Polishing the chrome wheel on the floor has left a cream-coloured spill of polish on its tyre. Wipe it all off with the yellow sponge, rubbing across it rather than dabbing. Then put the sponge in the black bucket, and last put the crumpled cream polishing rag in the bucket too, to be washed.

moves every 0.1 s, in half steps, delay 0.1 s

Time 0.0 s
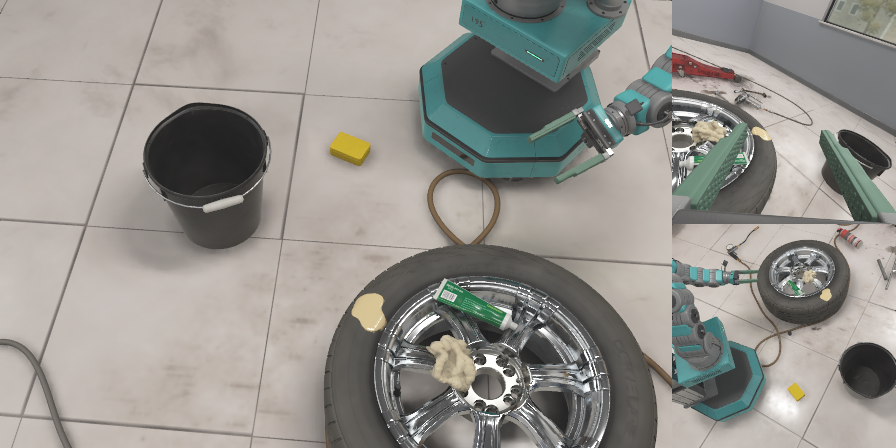C555 R592765472412513454452471583080e677707533

hold
R489516508498504500500
R475542520498512498500
R460566532496518499500
R453580539494520499500
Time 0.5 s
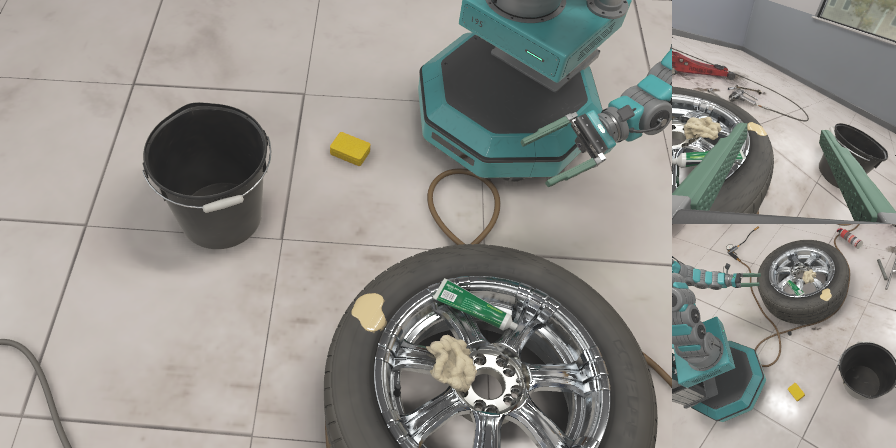C555 R588771475410513459457472586080e676711531

R452586544494520499500
R450590548493522497500
R448586548493522497500
R447584550493520497500
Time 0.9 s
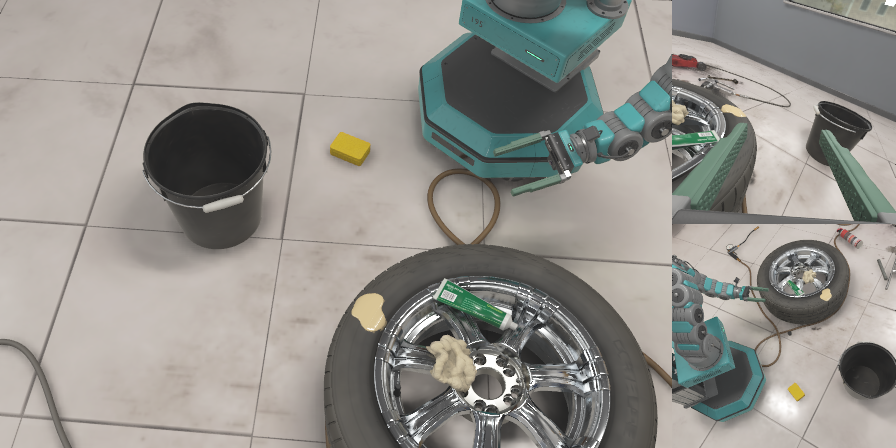C555 R577791485404512473471477593080e672728521

R449584552493520497500
R449582552491520495500
R446582557491518495500
R444578557491518495500
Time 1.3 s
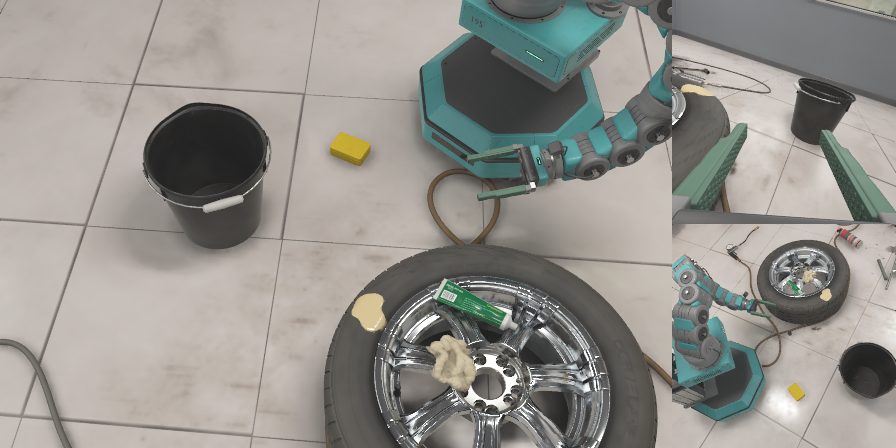C555 R566809496402512487485483597080e662743511

R446576557491518495500
R446574557489516494500
R443574563489516492500
R439570564489516492500
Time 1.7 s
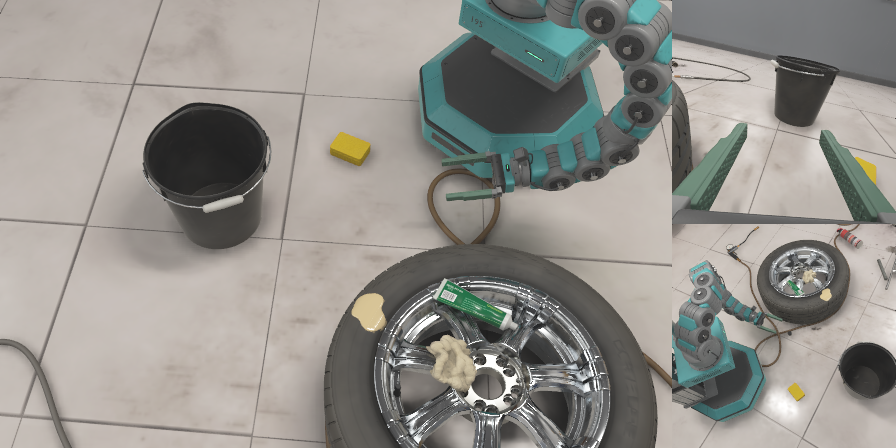C555 R554826509401515499498491600080e647758505

R439568564488516490500
R439564564486514490500
R437562566486514488500
R437560568488516486500
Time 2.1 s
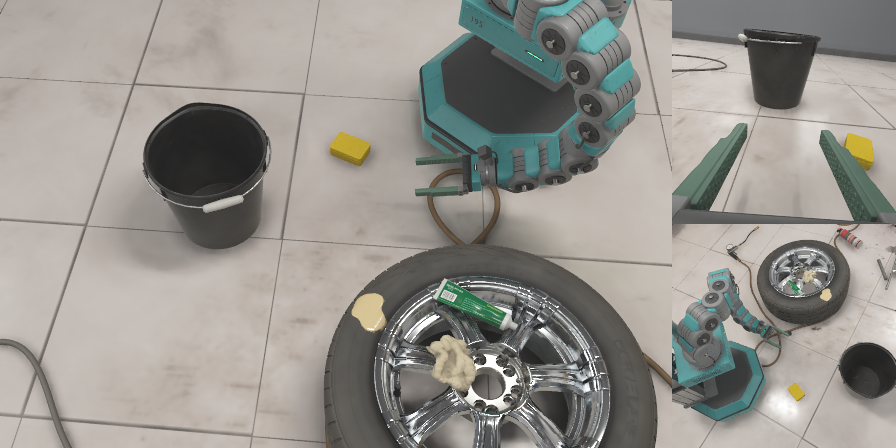C555 R540842523403521509509500600080e628769502

R436554570488516486500
R434550574489516483500
R435544578489516479500
R437538580491516477500
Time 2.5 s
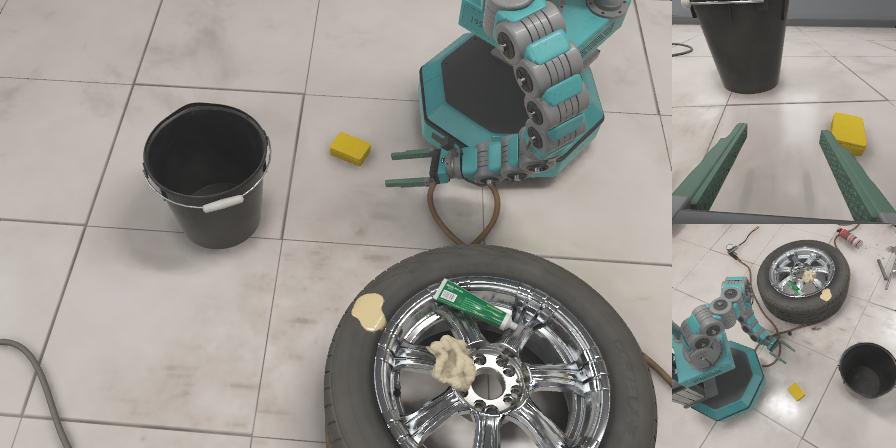C555 R525854539408533518522507597080e605775502

R439532582492518475500
R442524585494520473500e394480520
R451516582496520472500e397476517
R464508574496520474500e410470519
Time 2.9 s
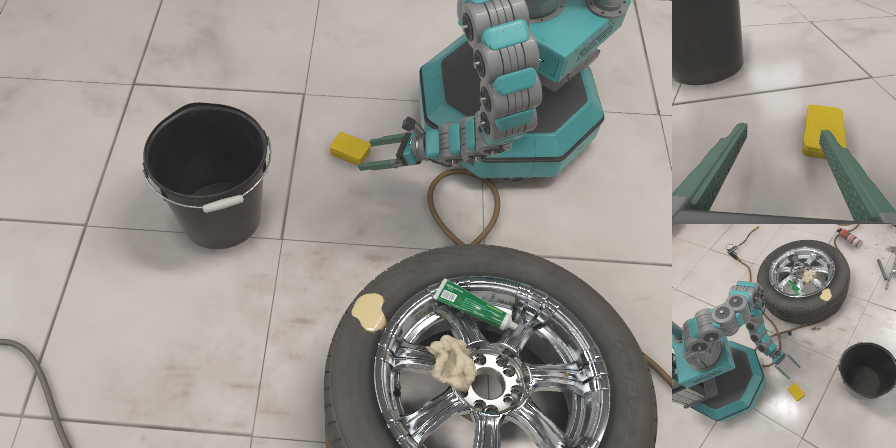C555 R512861557419552528536507593080e582773507

R471500563497516478500e422468522
R479498550499514482500e432470518
R486496541500512486500e444474514
R489494532500508488500e458478514
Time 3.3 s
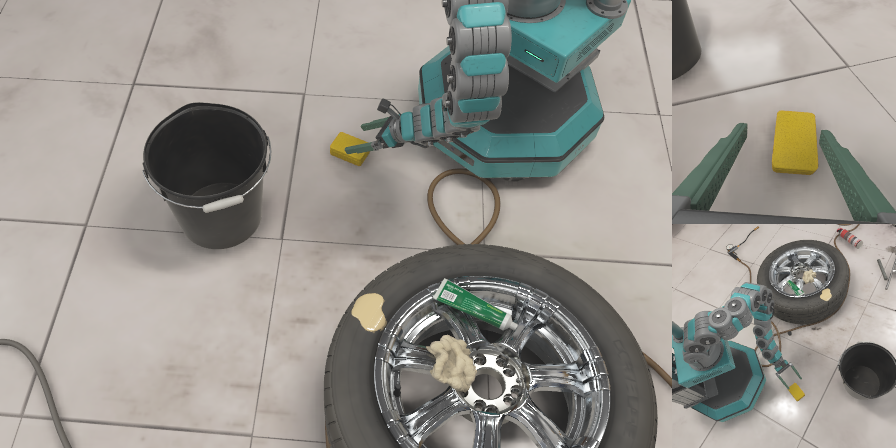C555 R507861570432564536548502588080e564767512

R493494523499506492500e473486510
Re488496504
R500500502
hold
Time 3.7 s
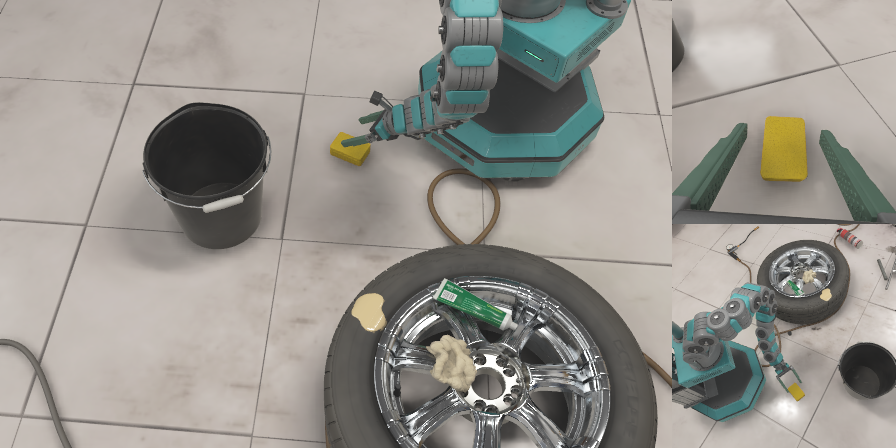C555 R505860574436567538551500586080e558763514

hold
R499516504500498500500
R497542508500496500500
R496558511500494498500
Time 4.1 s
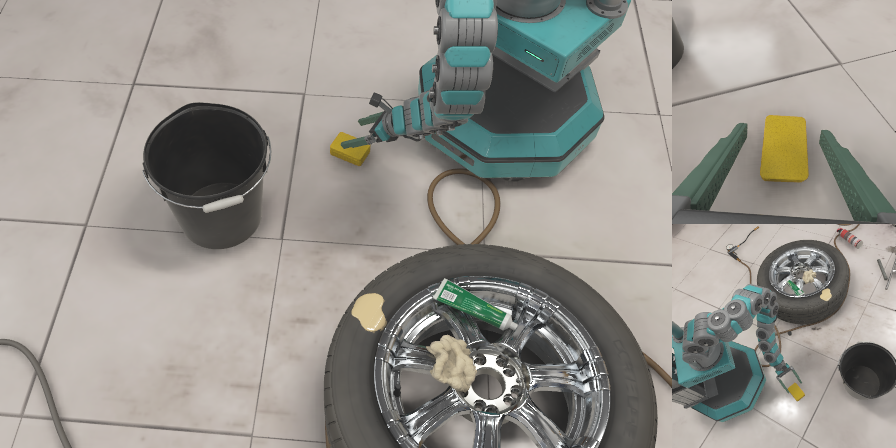C555 R505863575436567537550500587080e557764515

R491556509
R493548505498496500500
R493540505
R490532503
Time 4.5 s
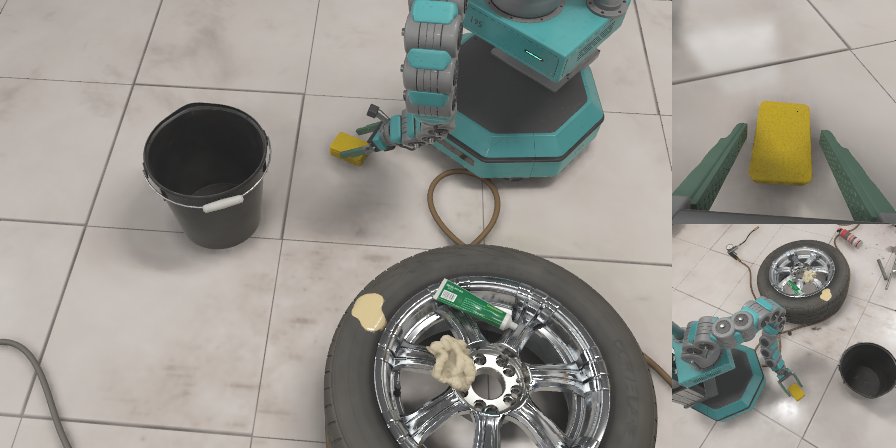C555 R504875577435567536548499588080e545774522

R494526503
R498516500
hold
hold
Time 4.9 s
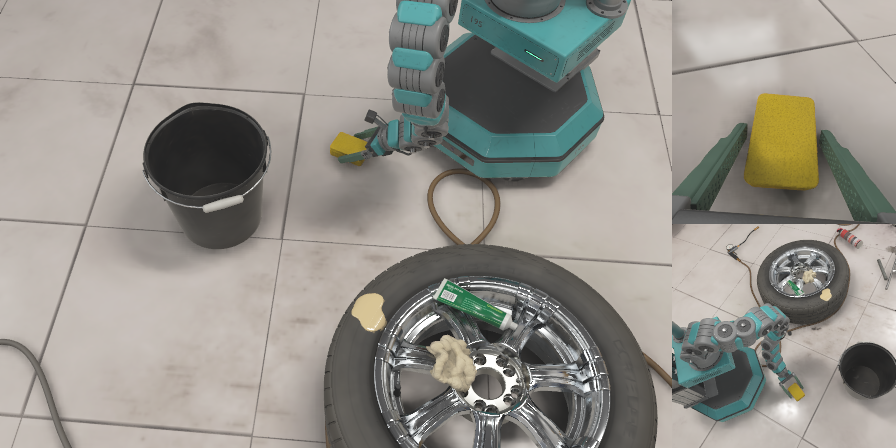C555 R503880577435567536548499588080e539778527

R498498500498500500460
R498500500498500500460
R500498500500500500460
R500498500
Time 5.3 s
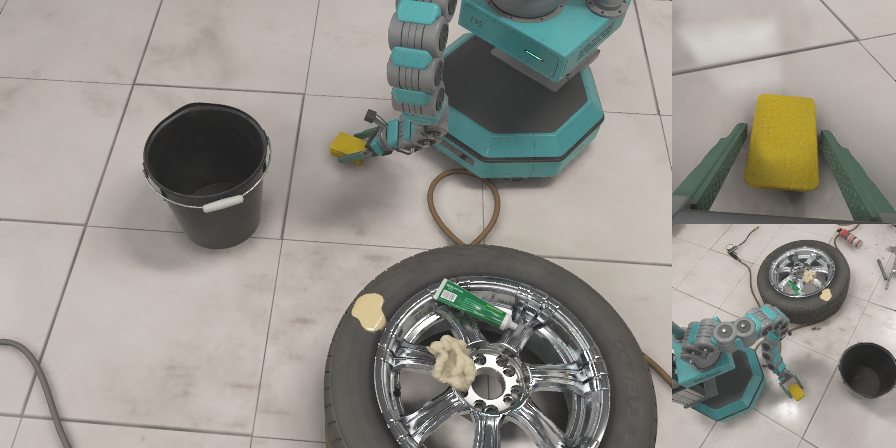C555 R502880577435567535548500588080e539778527

hold
R500500498500500500460
R500498498500500500466
R500498500
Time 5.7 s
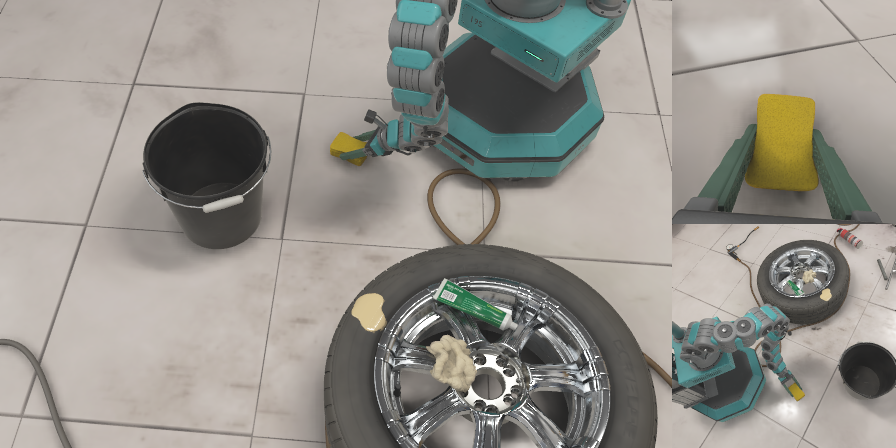C555 R502880577435567535548500588051e539778527

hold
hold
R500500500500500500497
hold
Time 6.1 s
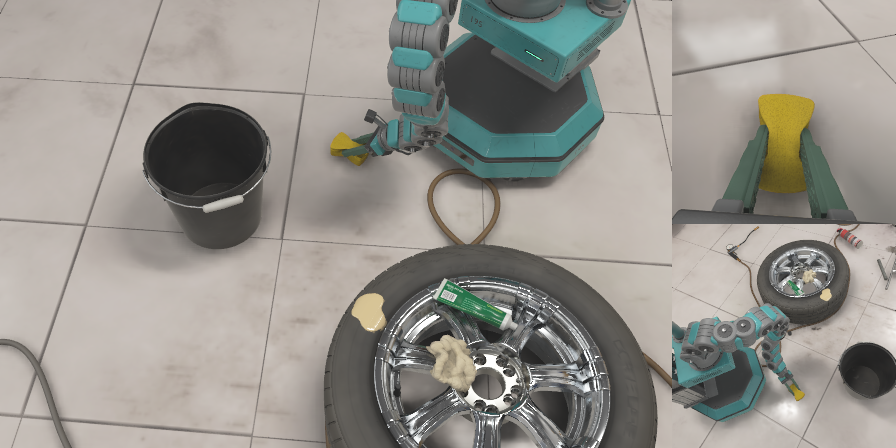C555 R502880577435567536548500588031e539778527

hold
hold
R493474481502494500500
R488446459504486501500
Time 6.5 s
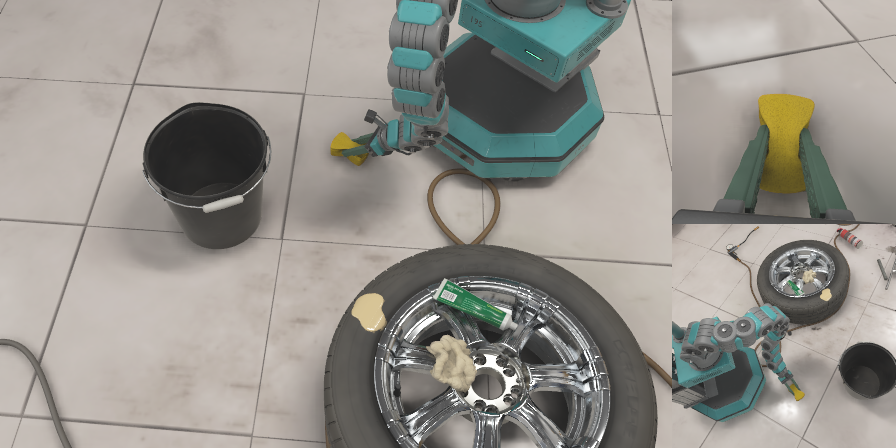C555 R502879577435567535547499588031e539778527

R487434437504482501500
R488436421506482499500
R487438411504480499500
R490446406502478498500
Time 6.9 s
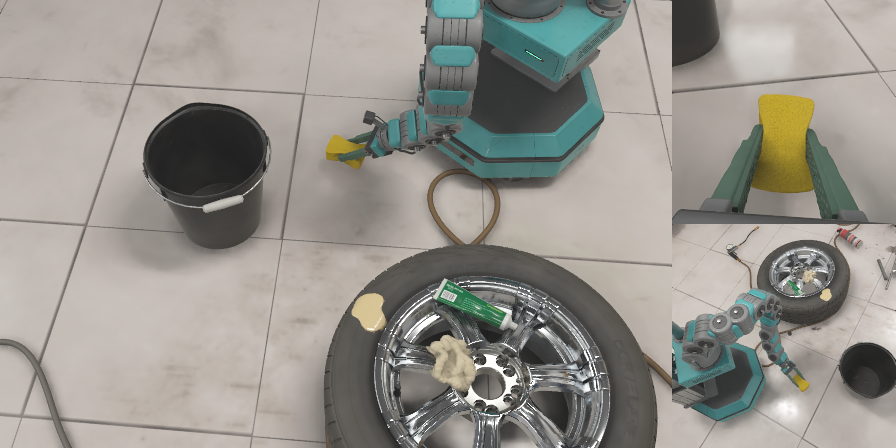C555 R500865562430566528534496594044e552767516

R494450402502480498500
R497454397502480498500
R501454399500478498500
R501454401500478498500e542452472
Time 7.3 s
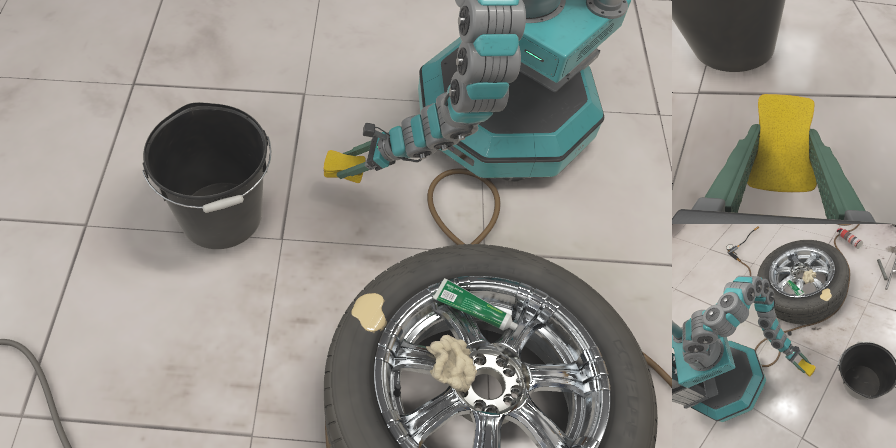C555 R498855540428567518519495598049e564754507

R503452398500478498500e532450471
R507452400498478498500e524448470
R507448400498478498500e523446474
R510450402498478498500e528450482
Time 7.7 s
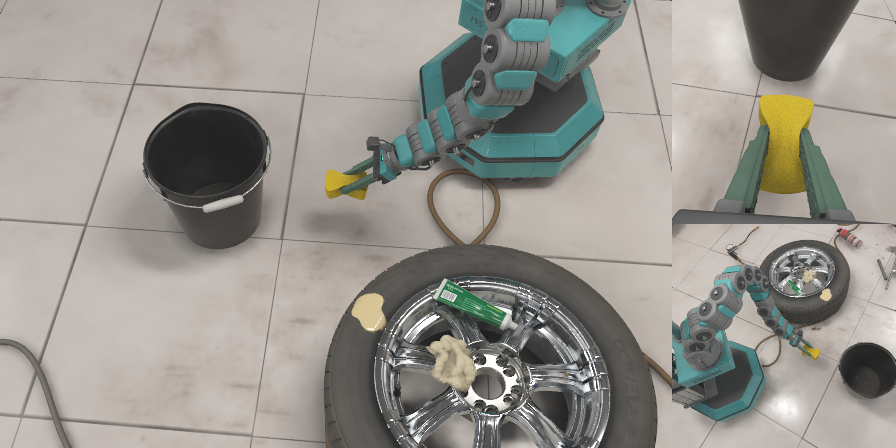C555 R500844518427568505502495600030e573743500

R512450403498478498500
R514446403498478498500
R516446405498476498500
R517444407498476500500
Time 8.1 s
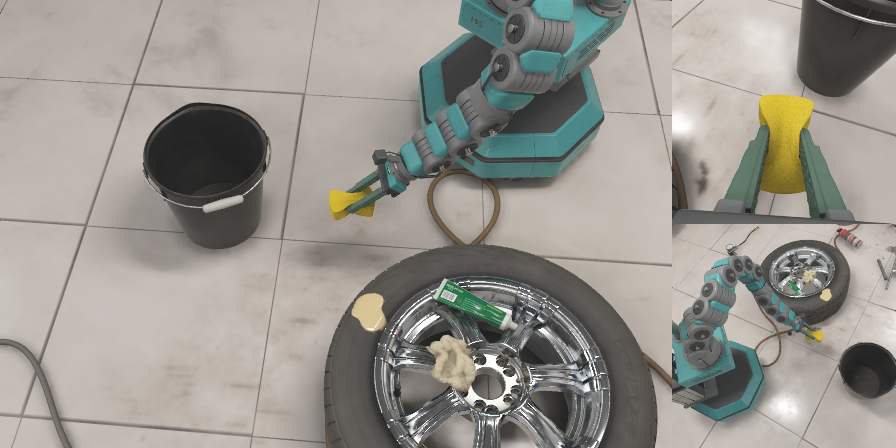C555 R503833496428569492485496599030e579731497

R519444408498478500500
R521448410498478498500
R520452416498480498500
R520460428496482499500
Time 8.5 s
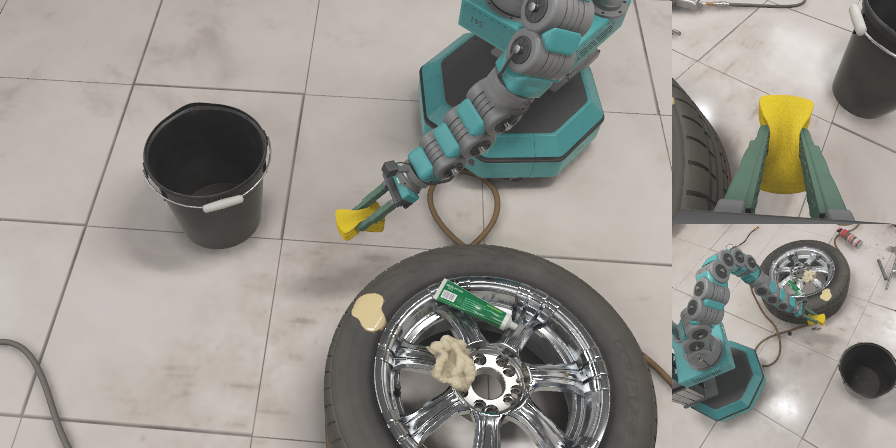C555 R507821476431569479469497595030e585721496

R512480460
R503494492500496500500
hold
R500498502
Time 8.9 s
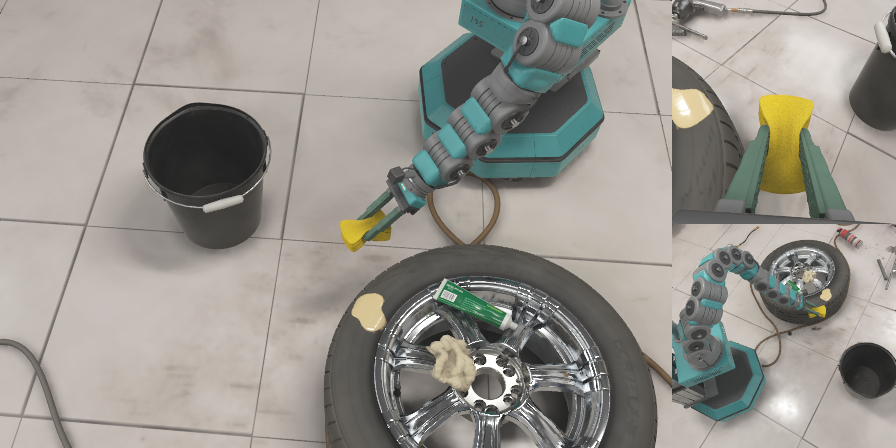C555 R509818468433569474463498593030e587717496

hold
hold
R509488478498494500500e497486492
R516478459498490498500e494476489
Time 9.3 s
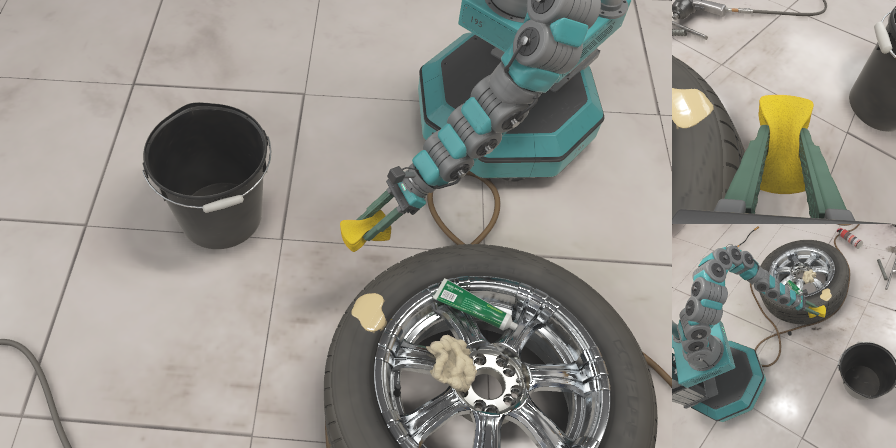C555 R509817468433569474462498592030e587717496

R516478459498490498500e501480496
R514484470498492498500e506490501
R508490483e504494501
Re500500500
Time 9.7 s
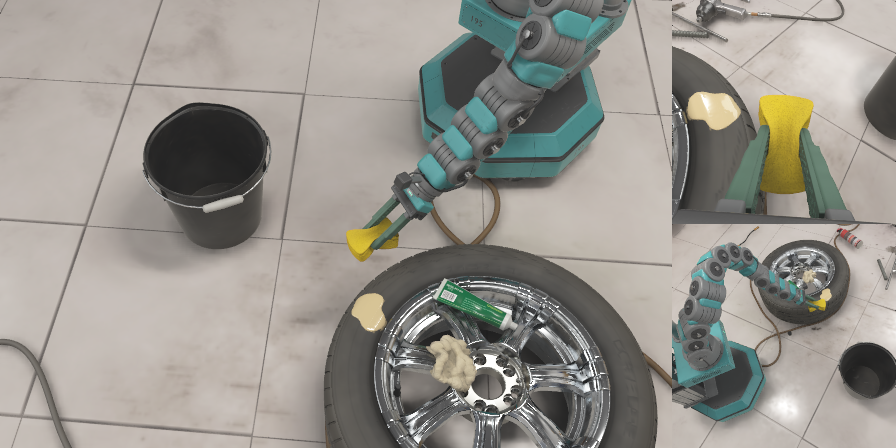C555 R513814460436570469456500590030e587713495

hold
hold
hold
R500496500
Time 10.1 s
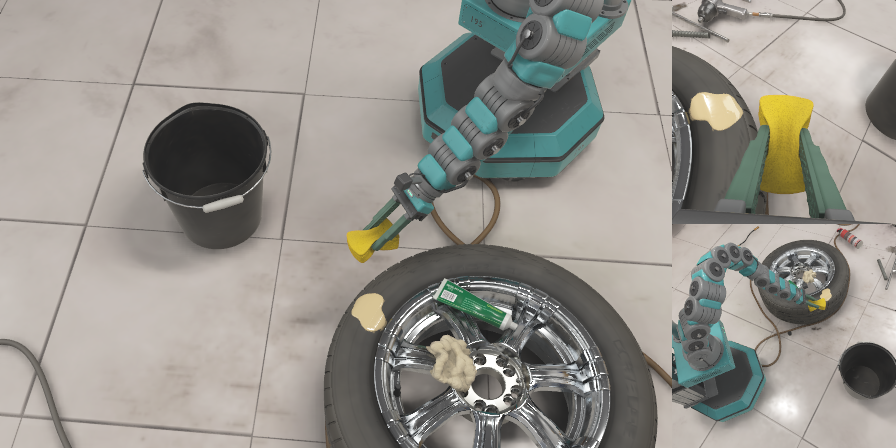C555 R513814459436570468456500590030e587713495

hold
R500496502
R500496502
hold
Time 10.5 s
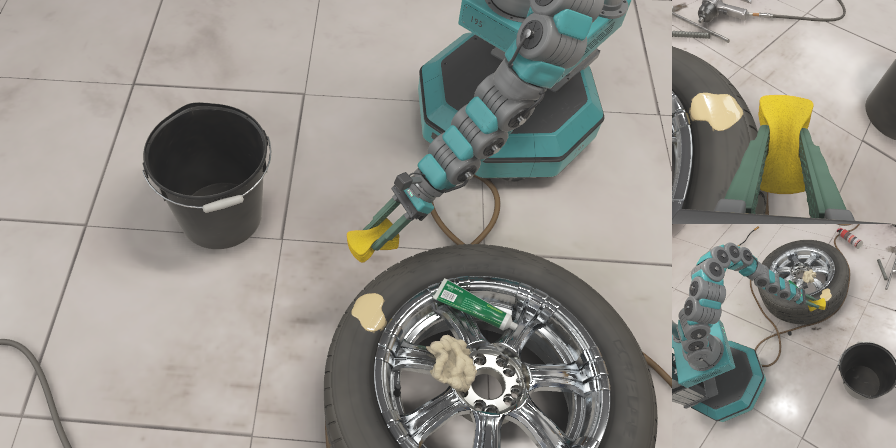C555 R513813459436570468456500590030e587713495

hold
hold
hold
hold
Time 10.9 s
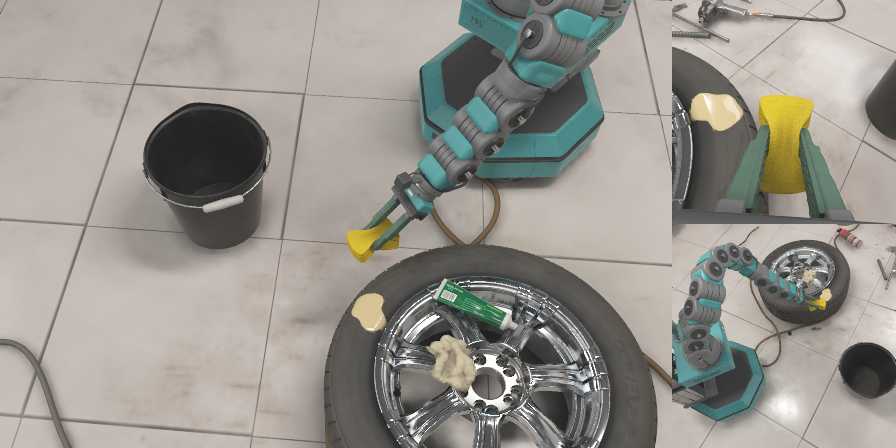C555 R513813459436570468456500590030e588712495

R501500467500498502500
R503502435501496504500
R503506425503496504500
R502504419503496504500
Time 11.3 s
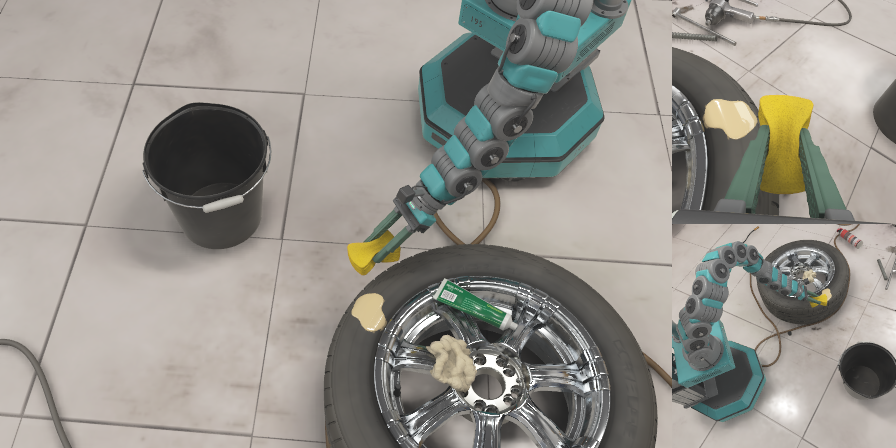C555 R513814450435569468454498589030e582711490

R502502417501496504500
R502504419501496504500
R503504425501496504500
R502504431501496504500
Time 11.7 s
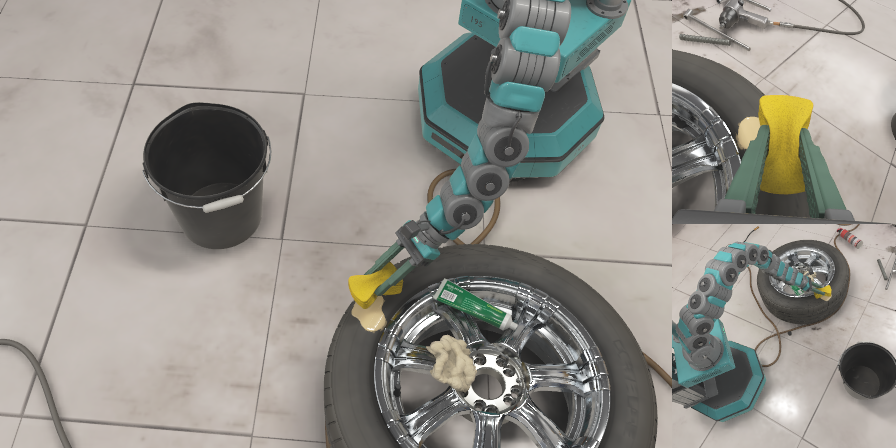C555 R513815432434568468453495588030e575713482

R501510437499496504500
R502516447499498504500
R502524459
R501534478500498502500
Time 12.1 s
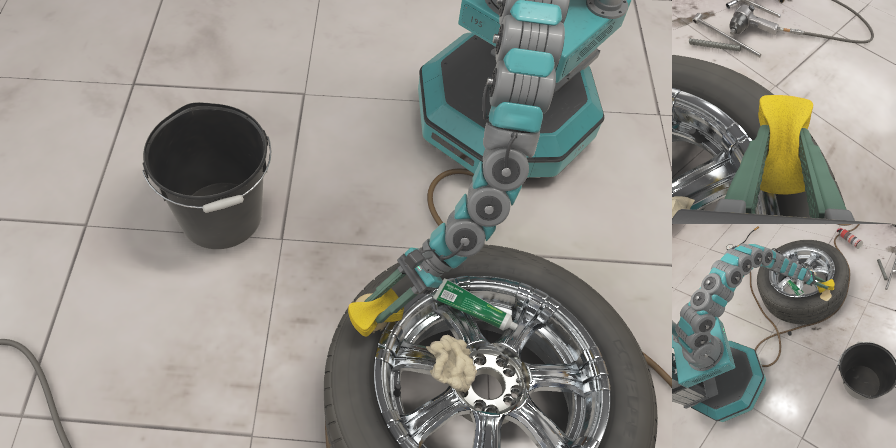C555 R513818420432566468452493587030e574720476

R500532486
R501528494
R500526500
R501518504
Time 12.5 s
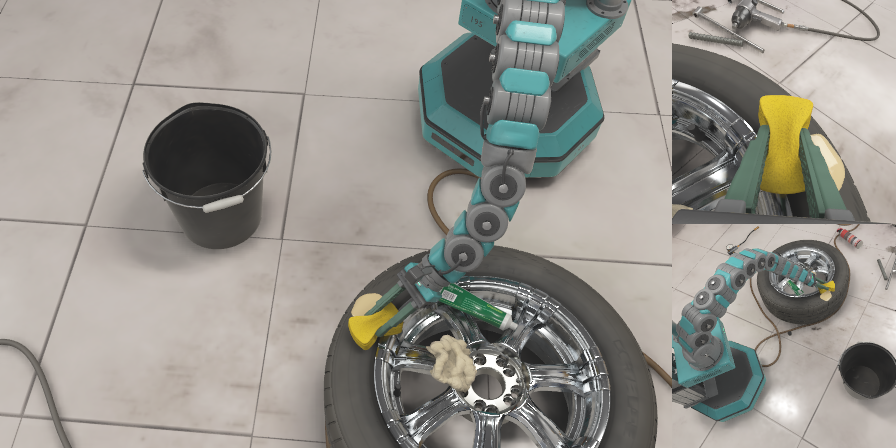C555 R513825417432566468451492587030e574728474

R506508513500504500500
R509502523500508500500
R514502528500510498500
R514504526500508498500
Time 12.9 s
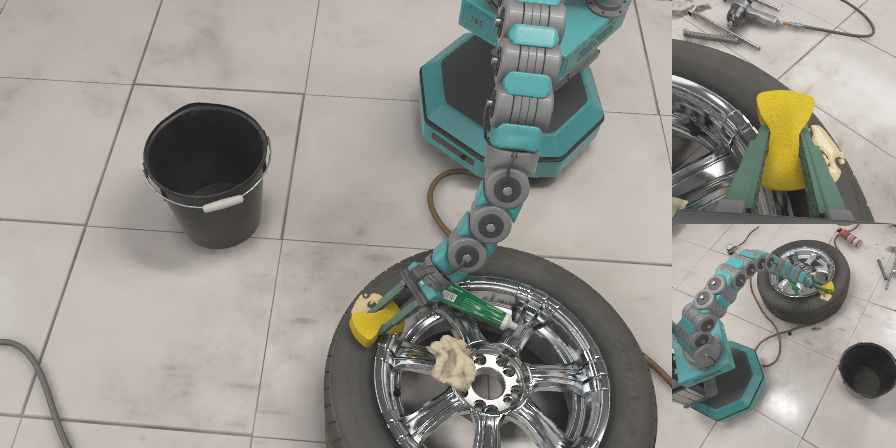C555 R514827420431565470454493589030e575730474

R503504508500502500500
R490504485502494500500
R486502474502488498500
R486500476500488498500
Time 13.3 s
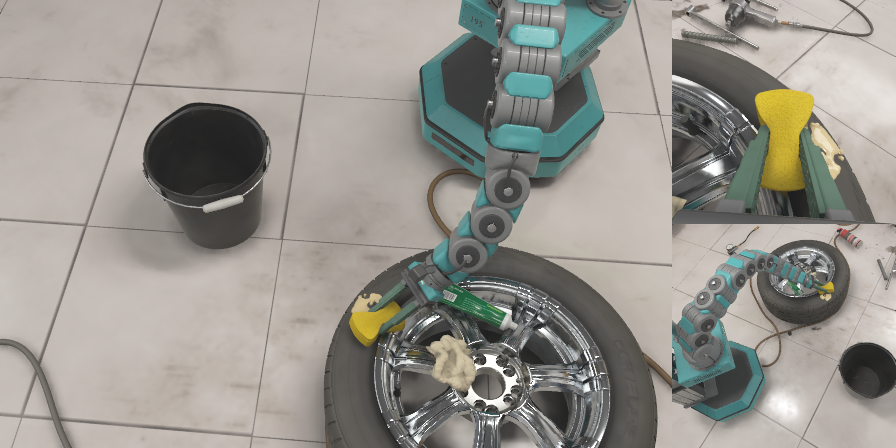C555 R514827419431565469453493588030e575730474

R497500496500498500500
R509500519500508500500
R517498530500512500500
R517500530500510498500
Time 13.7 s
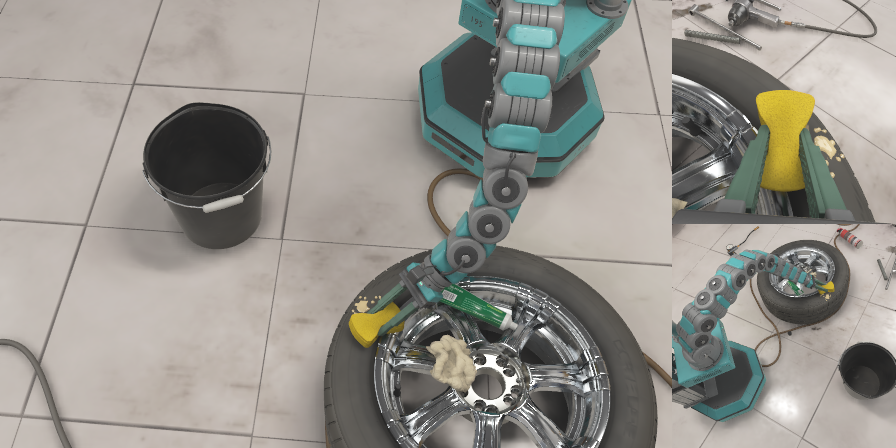C555 R514827420431566469454493588030e575731474

R505502507500502498500
R490502485502494500500
R484502474502490500500
R486500472500488500500
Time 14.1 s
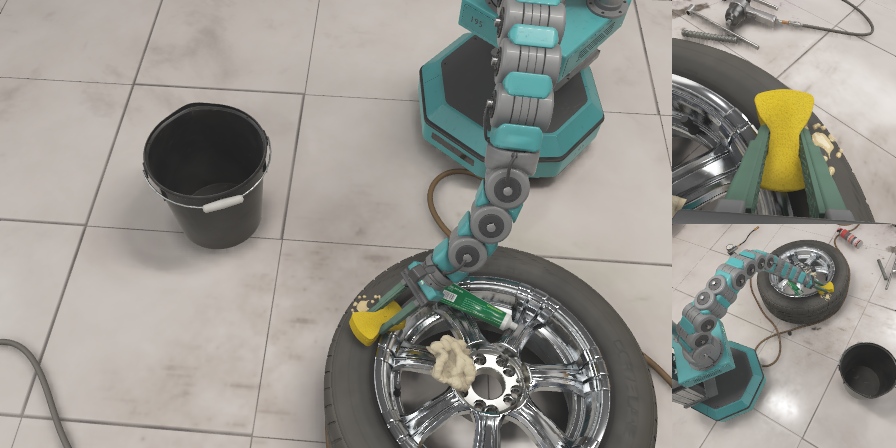C555 R514827419431566469453492588030e575730474

R491498481
hold
R497498496
hold
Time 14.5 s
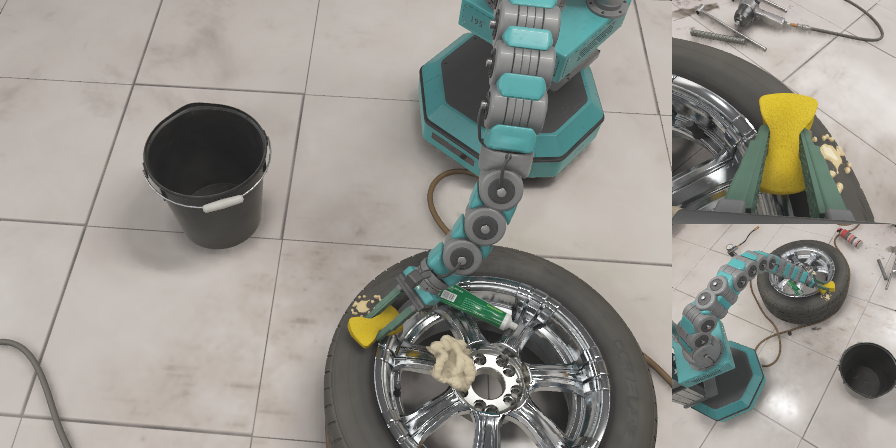C555 R513827416432566467450492586030e573731474

hold
hold
hold
hold
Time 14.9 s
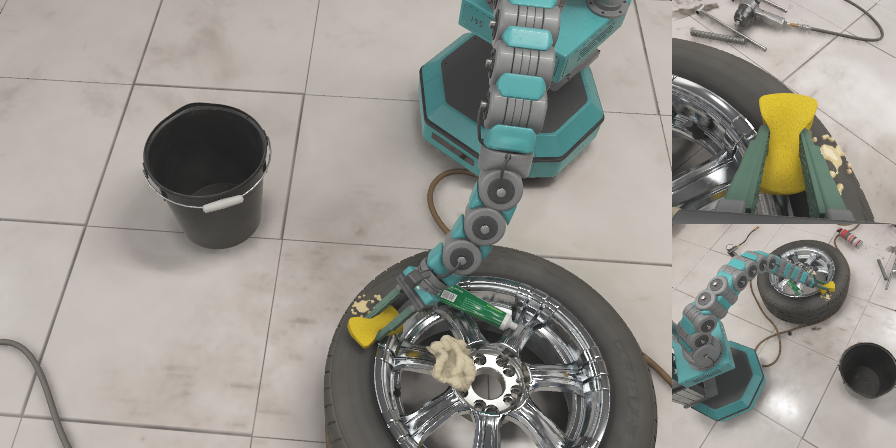C555 R513827416432566467450492586030e573731474

R496488501490500485500
R495480507482502472500
R494480513479504469500
R491486520479504469500
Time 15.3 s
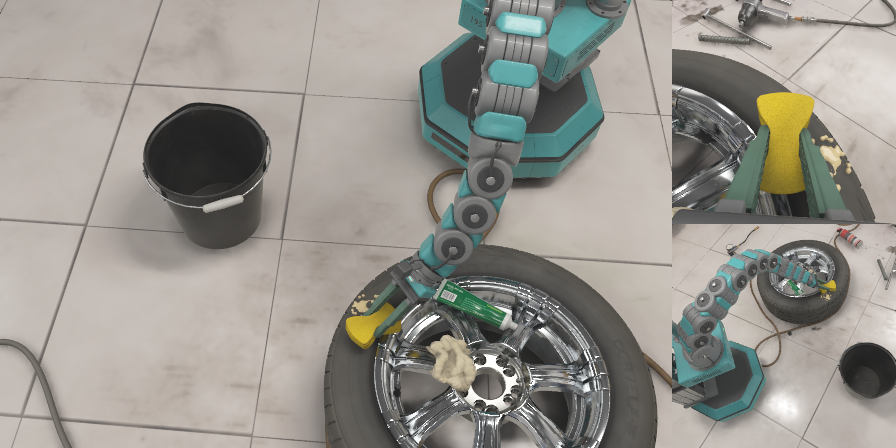C555 R512825417440570462451505587030e569726476

R489484520479504469500
R486490526481504468500
R484498529486502472500
R482502529489502477500
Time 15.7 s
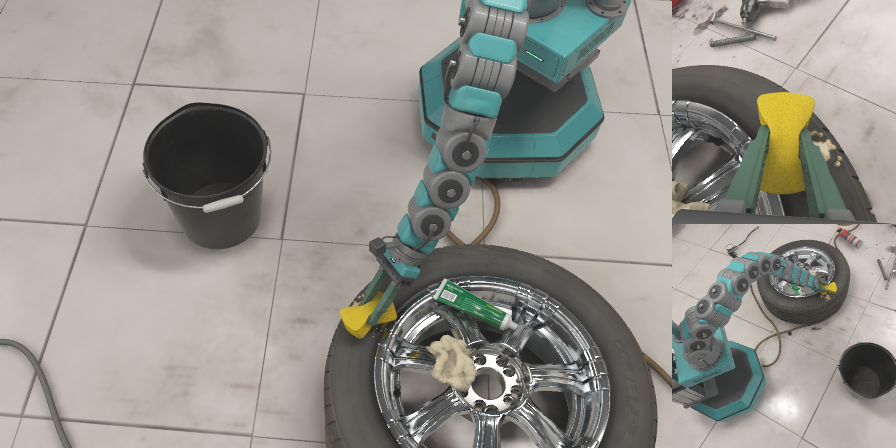C555 R509823422455576453457528586030e559720484

R482502527489502481500
R479502525489502481500
R483504525489502481500
R483504525487502482500
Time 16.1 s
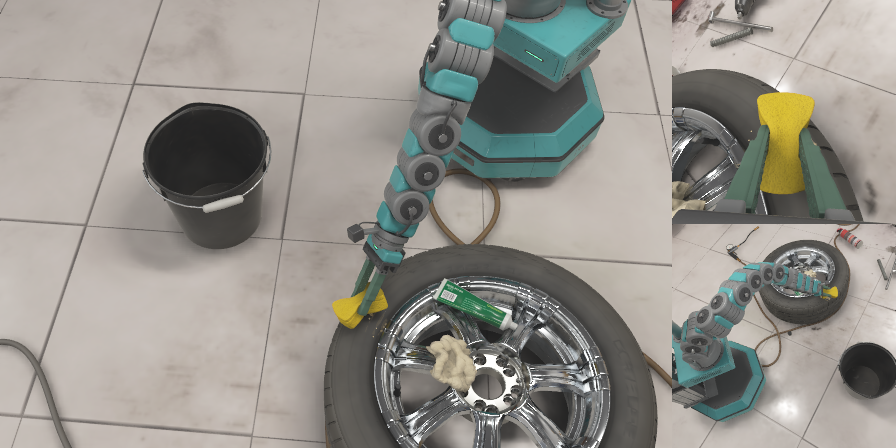C555 R506824427464577448464540584030e550721495

R484508527487500482500
R487508524491500483500
R492506515492500487500
R494508511492500489500
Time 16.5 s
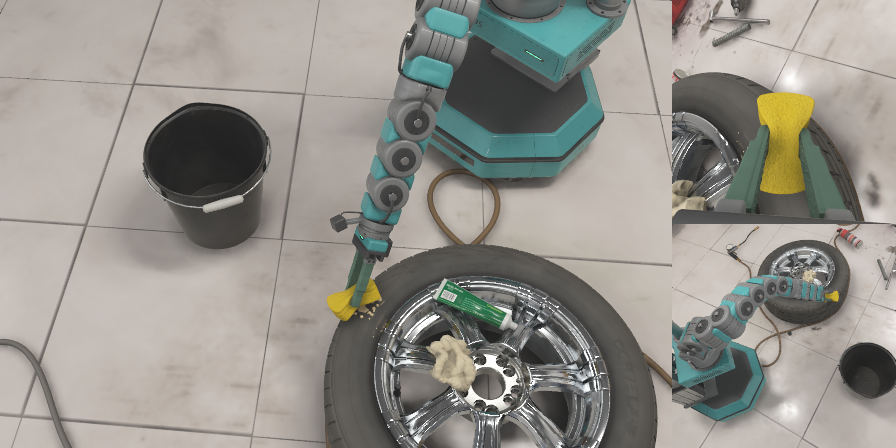C555 R503826432473577443470550581030e541725507

R496508511495500491500e476512516
R496506511493502491500e483508509
R495506509493502491500
R494508511493502491500
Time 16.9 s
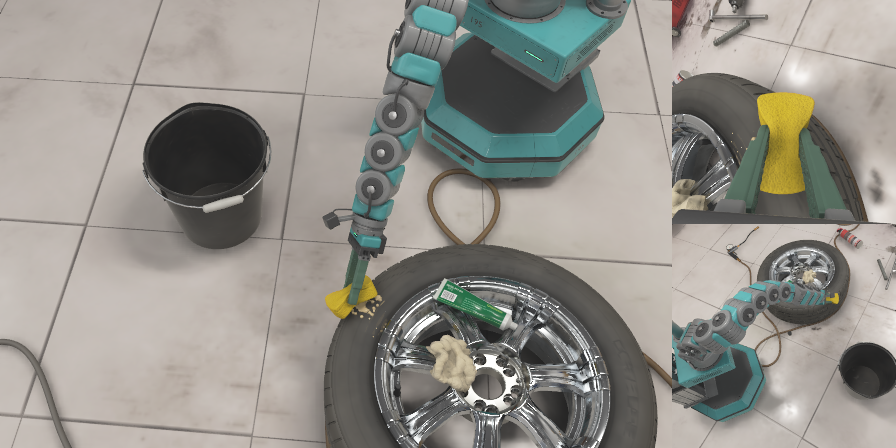C555 R502829434477576440474555579030e537728511

R496514515490502485500e467520523
R501522518484502476500e454528531
R503524518484502474500e451530525
R506522513487502478500e464524515
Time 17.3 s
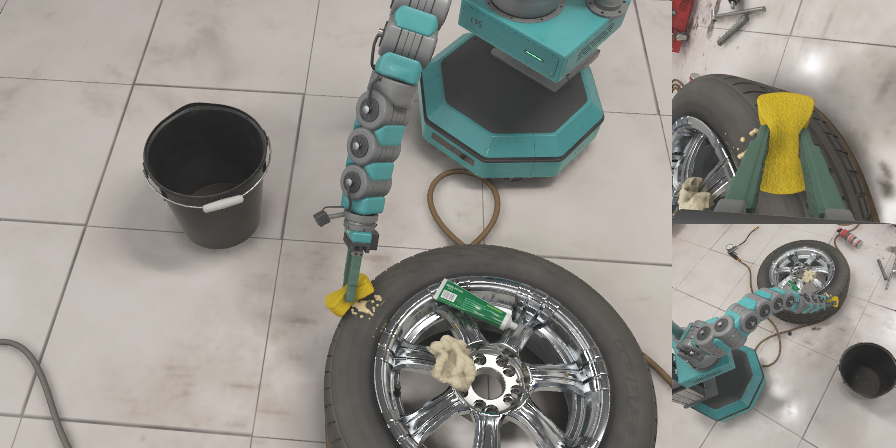C555 R501833437486573433484565574030e530732516

R499514496492498485500e464514489
R488504475499492494500e465502467
R483498464504488499500e465496457
R480496462506488501500e468498460
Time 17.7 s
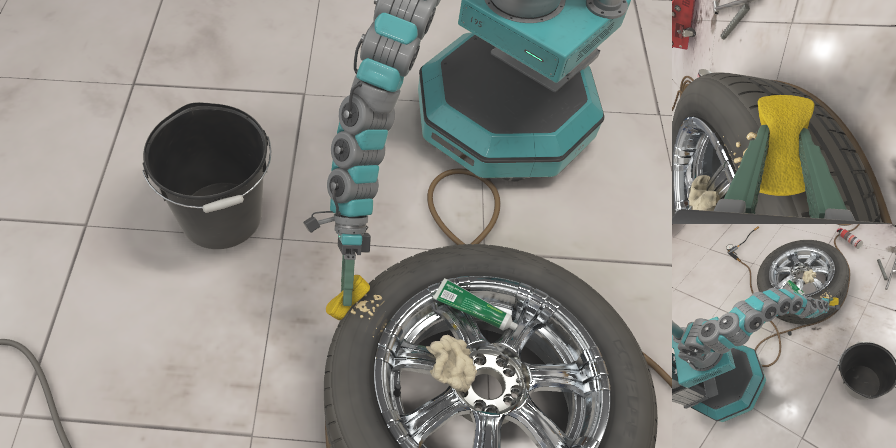C555 R500835435495571430488569571030e522735515

R491494479505494505500e494494473
R509486505504504514500e537484492
R522484523505510518500e565480503
R527488532507512517500e576484509
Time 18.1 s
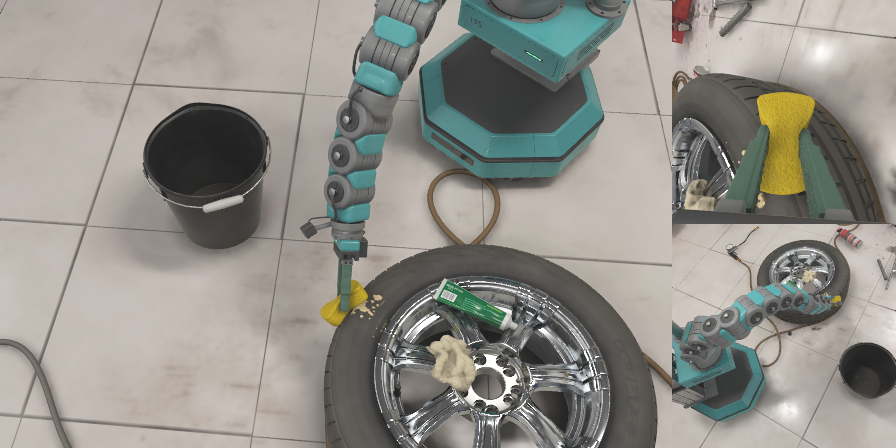C555 R499834433492573433483566574030e521732510

R529494530508512515500e577492513
R509494509510502515500e541490488
R493492477514492514500e505484455
R486492460514488514500e493480438
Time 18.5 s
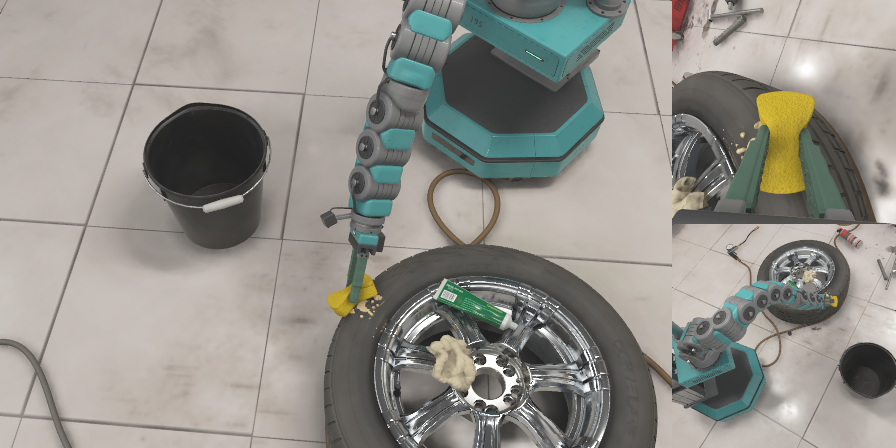C555 R503832436481576438478559578030e535729511

R484490458512488514500e491484441
R494490475512494514500e509492462
R506490497508502513500e532500497
R514490512504506512500
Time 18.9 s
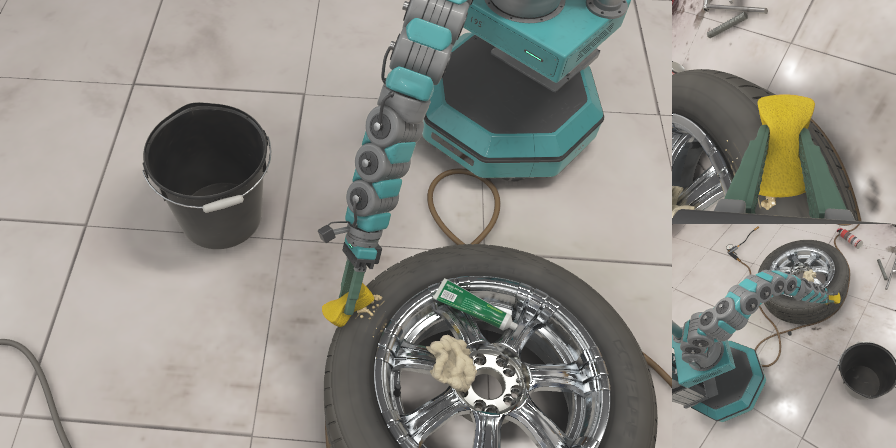C555 R500831430477580444468548582030e534725500

R521494519504508512500
R525494519504508512500
R521496521506508511500e547502505
R521496521505508509500e553492488
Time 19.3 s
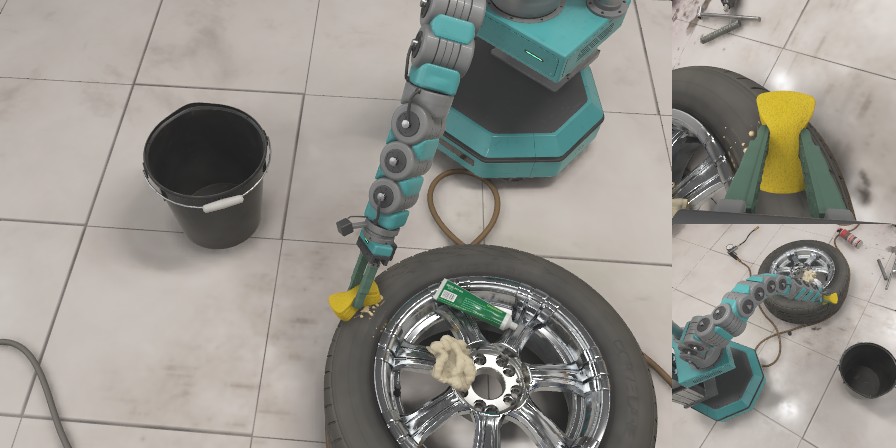C555 R505830434467579448469543585030e544726504

R514486510508504513500e554482470
R503472495511500519500e550472452
R502470486515496522500e544470441
R509476476518494524500
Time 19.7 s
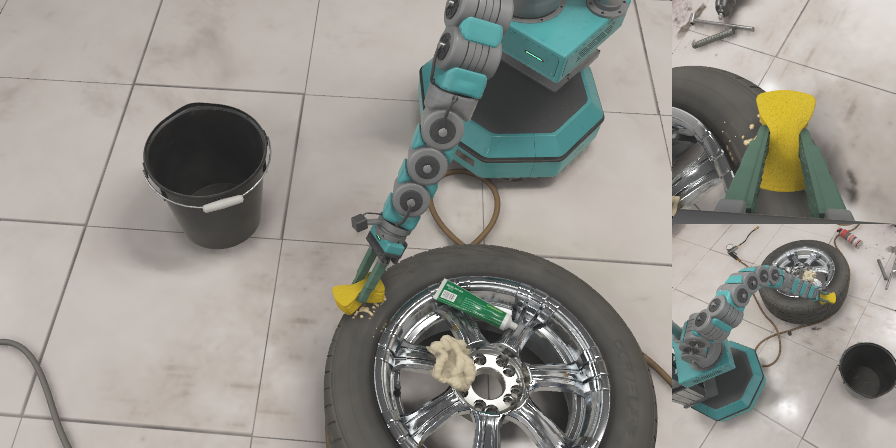C555 R506827435457578454466533588030e554723499

R512486472518496524500
R514496472518498524500
R511506476515498522500
R507512481511498517500
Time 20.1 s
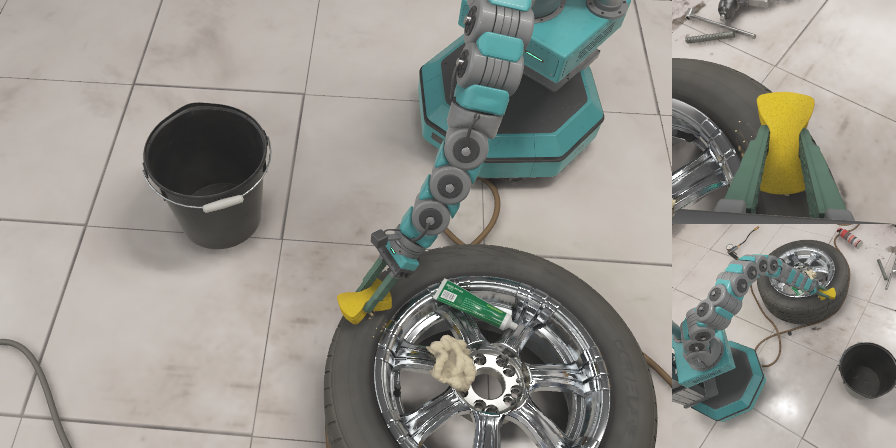C555 R509825429446576462459516590030e562721487

R507510495506500511500
R514504512503504506500
R515498522500508502500
R516498526500510502500
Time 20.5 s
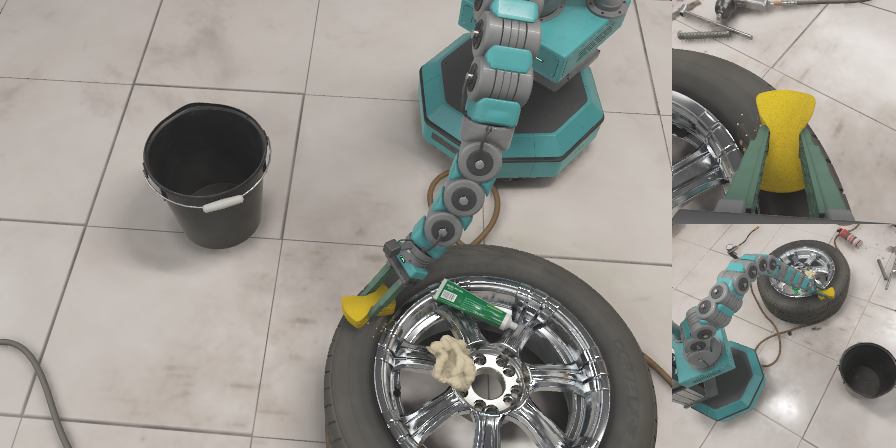C555 R511827429441573466459509591030e566724483

R511500508503504506500
R503500481510496511500
R495500464510490513500
R487498455506486511500
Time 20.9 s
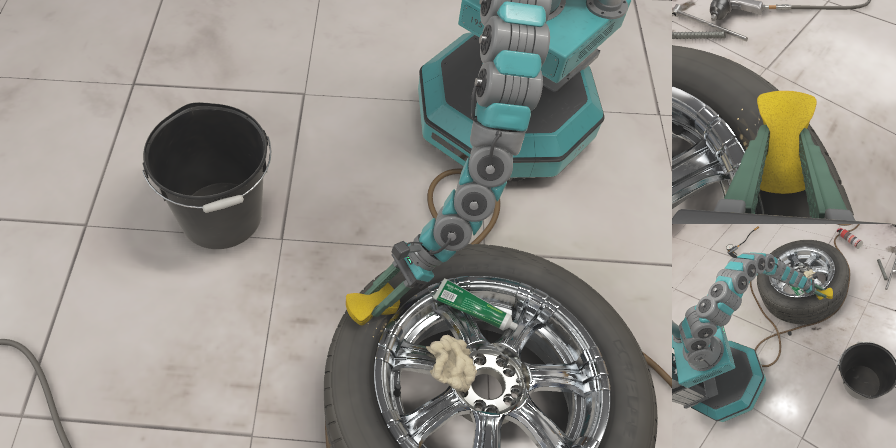C555 R512827428436571470460503591030e570725481

R486496449503484508500
R487498455501486504500
R497498482498494502500
R508496515498504500500
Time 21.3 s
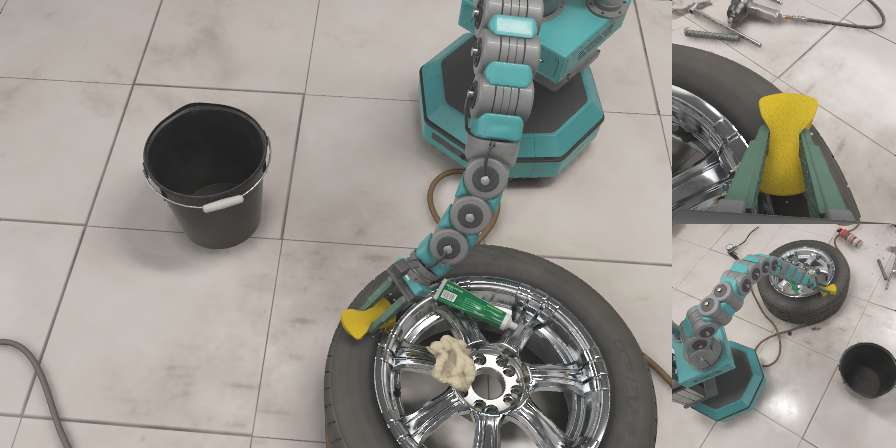C555 R509827420436569466451498587030e567729478

R518496538498514498500
R526498553497518496500
R529500556500518498500
R525498549500518498500
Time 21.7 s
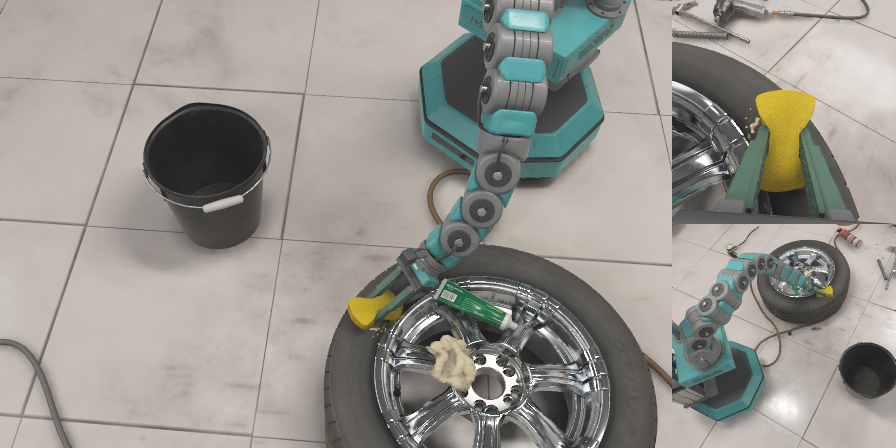C555 R514827429434569472460499592030e572727480

R509498523497508494500
R480498489495494491500
R456502460492484487500
R447502441492478485500
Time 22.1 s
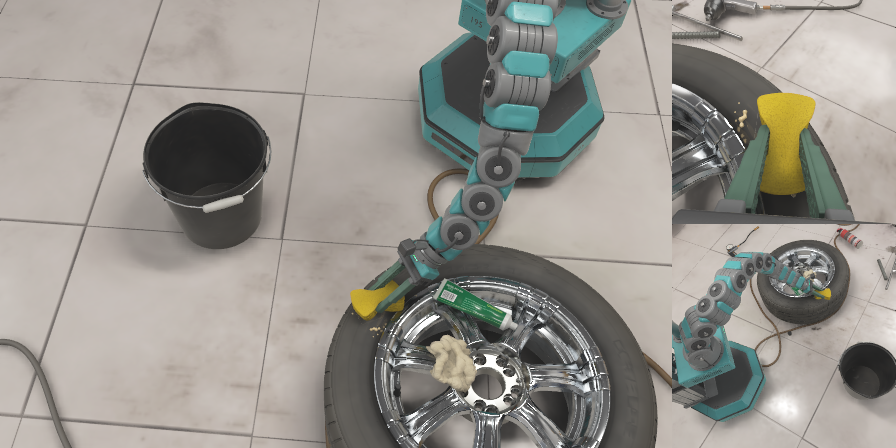C555 R513827430437571470462504592030e573725481

R450498437492476485500
R457498440492478485500
R474498474492488487500
R496498517490504489500
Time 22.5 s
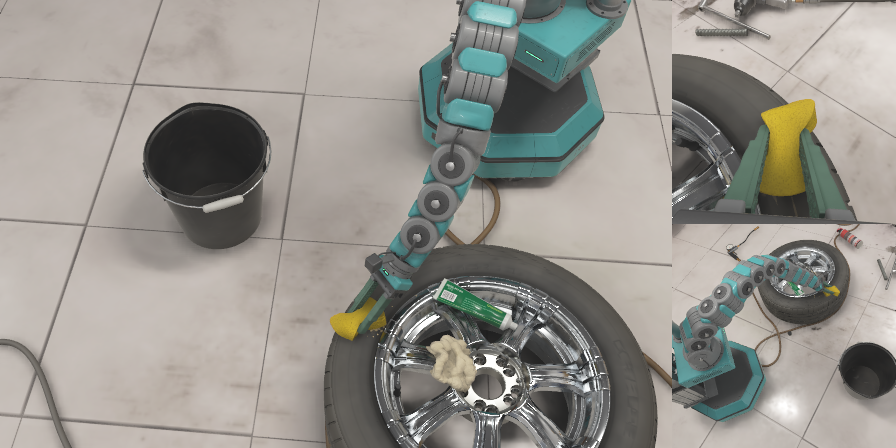C555 R504828419450576459450513586030e556726482

R519498548491514491500
R532500568493520493500
R535500570493522493500
R533500560493520493500
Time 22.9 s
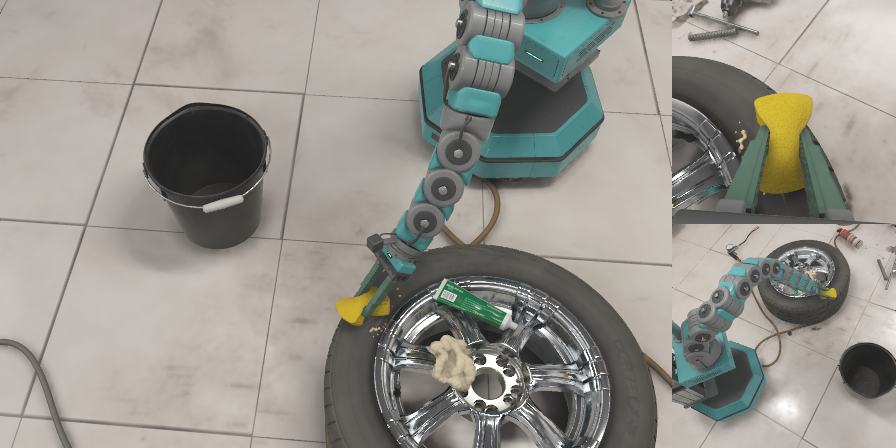C555 R509828430449576460461521590030e559723488

R519484548495512495500
R503456532
R487442534502498500500
R481438547505494503500
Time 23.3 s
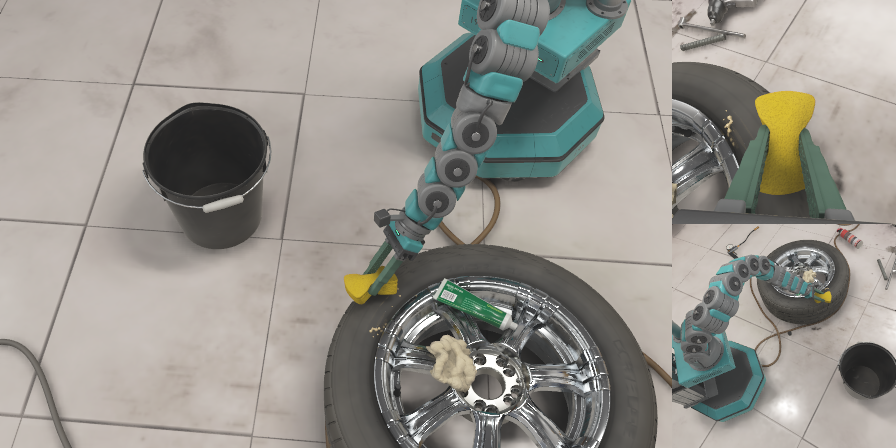C555 R511822439449576461468525591030e568719493

R476450556505494503500
R484470541504496501500
R491488520
R499498506
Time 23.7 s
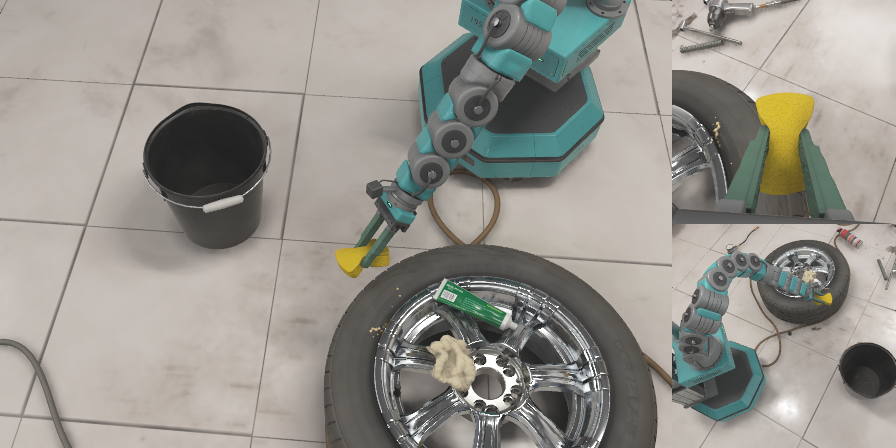C555 R507814449448577461464522591030e574713500

hold
hold
hold
hold
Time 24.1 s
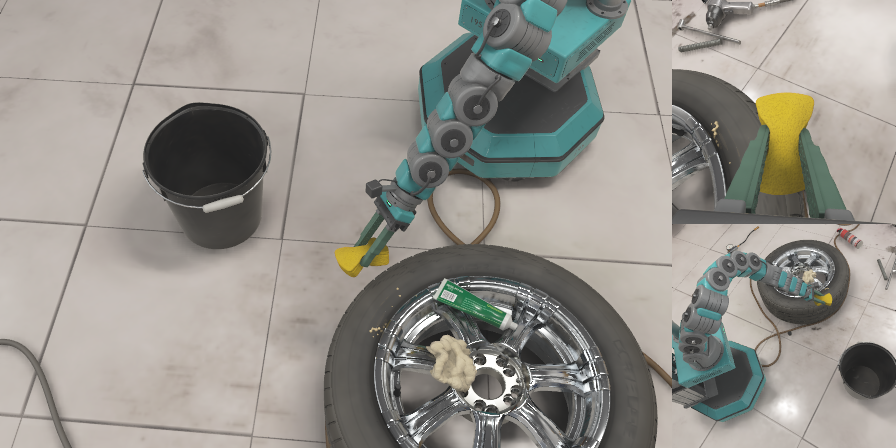C555 R507814449449577462464521591030e574712500

hold
hold
hold
hold
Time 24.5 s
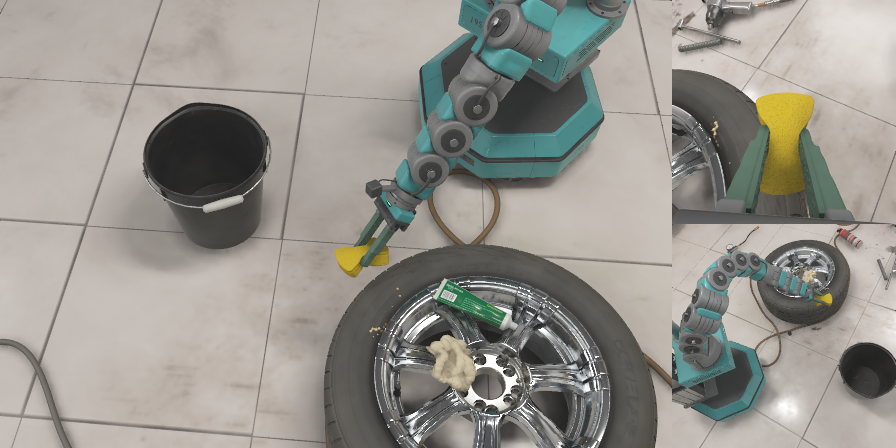C555 R507814449449577462464521591030e574712500

hold
hold
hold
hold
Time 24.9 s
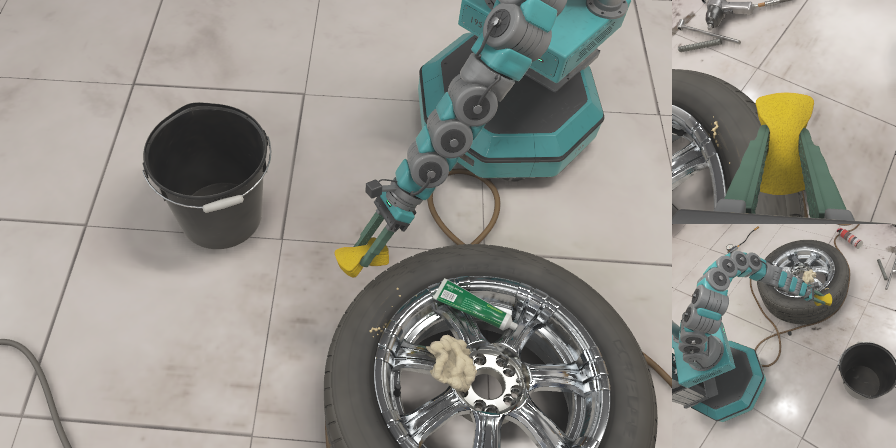C555 R507814449449577462464521591030e574712500

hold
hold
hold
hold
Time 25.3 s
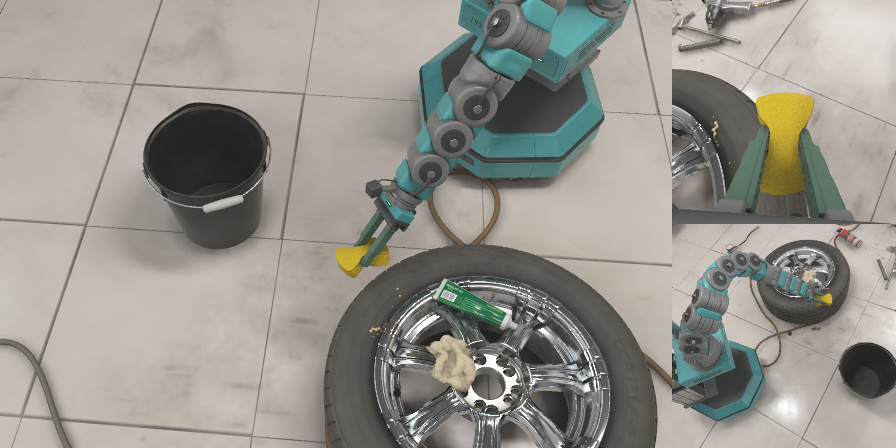C555 R507814449449577462464521591030e574712500

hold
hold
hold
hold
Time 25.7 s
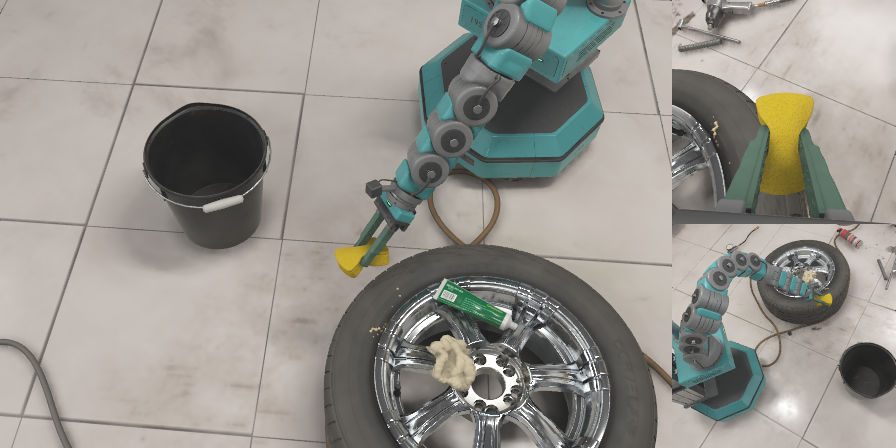C555 R507814449449577462464521591030e574712500

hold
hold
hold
R504500475503490506500
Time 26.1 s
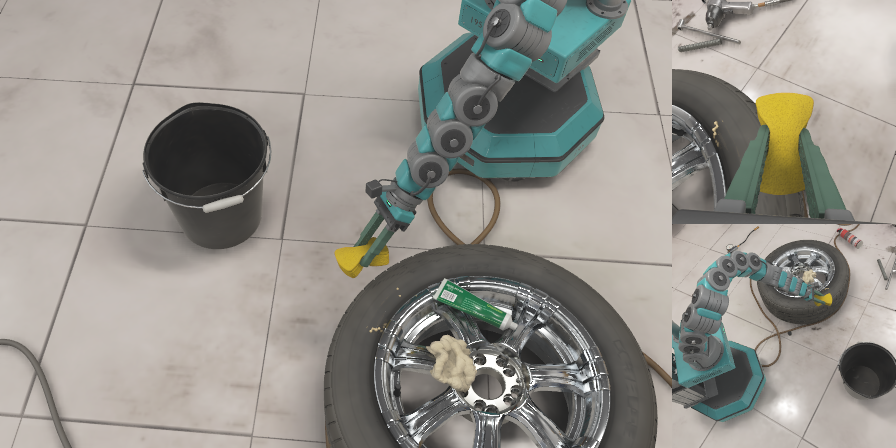C555 R507814449449577462464521591030e574712500

R509502450506478511500
R513502437506472515500
R514498431507470517500
R516502431507468517500
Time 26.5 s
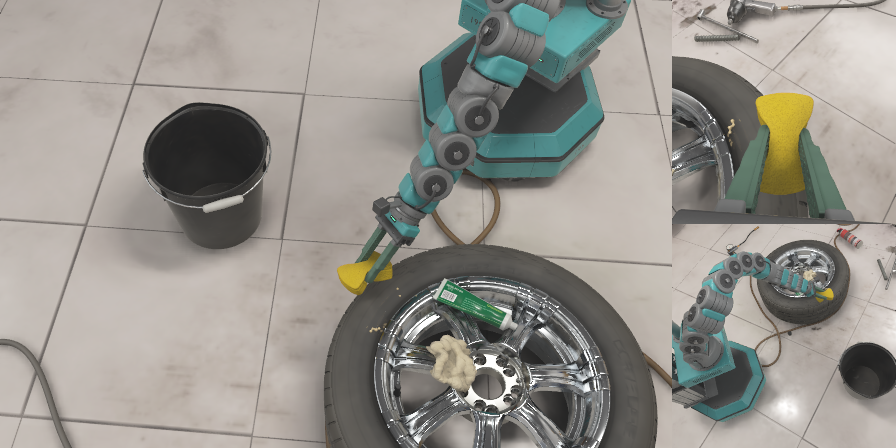C555 R509815438448574457448513585030e571714497

R512502433507470517500
R511498438504472516500
R514502441504474514500
R510506448504476512500
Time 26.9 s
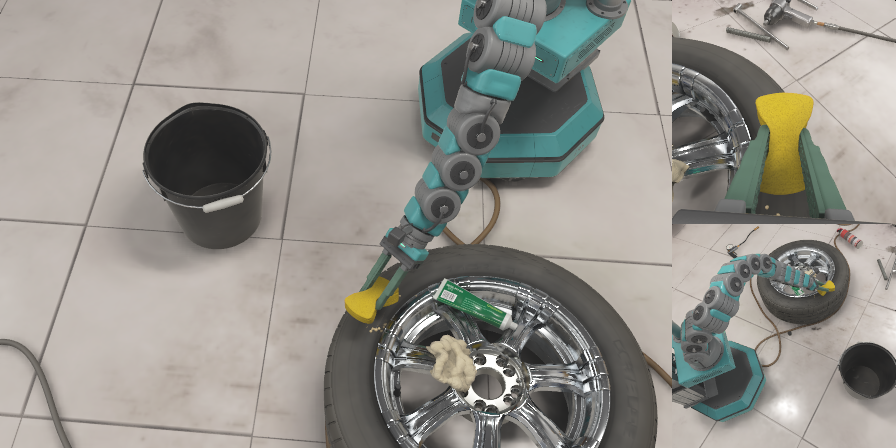C555 R512816424450571450431501572030e567717492

R509514454504478512500
R505524467501484510500e482536487
R503530477501490506500
R502530490500494502500
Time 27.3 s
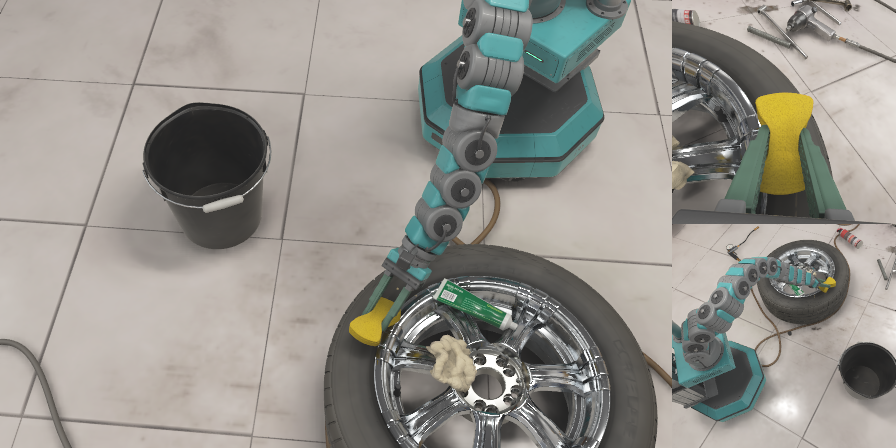C555 R513821415452569446422494562030e562723488

R502530498
R500522500
R500516502
R505508509500502500500
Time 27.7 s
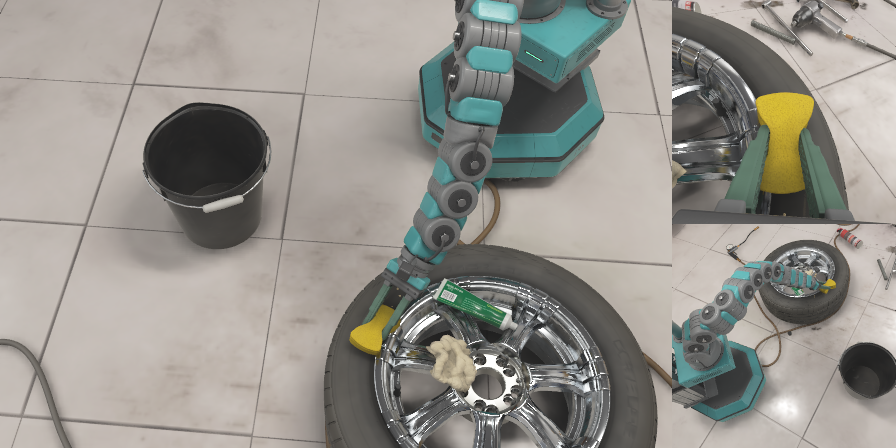C555 R514827414452569445421493560030e560729487

R508504515500506500500
R511502519500508500500
R511502517500506498500
R500500502500500498500
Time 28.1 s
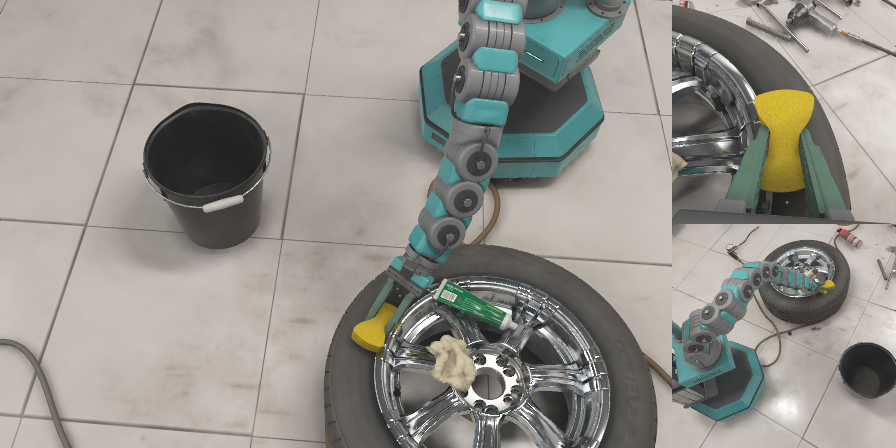C555 R515827417450568447423493563030e562729488

R489500483500492500500
R484500474500488500500
R486500476500490500500
R500500500500500500500
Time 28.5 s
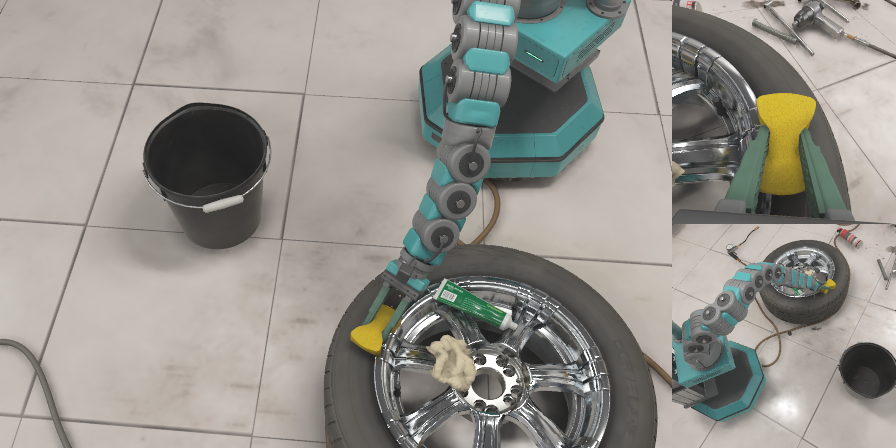C555 R513828413453569444420493559030e559730488

R514500528500512500500
R522498541500516498500
R522500537500514498500
R501500510500504500500
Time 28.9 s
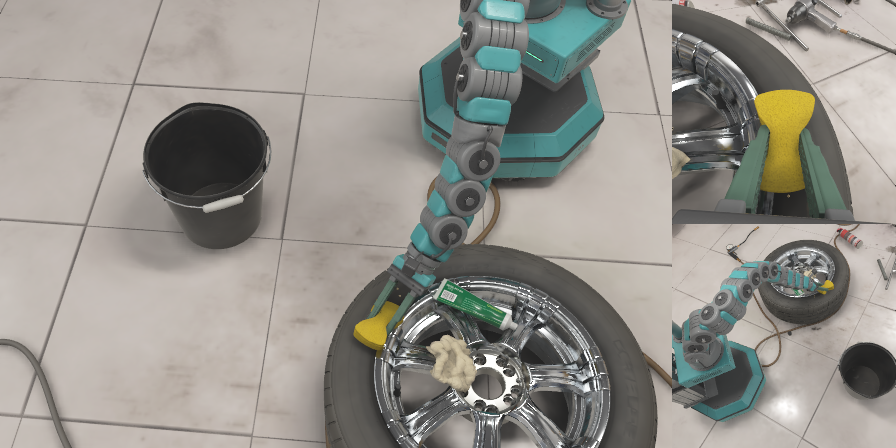C555 R516827419450569448424494565030e563729488

R484500476500490502500
R476500461502484502500
R476498463500484502500
R488498488500494500500
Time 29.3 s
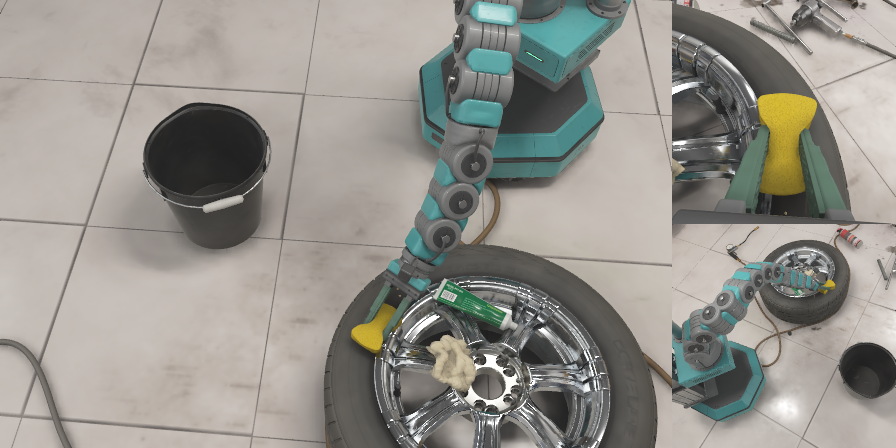C555 R513828414453569445420492559030e560730487

R502498514500506500500
R513498530500512500500
R518500538500514500500
R516500538500514500500
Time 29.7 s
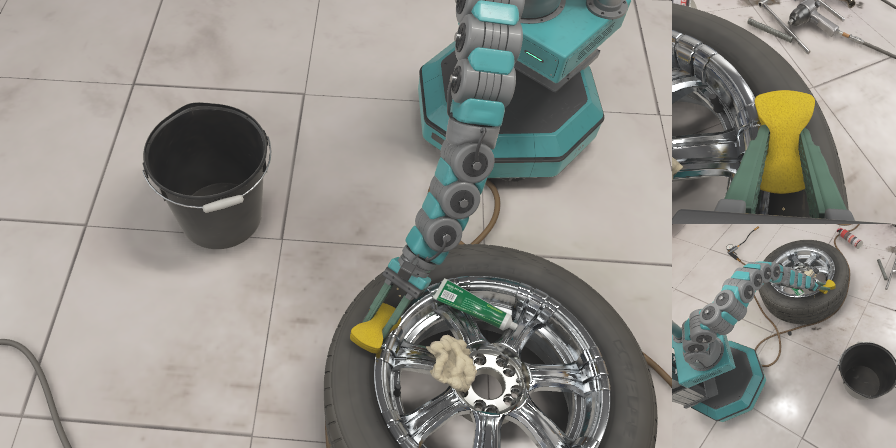C555 R514828417450569447422492562030e560730488

R513498534500512500500
R516486528500512500500
R516476524500512498500
R518482528502512498500
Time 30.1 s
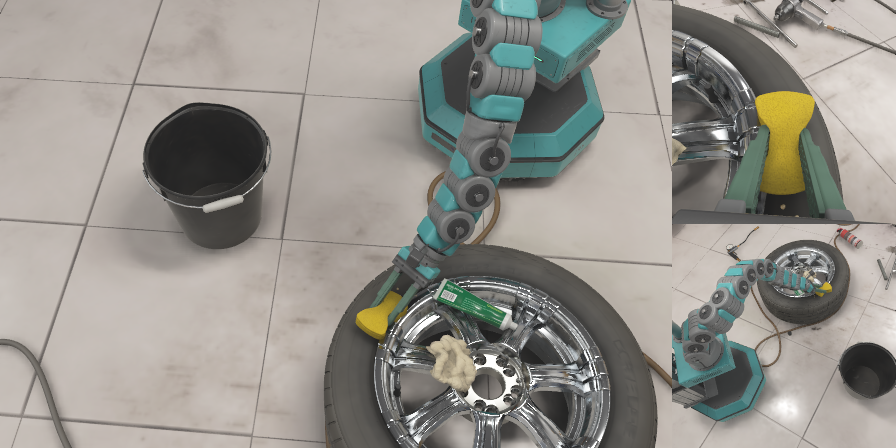C555 R517826423446568451428492569030e568727489

R517492532502514500500
R519498534500514500500
R521504531500512500500
R520512525500510500500
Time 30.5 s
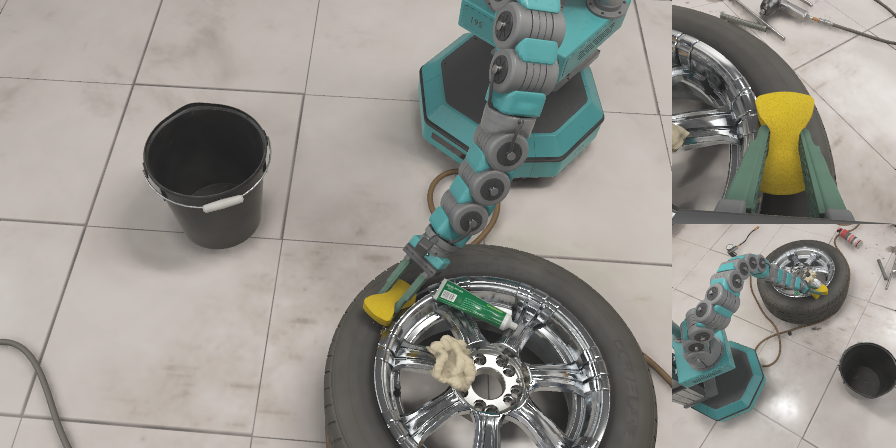C555 R521825430442569456435493575030e577724488

R517518520
R503510506
R489502492500496500500
R485500484502494500500
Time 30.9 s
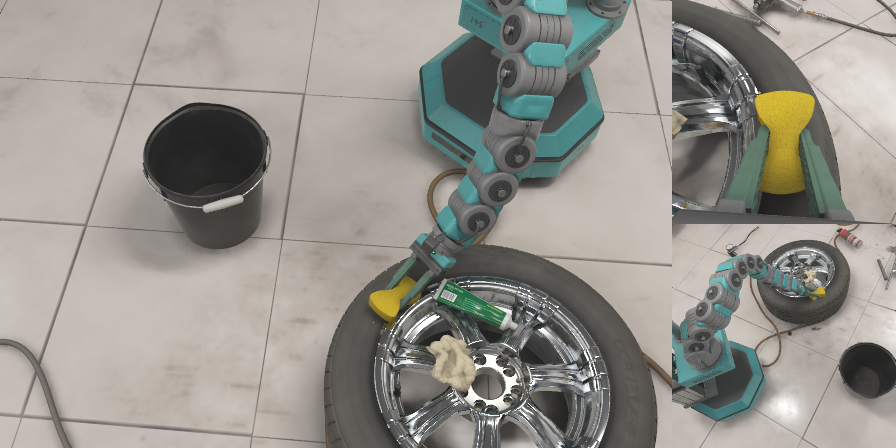C555 R524828432441569458437493577030e581726488

R487498484500494500500
R497498496500498500500
R508498511498504500500
R513496518498508500500
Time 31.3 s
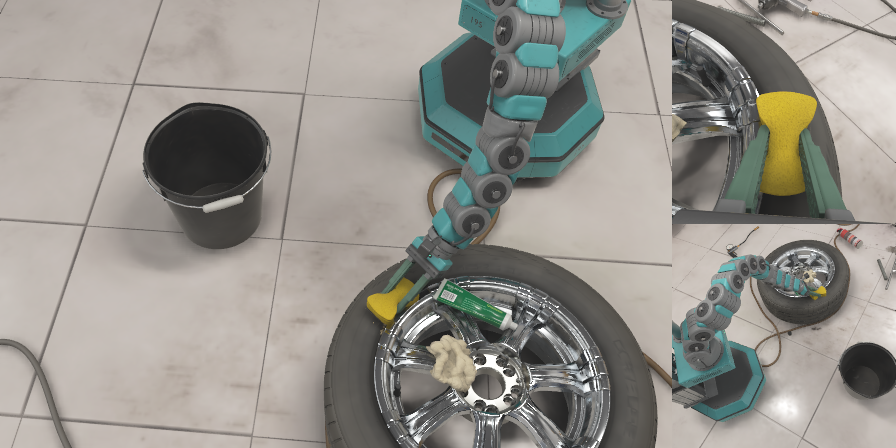C555 R523828431442569457435492576030e578726488

R511496519498508498500
R499498504500502498500
R484500490500494500500
R479500481500490500500
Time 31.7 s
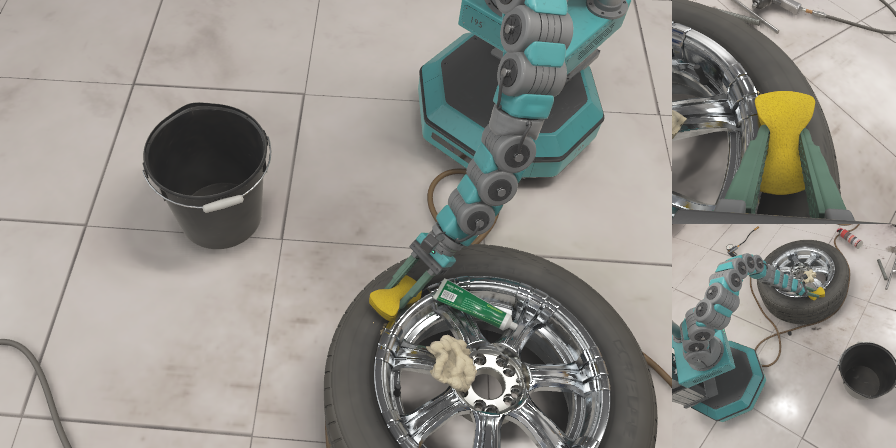C555 R523828433441569458437493578030e581726489

R479492479500490500500
R484464488498496500500
R489436508498504498500
R484428539495514497500
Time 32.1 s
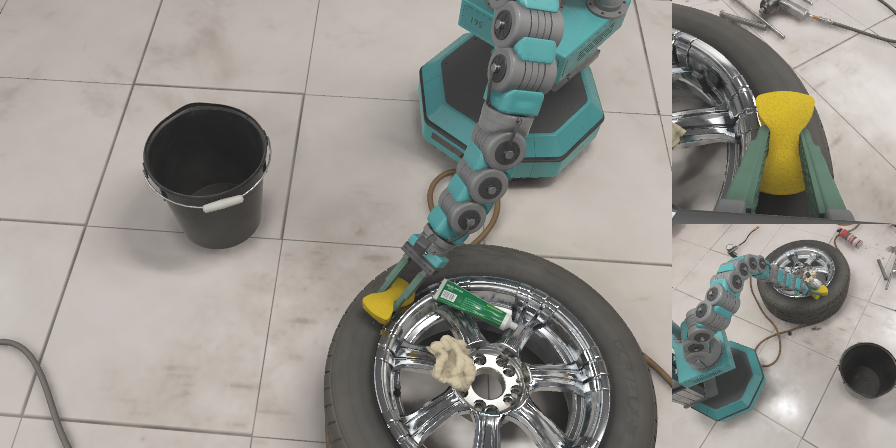C555 R520823430443569456434493575030e577724489

R474438569495524495500
R471450579495528493500
R473460575495528493500
R477470566495524493500e509466505
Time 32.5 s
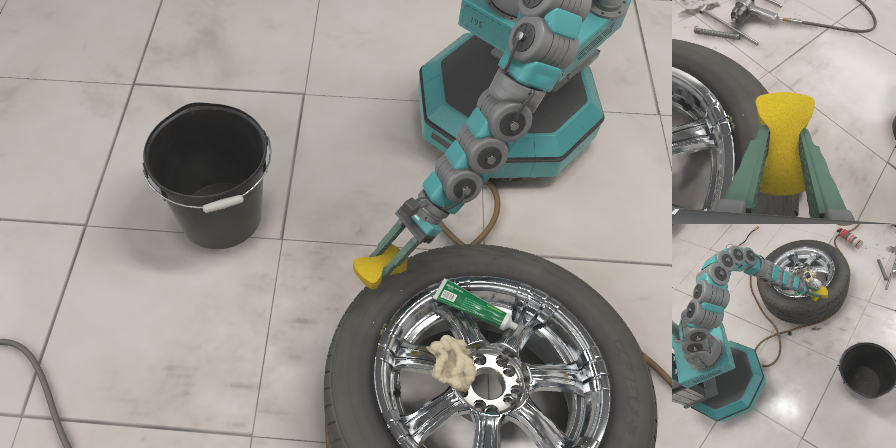C555 R515811444439570463448499585030e584713494

R484474555495520495500e506468501
R485480547497518496500e502478502
R489484534499514496500e501482504
R493492521500508498500e496492499
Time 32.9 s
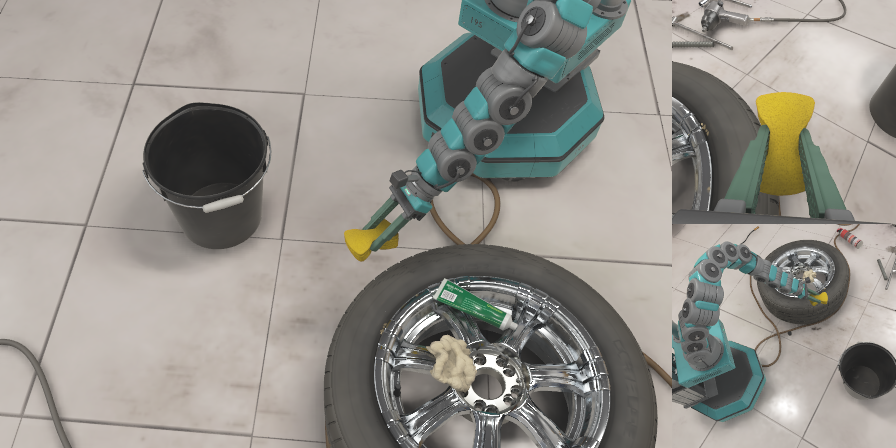C555 R511806455437572469460504592030e587708496

R497496508
R500498502
hold
hold
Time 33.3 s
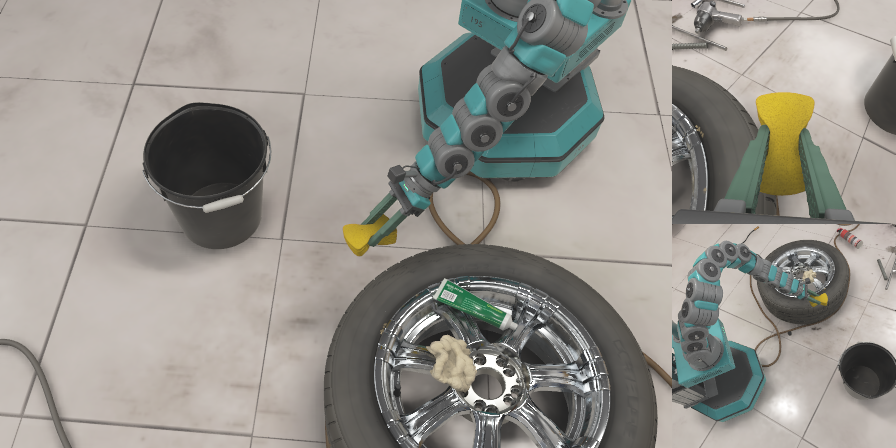C555 R511806457437572471462505592030e587707496

R470494517502504500500
R438488533504508499500
R418486547506512499500
R409484554506512499500
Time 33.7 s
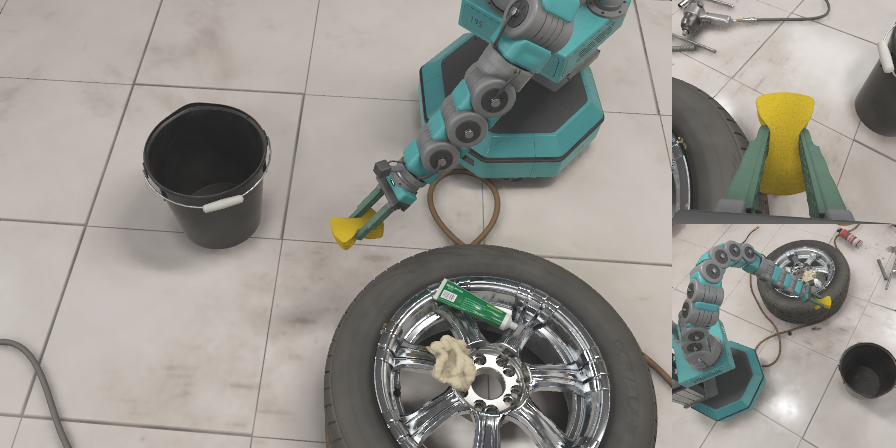C555 R502805461436573475466503594030e580704496

R405484556506512499500
R406484558506512499500
R408484558506512499500
R406482558504512499500
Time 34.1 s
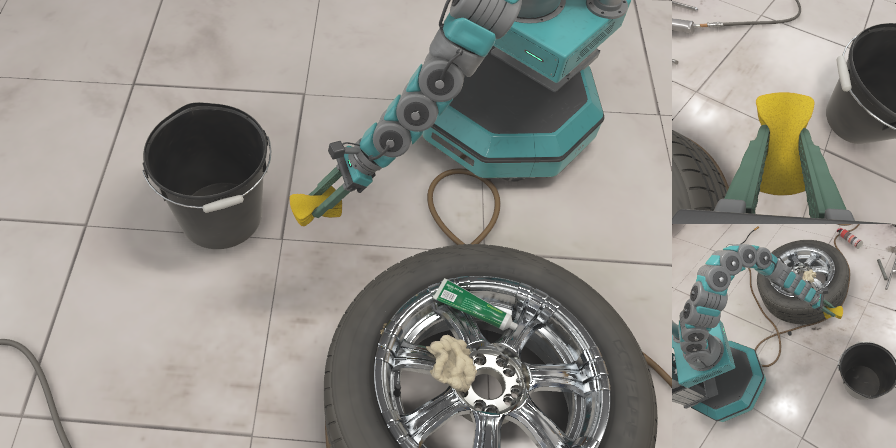C555 R481802474435575485475498597030e558698500

R406482560504510499500
R410482560504510497500
R410482560502510498500
R410482560502508500500
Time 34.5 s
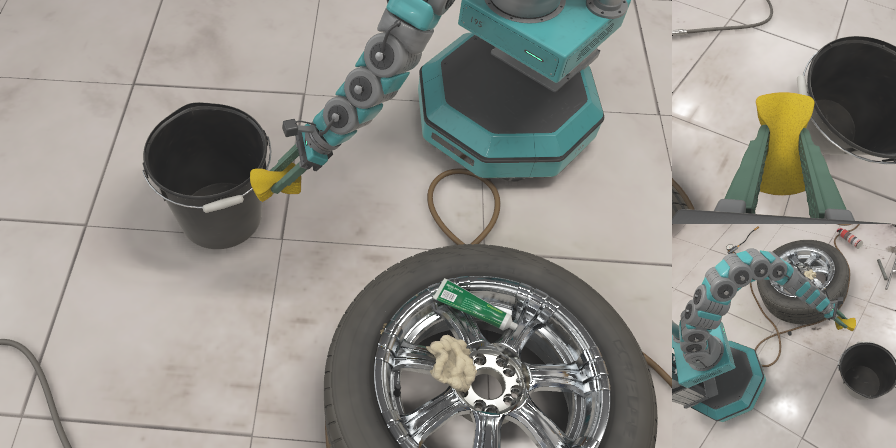C555 R461798487436577492483496598030e535693509

R410486562502508500500
R410490564502508498500
R412500564502506498500
R416516563503506495500
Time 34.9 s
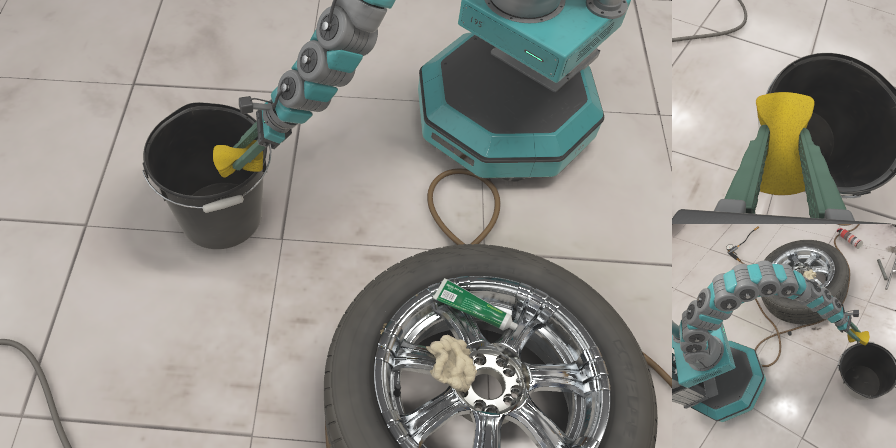C555 R441796501438578498489494599030e517692522

R424538562503506493500
R432556559503506492500
R443570551502506488500
R454584547502504484500
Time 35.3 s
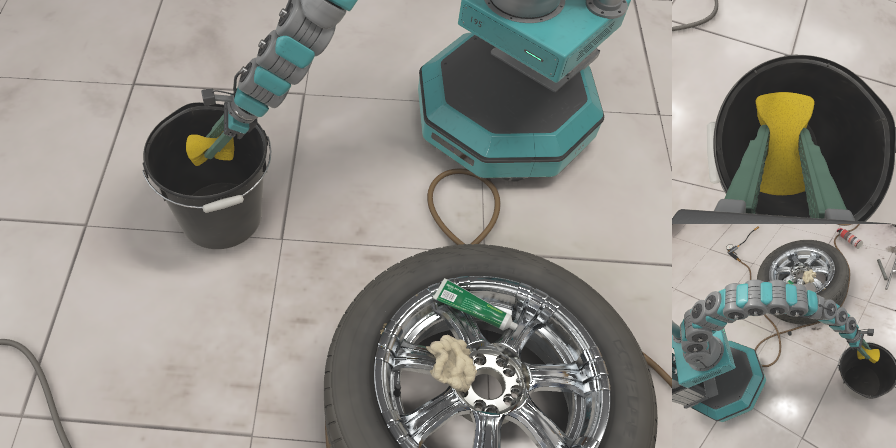C555 R425807515444583503493492599030e502701533

R459590536499504482500
R466598527499504480500
R474604518495502481500
R479606511491500483500
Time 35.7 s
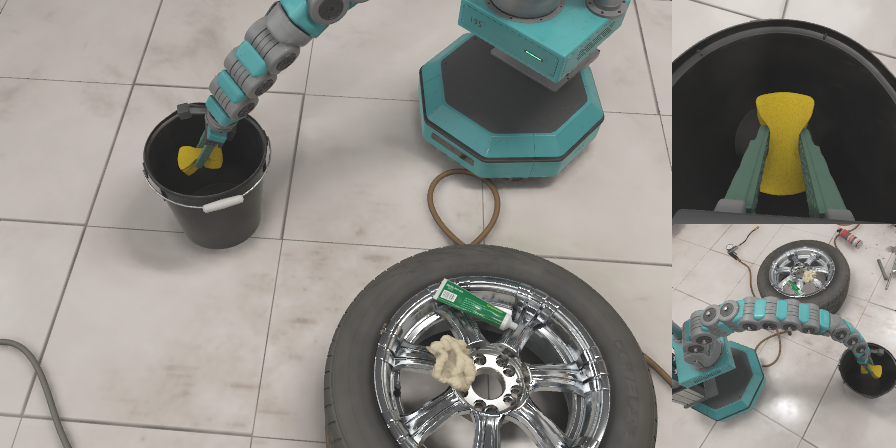C555 R416827524458590505495492600030e490720536

R486606504490498485500
R495604497488496486500
R503596492488496490500
R510588488489496494500
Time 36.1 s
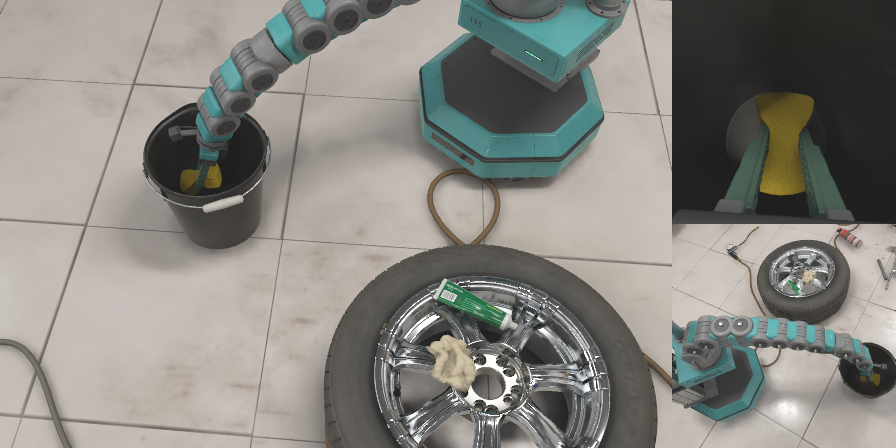C555 R413851526469595498494500600030e482744543

R514574486491496495500
R512560486492498499500
R511546490494498501500
R507532493494498501540
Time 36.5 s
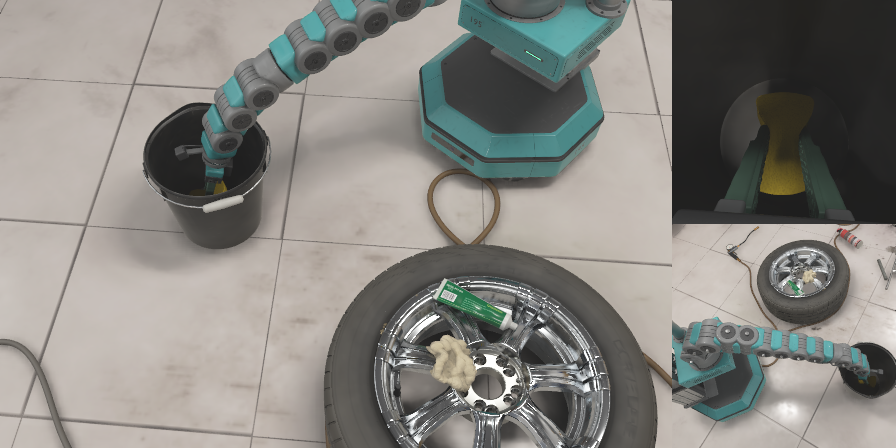C555 R416867524472596493492505600030e481762547

R503514493496498501540
R504504497498500500540
R502500500500500500540
R502498500500500500538
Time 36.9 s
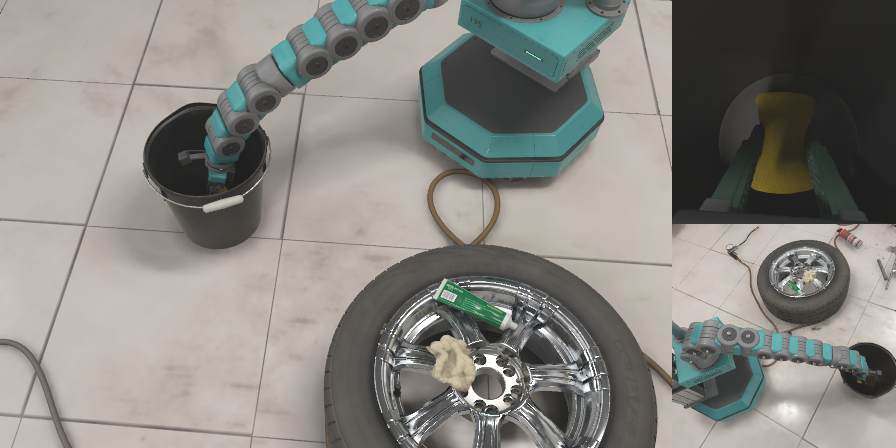C555 R416870524472596491492507599047e482767548

hold
R500498500
hold
hold
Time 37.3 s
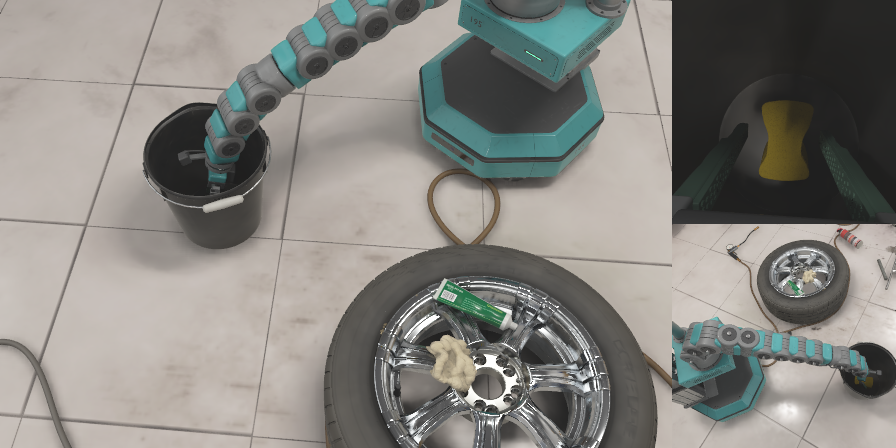C555 R416870523472596491491507599080e482767548

hold
hold
hold
R498466502502500498500
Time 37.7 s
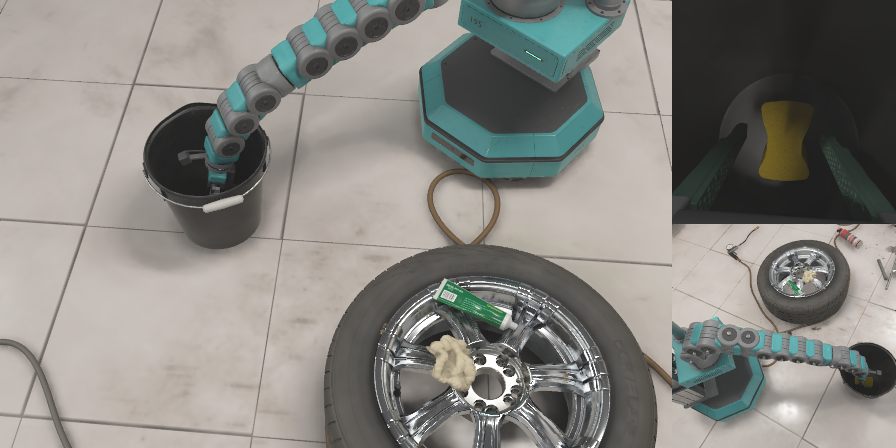C555 R416870523472596491491507599080e482767549

R494432503504500497500
R492404501506500497500
R496394499508502497500
R503388495508502497500
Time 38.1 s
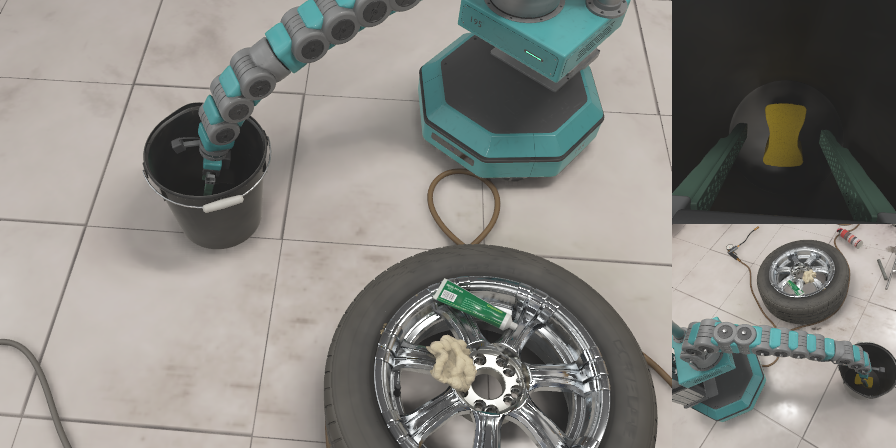C555 R415855524474596494492504600080e480754547

R509388491506500497500
R514390488506500497500
R518392485508500499500
R523394480508500499500
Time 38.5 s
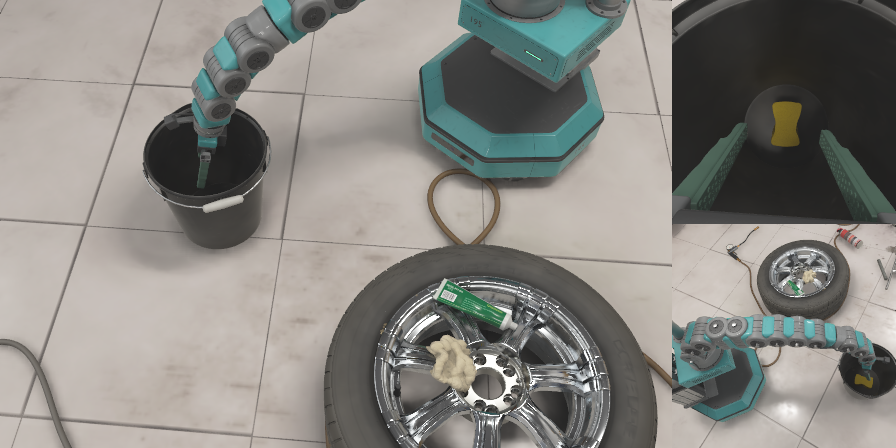C555 R418832522475597498492500600080e481731544

R526394474506500501500
R534404459507500503500
R542418445507498503500
R548440430507498503500
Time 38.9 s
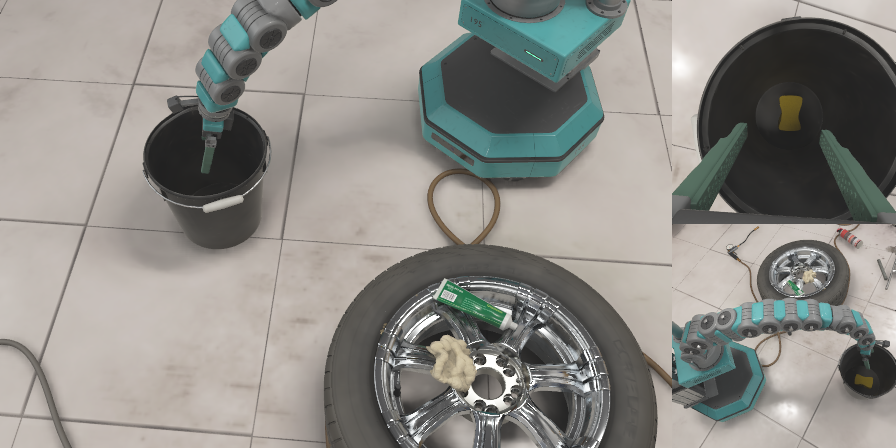C555 R425811515473596502492495600080e488711538

R555458421505498505500
R562482416505496505500
R564492416505496505500
R567498417505496505500
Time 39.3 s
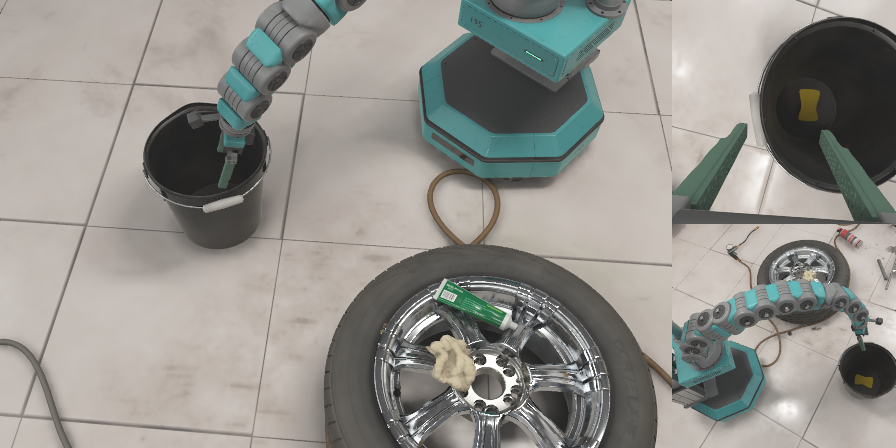C555 R437804497469595505490491599080e499703525

R567502417503496506500
R567504419501496508500
R569504421501496508500
R571504423501494508500
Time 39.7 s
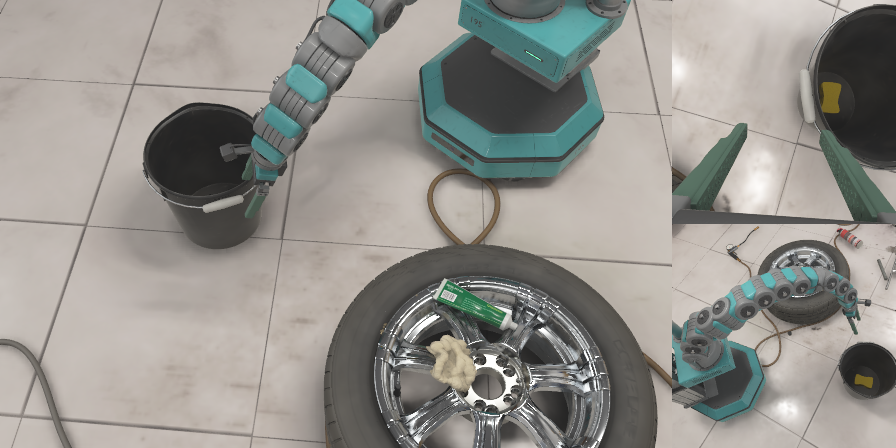C555 R452805479463593507487488598080e512704511

R571506421499494508500
R574506424499494508500
R574506426499494508500
R576506428497494508500
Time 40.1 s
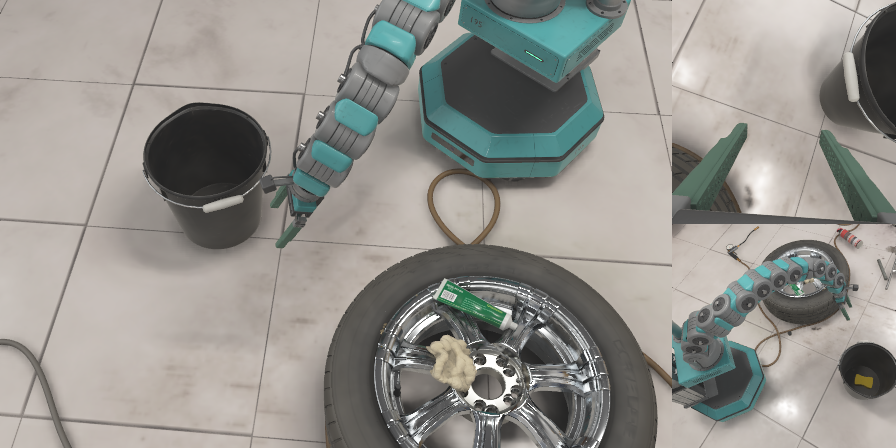C555 R468806462457590505484487598080e526706499

R577506430497494508500
R581504431498492510500
R581506433496492511500
R581506433494492511500
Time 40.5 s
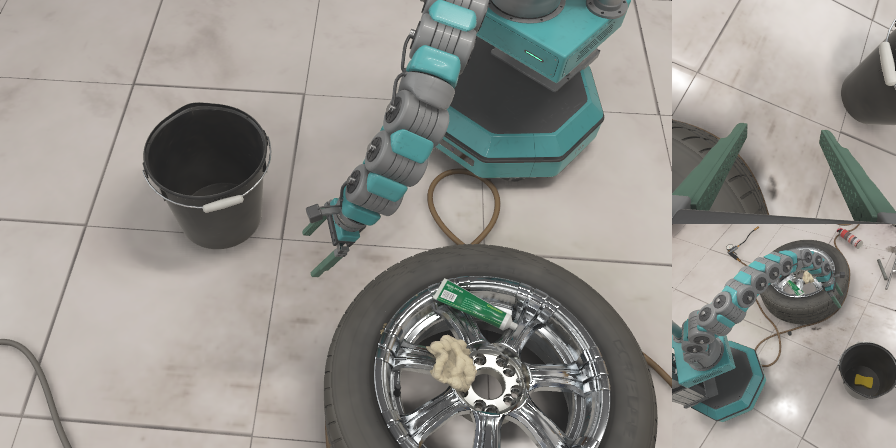C555 R485808446450587501480487597080e541710490

R585504433494490511500
R585502435494490511500
R586500437492490511500
R588500438492488511500
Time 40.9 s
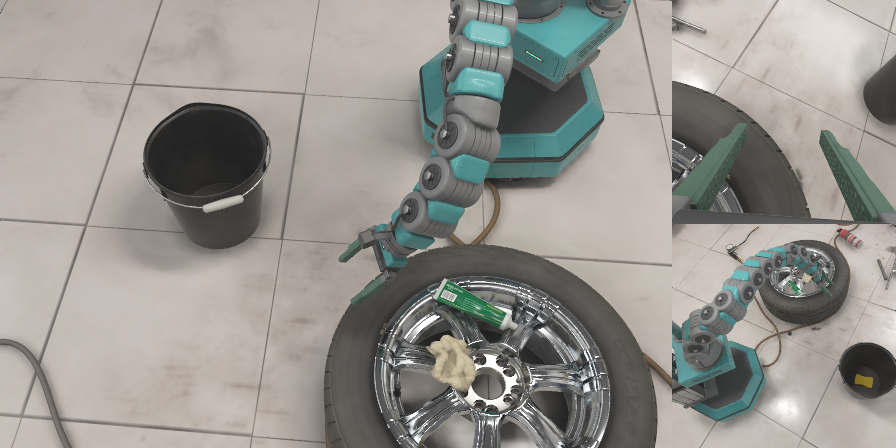C555 R504809432443582494474489596080e556715485

R587498443492488511500e562534493
R589500444490486512500
R591500444488486512500
R591496444488486514500e573526485
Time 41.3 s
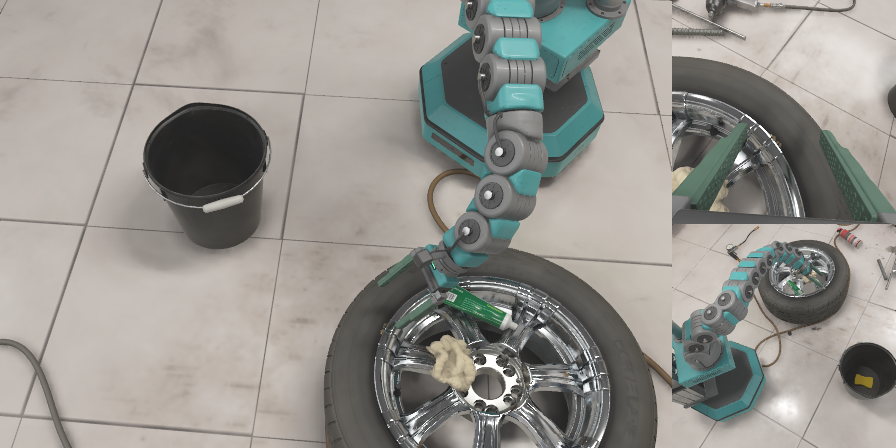C555 R523810419437575482466493594080e571721482

R589496446488486514500e576522483
R582494453488486512500
R575494461489486510500e555518492
R562494469491488509500e551512486
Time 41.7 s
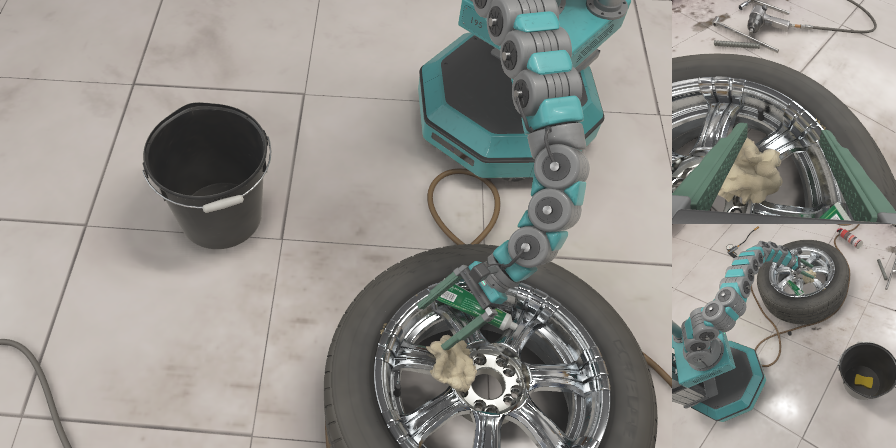C555 R542809408432567469457498590080e586726480

R553496474493490507500e539514490
R543498479493492505500
R532498485495494505500
R519498493
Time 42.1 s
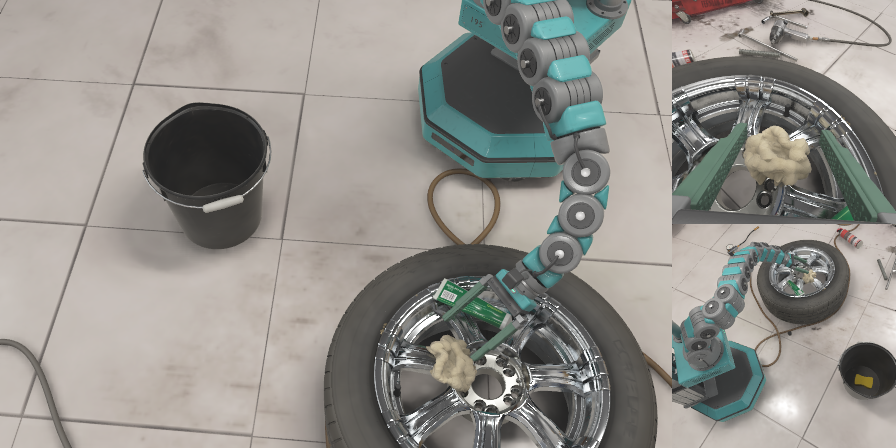C555 R553809402431561461451500587080e595729479

hold
hold
hold
hold
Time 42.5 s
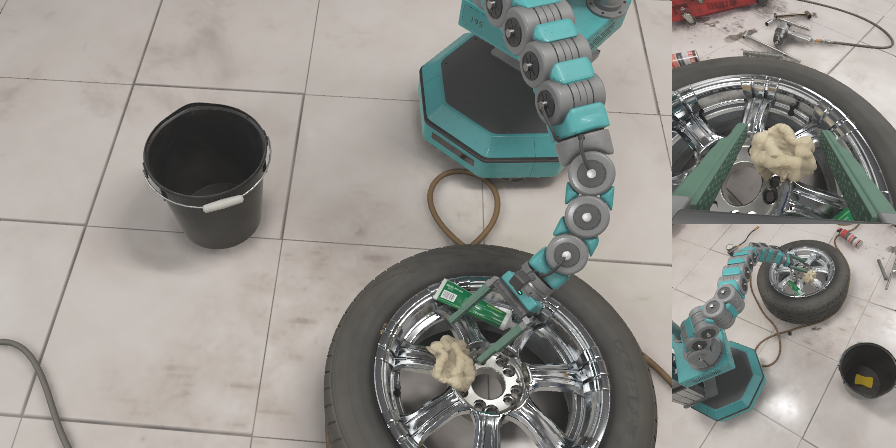C555 R555809401431561460450500587080e597730479

hold
hold
hold
R492520499
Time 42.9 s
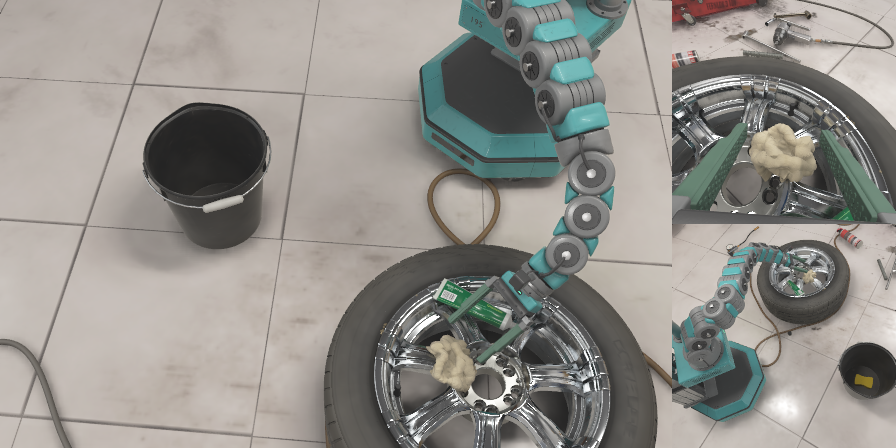C555 R555809401431561460450500587080e597730479

R486542498
R483550496
R485546496
R490544498
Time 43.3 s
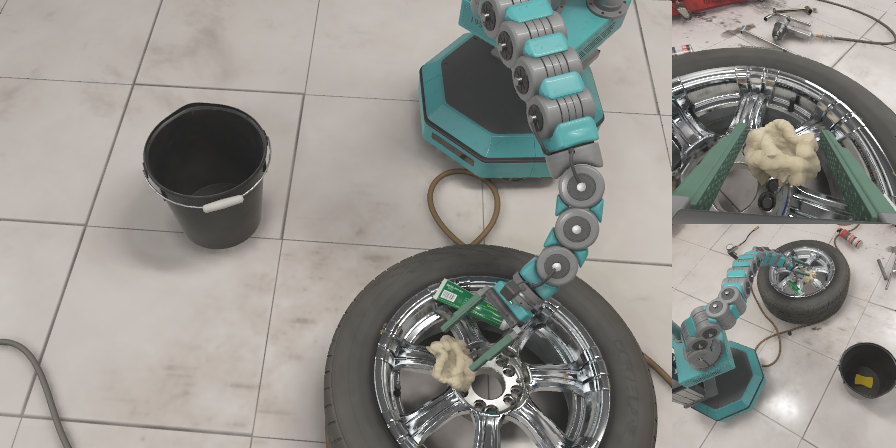C555 R551818401431561461450500587080e594737477

R492536497498498500500
R493532497
R494528499
R496520499
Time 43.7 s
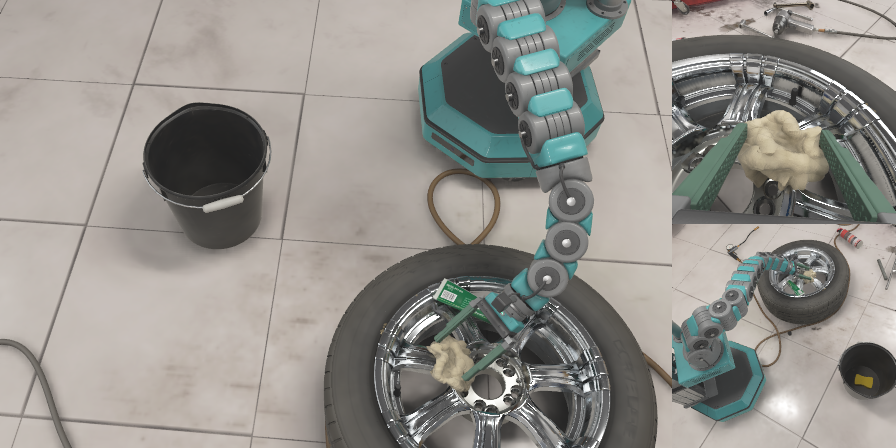C555 R550826400431561460450500586080e592745476

R496514499
Re503510495
R500500500
hold
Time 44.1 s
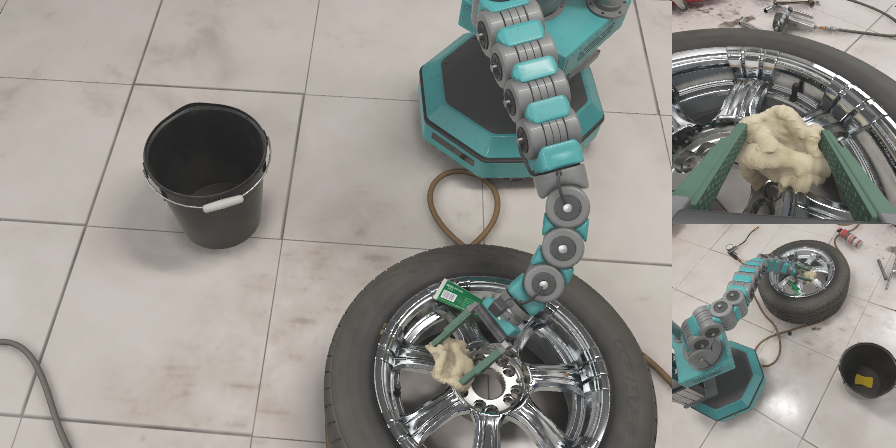C555 R549829399431560460450500586080e591749475

R498498502500500500460
R500498502500500500460
R500498500500500500460
R500496500500500500460
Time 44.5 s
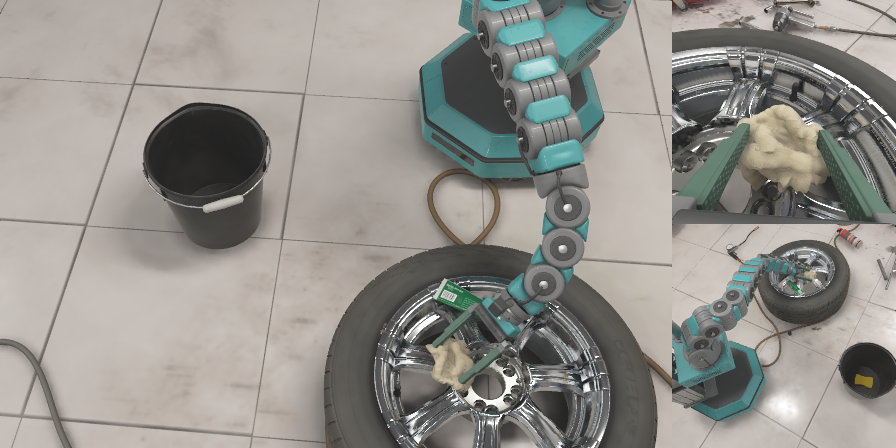C555 R549830399431561460450500586070e591748475

R500496502500500500490
R500498502500500500490
R500498500500500500490
R500500500500500500490
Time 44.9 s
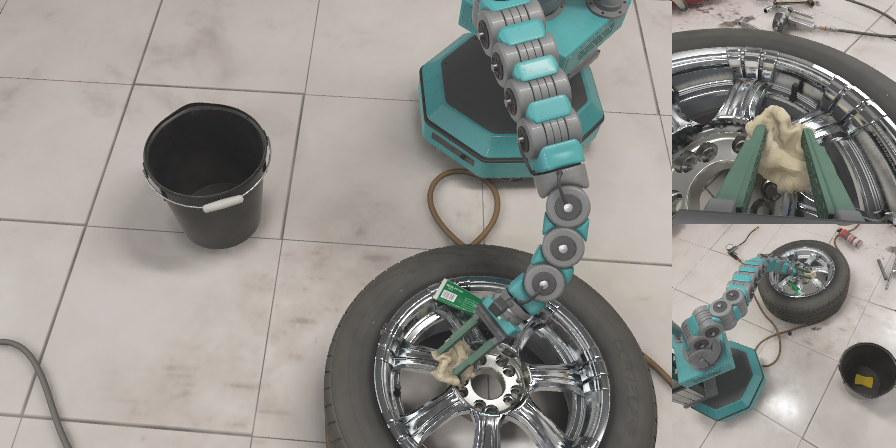C555 R549829399431560460450500586035e591748475

R500500500498500500490
R500498500498500498490
R500500500500500498490
R498502500500500500490
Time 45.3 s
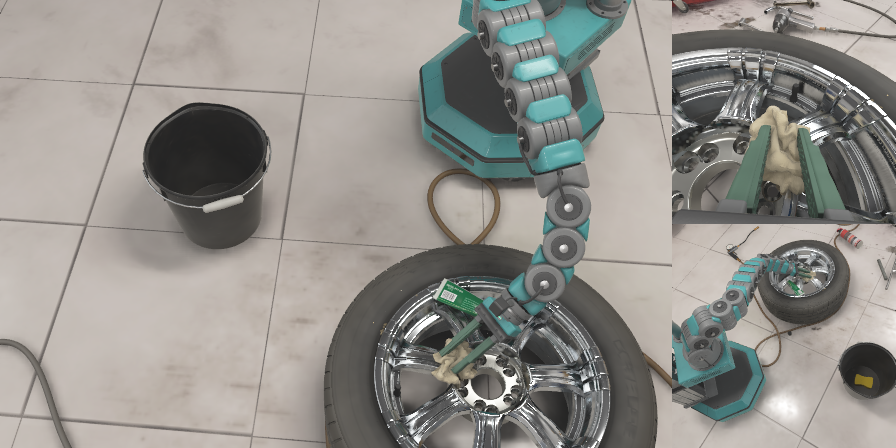C555 R549829399431560460450500586029e592748475

R498500502500500500490
R500500502500500498490
R498502500500500498490
R498502502500500500490
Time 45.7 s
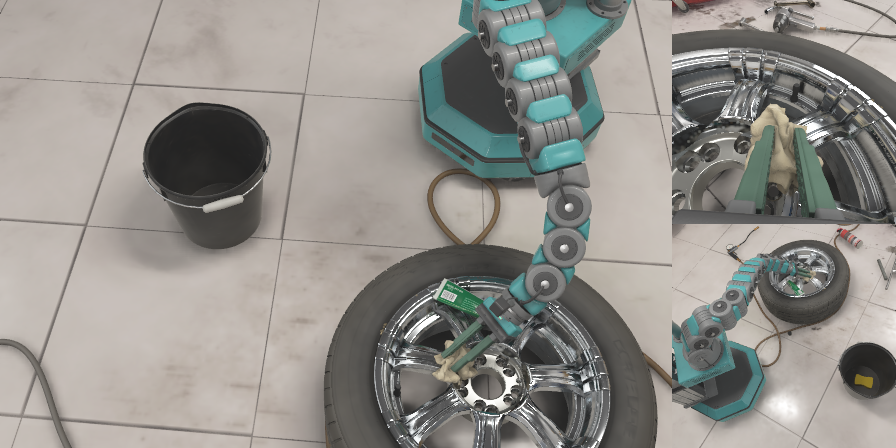C555 R549829399431560460450500586021e592748475

R498502502500500500490
R494502503500502500492
R492504503500502500494
R498504502502500498495
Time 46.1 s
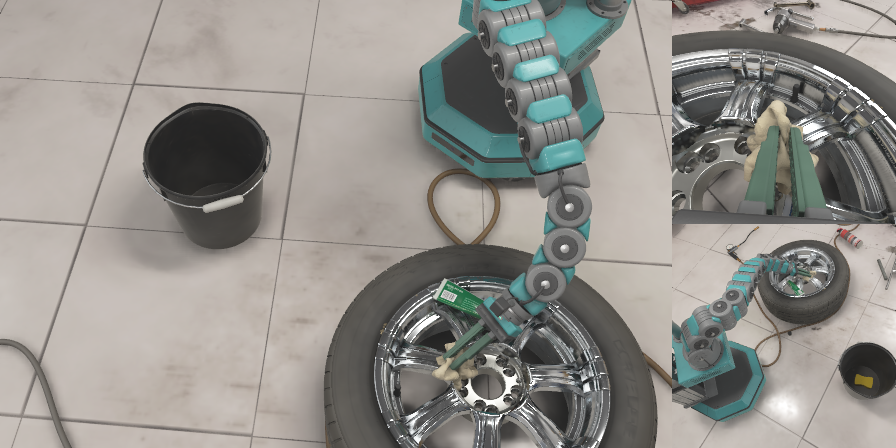C555 R549829399431560460450500586011e592748475

hold
R496504503
hold
hold
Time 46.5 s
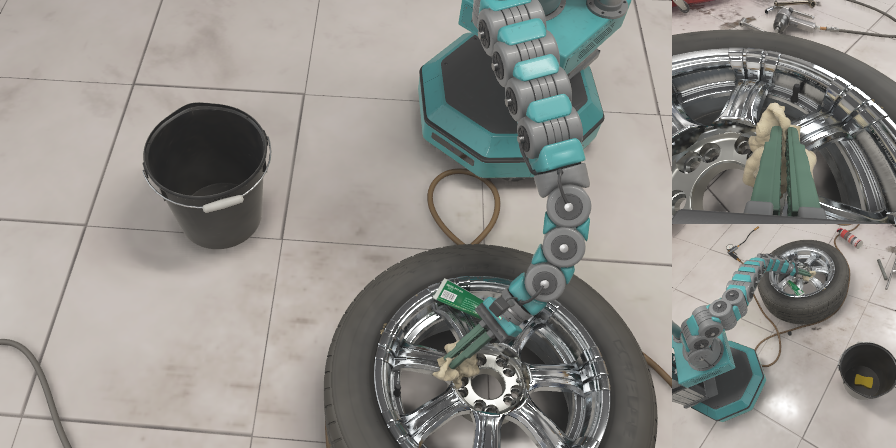C555 R549829399431560459449500586005e592748475

R496504503500500500490
hold
hold
hold
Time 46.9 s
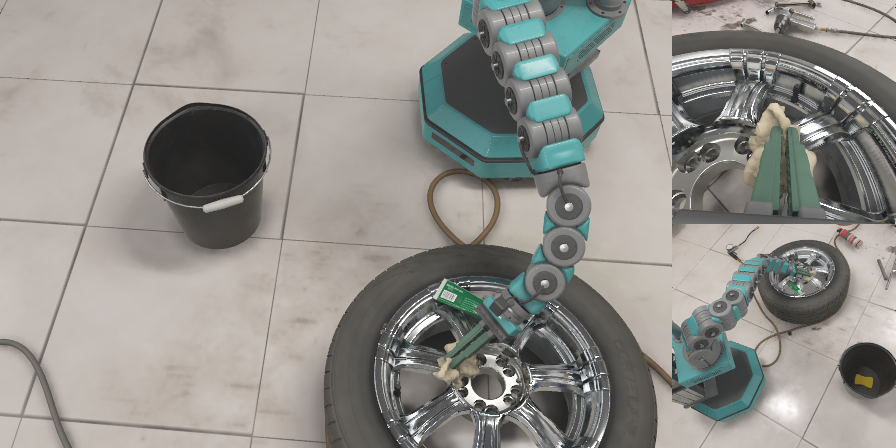C555 R549829399431560459449501586005e591748475

hold
hold
hold
hold
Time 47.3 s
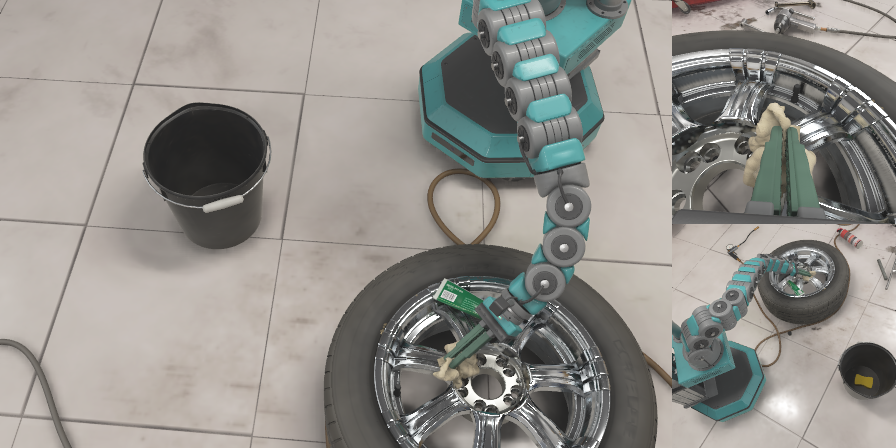C555 R549829399431560459449501586004e591748475

hold
R481476511504510497500
R465448521507518493500
R451426527509520491500
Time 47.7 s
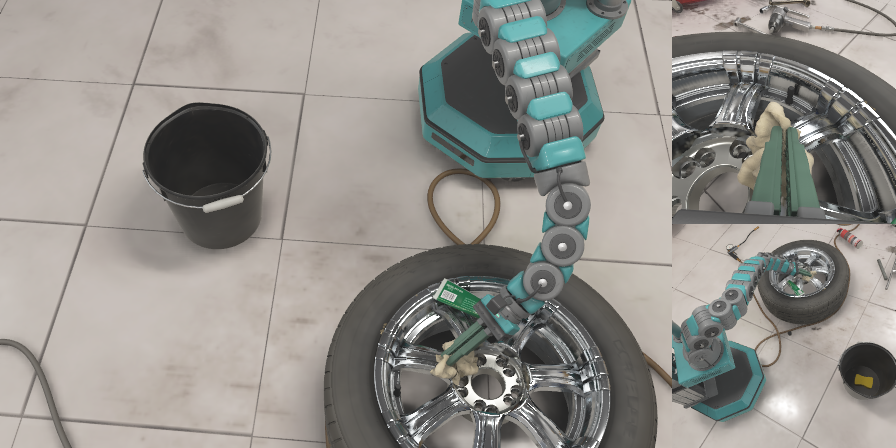C555 R547826401430562463453500588004e591746475

R443424537511522490500
R431430542511522490500
R424444548513522490500
R417458551513520490500
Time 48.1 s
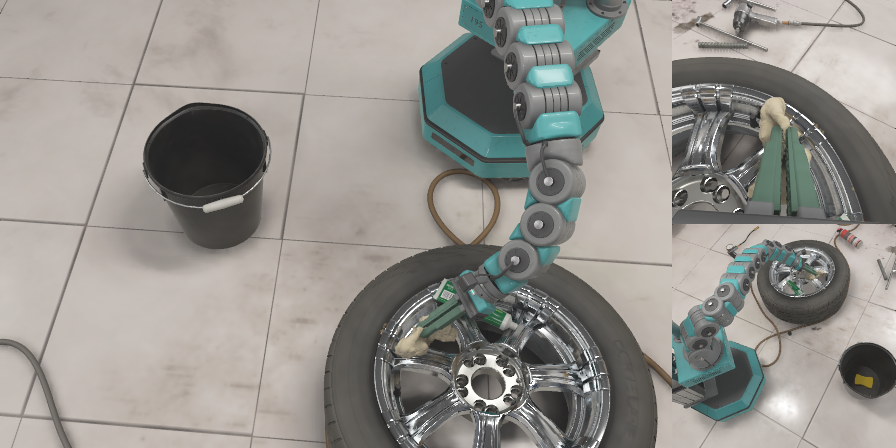C555 R533811409431569479467496594004e586728474

R415472557511518490500
R414476559511516490500
R412482562511514490500
R414488563509514491500
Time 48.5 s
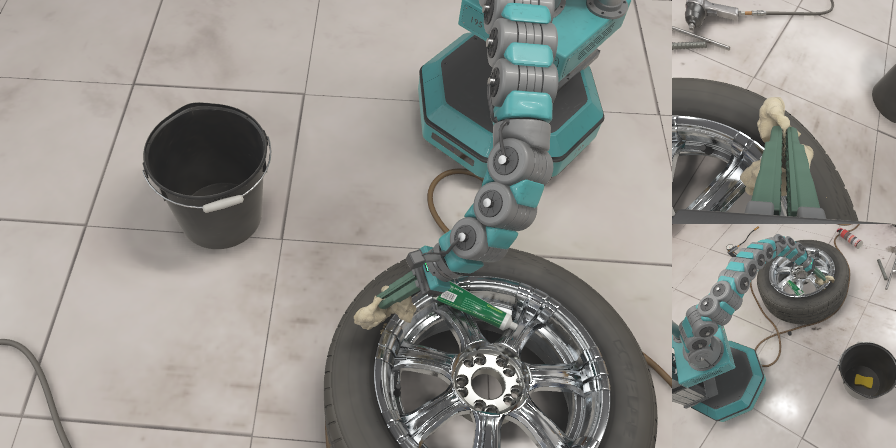C555 R514805421435576494479490597004e574717474

R416488563507514491500
R414484563507512491500
R415484565507510491500
R419486567507510491500
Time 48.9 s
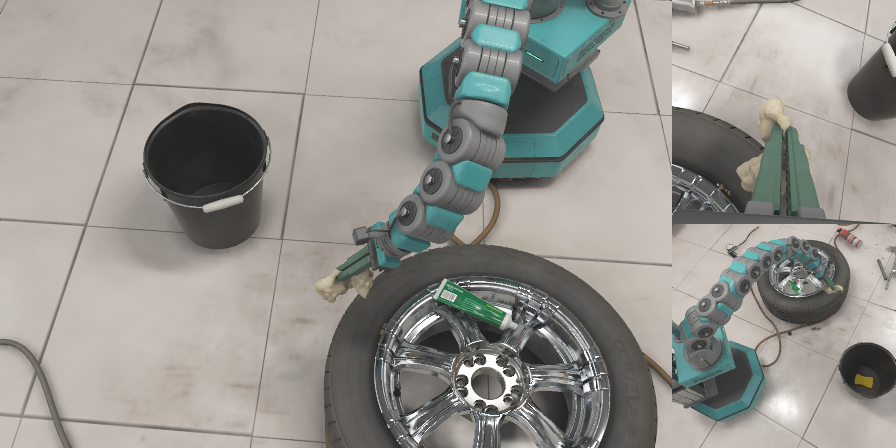C555 R495803435441581504487486598004e559711478

R421488570507510491500
R422490572507508491500
R422488572505508491500
R424488572503508493500
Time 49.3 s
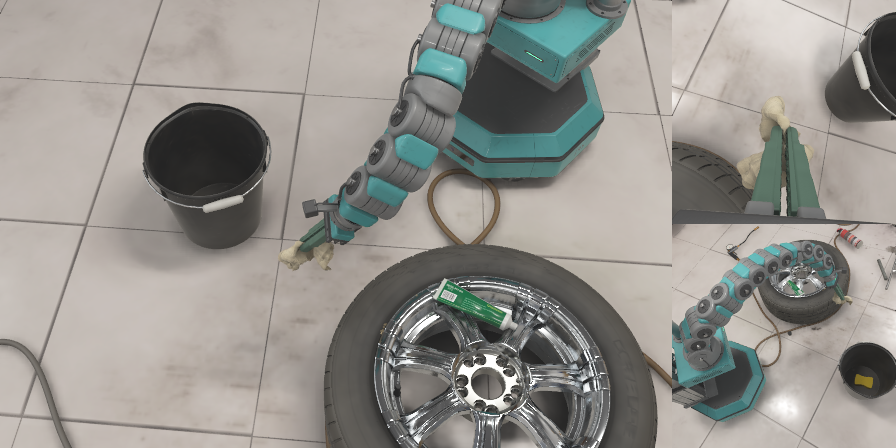C555 R478800450447584512492482598004e544707484

R424486574503506493500
R426486576505506493500
R427486578503506493500
R429488577501506494500
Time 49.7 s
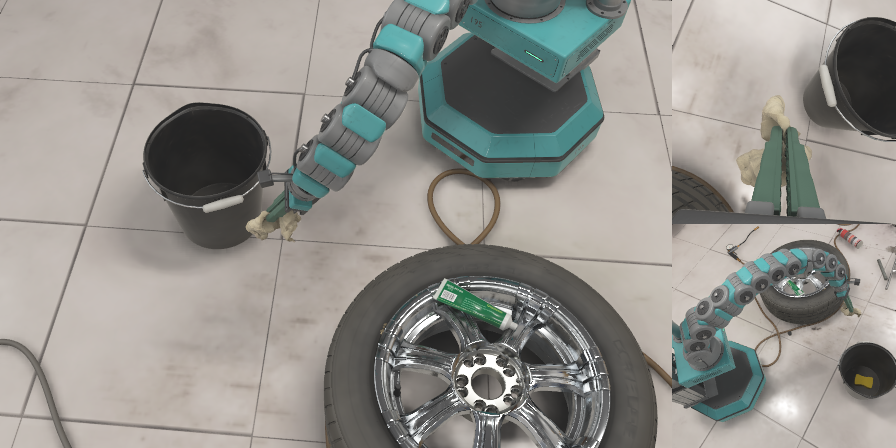C555 R461798467453587516496479598004e529704493

R431486577501506494500
R431486579501504494500
R431488581501504494500
R433494581501504494500
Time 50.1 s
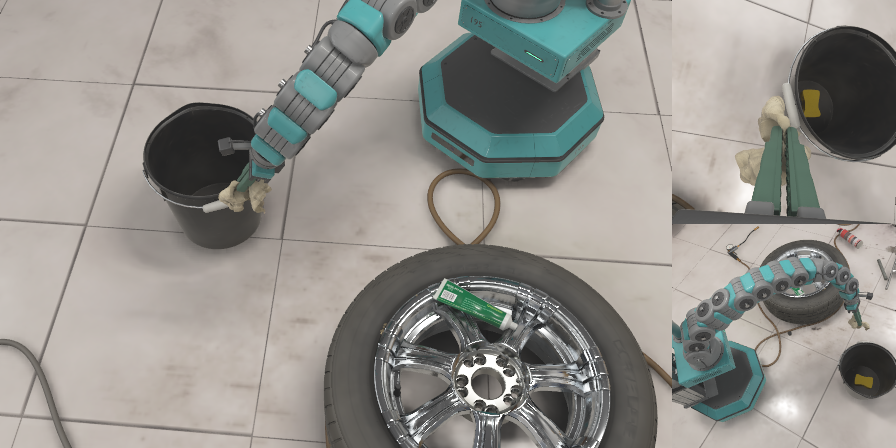C555 R446796484458589519498479598004e516701504

R433498581499504494500
R435508582497502494500
R440522584497502494500
R447540577497502494500
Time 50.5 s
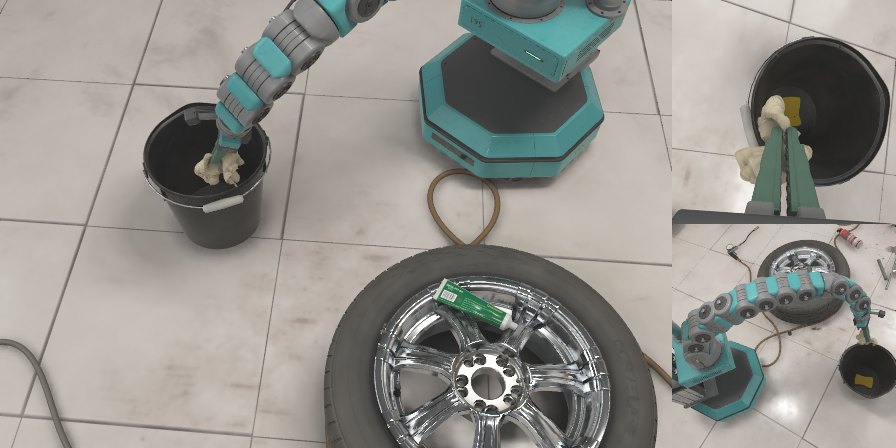C555 R431797502464591519500480598004e503702516

R452556572495502495500
R458570561493500493500
R465578550493498493500
R472590541491498495500
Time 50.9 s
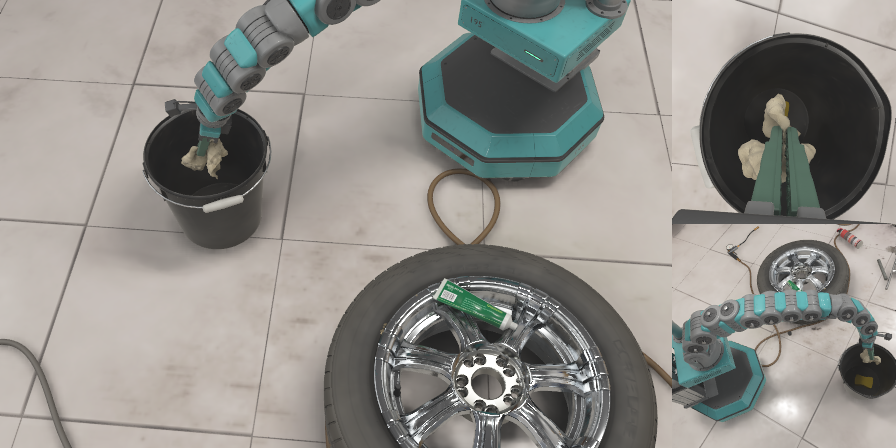C555 R421810516469594515499484599004e492712527

R476596532489498496500
R481600525489496496500
R485600520488496498500
R494602515488498498500
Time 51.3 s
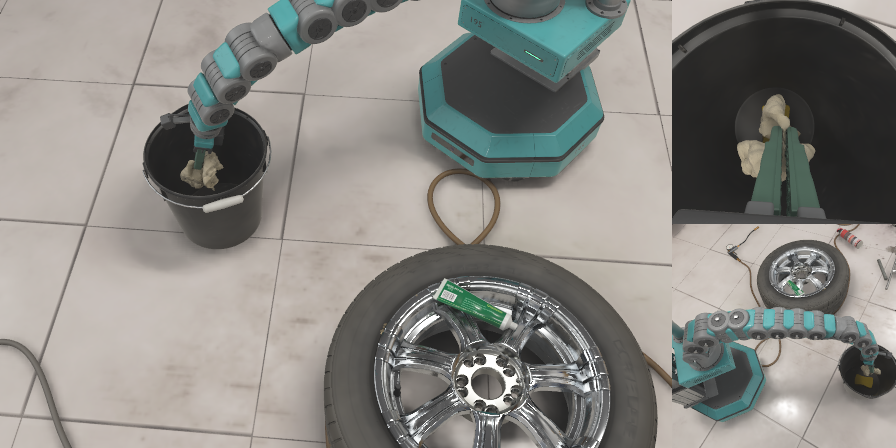C555 R416832523473596508496490599004e484731535

R495596507488498498500
R502590502488496500500
R506580499490496501500
R508568497492498501500
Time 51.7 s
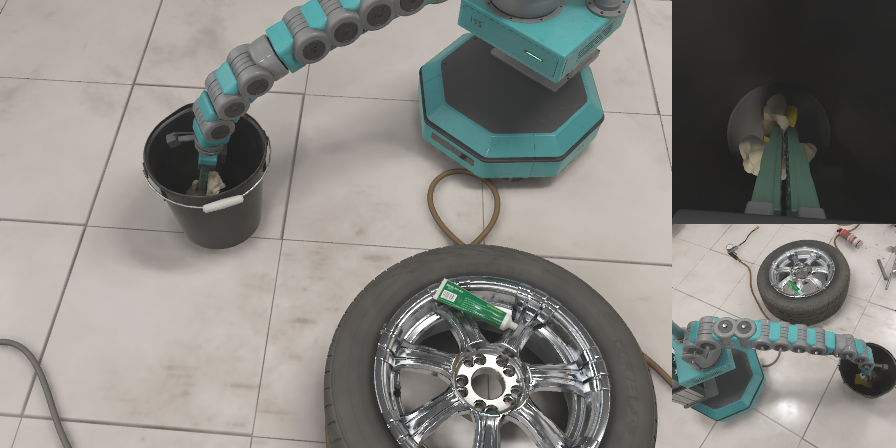C555 R415853525475597500494499600004e481750542

R507554493492498501500
R507542495494498501500
R508534497494498501540
R504516499496500501540
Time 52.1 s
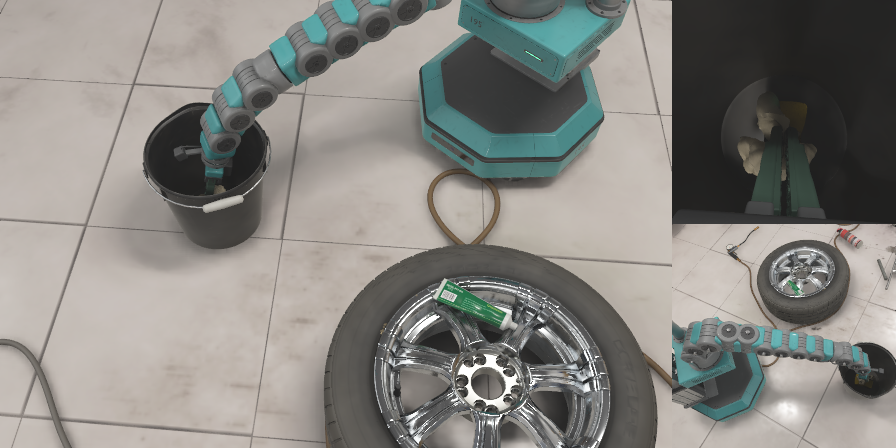C555 R416865524475597495493503600004e482762546

R502502502500500500540
R502496500500500500540
R500498500500500500540
R500498500500500500540
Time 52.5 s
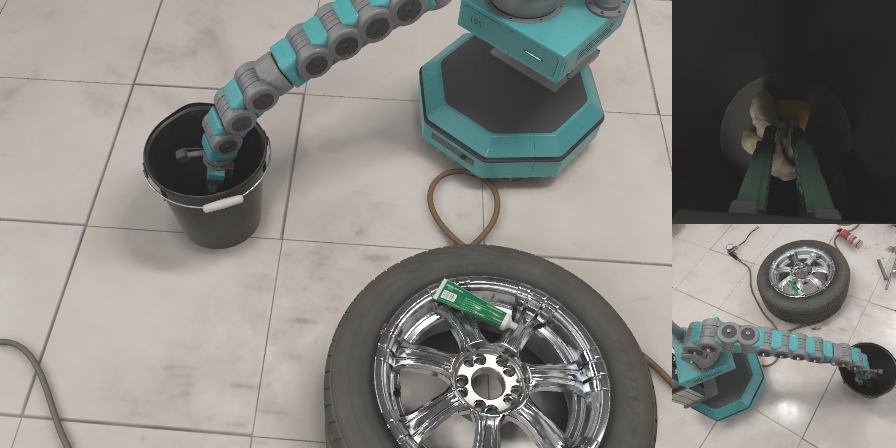C555 R417866524475597494492504600023e482764546

R500498500500500500533
hold
hold
hold
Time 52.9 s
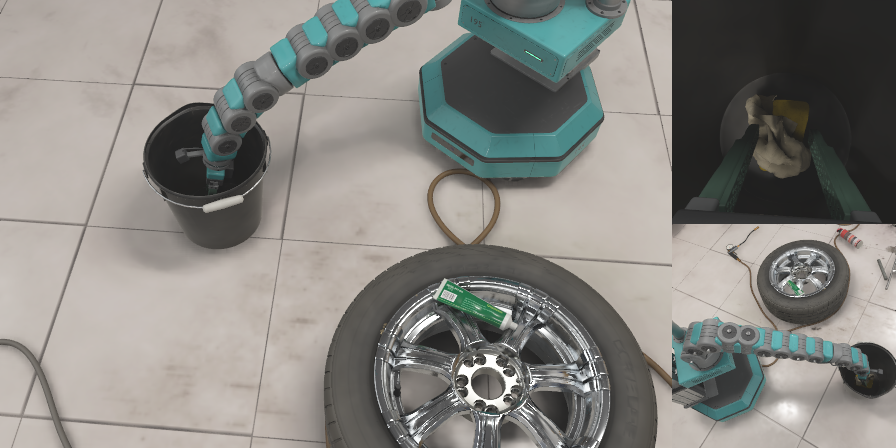C555 R417867524475597494492504600059e482764546

hold
hold
hold
hold
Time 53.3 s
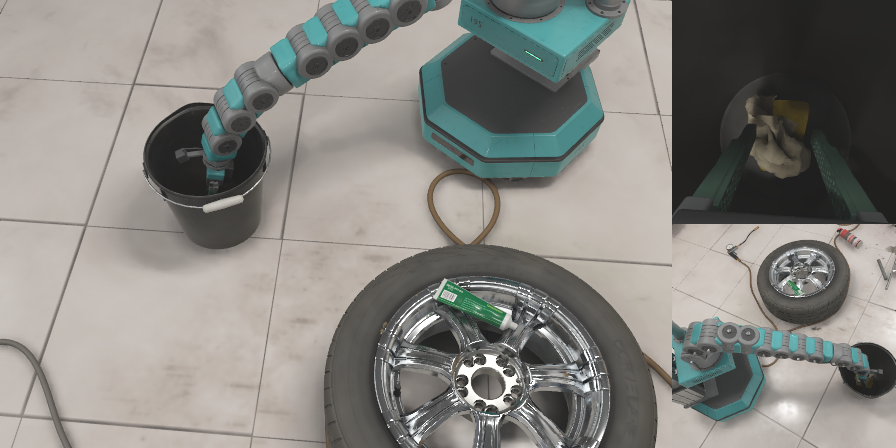C555 R417867524475597494492504600060e482764546

R502498500
hold
hold
R502498500
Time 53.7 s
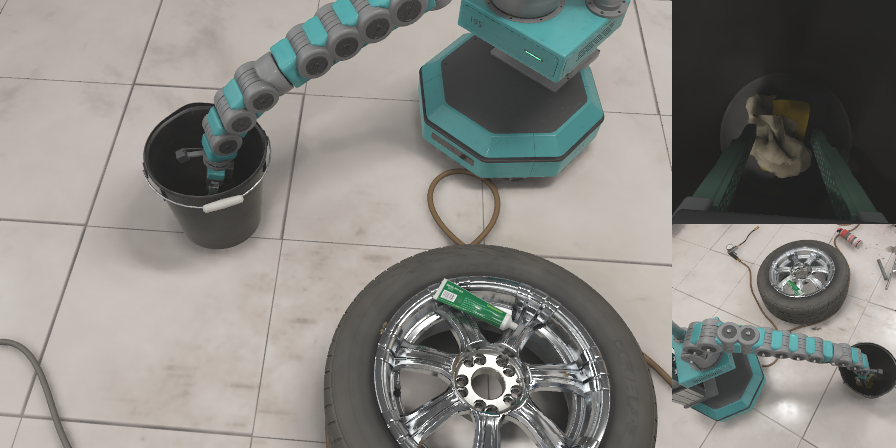C555 R417867524475597494492504600060e482764546

hold
R500492500
R494468501502502500500
R490440501504502499500
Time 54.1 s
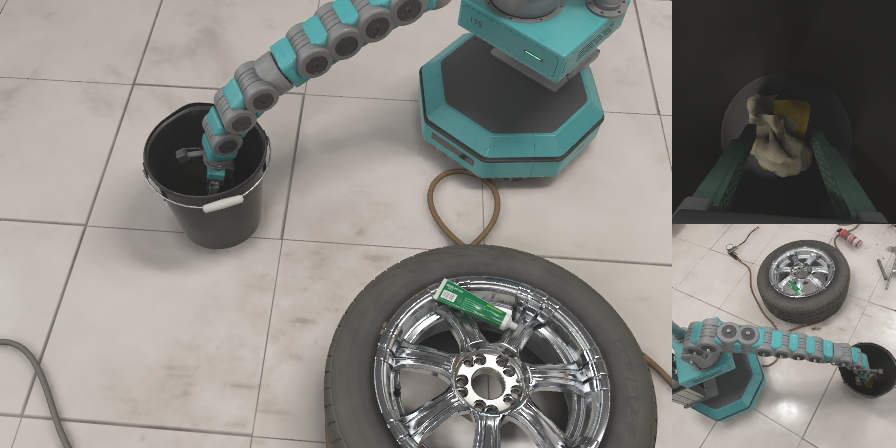C555 R417866524475597494493504600060e482764546

R490416501504504497500
R494406501505504495500
R497398496505504495500
R504400497505504493500
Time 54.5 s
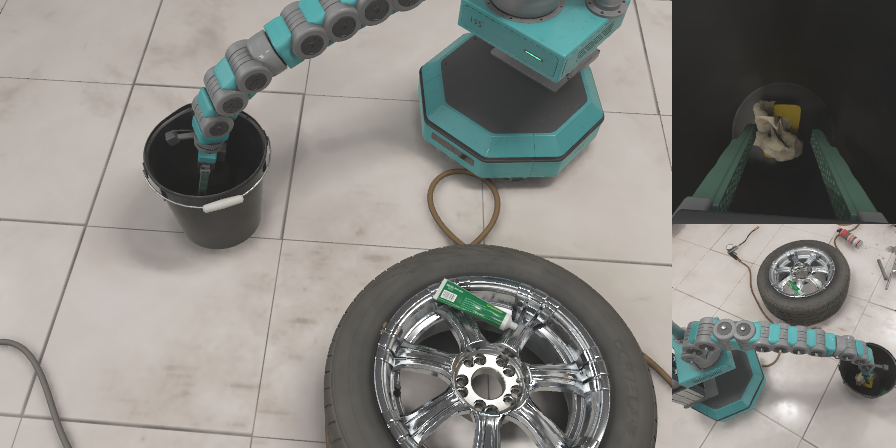C555 R415847524476597498495501600060e480749544

R506398497505502493500
R508398497505500493500
R510402499503500493500
R510406501503502493500
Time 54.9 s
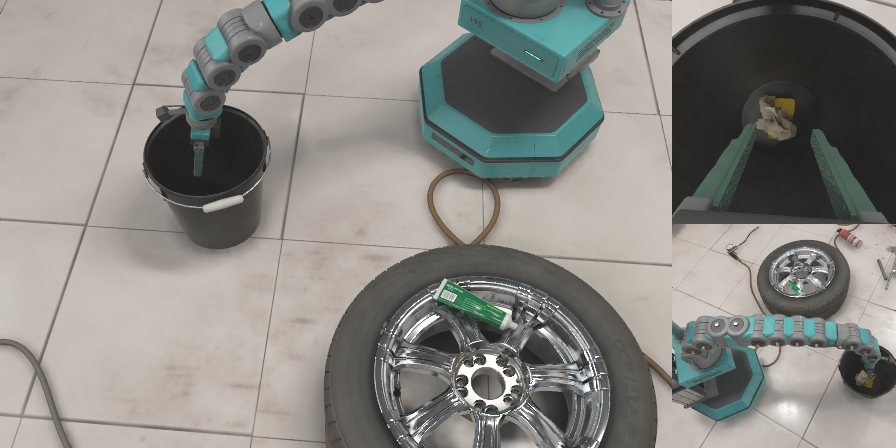C555 R417826524481598501496498600060e480730543

R510416501503502493500
R510424501
R510436501501500496500
R510446501
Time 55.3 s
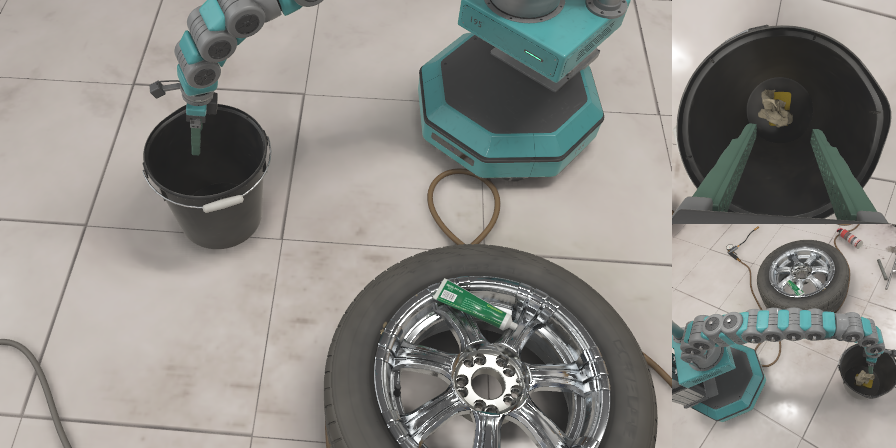C555 R419808524484599503497497600060e482715543

R508456501
R506466501502500498500
R504482499
hold
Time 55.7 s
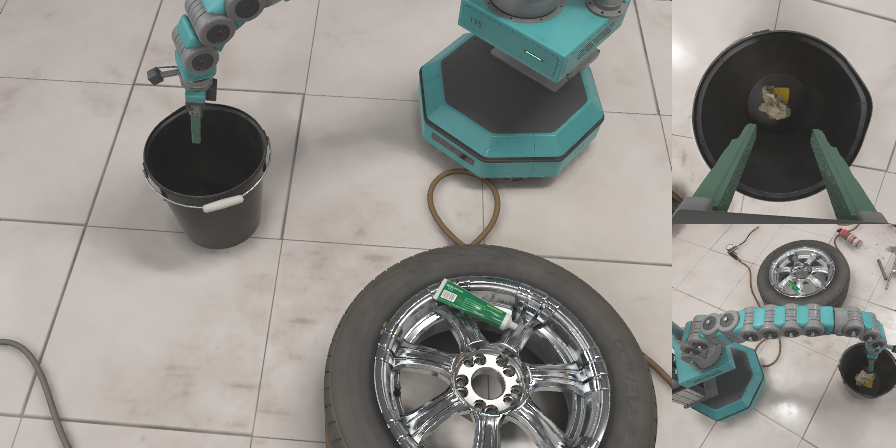C555 R420800524486599504497496600060e483708543

hold
hold
hold
hold
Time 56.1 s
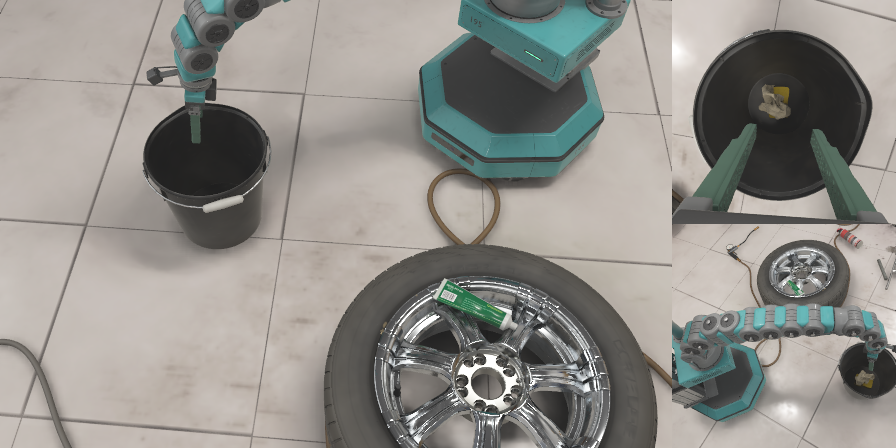C555 R420800524486599504497496600060e483708543

hold
hold
hold
hold
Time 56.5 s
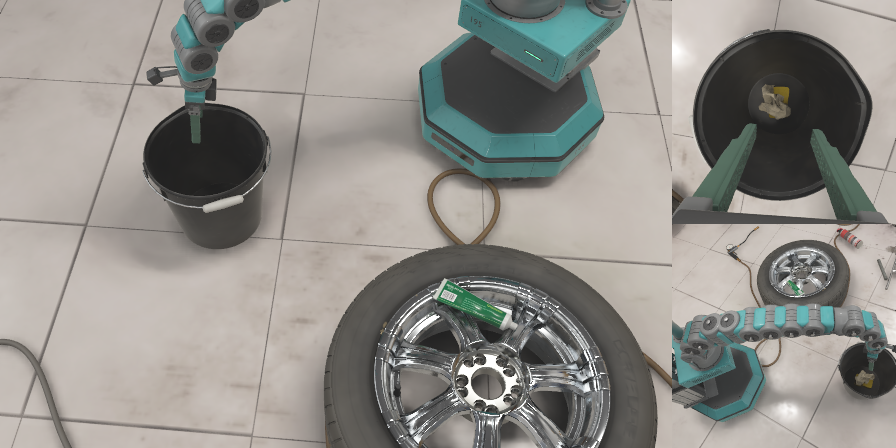C555 R420800524486599504497496600060e483708543

hold
hold
hold
hold
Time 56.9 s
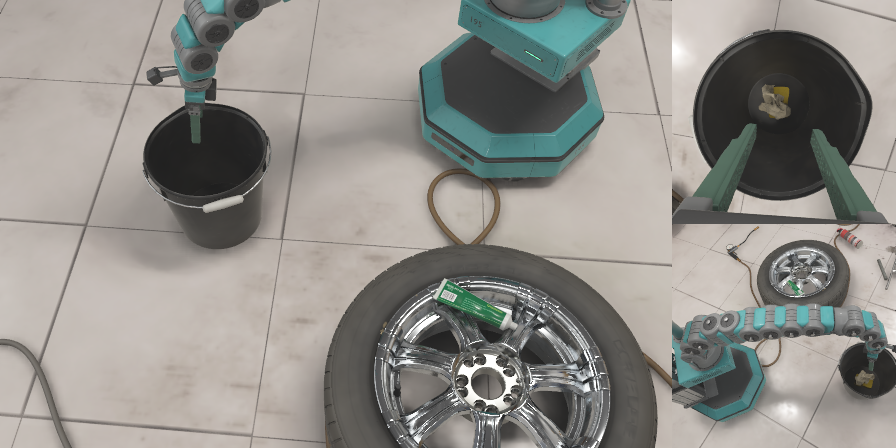C555 R420800524486599504497496600060e483708543

hold
hold
hold
hold
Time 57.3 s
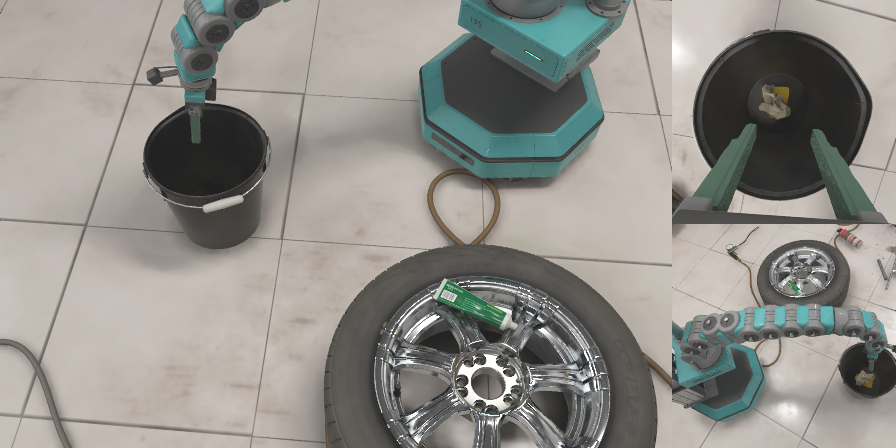C555 R420800524486599504497496600060e483708543

done
